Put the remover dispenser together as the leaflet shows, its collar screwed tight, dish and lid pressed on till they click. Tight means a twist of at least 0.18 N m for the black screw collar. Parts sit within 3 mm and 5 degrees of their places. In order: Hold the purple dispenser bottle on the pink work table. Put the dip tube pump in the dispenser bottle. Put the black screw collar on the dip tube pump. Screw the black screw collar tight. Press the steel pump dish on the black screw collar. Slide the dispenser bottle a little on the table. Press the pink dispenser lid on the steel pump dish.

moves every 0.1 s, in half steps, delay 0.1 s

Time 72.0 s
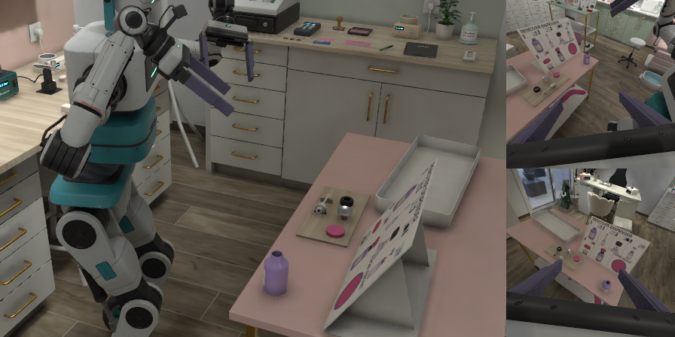C527 R490622574576564507510499400128e408638534 L485644683511563423408478469128e463656784

hold
B501500497
B503500489
B507500478
B510500466
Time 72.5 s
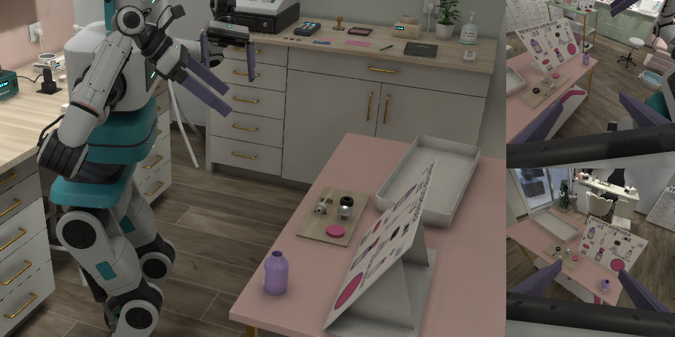C527 R488622572577564505507499400128e407638533 L486644681510563423407478471128e465656783

R501502497 B513499456
R499500498 L501500497 B516499447
B518499439
R500500500 B520499432
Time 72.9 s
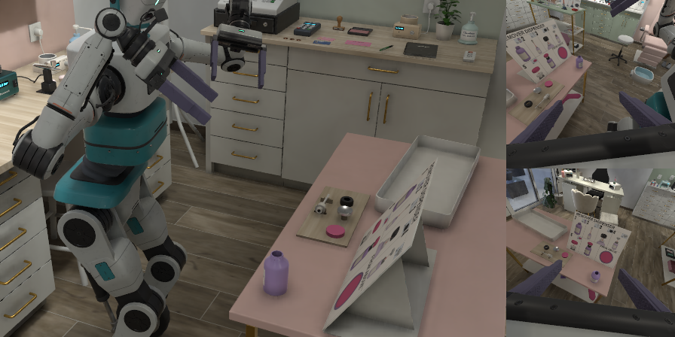C527 R479622559577564494493499400128e395638533 L493644667498563422404478484128e484656773

B521499427
R499500498 B522498424
B523498422
B523498422
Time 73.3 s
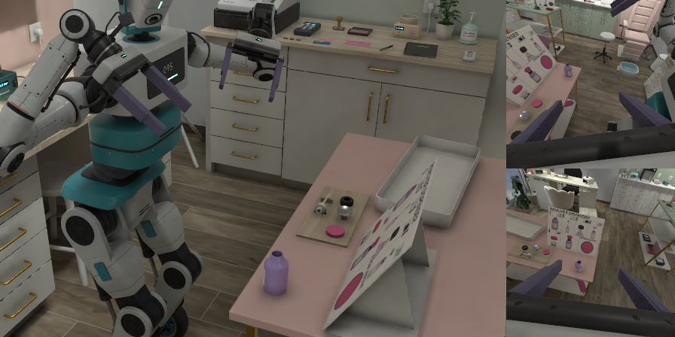C527 R458622540573564475468499405128e368638536 L499644641479563425403478509128e520656743

B523499423
B522499427
B520499431
B518499437
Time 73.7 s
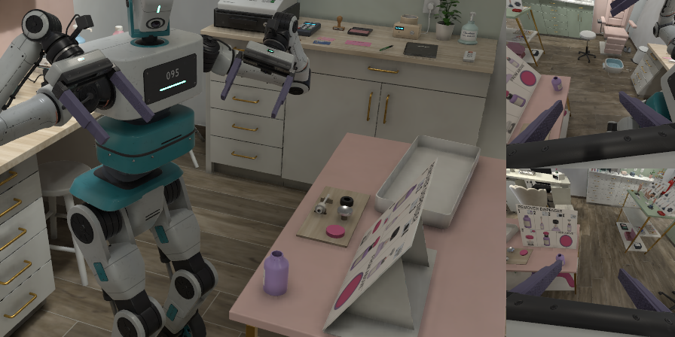C527 R440622529566564461450499413128e353638542 L500644620464563431407478528128e538656719

B516499445
B514499454
B511499463
B508500474
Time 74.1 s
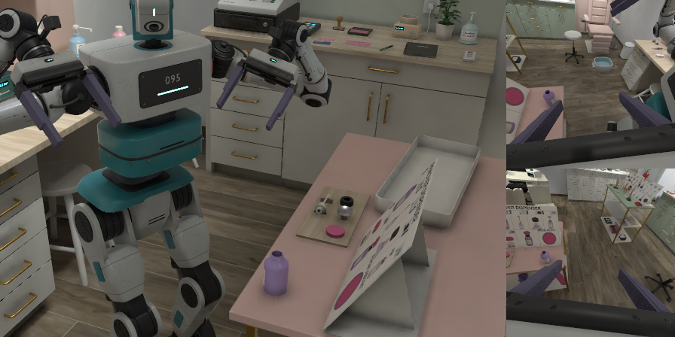C527 R423622523559564451437499422128e338638551 L497644603454563438412478543128e551656693

R501500502 L499500503 B504500485
R504500503 L502500504
R503500501
hold
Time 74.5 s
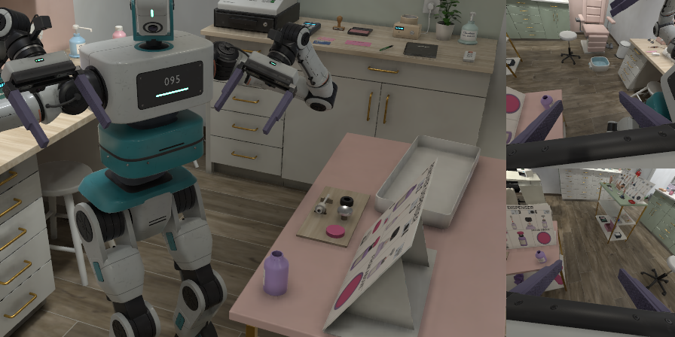C527 R419622522557564449434499425128e334638554 L495644600451563439414478546128e554656685

hold
hold
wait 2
R504504495
R510512488501498497500
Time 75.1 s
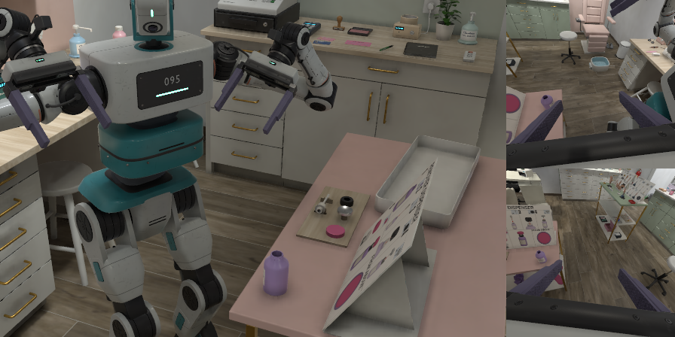C527 R419622522557564449434499425128e334638554 L496644600452563439414478546128e554656686

R518524478504496495500
R526534467506494495500
R535546462505494493500e518548491
R544560458506492490500e521562494
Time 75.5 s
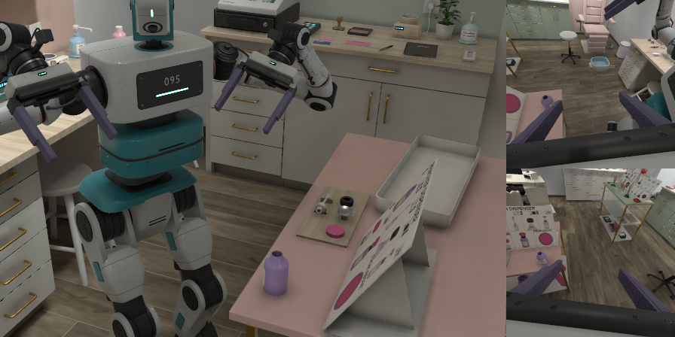C527 R424628517561564453437503423128e335642554 L496644600452563439414478546128e554656686

R554572457506490490500e524564494
R564588458505488493500e529570496
R576598464503486492500e538576499
R586608474503484492500e542578503
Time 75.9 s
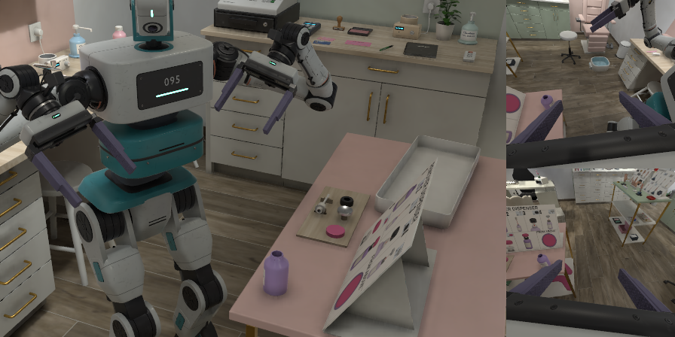C527 R437646507568562461444511418128e340655552 L496644600452563439414478546128e554657686

R597616491501482493500e547582508
R607618508498480492500e555580510
R615616527496478493500e555576515
R618610546492476493500
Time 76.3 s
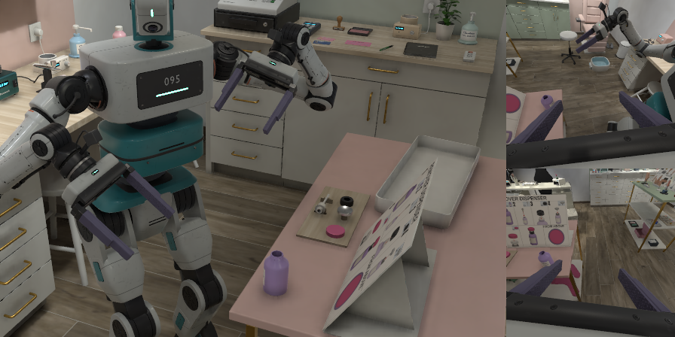C527 R458671507576559472457514411128e350672553 L496644600452563439414478546128e554656686

R617600562492476493500
R613590577489474492500
R607574587489474492500
R598560591489476492500e548542523
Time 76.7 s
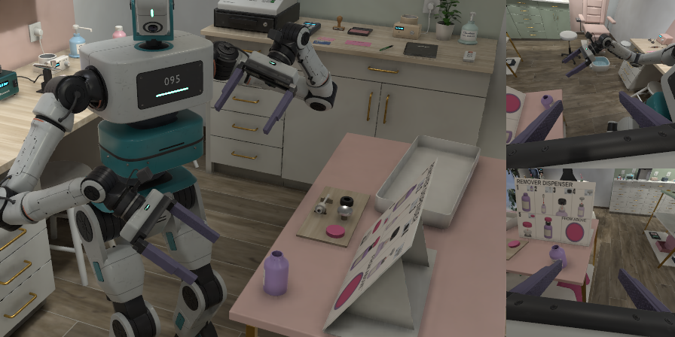C527 R486694523584552485478508403128e366689559 L496644600452563439414478546128e554656686

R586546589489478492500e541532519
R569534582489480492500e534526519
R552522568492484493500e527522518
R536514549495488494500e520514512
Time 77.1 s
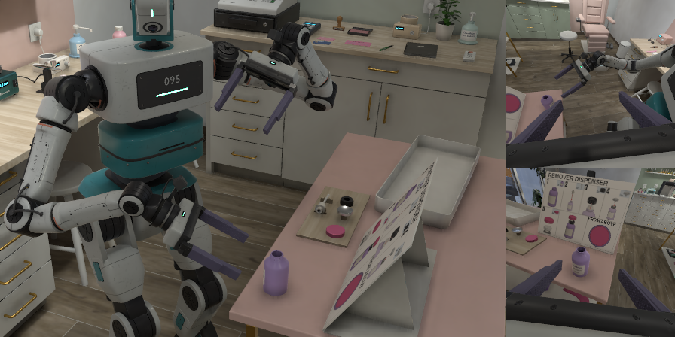C527 R501701539588547493491502400128e373694562 L496644600452563439414478546128e554656686

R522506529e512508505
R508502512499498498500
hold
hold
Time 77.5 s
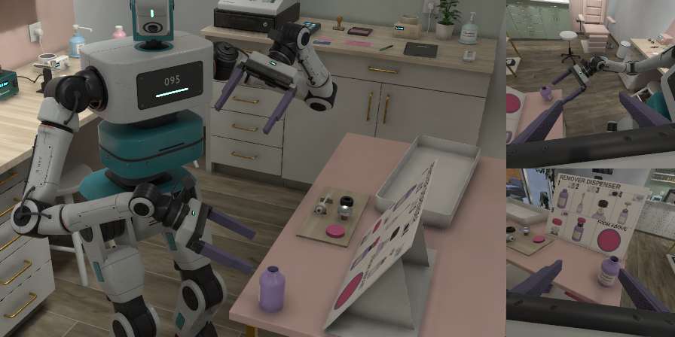C527 R505702545589545496495500400128e376696563 L496644600452563439414478546128e554657686

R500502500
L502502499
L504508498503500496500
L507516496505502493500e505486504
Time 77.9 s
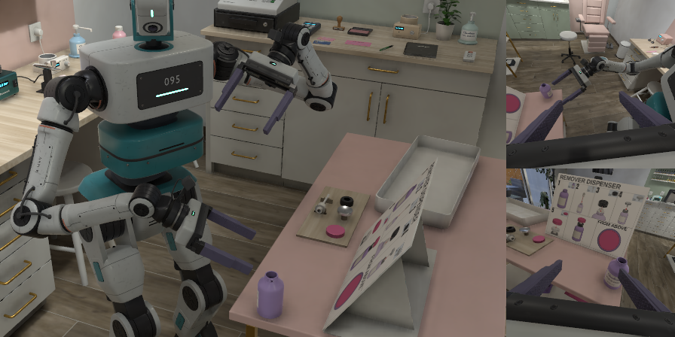C527 R505703545589545496495500400128e375696563 L496645600452563439414478546128e554657686

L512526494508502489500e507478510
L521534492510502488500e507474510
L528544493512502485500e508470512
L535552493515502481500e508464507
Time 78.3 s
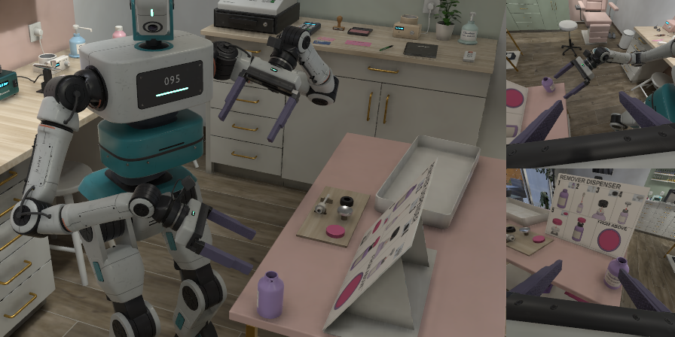C527 R505703545589545496495500400128e375696563 L499651598456571445413482546128e555652687

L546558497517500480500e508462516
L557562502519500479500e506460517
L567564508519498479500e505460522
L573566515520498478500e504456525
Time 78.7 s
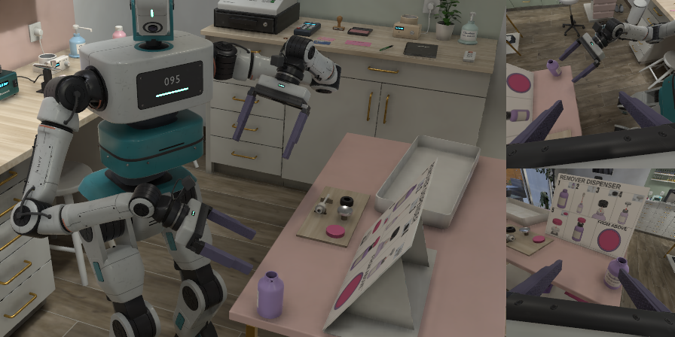C527 R505703545589545496495500400128e375696563 L510664598467583455411489545128e556644689

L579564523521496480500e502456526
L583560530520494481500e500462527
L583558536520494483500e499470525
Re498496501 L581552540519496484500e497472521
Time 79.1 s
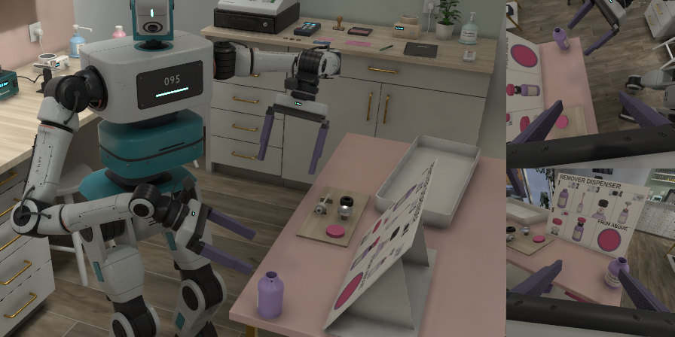C527 R505703545589545496495500400128e375696563 L527678603481593468409496541128e557636695

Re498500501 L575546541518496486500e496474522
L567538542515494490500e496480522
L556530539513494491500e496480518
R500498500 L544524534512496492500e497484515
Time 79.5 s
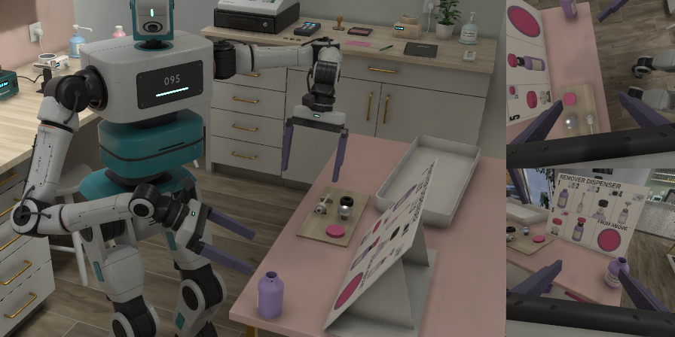C527 R505703545589545496495500400128e375696564 L543687612490597479407499537128e556630700

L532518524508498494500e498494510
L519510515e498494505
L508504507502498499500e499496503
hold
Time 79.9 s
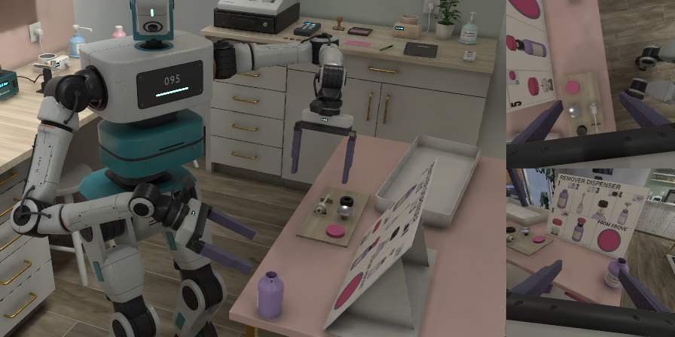C527 R505703545589545496495500400128e375696563 L549691617494598483407500536128e555628703

hold
R502506486500500500460 L499508503509500495460
R505510470500500500460 L500516504519500493460
R508512462500500500460 L502520504522500491460
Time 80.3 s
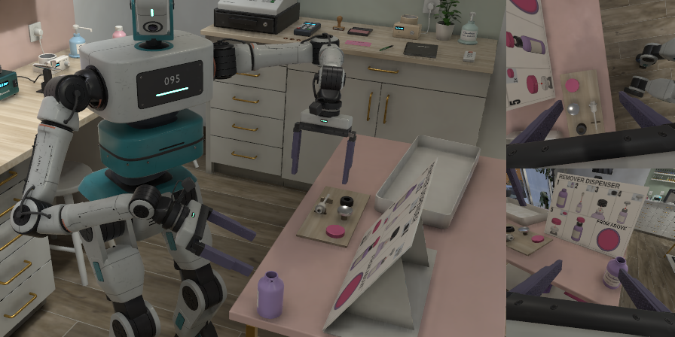C527 R505703543589545496495500400126e375695563 L549692618496599488407500535127e556628702

R509514464500500500468 L503520505522500491460
R510514466 L501520506522500491460
R510516466 L503522505522500491460
R514516466 L503522505523500493462
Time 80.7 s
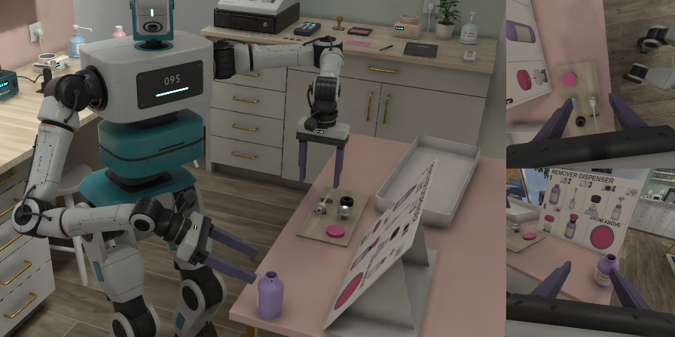C527 R507706535589545496496500400083e377694560 L549696619502600505407500536071e557627691

R516518469 L502524508525500492500
R518518473 L502526508524500490500
R520518474 L502528508522502491500
R522520477 L502528508522502491500
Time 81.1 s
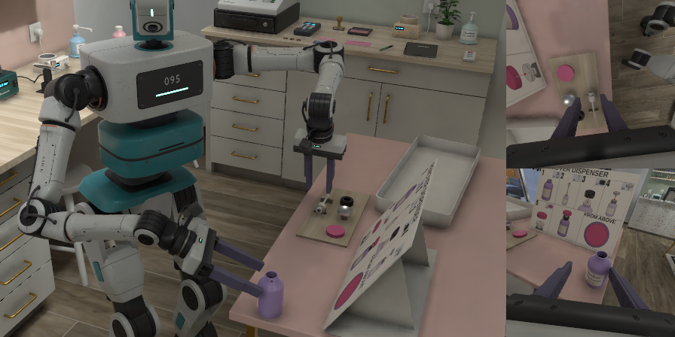C527 R511710528589545496496500400083e381693559 L550702620509597523407500536044e556627680

R524522481 L505530509522500491500
R528520484 L505534509522500491500
R528520488 L503538510521500492500
R524518494 L503536510517500494500
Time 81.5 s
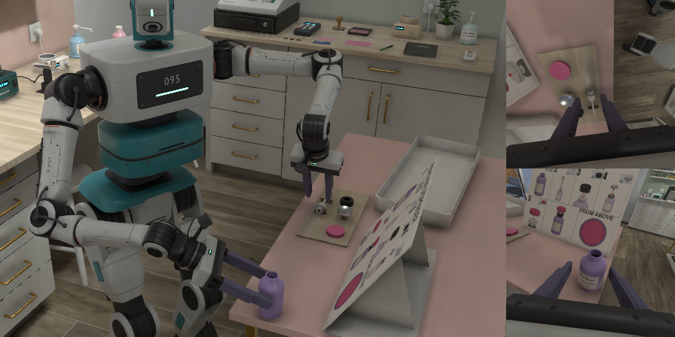C527 R517715524589545496496500400083e389693558 L551710623516590541407500536044e554631667

R519516497 L504530507512500494500
R513508498 L502516504507500496500
hold
L500500500
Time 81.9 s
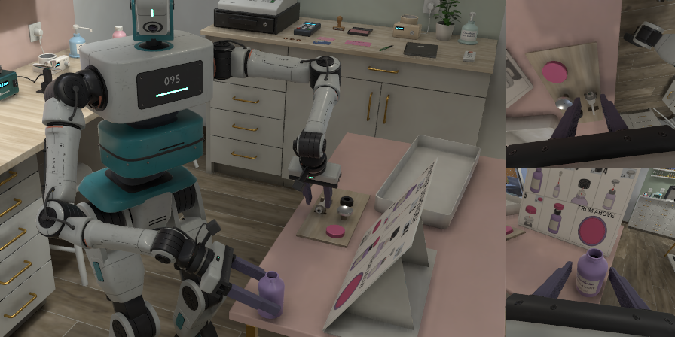C527 R520718523589545496496500400083e392693558 L551714623518587546407500536044e553634663

hold
R500500500501500502460 L500502500500500500482
R500500500501500502460 L499514498
R500500500500500500460 L501528497
L502534499
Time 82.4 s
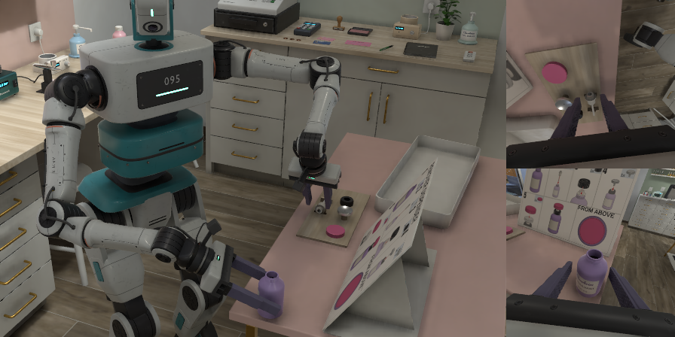C527 R520717523589546496495500400083e392693558 L551715623518587546407500536044e553634662

L502532504
R500500500500500500460 L504526507
R500500500500500500490 L504520512
R500500500500500500490 L504512507
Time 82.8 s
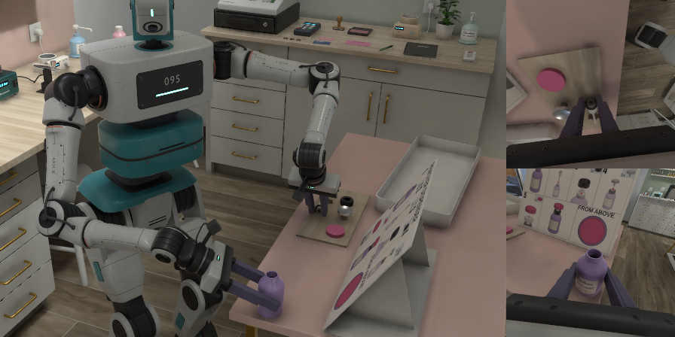C527 R520717524589546496495500400057e392693558 L551722624518587547407500536026e552638662

R500500500500500500490
hold
hold
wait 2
R503494514 L500500500500502500474
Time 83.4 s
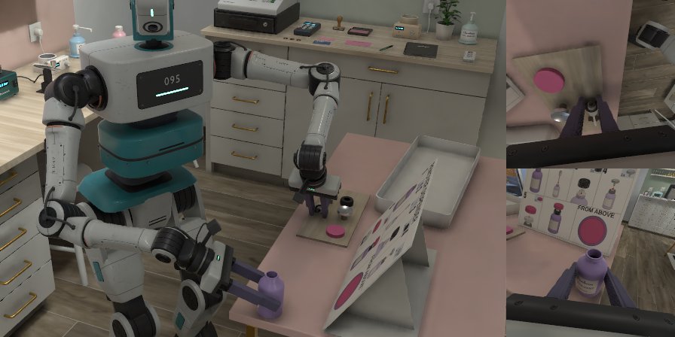C527 R520717524589546496495500400057e392693558 L552723625518587546407500536026e553638663

R504488529
R507488539
R507494544
R508498546
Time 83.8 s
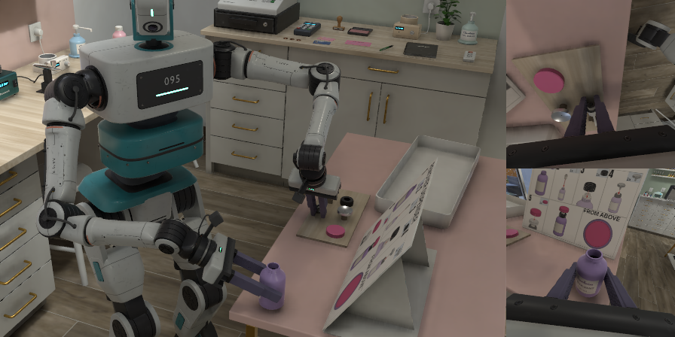C527 R521715530589546496495500400057e392694559 L552723625518587546407500537017e553638663

R508500546
R508502546
R507504544
R506506533
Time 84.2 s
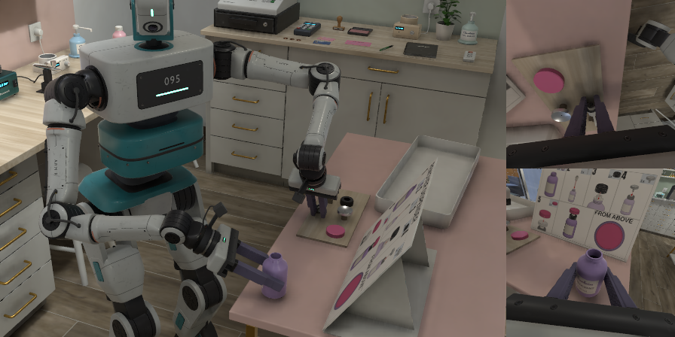C527 R523716541589546496495500400057e392698565 L552723625518587546407500537017e553638663

R502510521
R501506511
hold
R501500502
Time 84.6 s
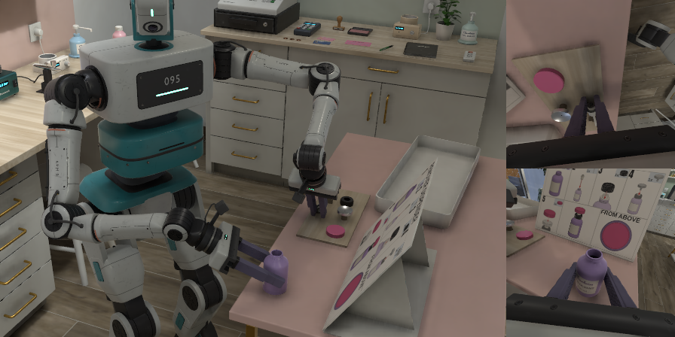C527 R523717544589546496495500400057e392699566 L552723625518587546407500537017e553638663

hold
L498494501
Re500502500 L497472499496498500500e504478512
L497446495488496504500
L495432482479494508500
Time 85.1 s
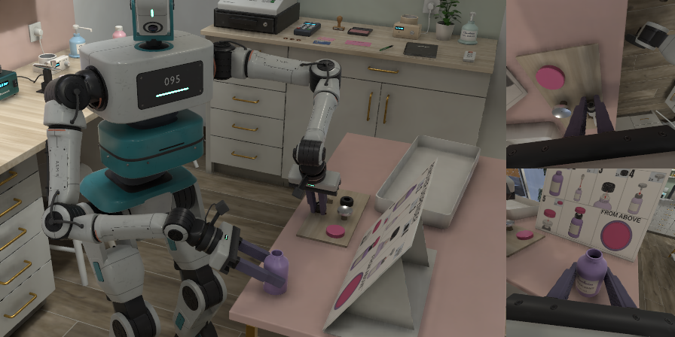C527 R523717544589546496495500400057e392699566 L551719625518588544407501536017e553636664

L491430469472494512500
L484436452468494512500
L481442436466492513500
L478446426467492510500
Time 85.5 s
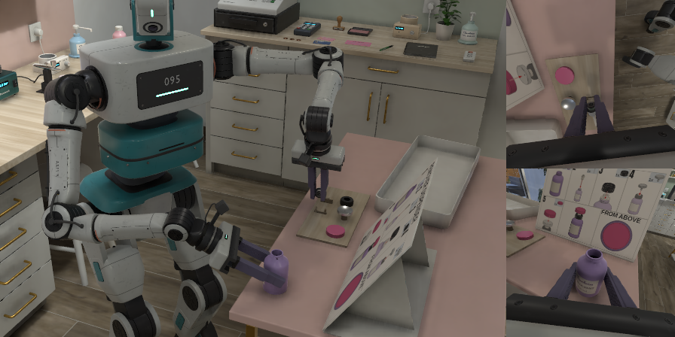C527 R523717544589546496495500400057e392699566 L548703614507597521405500531017e555628673

L478450421467492510500
L475452421465494511500
R500500500 L474452419464494509500
L474454419464492509500
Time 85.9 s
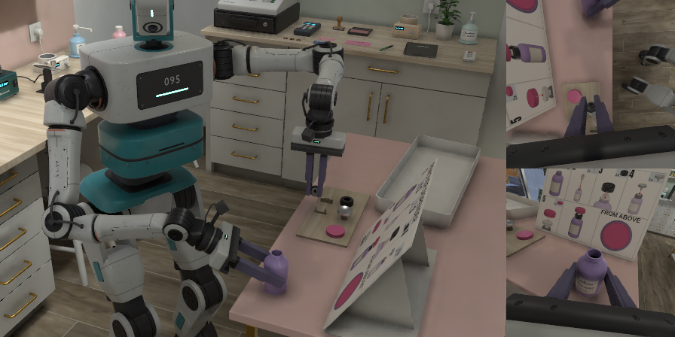C527 R523717544589546496495500400057e392699566 L544694599500600500404500526017e555627674

L473456420464492509500e500492504
L472462422463492507500
L470464423463494507500
L468466424463494507500
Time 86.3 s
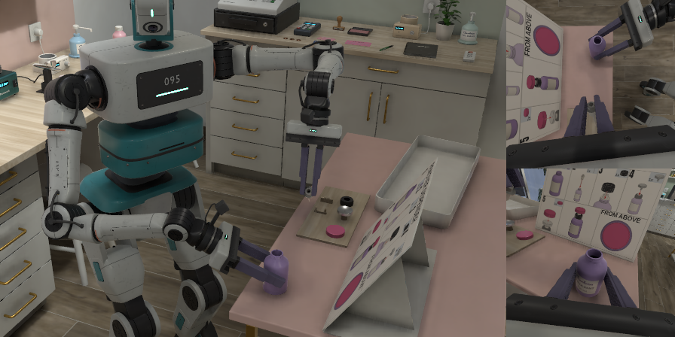C527 R523717544589546496495500400057e392699566 L537684580494595470402501520017e555626673

L468468424465492507500
L466472425465492507500
L465474426462494506500
L465476428462494506500
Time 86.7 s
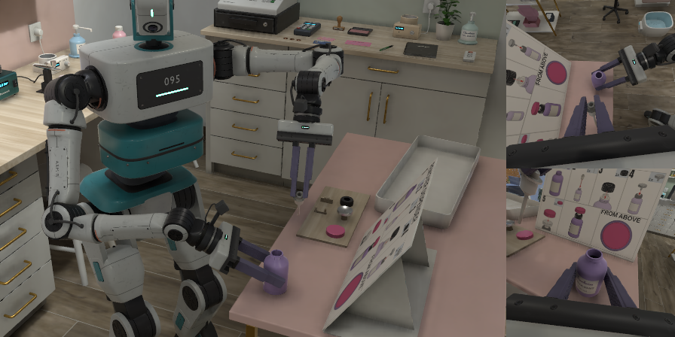C527 R523717544589546496495500400057e392699566 L530678565493586449401500515017e555628672

L467478431464492505500
L466482434463492503500
L468484438463494503500
Re502500499 L474490448466494504500e497526490
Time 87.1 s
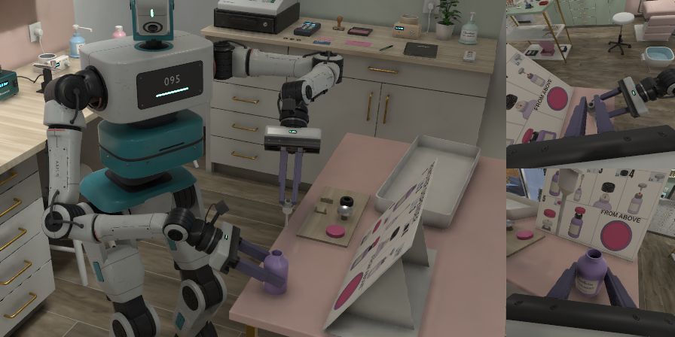C527 R523717544589546496495500400057e392699566 L522673549494566425400501509017e555634669

L479496459470494502500
L486504473476496501500
L492508484482496500500
L498506492489498501500
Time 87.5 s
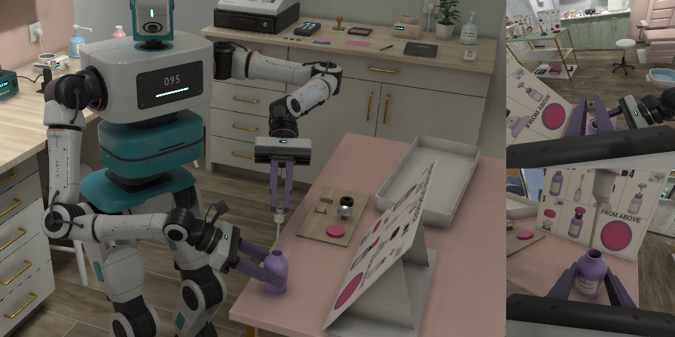C527 R523717544589546496495500400057e392699566 L519673542496551414400500505017e554641668

hold
hold
hold
L501516502
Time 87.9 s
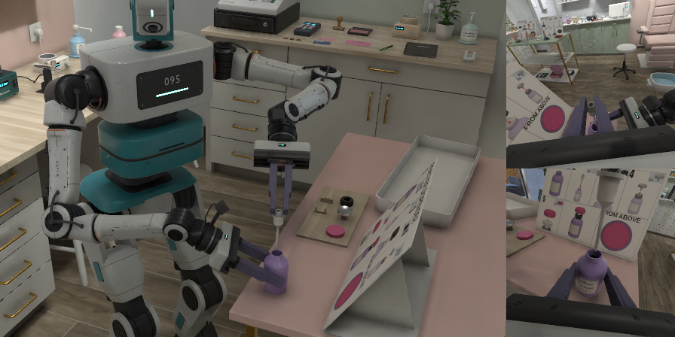C527 R523717544589546496495500400057e392699566 L519674542496550413400500505017e554642668

L501536502
L501550502500498500500
L503552501
L500554500e496524500
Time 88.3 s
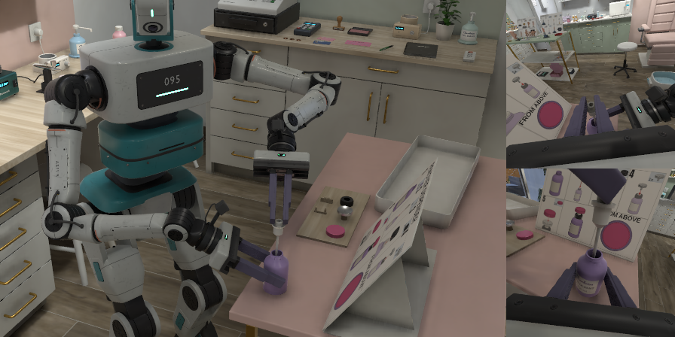C527 R523717544589546496495500400057e392699566 L519682542496550413400500504017e554646669

L500554500e495522498
L498552501e494528501
L500548500e492532502
L500540500
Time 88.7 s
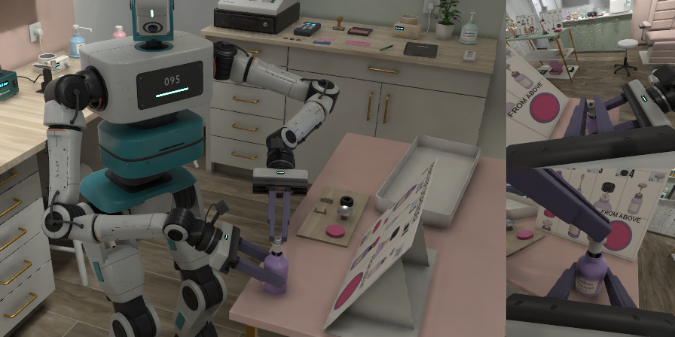C527 R523717544589546496495500400057e392699566 L519693542496550413400500504017e552652669

L500528500
L500514500
hold
hold
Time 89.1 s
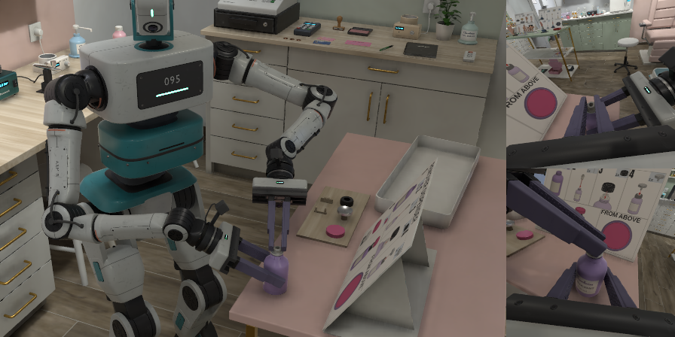C527 R523717544589546496495500400057e392699566 L519698542496550413400500504017e551657669

L500500500500500500539
hold
hold
hold
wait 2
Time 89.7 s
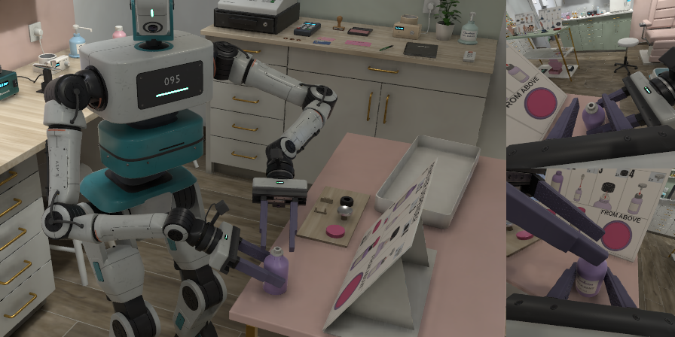C527 R523717544589546496495500400057e392699566 L519698542496550413400500504056e551657669

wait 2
L507484514506494499500
L516468532515486499500
L528466555521482501500
L541476571526478502500e517448525
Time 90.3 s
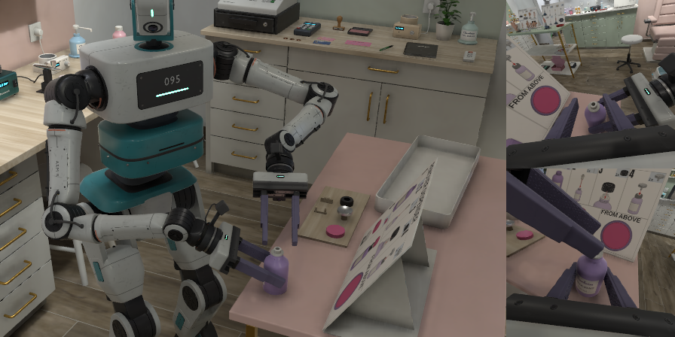C527 R523717544589546496495500400057e392699566 L521695545501554416400501499056e552654670

L553486583526476502500e517450538
L559496589527476504500
L562506592527478504500
L564510591525478505500
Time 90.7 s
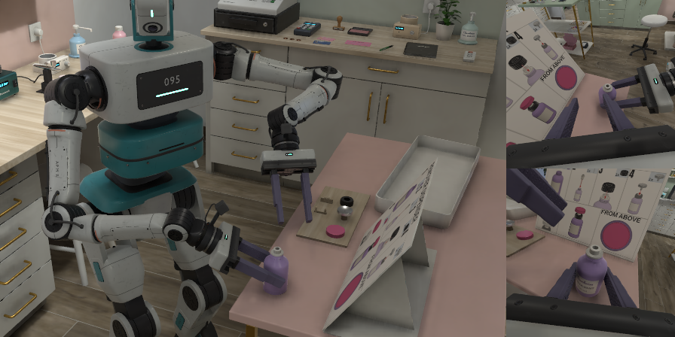C527 R523717544589546496496500400057e392699566 L531691563513569428402500482056e556644678

L565512593523478506500
L562512594524478508500e502476557
L560512595525478510500e500474552
L558514596525478510500
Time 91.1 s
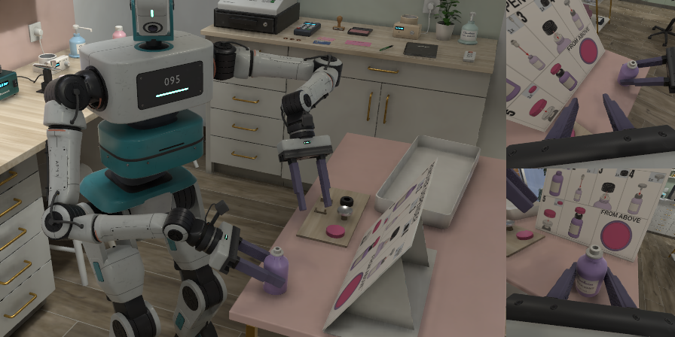C527 R523717544589546496496500400057e392699566 L545693583520581444406500467056e557640691

L554516598523476511500
L552516597524476512500
L550514598524476512500
L547514597522476513500
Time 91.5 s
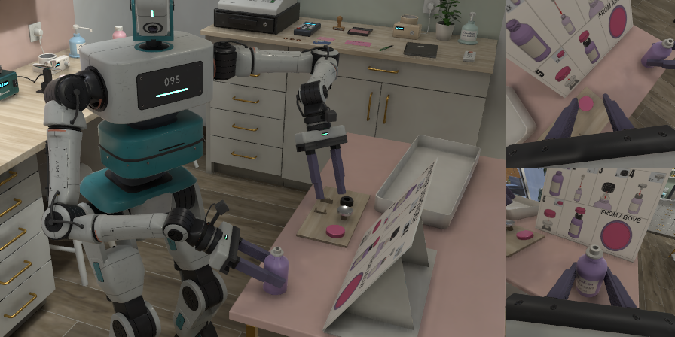C527 R523717544589546496496500400057e392700566 L557697604521591463413500451056e556637703

L544516599522476516500
L541520598522476518500
L538526593522476518500
L535534586520476517500
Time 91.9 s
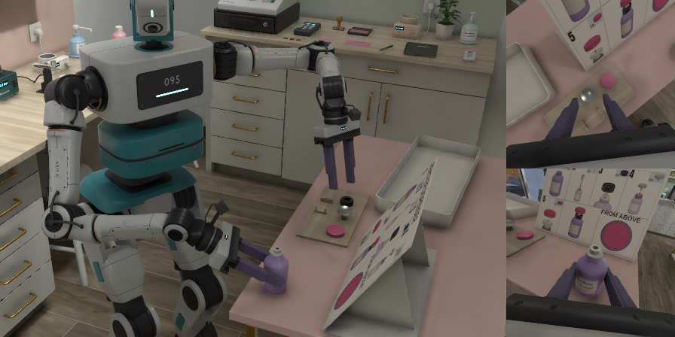C527 R523717544589546496495500400057e392700566 L567700625515597481423499436056e553636712

L528542573517478516500e495498516
L520548557516480514500
L514548536513486512500
L506546520509490509500
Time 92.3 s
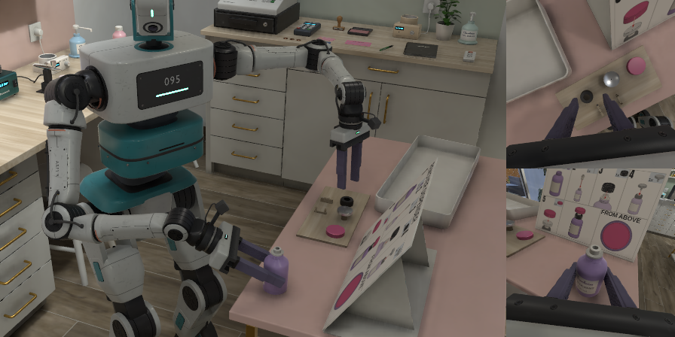C527 R523717544589546496495500400057e392699566 L573709641504600496435500424056e552636716

L504526507
hold
L500500500
hold
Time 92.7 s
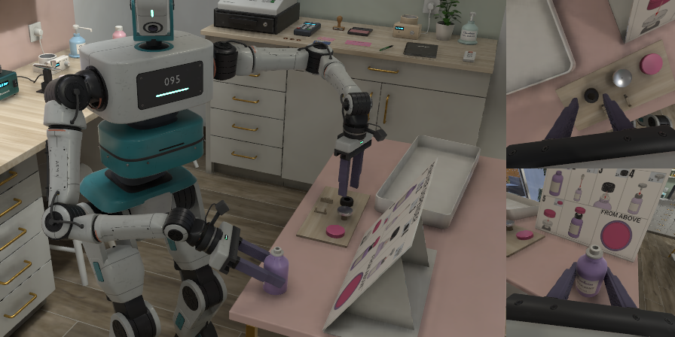C527 R523717544589546496495500400057e392699566 L574715644500600500438500421056e552638715

L500502500
L499514498
L498526496
L499532498
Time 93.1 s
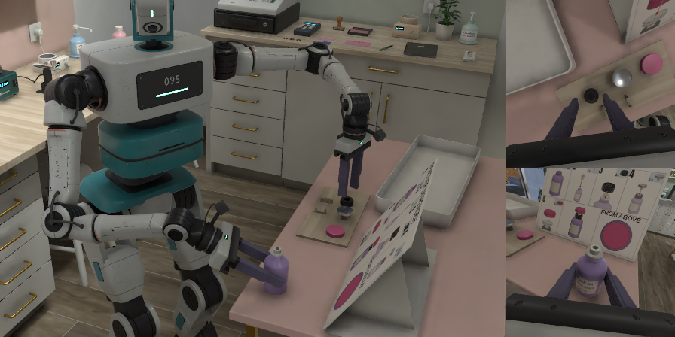C527 R523717544589546496495500400057e392699566 L574716643500600500438500421056e552638715

L499532498
L499528498
L500524500
L500514500
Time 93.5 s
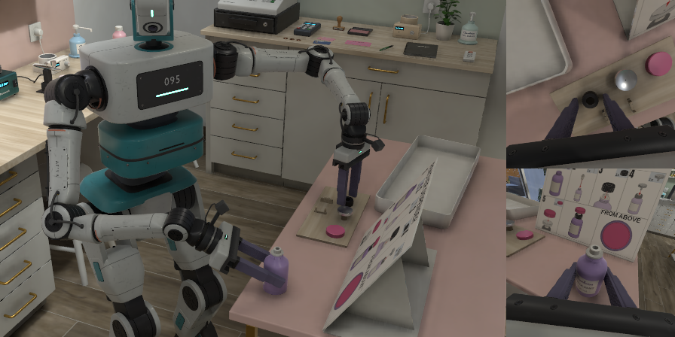C527 R523717544589546496495500400057e392699566 L574723643500600500438500421056e553640713

hold
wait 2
L500500500500500500460
L500500500500500500460
L500500500500500500460
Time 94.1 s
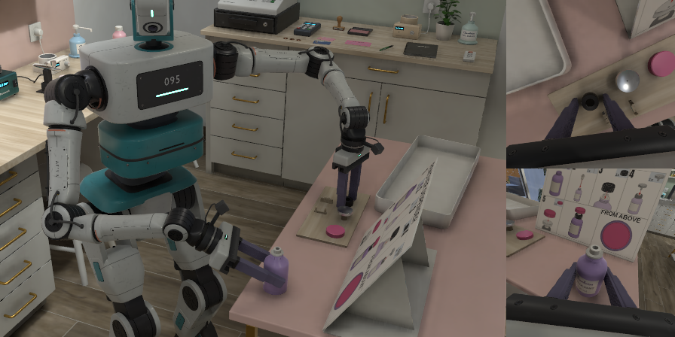C527 R523717544589546496495500400057e392699566 L574725643500600500438500421056e553641713

L500500500500500500460
L500500500500500500490
L500500500500500500490
L500500500500500500490
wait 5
L500470500500494500500
L499442498498486501500
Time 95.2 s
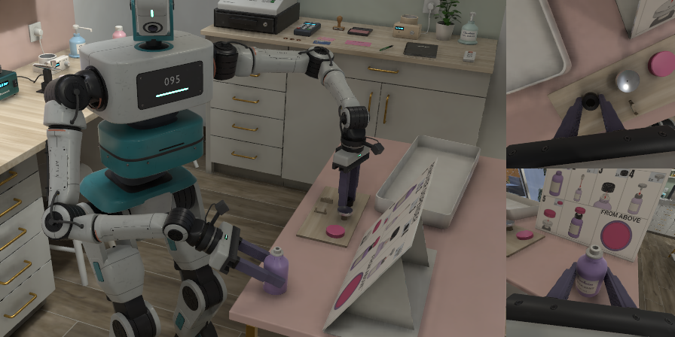C527 R523717544589546496495500400057e392699566 L574725643500600500438500421037e553641713

L492432484498478501500
L483438466501470502500
L475450441503464501500
L467462422500462500500
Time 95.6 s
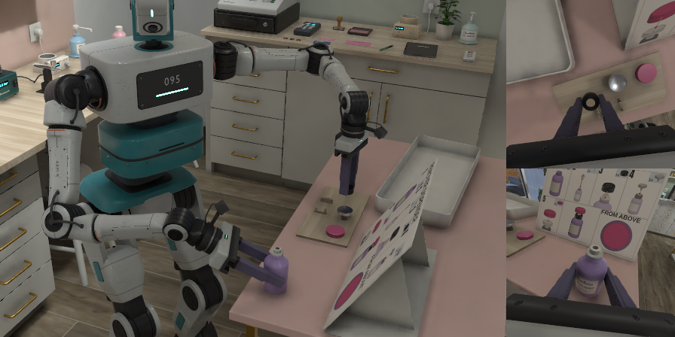C527 R523717544589546496495500400057e392699566 L571710638500600500455500411037e554638709

L462470412500464500500e517488424
L457474407500464500500
L458478405500464500500
L456480406498464501500
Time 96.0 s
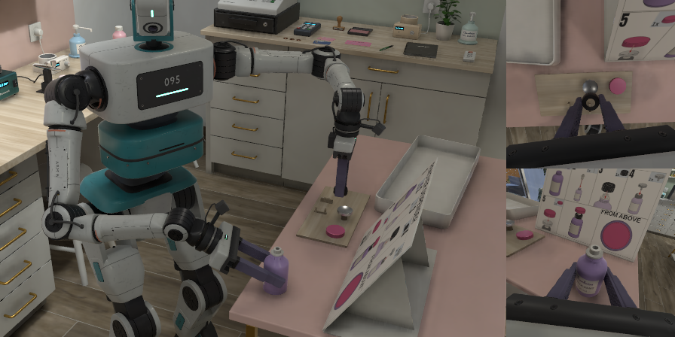C527 R523717544589546496495500400057e392700566 L563704618500600500481500402037e557636691

L454480405498464501500
L452480406499464498500
L452482406499464498500
L450484406498464501500
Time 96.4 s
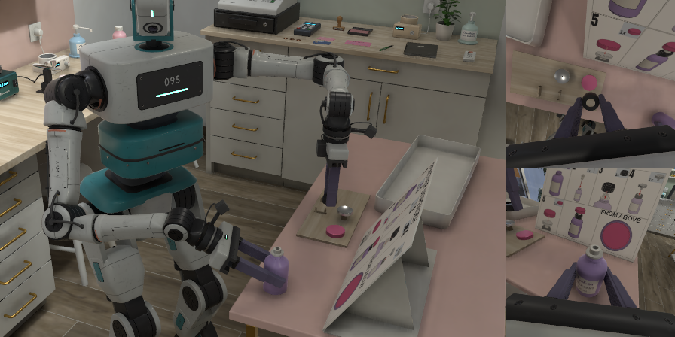C527 R523717544589546496495500400057e392700566 L552699598500600500509500400037e555635670

L448484407498464501500
L447484408499464498500
L445484409499464498500
L444486412497464499500
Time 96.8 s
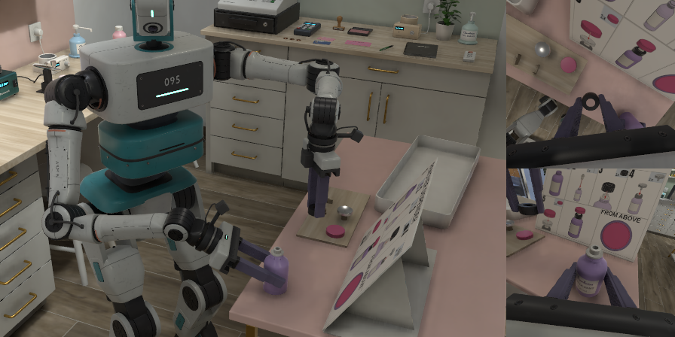C527 R523717544589546496495500400057e392700566 L542696580500600501532501405037e549634654

L445486414497464499500
L445488414497464499500
L446490415498464501500
L449494423498464501500
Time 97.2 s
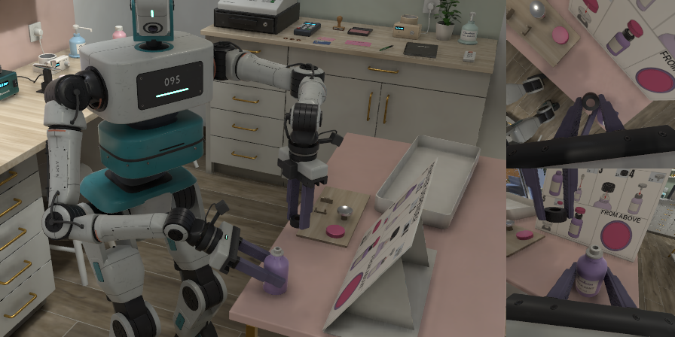C527 R523717544589546496495500400057e392700566 L530694561500600500557500418037e536632635

L457500434497468499500
L467506447499470498500
L477510464499476498500
L487512480499482498500
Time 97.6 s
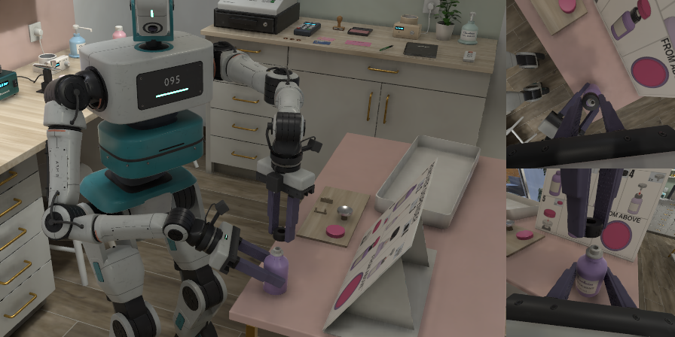C527 R523717544589546496495500400057e392700566 L520693547500600500576501435037e519631621

L495510491
L499504498
hold
L501500502500498500500
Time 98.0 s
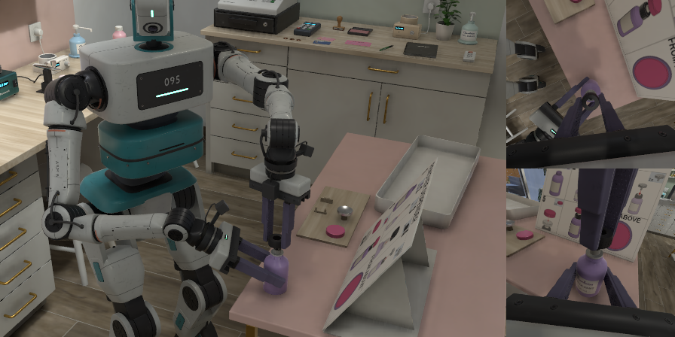C527 R523717544589546496495500400057e392700566 L519695544500600500581500441037e514631619

L500500500
hold
hold
L501510502500502500500
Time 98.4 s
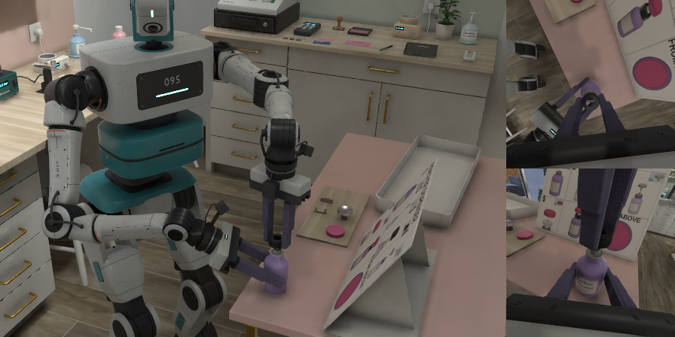C527 R523717544589546496495500400057e392700566 L519695544500600500581500442037e514631619

L502522504
L503528501
L502528499498500501500
L500524500
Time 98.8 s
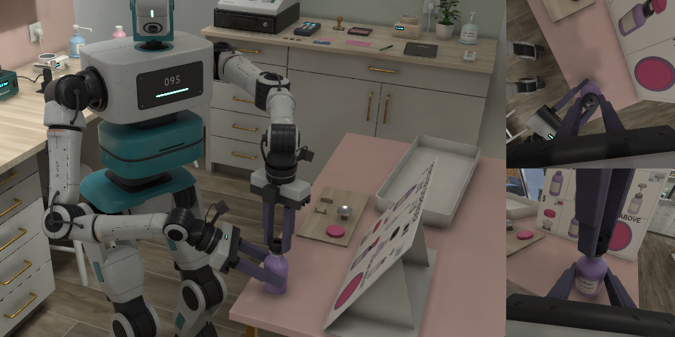C527 R523717544589546496495500400057e392700566 L519699544500600500581500441037e515633619

L500518500
L500510500
hold
hold
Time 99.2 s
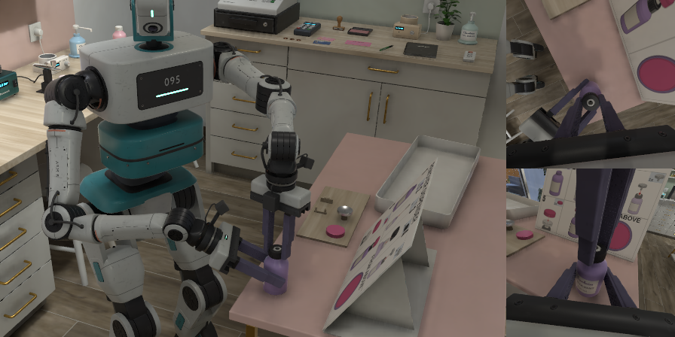C527 R523717544589546496495500400057e392700566 L519703544500600499581500441037e516636620

L500502500500526500500
L500504500500556500500
L500504500500582500500
L500504500500600500500
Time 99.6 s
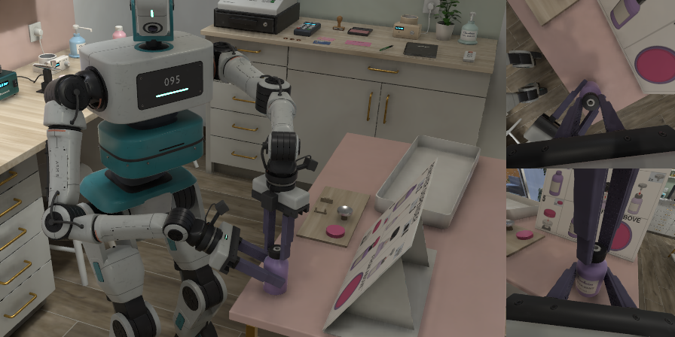C527 R523717544589546496495500400057e392700566 L519703544500600500568500426037e516636620

L500504500500608500500
L500504500499610498500
L500504500499612498500
L500504500500612500500
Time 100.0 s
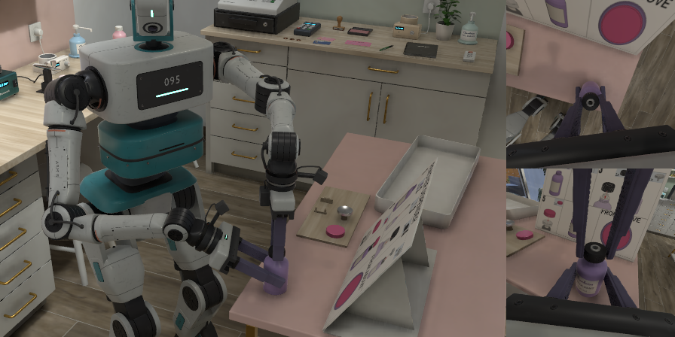C527 R523717544589546496495500400057e392700566 L519703544500600500497500400037e515635619

L500504500500612500500
L500504500499612498500
L500504500499612498500
L500504500500612500500
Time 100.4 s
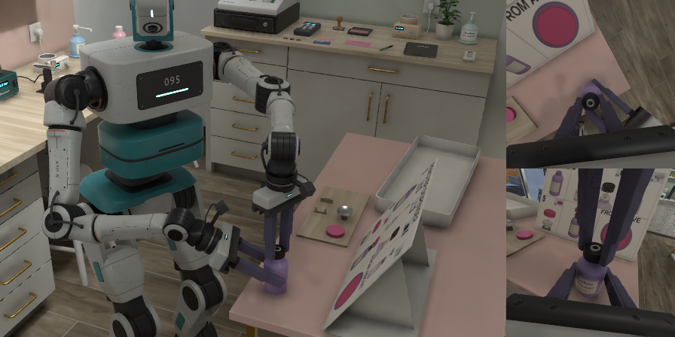C527 R523717544589546496495500400057e392700566 L519703544500600500424500435037e516635620

L500504500500612500500
L500504500500610500500
L500504500500610500500
L500504500500612500500
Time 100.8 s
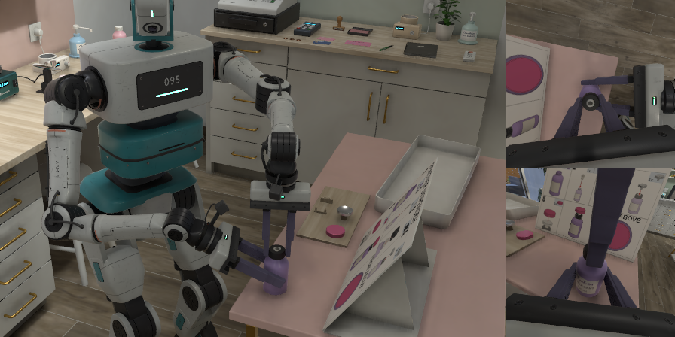C527 R523717544589546496495500400057e392700566 L519703544500600500401500512037e515635619

L500504500500612500500
L500504500499612498500
L500504500499612498500
L500504500500612500500
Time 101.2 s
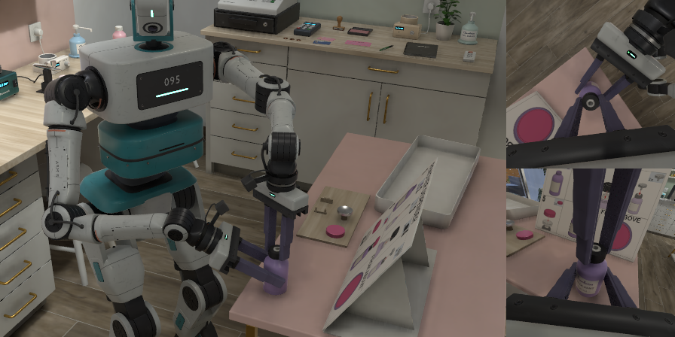C527 R523717544589545496495500400057e392700566 L519703544500600500442500582037e515635620

L500504500500612500500
L500504500500610500500
L500504500500610500500
L500504500499612498500
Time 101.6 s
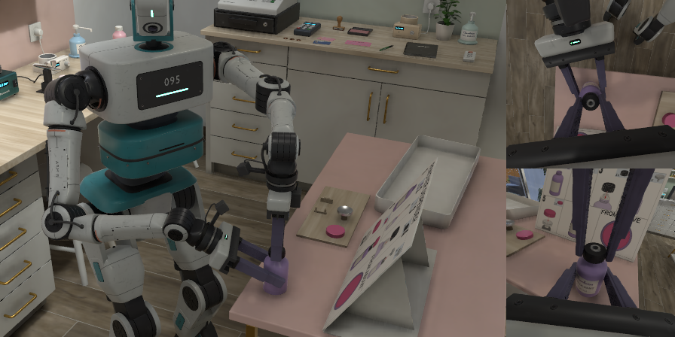C527 R523717544589546496495500400057e392700566 L519703544500600500531500595037e515635619

L500504500499612498500
L500504500500608500500
L500504500500592500500
L500504500500570500500
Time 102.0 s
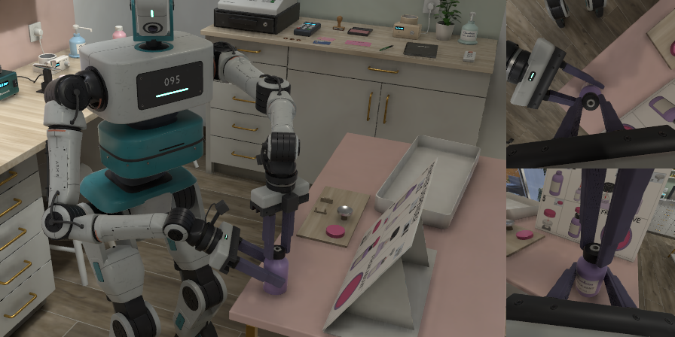C527 R523717544589546496495500400057e392700566 L519703544500600500586500551037e515635619

L500502500500538500500
L500502500500514500500
hold
hold
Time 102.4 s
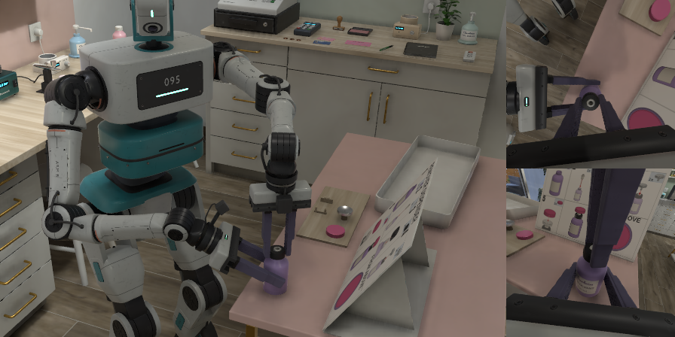C527 R523717544589546496495500400057e392700566 L519703544500600500598500520037e515635619

L500502500500500500510
hold
hold
hold
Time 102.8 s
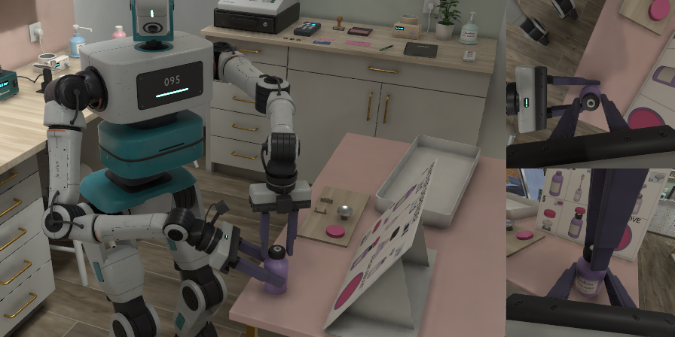C527 R524717544589546496495500400057e392700566 L519703544500600500598500520047e515635619

L500500500500494500500
L500500500500462500500
L500500500500426500500
L500500500500404500500
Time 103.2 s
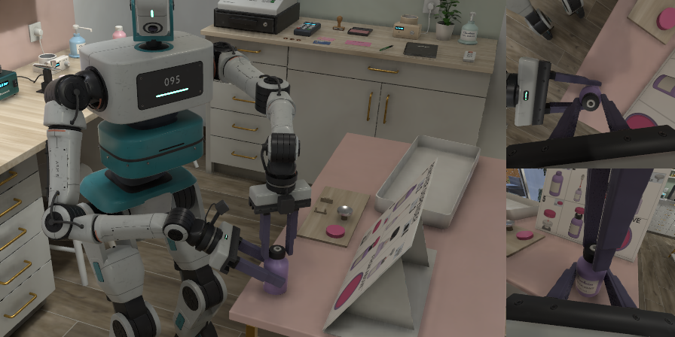C527 R523717544589546496495500400057e392700566 L519704544500600500592500539047e515635619

L500500500500396500500
L500500500500392500500
L500500500498390501500
L500500500498390501500
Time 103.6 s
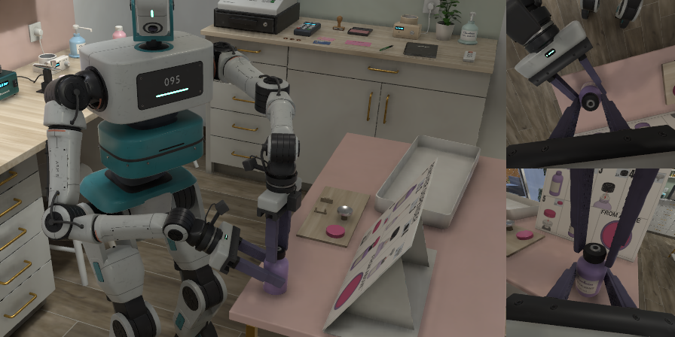C527 R523717544589546496495500400057e392700566 L519704544500600500537500593047e515635619

L500500500500390500500
L499500498501390502500
L499500498500390500500
L500500500500390500500
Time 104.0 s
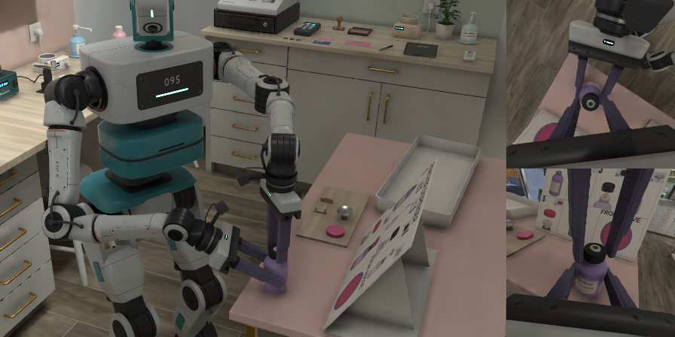C527 R523717544589546496495500400057e392700566 L519704544500600500456500590047e515635619

L500500500500390500500
L500498500498390501500
L498500501498390501500
L501500502500390500500
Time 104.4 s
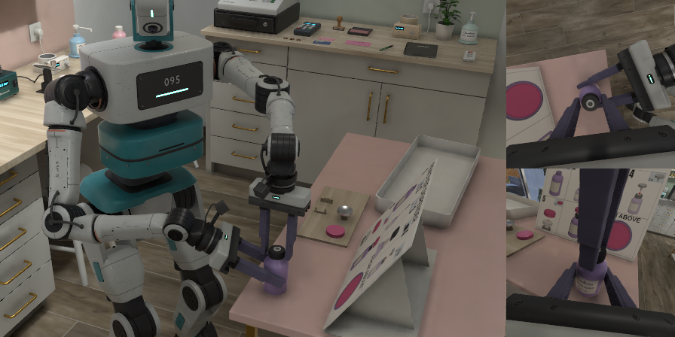C527 R523717544589546496495500400057e392700566 L519704544500600500404500529047e515635619

L500500500500390500500
L499500498500390500500
L500500500500390500500
L500500500500390500500
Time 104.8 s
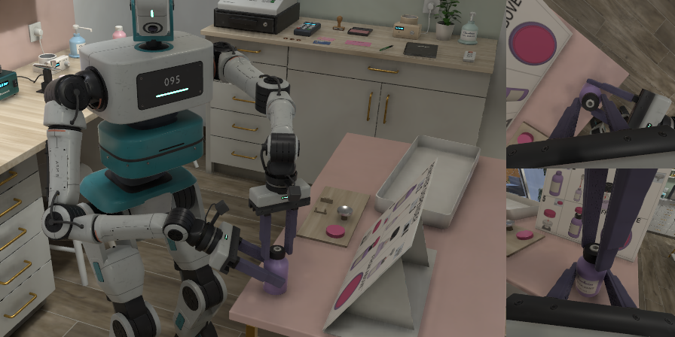C527 R523717544589546496495500400057e392700566 L519704544500600500414500449047e515635619

L500500500500390500500
L500500500500390500500
L500500500500390500500
L500500500500390500500
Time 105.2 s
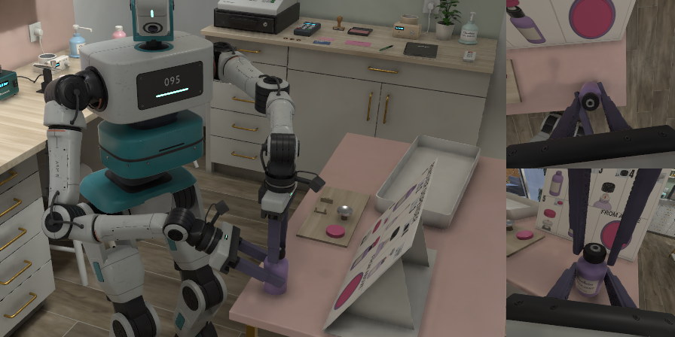C527 R523717544589546496495500400057e392700566 L519704544500600500480500402047e515635619

L500500500498390501500
L500500500498390501500
L501500502501390502500
L500500500501398502500
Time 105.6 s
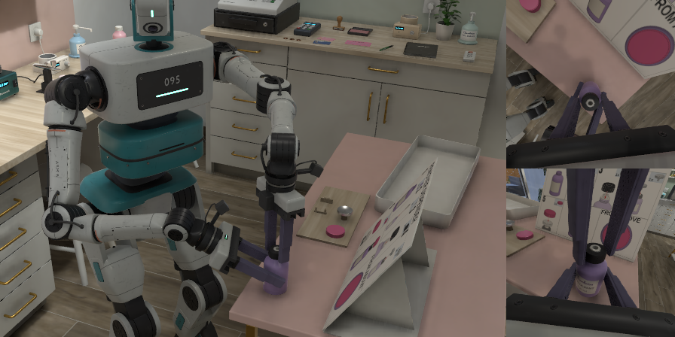C527 R523717544589546496495500400057e392700566 L519704544500600499559499419047e516635620

L498500501500412500500
L498500501500448500500
L500500500500482500500
L500500500
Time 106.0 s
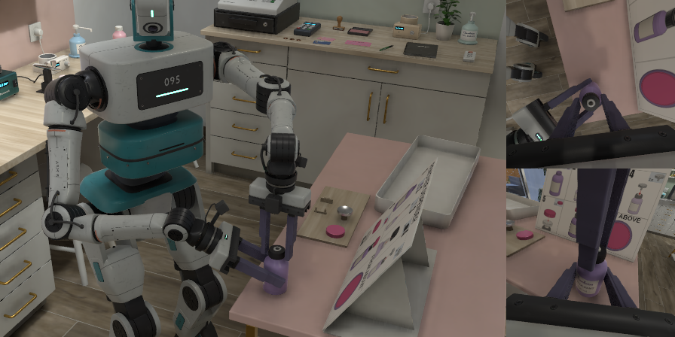C527 R523717544589546496495500400057e392700566 L519704544500600500591500459047e516635620

hold
L500500500500500500486
hold
L500500500
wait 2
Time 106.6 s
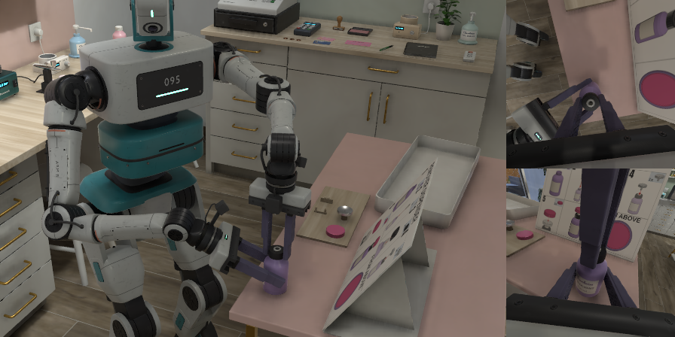C527 R523717544589546496495500400057e392700566 L519704544500600500592500460038e516635620

hold
L500498500500506500495
L500500500500538500500
L500500500500574500500
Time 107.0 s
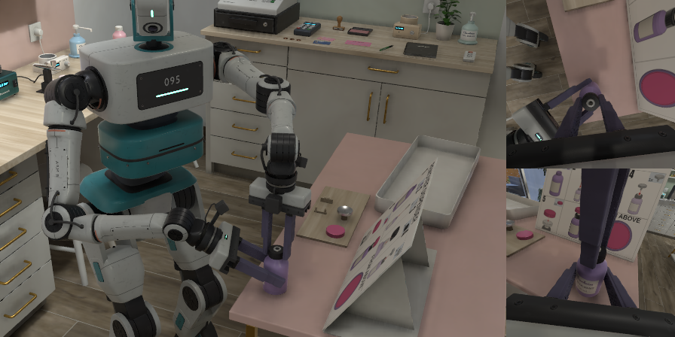C527 R523717544589546496495500400057e392700566 L519704544500600500589500455038e516635620

L500500500500596500500
L500500500500606500500
L500500500500608500500
L500500500499610498500
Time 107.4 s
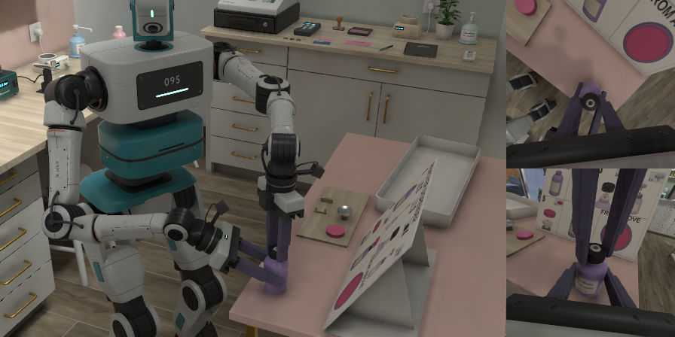C527 R523717544589546496495500400057e392700566 L519704544499600500536500407038e515635619

L500500500499610498500
L500500500500610500500
L500500500500610500500
L500500500499610498500
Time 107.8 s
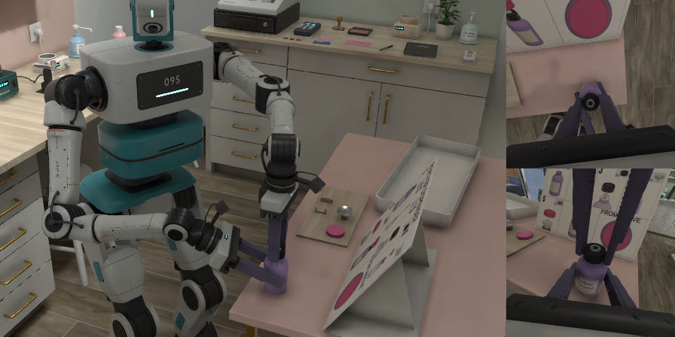C527 R523717544589546496495500400057e392700566 L519704544500600500447500415038e515635619

L500500500499610498500
L500500500500610500500
L500500500500610500500
L500500500500610500500
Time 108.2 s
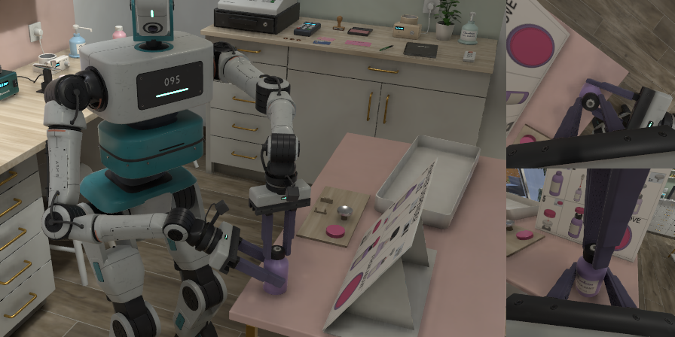C527 R523717544589546496495500400057e392700566 L519704544500600500404500471038e515635619

L500500500500610500500
L500500500500610500500
L500500500500612500500
L500500500500612500500
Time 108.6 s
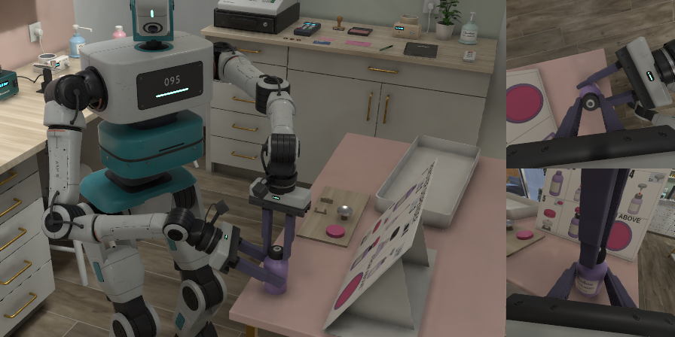C527 R523717544589546496495500400057e392700566 L519704544500600500414500552038e515635619

L500500500500610500500
L500500500500610500500
L500500500500610500500
L500500500500610500500
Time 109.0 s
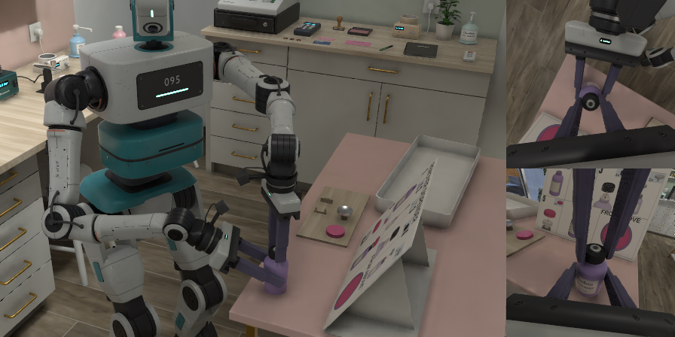C527 R523717544589546496495500400057e392700566 L519704544500600500481500598038e515635619

L500500500500610500500
L500500500500610500500
L500500500500610500500
L500500500500608500500
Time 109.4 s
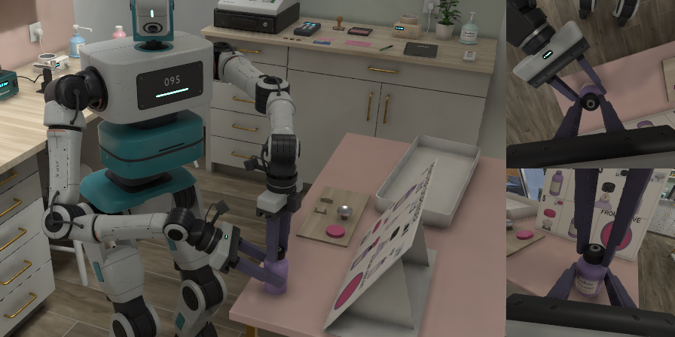C527 R523717544589546496495500400057e392700566 L519704544500600500567500574038e515635619

L498500501500602500500
L498500501500588500500
L500500500500554500500
hold
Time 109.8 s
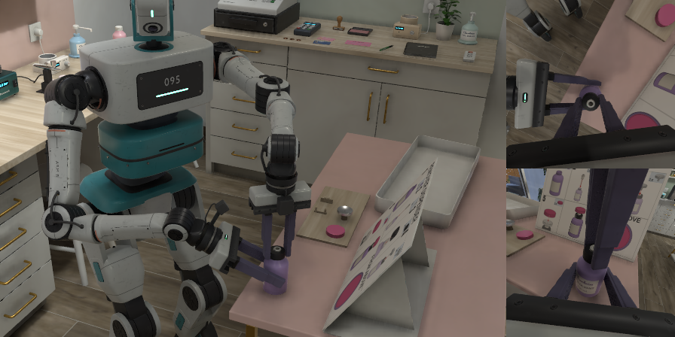C527 R523717544589546496495500400057e392700566 L519704544500600500597500524038e515635619

hold
L500500500500500500500
hold
L500498500500500500510
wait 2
L498500501
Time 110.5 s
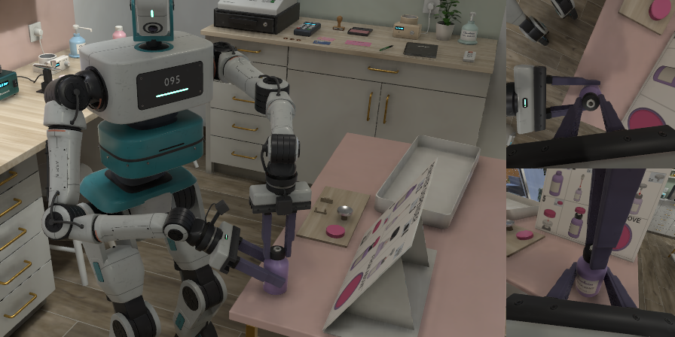C527 R523717544589546496495500400057e392700566 L519704544500600500598500521038e515635619

hold
hold
L502500499500494500500
L502500499500462500500
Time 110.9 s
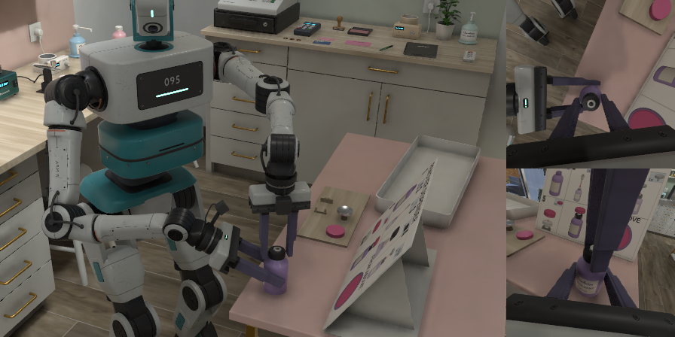C527 R523717544589546496495500400057e392700566 L519704544500600500598500521048e515635619

L500500500500428500500
L498500501500404500500
L500500500500394500500
L500500500498390501500
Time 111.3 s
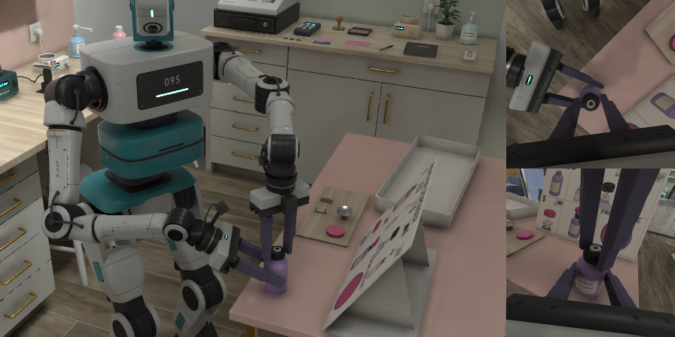C527 R523717544589546496495500400057e392700566 L519704544500600500578500563048e515635619

L500500500498390501500
L500500500500390500500
L500500500501390502500
L500500500501390502500
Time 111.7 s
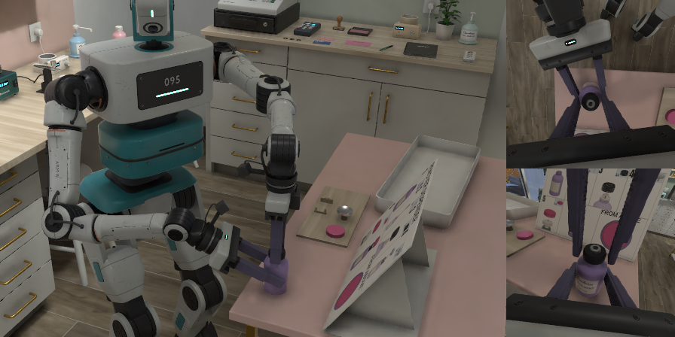C527 R523717544589546496495500400057e392700566 L519704544500600500506500600048e515635619

L500500500500390500500
L498500501500390500500
L500498500500390500500
L502500499500390500500
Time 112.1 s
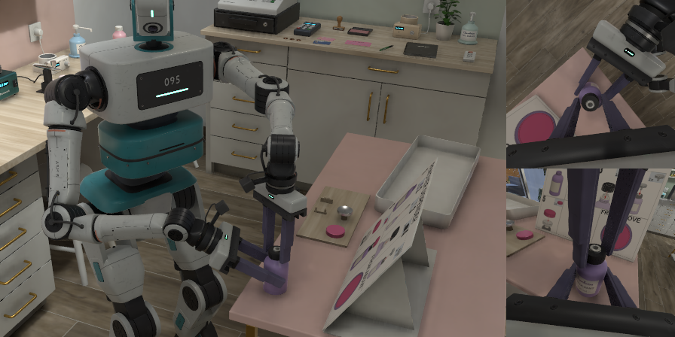C527 R523717544589546496495500400057e392700566 L519704544500600500431500572048e515635619

L500500500500390500500
L500500500500390500500
L500500500500390500500
L500500500500390500500
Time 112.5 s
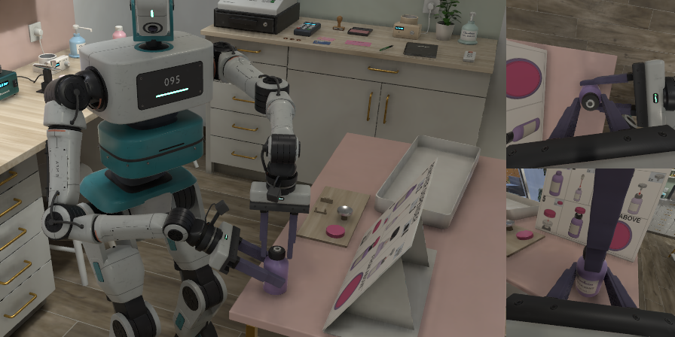C527 R523717544589546496495500400057e392700566 L519704544500600500400500497048e515635619

L500500500500390500500
L500500500500390500500
L500500500500390500500
L500500500500390500500
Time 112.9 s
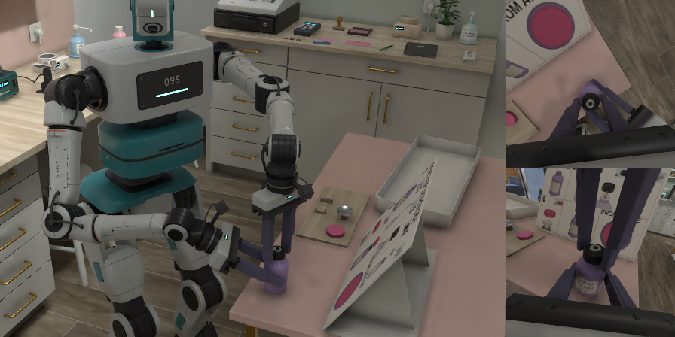C527 R523717544589546496495500400057e392700566 L519704544499600500435500424048e515635619

L500500500500390500500
L500500500500390500500
L500500500500390500500
L500500500500390500500
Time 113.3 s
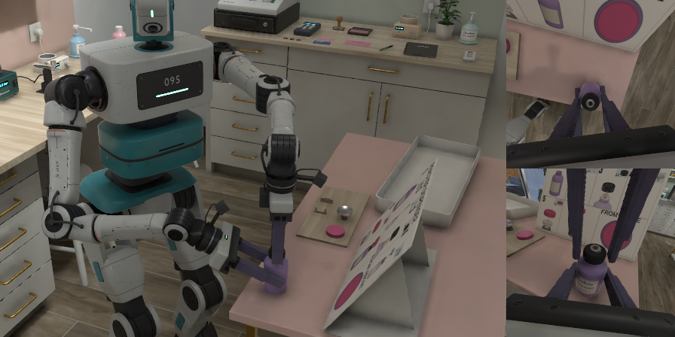C527 R523717544589546496495500400057e392700566 L519704544500600500512500401048e515635620

L501500502500392500500
L501500502501398502500e498506501
L500500500501412502500
L497500499500448500500
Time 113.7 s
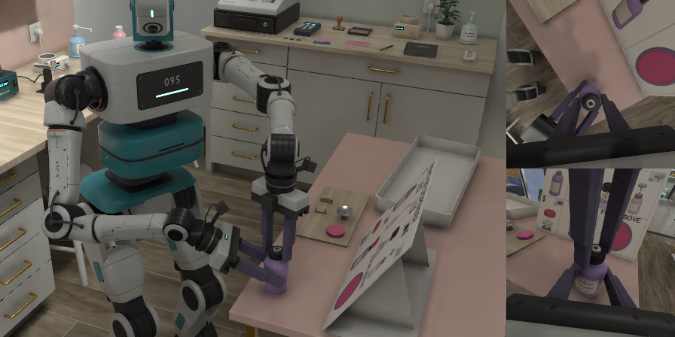C527 R523717544589546496495500400057e392700566 L519704544500600499580500439048e516635620

L500498500500482500500
hold
L500500500
L498502501500500500486
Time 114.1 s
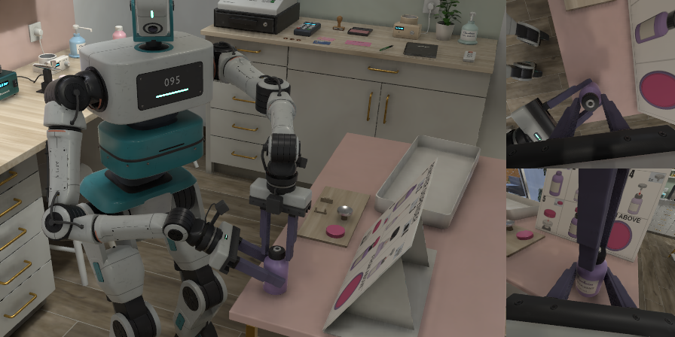C527 R523717544589546496495500400057e392700566 L519704544500600500592500460048e515636620

hold
L500500500
hold
hold
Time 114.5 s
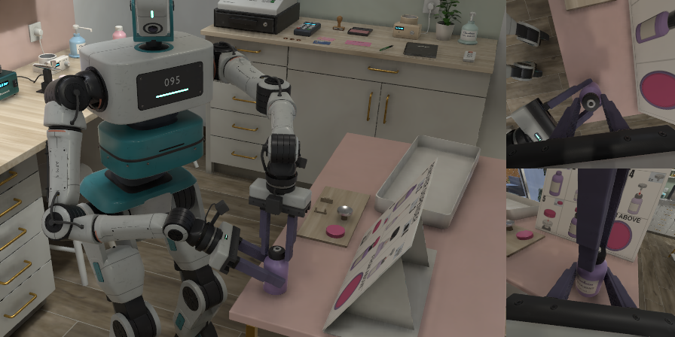C527 R523717544589546496495500400057e392700566 L519704544500600500592500460037e516636620

hold
L500500500500508500496
L500500500500538500500
L500500500500572500500
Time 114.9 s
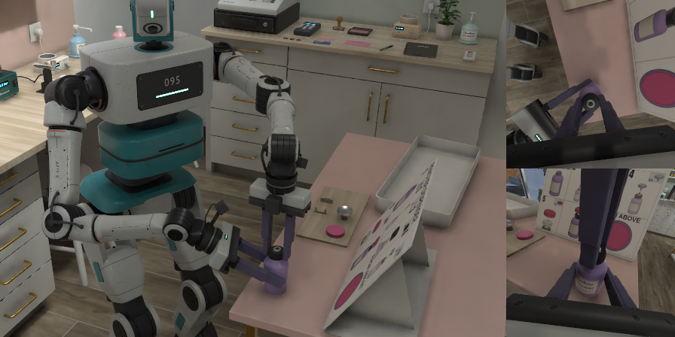C527 R523717544589546496495500400057e392700566 L519704544500600500586500449037e515636620

L500500500500596500500
L500500500500606500500
L500500500499610498500
L500500500499610498500
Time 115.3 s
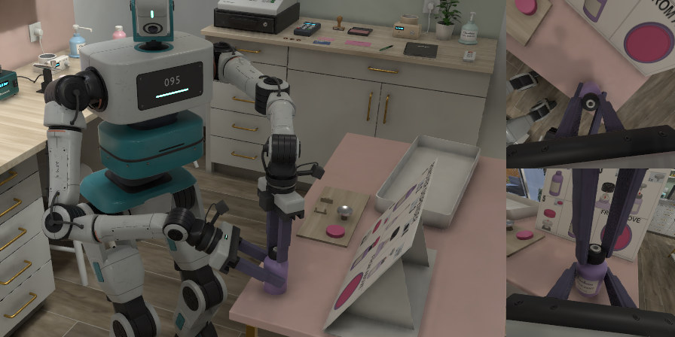C527 R523717544589546496495500400057e392700566 L519704544499600500537500407037e515636619

L500500500500610500500
L500500500500610500500
L500500500500610500500
L500500500500610500500
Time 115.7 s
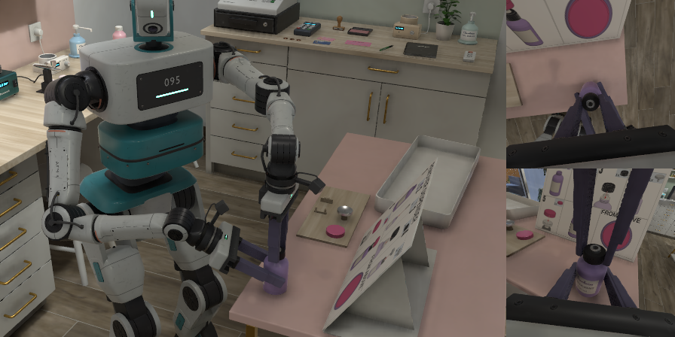C527 R523717544589546496495500400057e392700566 L519704544500600500456500410037e515636619

L500500500500610500500
L500500500500610500500
L500500500498610501500
L500500500498610501500
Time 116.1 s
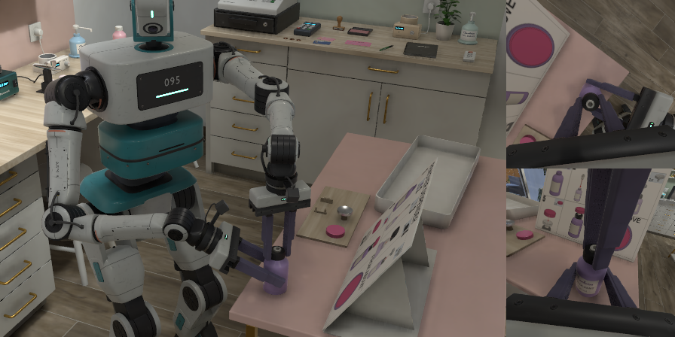C527 R523717544589546496495500400057e392700566 L519704544500600500404500472037e515636619

L500500500500610500500
L500500500500610500500
L500500500500610500500
L500500500500610500500
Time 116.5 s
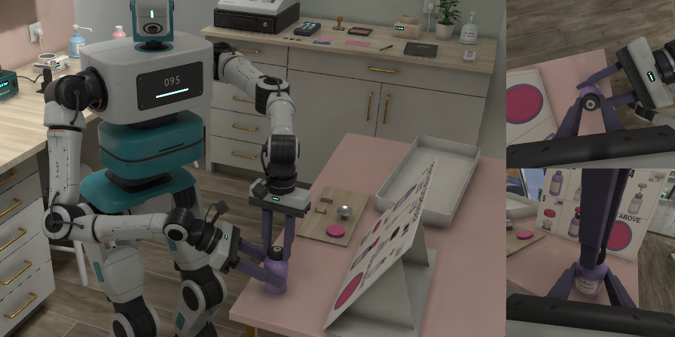C527 R523717544589546496495500400057e392700566 L519704544500600500414500552037e515636619

L500500500500610500500
L500500500500610500500
L500500500500612500500
L500500500500612500500
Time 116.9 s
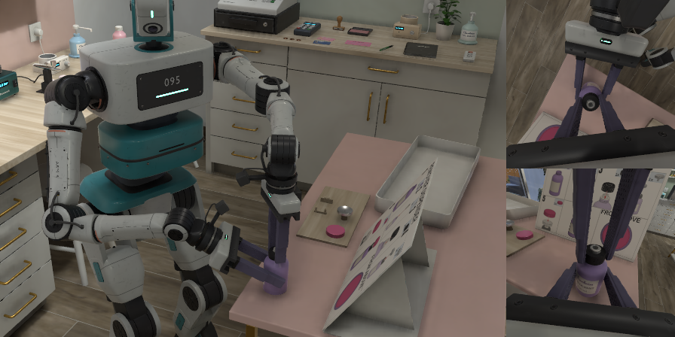C527 R523717544589546496495500400057e392700566 L519704544500600500480500598037e515636619

L500500500500610500500
L500500500500610500500
L500500500500610500500
L500500500499608498500
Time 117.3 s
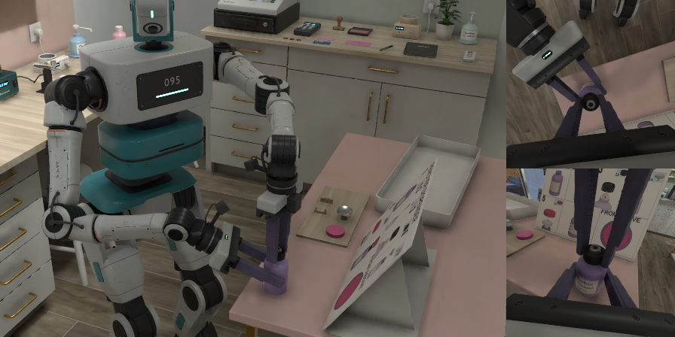C527 R523717544589546496495500400057e392700566 L519705544500600500559500581037e515636619

L500500500499602498500
L500500500500588500500
L500500500500554500500
hold
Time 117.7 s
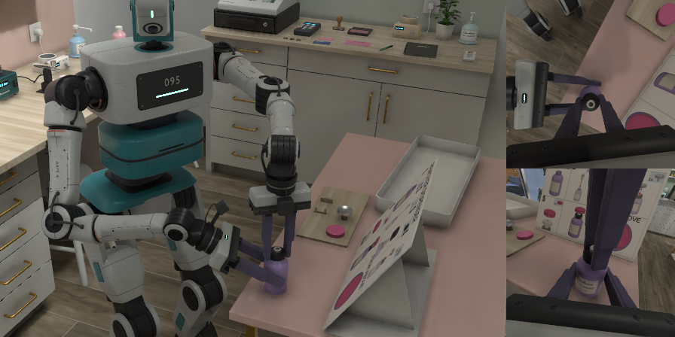C527 R523717544589546496495500400057e392700566 L519705544500600500597500524037e515636619

hold
hold
L500498500500500500510
hold
hold
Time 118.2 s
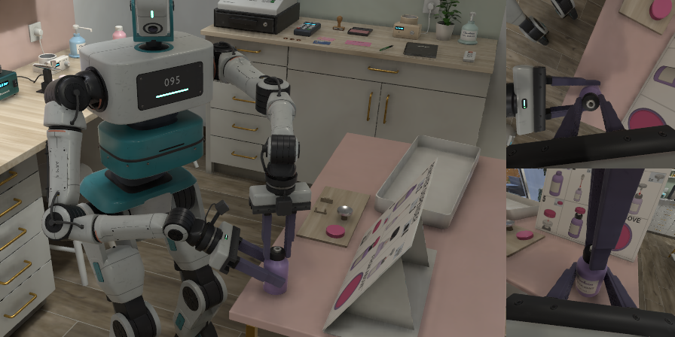C527 R523717544589546496495500400057e392700566 L519704544500600500598500520038e515636619

hold
L500500500500480500500
L500500500500444500500
L500500500500414500500
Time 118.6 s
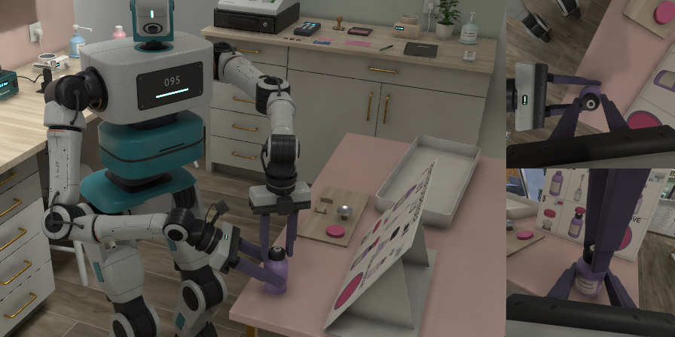C527 R523717544589546496495500400057e392700566 L519704544500600500595500532047e515635619

L500500500500398500500
L500500500500392500500
L500500500498390501500
L500500500498390501500
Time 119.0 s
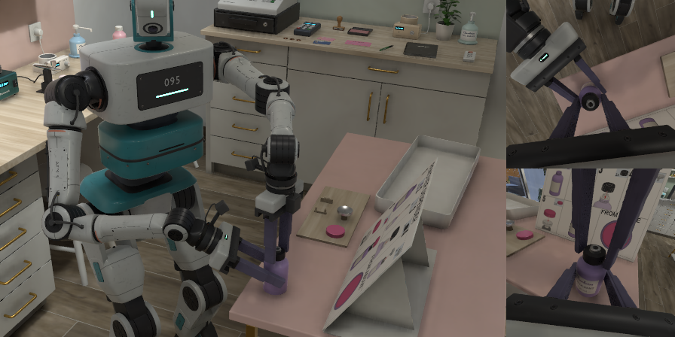C527 R523717544589546496495500400057e392700566 L519704544500600500546500589047e515635619

L500500500501390502500
L500500500501390502500
L497500499500390500500
L500500500500390500500
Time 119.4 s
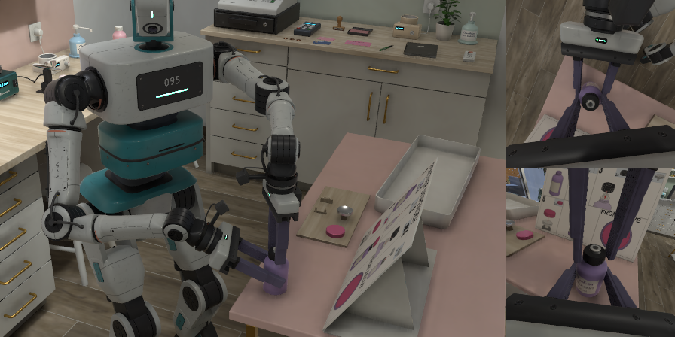C527 R523717544589546496495500400057e392700566 L519704544500600500466500594047e515635619

L500500500500390500500
L500500500500390500500
L500500500500390500500
L500500500498390501500
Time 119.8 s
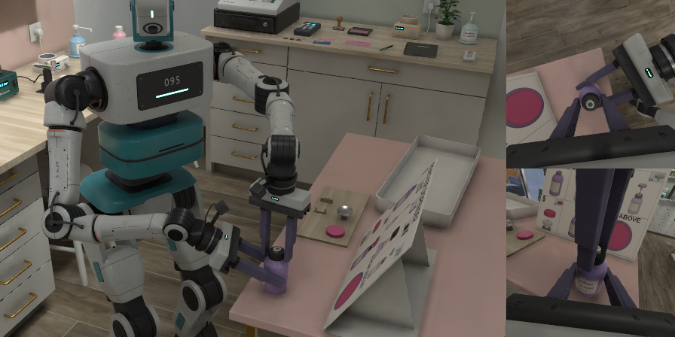C527 R523717544589546496495500400057e392700566 L519704544500600500408500538047e515635619

L500500500500390500500
L500500500500390500500
L499500498500390500500
L502500499500390500500
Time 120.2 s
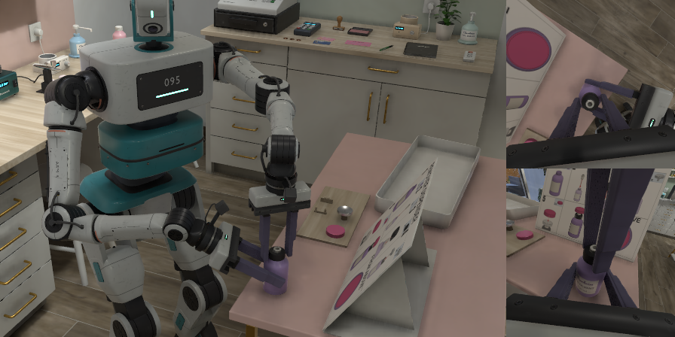C527 R523717544589546496495500400057e392700566 L519705544500600500409500458047e515635619

L500500500500390500500
L500500500500390500500
L501500502500390500500
L501500502500390500500
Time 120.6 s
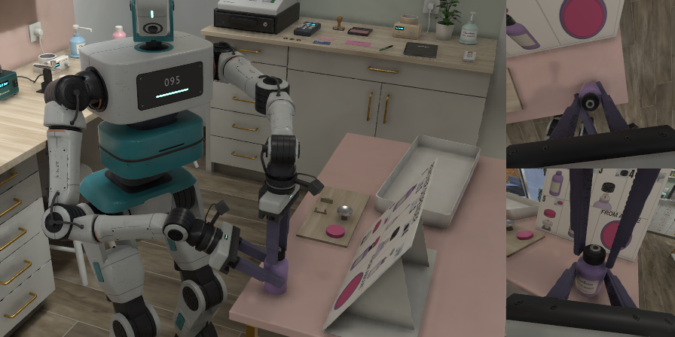C527 R523717544589546496495500400057e392700566 L519705544500600500470500405047e515635619

L500500500500390500500
L500500500500390500500
L500500500500390500500
L500500500501394502500
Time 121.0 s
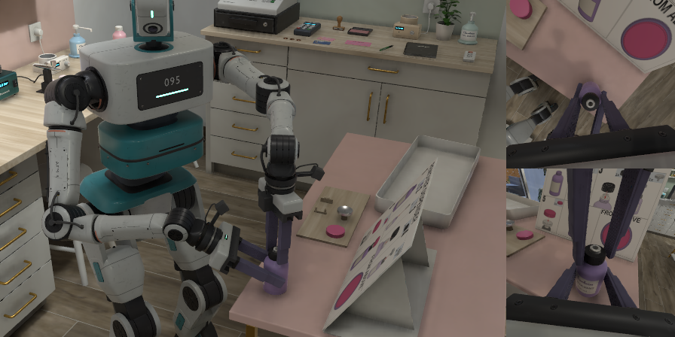C527 R523717544589546496495500400057e392700566 L519705544500600500550500414047e515635619

L500500500501402502500
L498500501500428500500
L498500501500466500500
hold
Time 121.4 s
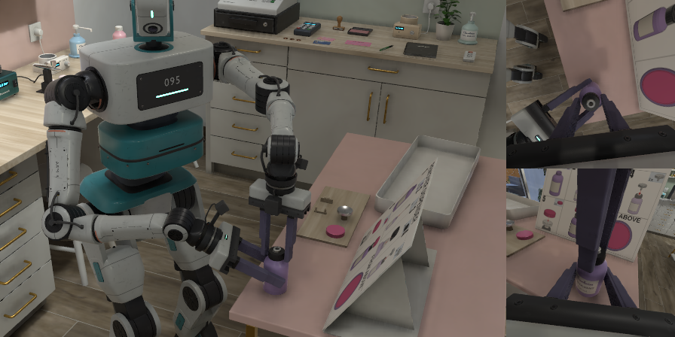C527 R523717544589546496495500400057e392700566 L519705544500600500591500459047e515635619

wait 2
L500500500500500500460
L500500500500500500460
L500500500500500500460
hold
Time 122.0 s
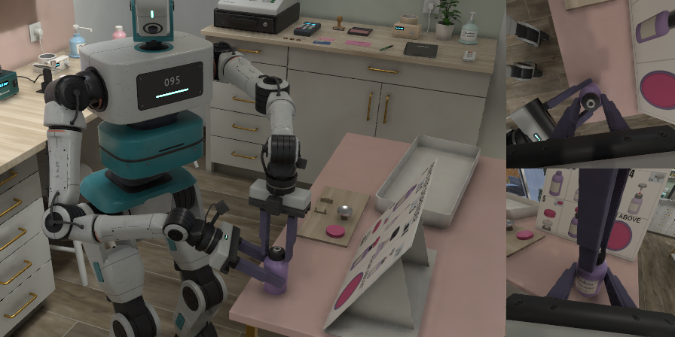C527 R523717544589546496495500400057e392700566 L519705544500600500592500460039e515635619

L500500500500502500490
L500500500500500500490
L500500500500524500490
L500500500500568500500
L500500500500598500500
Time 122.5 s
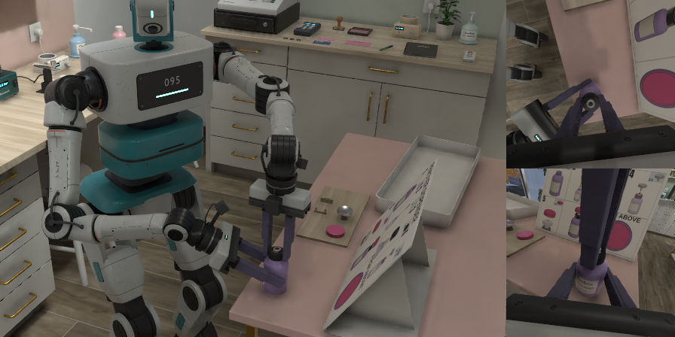C527 R523717544589546496495500400057e392700566 L519705544500600500588500453036e515635619

L500500500500608500500
L500500500499610498500
L500500500499610498500
L500500500500610500500
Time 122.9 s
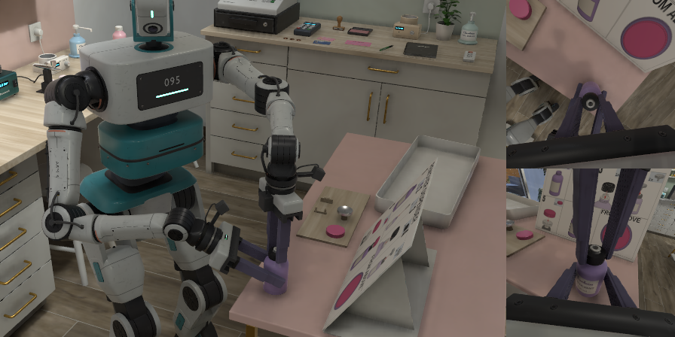C527 R523717544589545496495500400057e392700566 L519705544500600500520500402036e515635619

L500500500500610500500
L500500500500584500500
L500500500500540500500
hold
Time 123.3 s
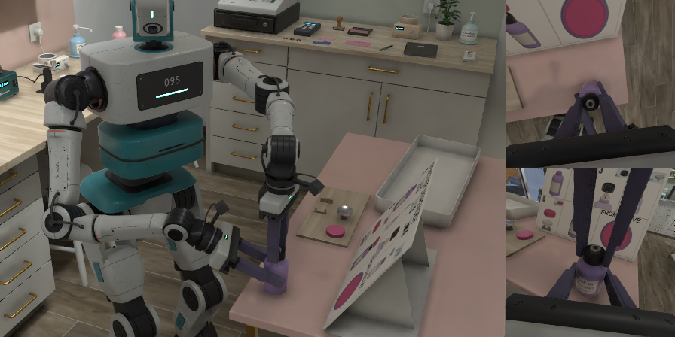C527 R523717544589546496495500400057e392700566 L519705544500600500457500410036e515635619

hold
L500500500498512501500
L500500500498522501500
L500500500500528500500
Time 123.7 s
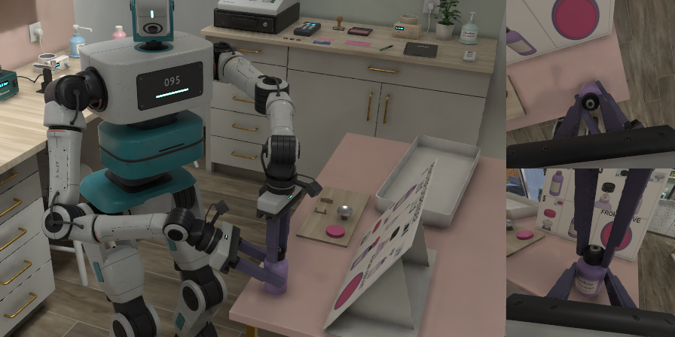C527 R523717544589546496495500400057e392700566 L519705544500600500450500413036e515635619

L500500500500530500500
L500500500500532500500
L500500500500532500500
L500500500500532500500
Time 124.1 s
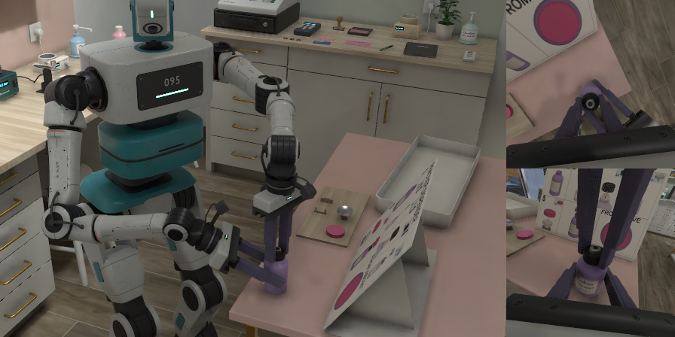C527 R523717544589546496495500400057e392700566 L519705544500600500432500427036e515635619

L500500500500532500500
L500500500500532500500
L500500500500532500500
L500500500498532501500
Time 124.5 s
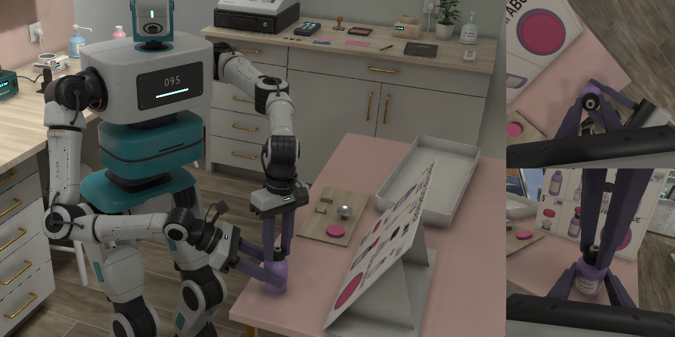C527 R523717544589546495495500400057e392700567 L519705544500600500417500445036e515635619

L500500500498532501500
L500500500500488500500
R500500500502498499500
hold
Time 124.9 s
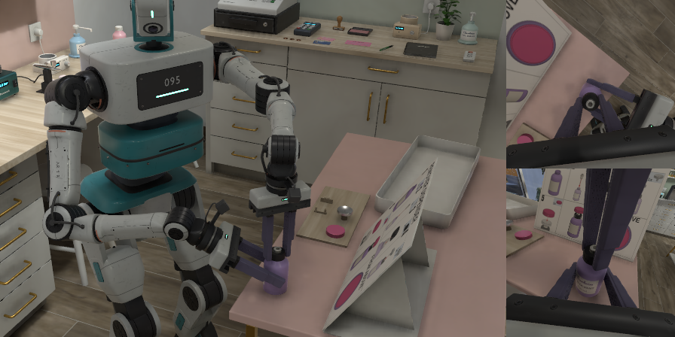C527 R523717544589546496495500400057e392700566 L519705545500600500411500454037e515635619

R500500500500504500500
R500500500
R500500500500504500500 L500500500500498500525
hold
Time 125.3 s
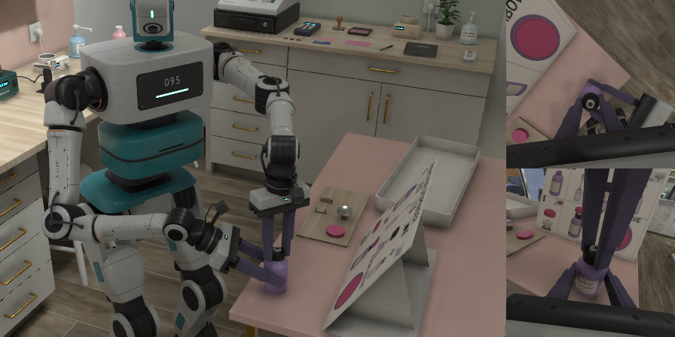C527 R523717544589546496495500400057e392700566 L519705544500600500413500451036e515635619

hold
hold
hold
hold
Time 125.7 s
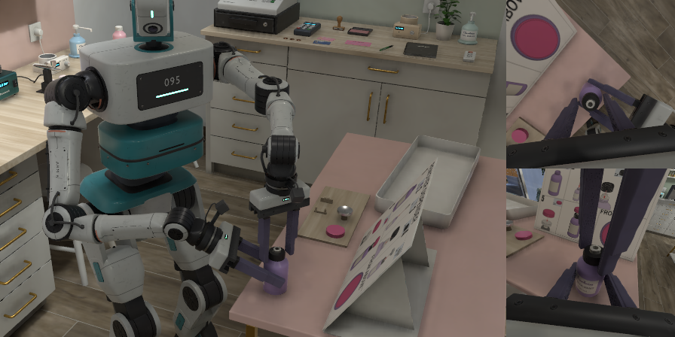C527 R523717544589546495494500400057e392700567 L519705544500600500413500450062e515635619

hold
hold
L507474505494492496500
L514450515489484492500
L530448532486478489500
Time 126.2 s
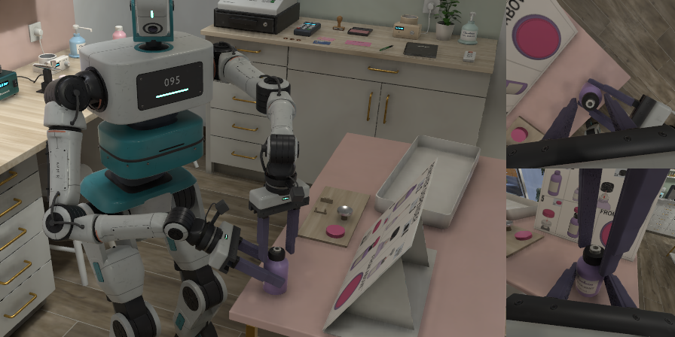C527 R523717544589546495494500400057e392700567 L519703544501600499414500448061e518634621

L539462550482476487500
L552476568481474485500
L560488582481474485500
L562498590483474484500
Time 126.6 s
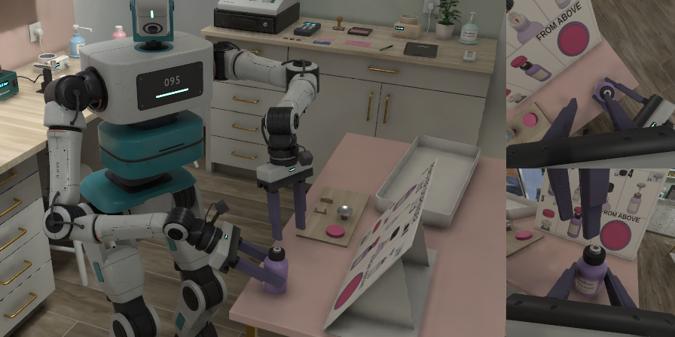C527 R523717544589546495494500400057e392700567 L528694555513598486425501434061e537628637

L563504593486474485500
L562508594486472482500
L561508597487472480500
L557508599489472479500
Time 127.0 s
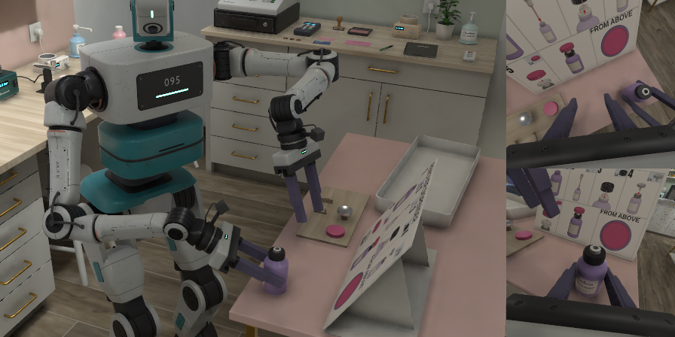C527 R523717544589546495494500400057e392700567 L541694575529593478440499420061e551627659

L555510600489472479500
L550512598491472478500
L546512600493472477500
L545516596492472475500e506510555
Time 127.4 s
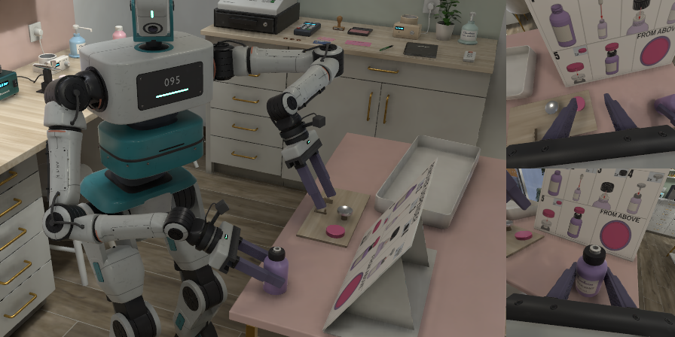C527 R523717544589546495494500400057e392700567 L553696596548584477458499409061e556628677

L545522594494470474500
L542530582496472475500
L539540568498476479500
L531546547498480483500
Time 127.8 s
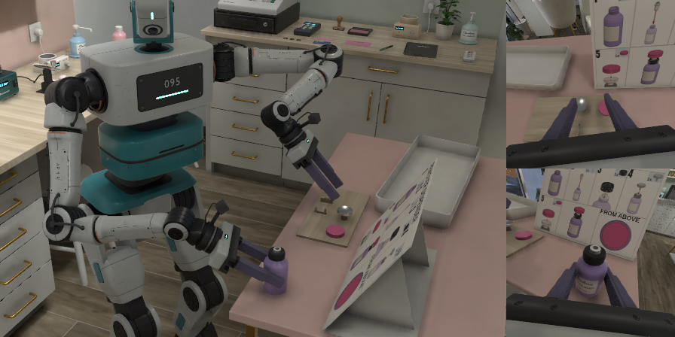C527 R523717544589546495494500400057e392701567 L563701616567572484478500403061e557633687

L523546527498486487500
L512530510501492493500
R500500500500498500500 L504512503
L500502500500500500500
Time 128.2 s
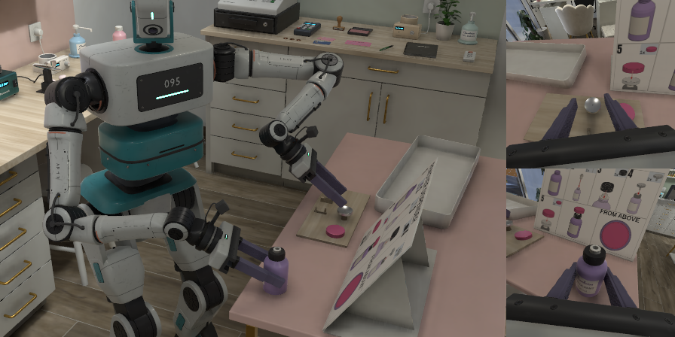C527 R523717544589546495494500400057e392701567 L568710623575565491488500401061e557639687

hold
hold
L504508498
L509520495e502500499
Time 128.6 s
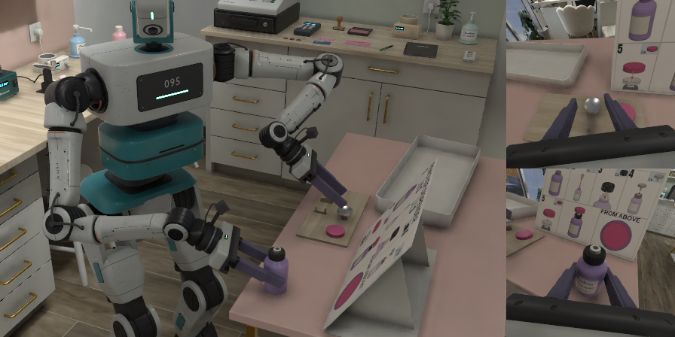C527 R523717544589546495495500400057e392701566 L568710623575565491488500401061e557639687

L512528496500502500500e500506500
L510530497e500510500
L508528498e501506497
L507522496e500506496
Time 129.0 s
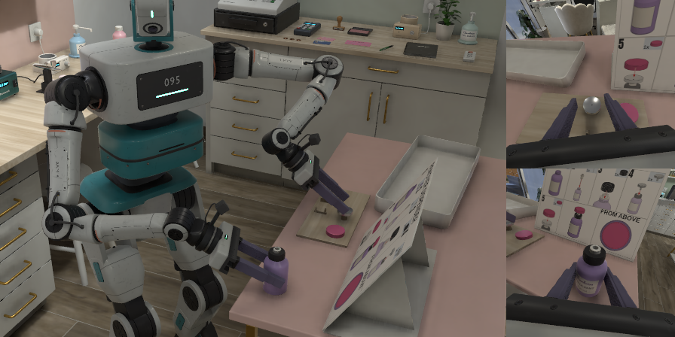C527 R523717544589546495495500400057e392700567 L570715622575565491488500401061e557641686

L504512498
hold
hold
L500500500501502502460
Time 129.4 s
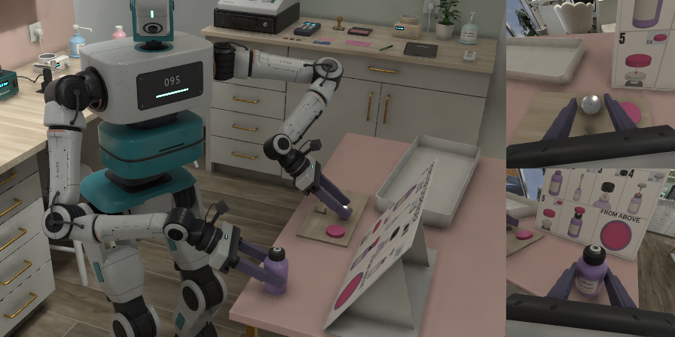C527 R523717544589546495495500400057e392700567 L571718622575565491488500401061e557642685

L500500500501502502460
L501500502500500500460
hold
L500500500500500500460
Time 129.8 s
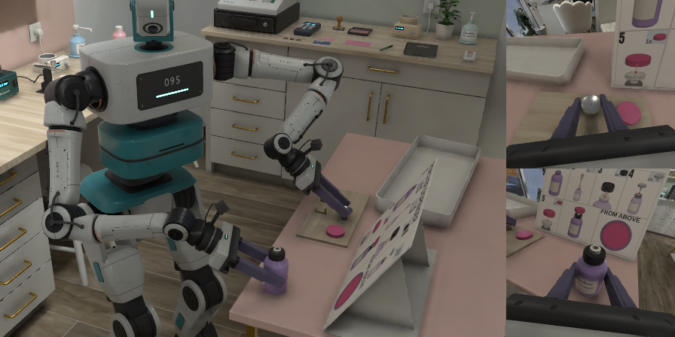C527 R523717544589546495495500400057e392700567 L571718622575566490487500401043e557641686

L500500500500500500490
L500500500500500500490
L500500500500500500490
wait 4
L500472500500504500500
L499440494500508500500
L488424472500518500500
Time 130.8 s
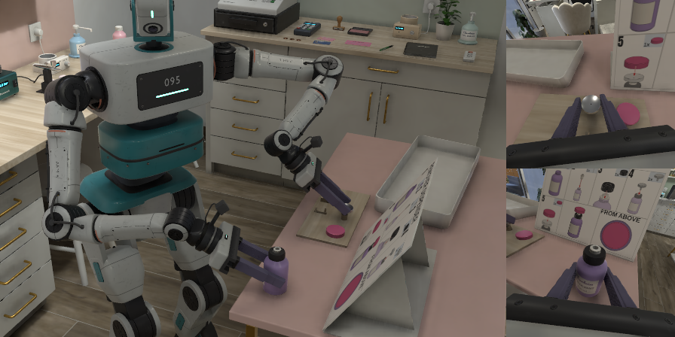C527 R523717544589546495495500400057e392700567 L571714622574566489485500401042e557640687

L475426447500528500500
Re502500499 L463440422500532500500e500466473
L456456406500530500500e500474451
L454468400500530500500e496478439
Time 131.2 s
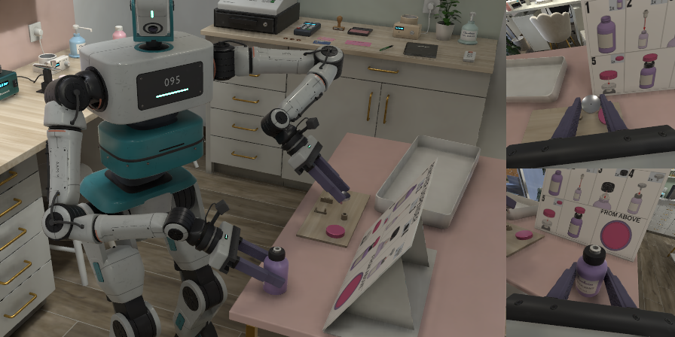C527 R523717544589546495495500400057e392700567 L565700609571566474465500406042e557633687

L449472400498530501500
L445474400498530501500
L443476401500530500500
L441476402500532500500e483482441
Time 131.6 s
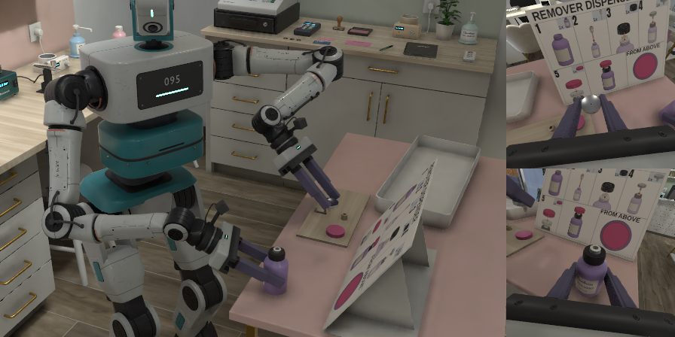C527 R523717544589546495495500400057e392700567 L554694587563566459446500416042e556629674

L438478406498532501500e481482445
L435478407498530501500e483488448
L431480409498530501500e481494449
L430482410498532501500e476492449
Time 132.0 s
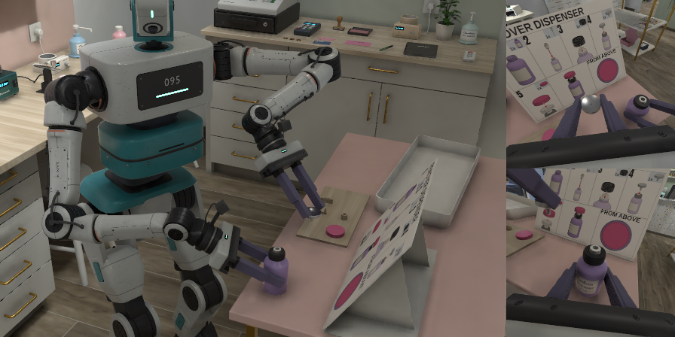C527 R523717544589546495495500400057e392700567 L540689566552566446428500430042e551626661

L429486413500532500500e475494450
L434488419500532500500e475496455
L441496429498530501500e480502465
L458506449497526499500
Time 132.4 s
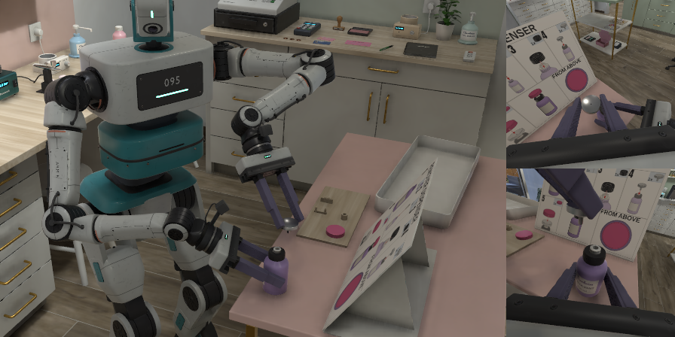C527 R523717544589546495495500400057e392700567 L523686546536566435413500451042e545625647

L474514471498518501500
L489512488498510501500
L498506496
hold
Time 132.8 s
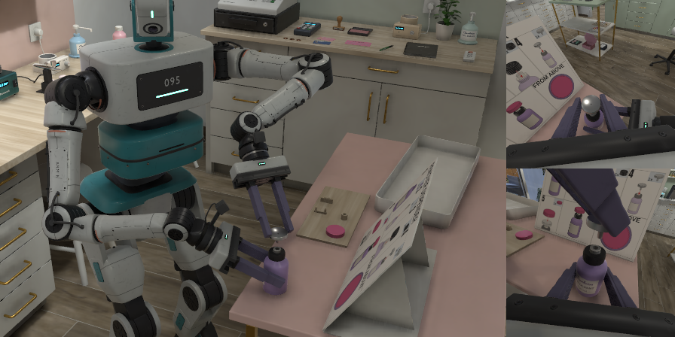C527 R523717544589546495495500400057e392700567 L520688542530566431409500459042e544627646

hold
L500514504502500499500
L501528506
L500532504
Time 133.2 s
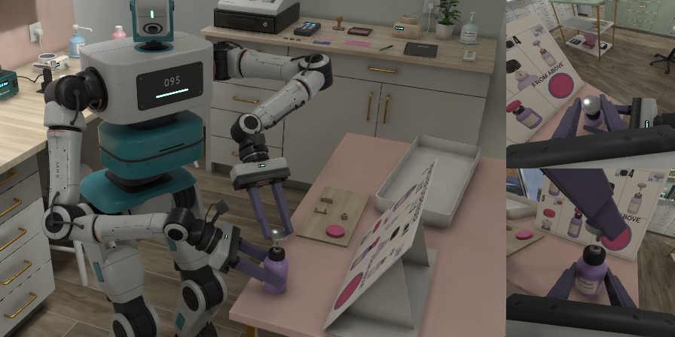C527 R523717544589546495495500400057e392700567 L520691543530566431409500460042e544627646

L499528503
L500516500
hold
hold
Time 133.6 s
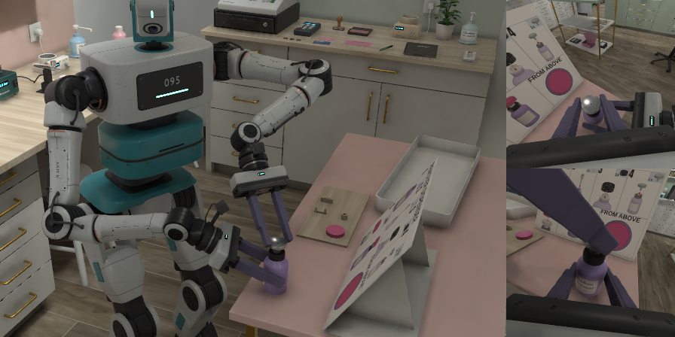C527 R523717544589546495495500400057e392700567 L520695543531566431409500460042e544631646

hold
L500504500
L500510500
L500514500503500501500
L500516500
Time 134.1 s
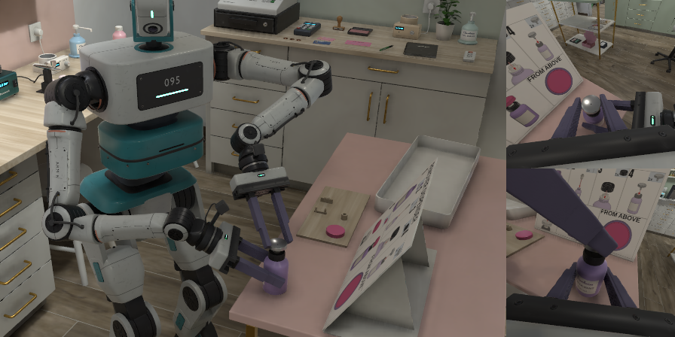C527 R523718544589546495495500400057e392700567 L520696543531566431409500459042e544632646

L500520500504500503500
L501522502
L501526502505500502500
hold
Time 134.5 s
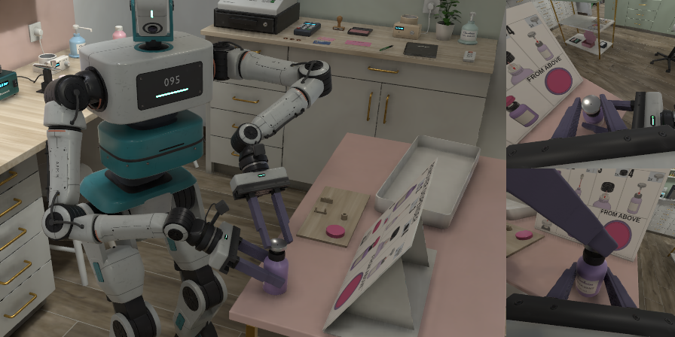C527 R523718544589546495495500400057e392700567 L520696543530566431409500460042e544632646

L501526502
L501526502
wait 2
L501520502e498500496
Re499500503 L501512502503500501500e498496496
L501506502e500498500
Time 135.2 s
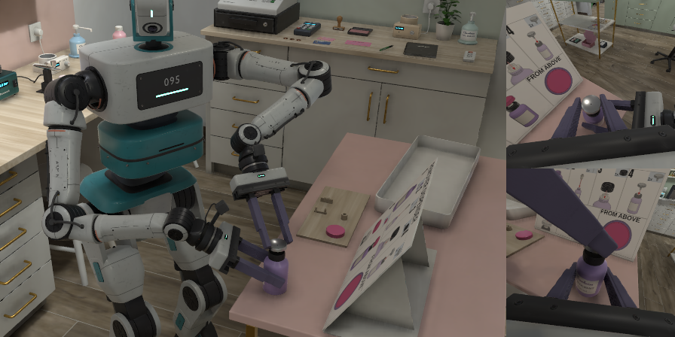C527 R523718544589546495495500400057e392699567 L520696543530566432409500460042e544632646

L501498502500500500500e501498502
L500496500e501494502
L500492500
hold
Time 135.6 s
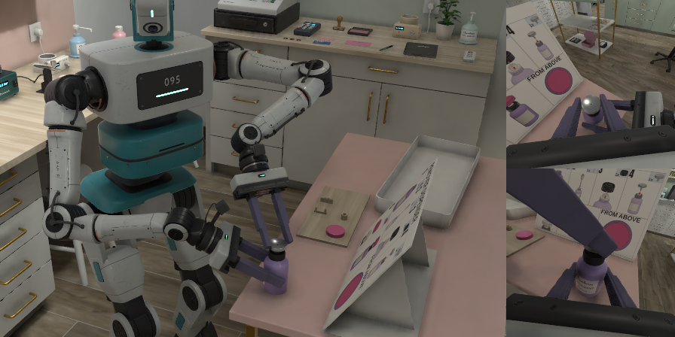C527 R524717544589546495495500400057e392700567 L520696543530566431409500459042e544631646

R499502498
hold
hold
L498498501500500500527
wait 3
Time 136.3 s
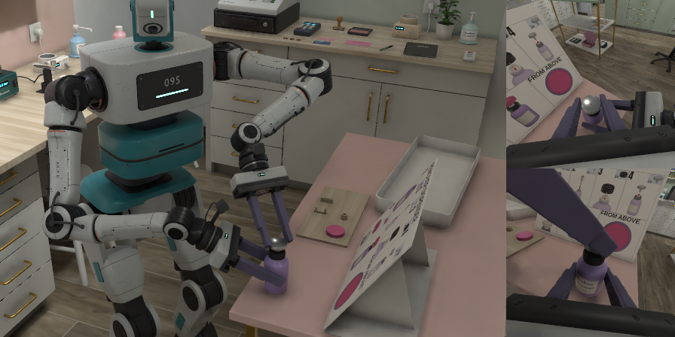C527 R524717544589545495495500400057e392700567 L520695543531566432409500459042e544631646

hold
hold
hold
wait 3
L506476517500490500500
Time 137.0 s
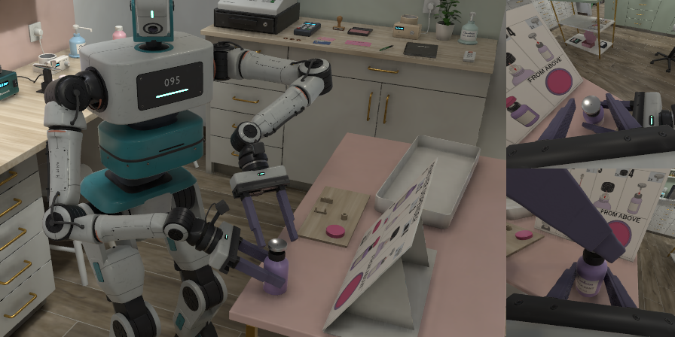C527 R523717544589546495495500400057e392700567 L520695543530566431409500460069e544630646

L514456536500480500500
L533460560500472500500
L555480577500466500500e516482532
L569500586500466500500e522492543
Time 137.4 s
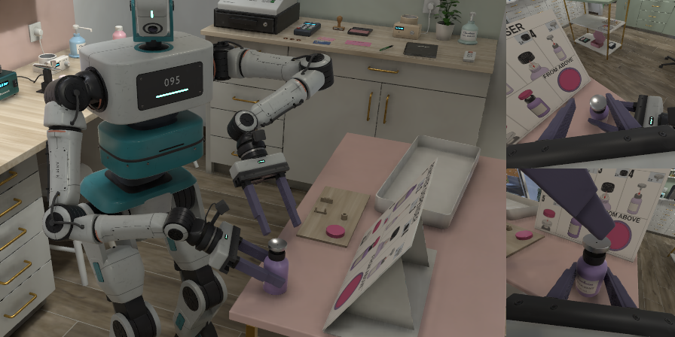C527 R523717544589546495495500400057e392700567 L525688553541566437416500446069e547626651

L574516588499466498500e524504546
L572526589500466500500
L569528591502464499500
L564532595502464499500
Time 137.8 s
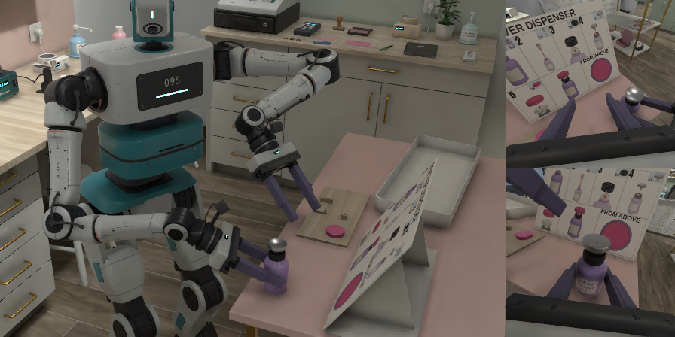C527 R523717544589546495495500400057e392700567 L539691569554566447430499429069e551627659

L558534596499464498500e512518537
L554540596499462498500e509520531
L549542592502462499500e510526529
L544554577502466499500e505530518
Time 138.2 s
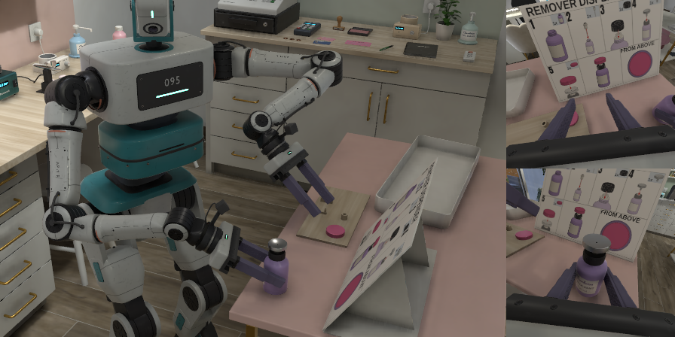C527 R523717544589546495495500400057e392700567 L551698590567565463452499412069e554632668

L539560559500472500500
L527560536502480499500
L517548516502486499500
L509528504
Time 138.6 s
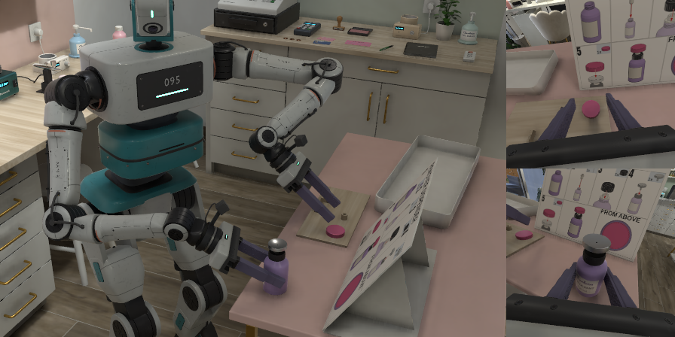C527 R523717544589546495495500400057e392700567 L560710603573565478472500404069e555639671

L503508501
hold
hold
L503512496
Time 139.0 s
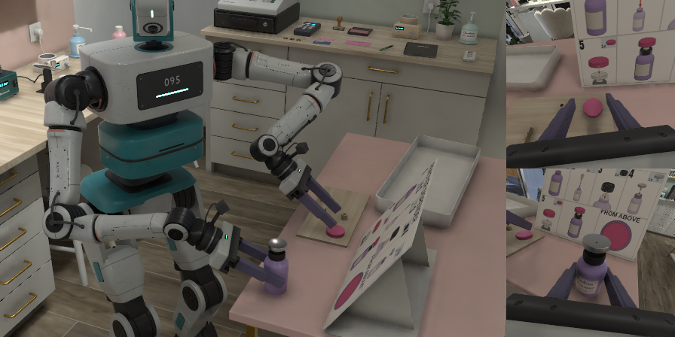C527 R523717544589546495495500400057e392700567 L561714604574565481474501403069e555641670

L505524497
L505530497
L505530497
L505526497
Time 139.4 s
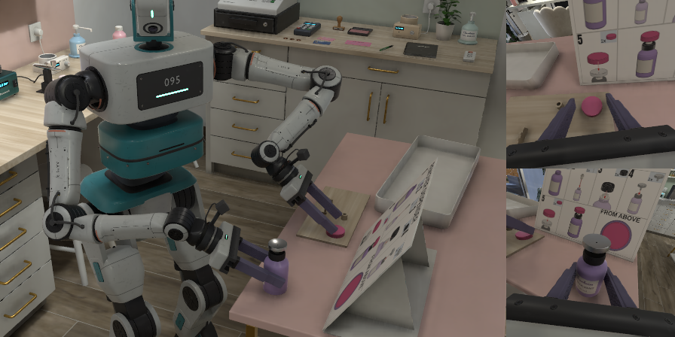C527 R523717544589546495495500400057e392700567 L562719603573565481474501403069e554643670

L506522499498500501500
hold
hold
hold
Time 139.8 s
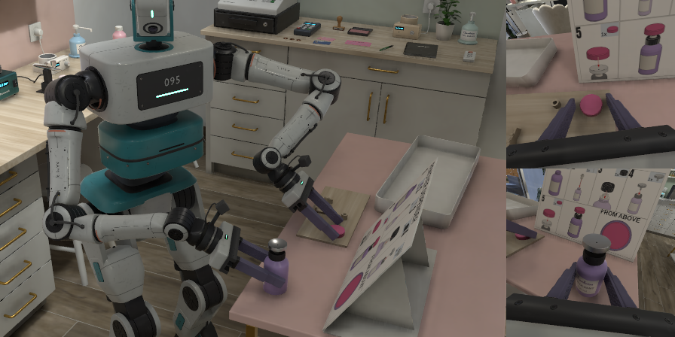C527 R523717544589546495495500400057e392700567 L563722603573565480474500403069e554645670

L500500500500500500460
L500500500500500500460
L500500500500500500460
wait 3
L500500500500500500460
L500500500500500500490
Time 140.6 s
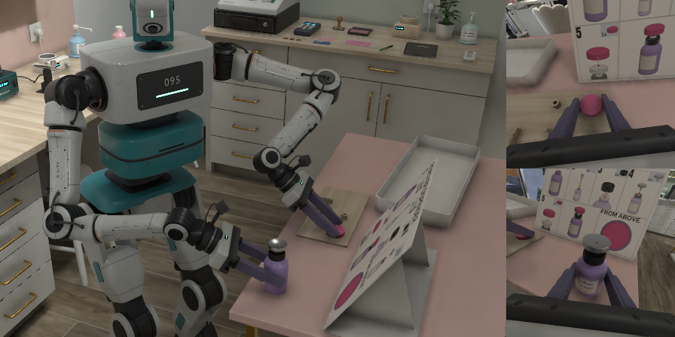C527 R523717544589546495495500400057e392700567 L563722603573565480474500403050e554645670

L500500500500500500490
L500500500500500500490
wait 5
L499472498500504500500e505476504
L497442495500508500500
L490424480500516500500
L480420461500524500500
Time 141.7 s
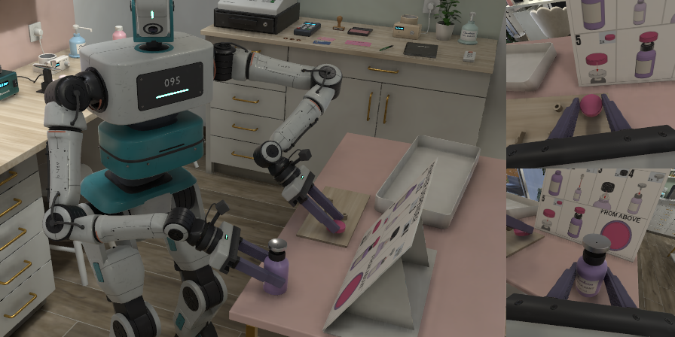C527 R524717544589546495495500400057e392700567 L563716602573565478471500404050e555641671

L470430437500530500500
L461442419500532500500e493466472
L455452411499532498500e488470459
Re498498501 L449456409499532498500e488474459
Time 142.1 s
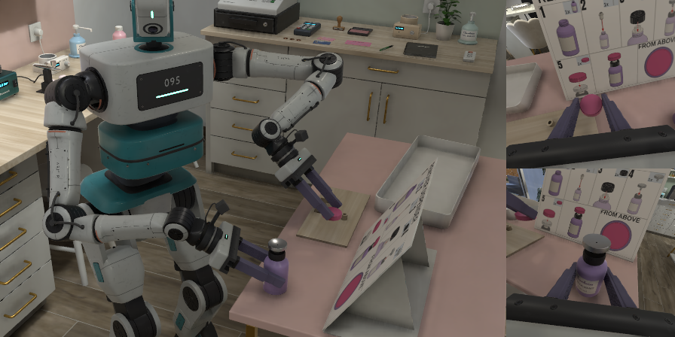C527 R523717544589546495495500400057e392700567 L556701590566565464452500412050e555633670

L446460411500534500500e488478463
L442462413501534502500e485478463
L439468415498532501500e482480460
L434468415498532501500
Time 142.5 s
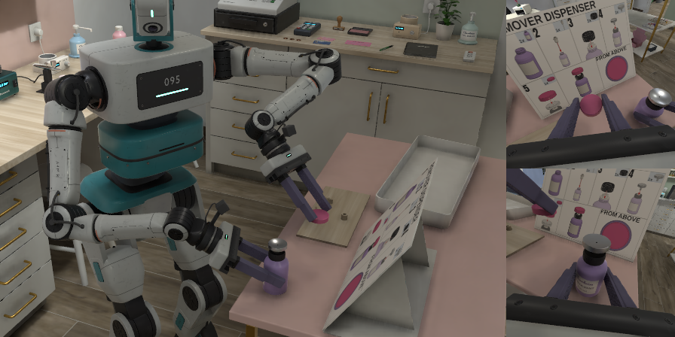C527 R523717544589546495495500400057e392700567 L545693570556565449432501427050e552627661

L429470417500534500500
L429474422500534500500
L435484430498532501500e480492465
L443492441498530501500
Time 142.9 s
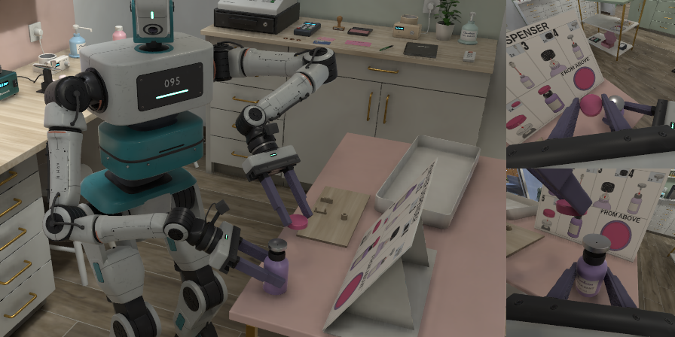C527 R523717544589546495495500400057e392701567 L529686552542565437416501445050e547625652

L459504460498524501500
L476514474500518500500
L489512488500510500500
hold
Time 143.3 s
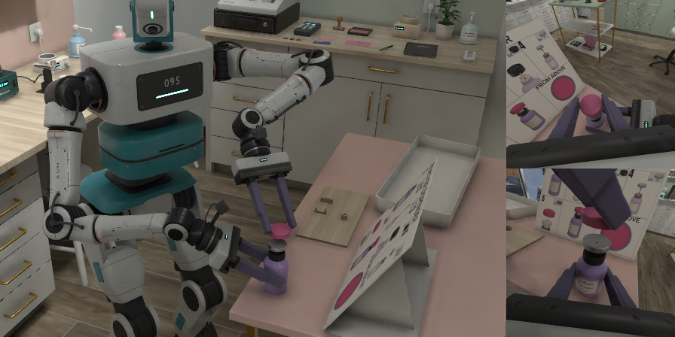C527 R523717544589546495495500400057e392700567 L520687542530565430408500461050e545625647

hold
hold
hold
L499510503
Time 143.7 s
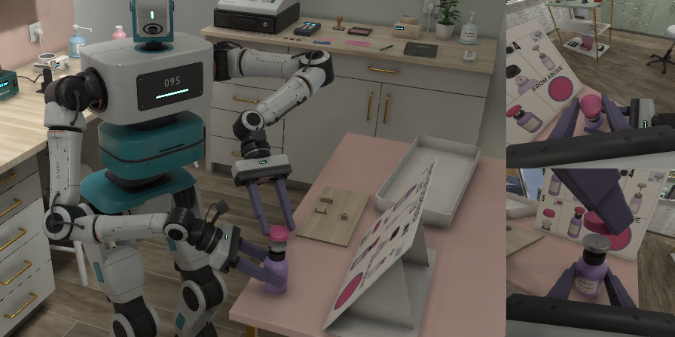C527 R523717544589546495495500400057e392700567 L520687542528565430407500463050e545625648

L500520504497500499500
L500526504
L499526503
L500522500
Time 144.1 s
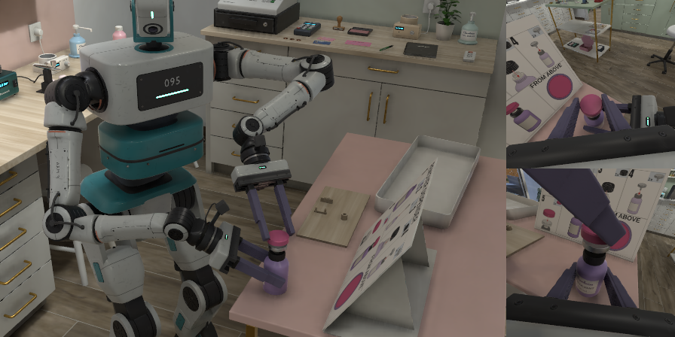C527 R524717544589546495495500400057e392700567 L520691543529564429407500463050e545628648

L500518500
hold
hold
L500500500
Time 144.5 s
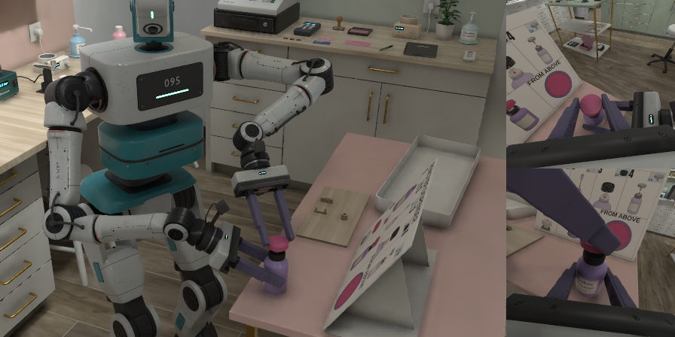C527 R523717544589546495495500400057e392700567 L520694543529564429407500463050e545631647

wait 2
L500504500
L500508500
L500510500503500501500
L500512500
L500514500
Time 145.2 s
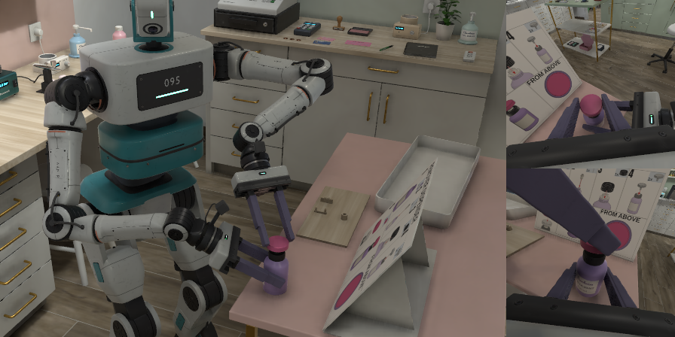C527 R523718544589546495495500400057e392700567 L520695543529564429407500463050e545631647

L501516502503500501500
Le499498498
hold
hold
hold
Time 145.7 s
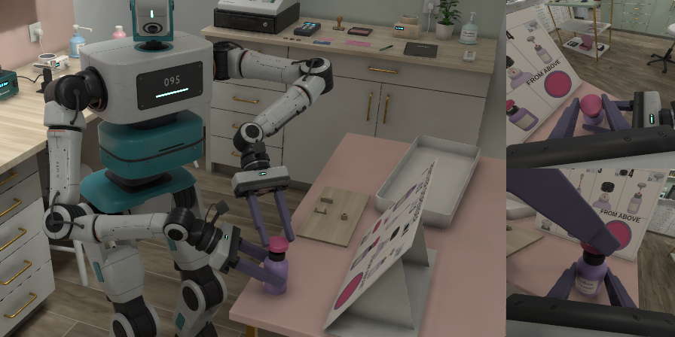C527 R523718544589546495495500400057e392700567 L520695543528564429407500463050e545630647

L500512500
L500508500
L499502503500500500500
L499498503
L500496500
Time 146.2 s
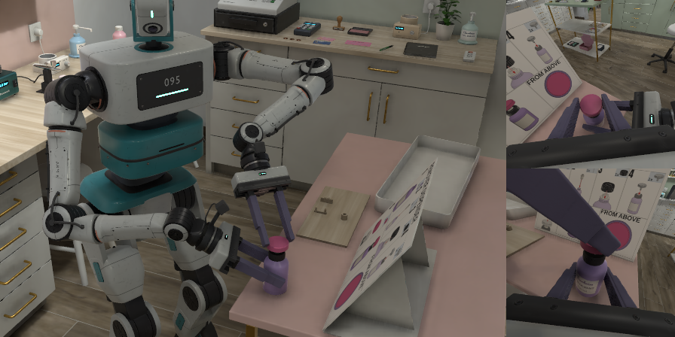C527 R523717544589546495495500400057e392700567 L520695543529564429407500463050e545630647

L499492498
hold
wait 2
L500498500500500500526
hold
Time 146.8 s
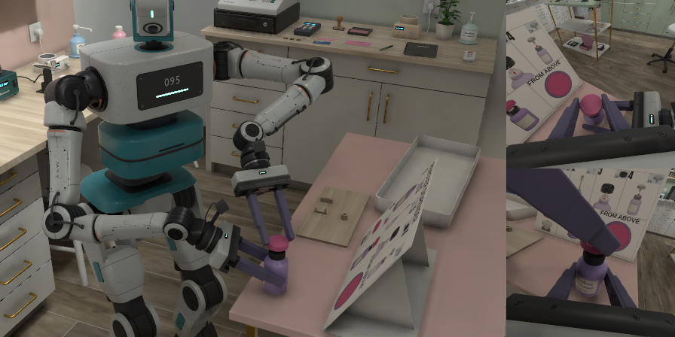C527 R524717544589545495495500400057e392700567 L520694543529564429407500463050e545630647

hold
hold
hold
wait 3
R500500500500500500533 L496480509
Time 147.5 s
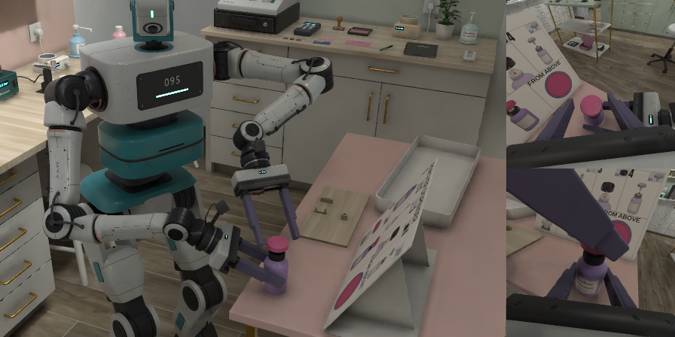C527 R523717544589546495495500400057e392700567 L520694543529564429407500463076e545630647

L493460517
L491448522
L489448528e505462518
L488448529e502458517
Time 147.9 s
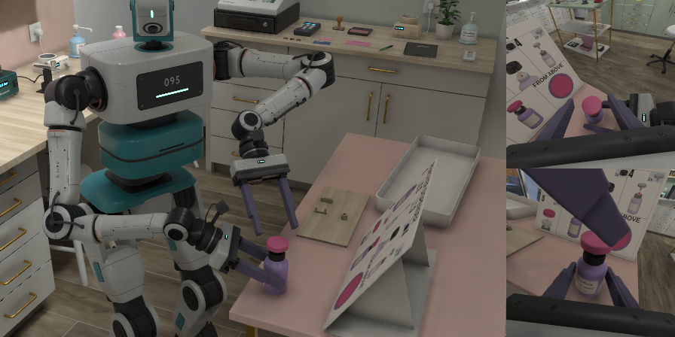C527 R523717544589546495495500400076e392700567 L519687546528564429407500463076e546626650

L489448530
L489450530
R498498501 L489452530
R483488502 L489460528
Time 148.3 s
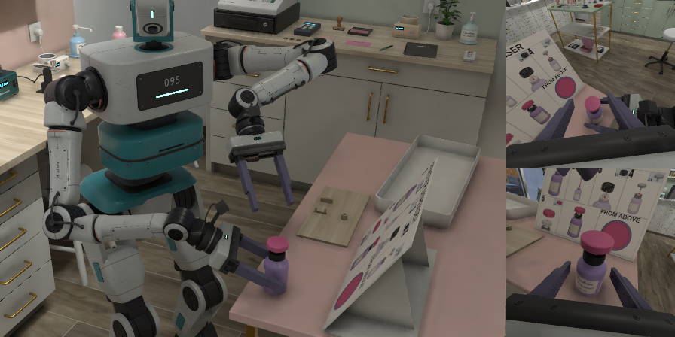C527 R523717544589546495495500400090e392700567 L516675552528564429407500463076e547618654

R467478501 L490468521
R456468502 L495482512
R452462502
R452460502
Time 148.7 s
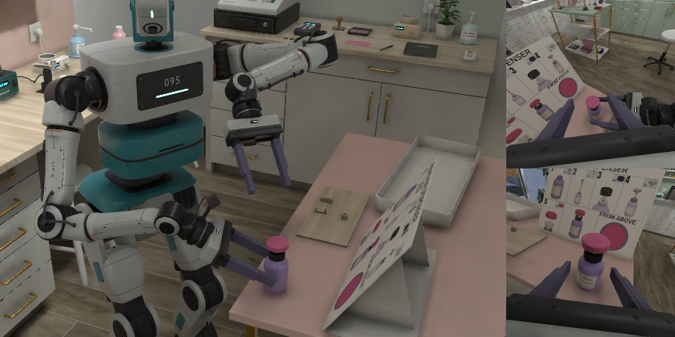C527 R517713544589546495495500400090e387700566 L514668557529564429407500463076e548614657

R454458503
R456456502
R459456503
R467462501
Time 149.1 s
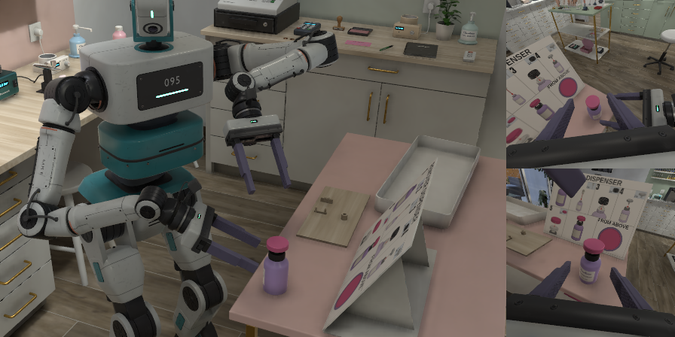C527 R507704545589546495494500400090e378697564 L514668557529564429407500463076e548614657

R476472501
R487486502
hold
R500498500
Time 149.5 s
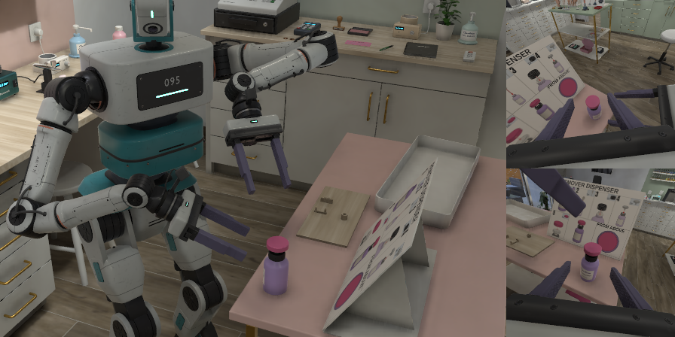C527 R501697545589546495495500400090e373695562 L514668557529564429407500463076e548614657

hold
hold
hold
hold
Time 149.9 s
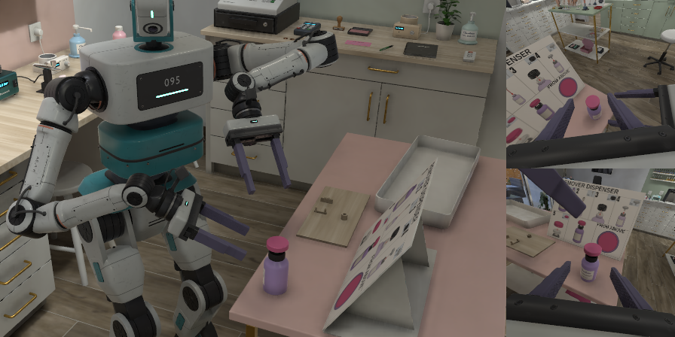C527 R501697545589546495495500400090e373695562 L514668557529564429407500463076e548614657

hold
hold
hold
hold
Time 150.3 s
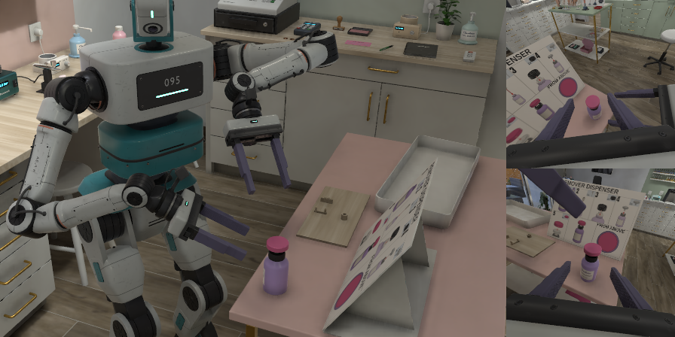C527 R501697545589546495495500400090e373695562 L514668557529564429407500463076e548614657

done
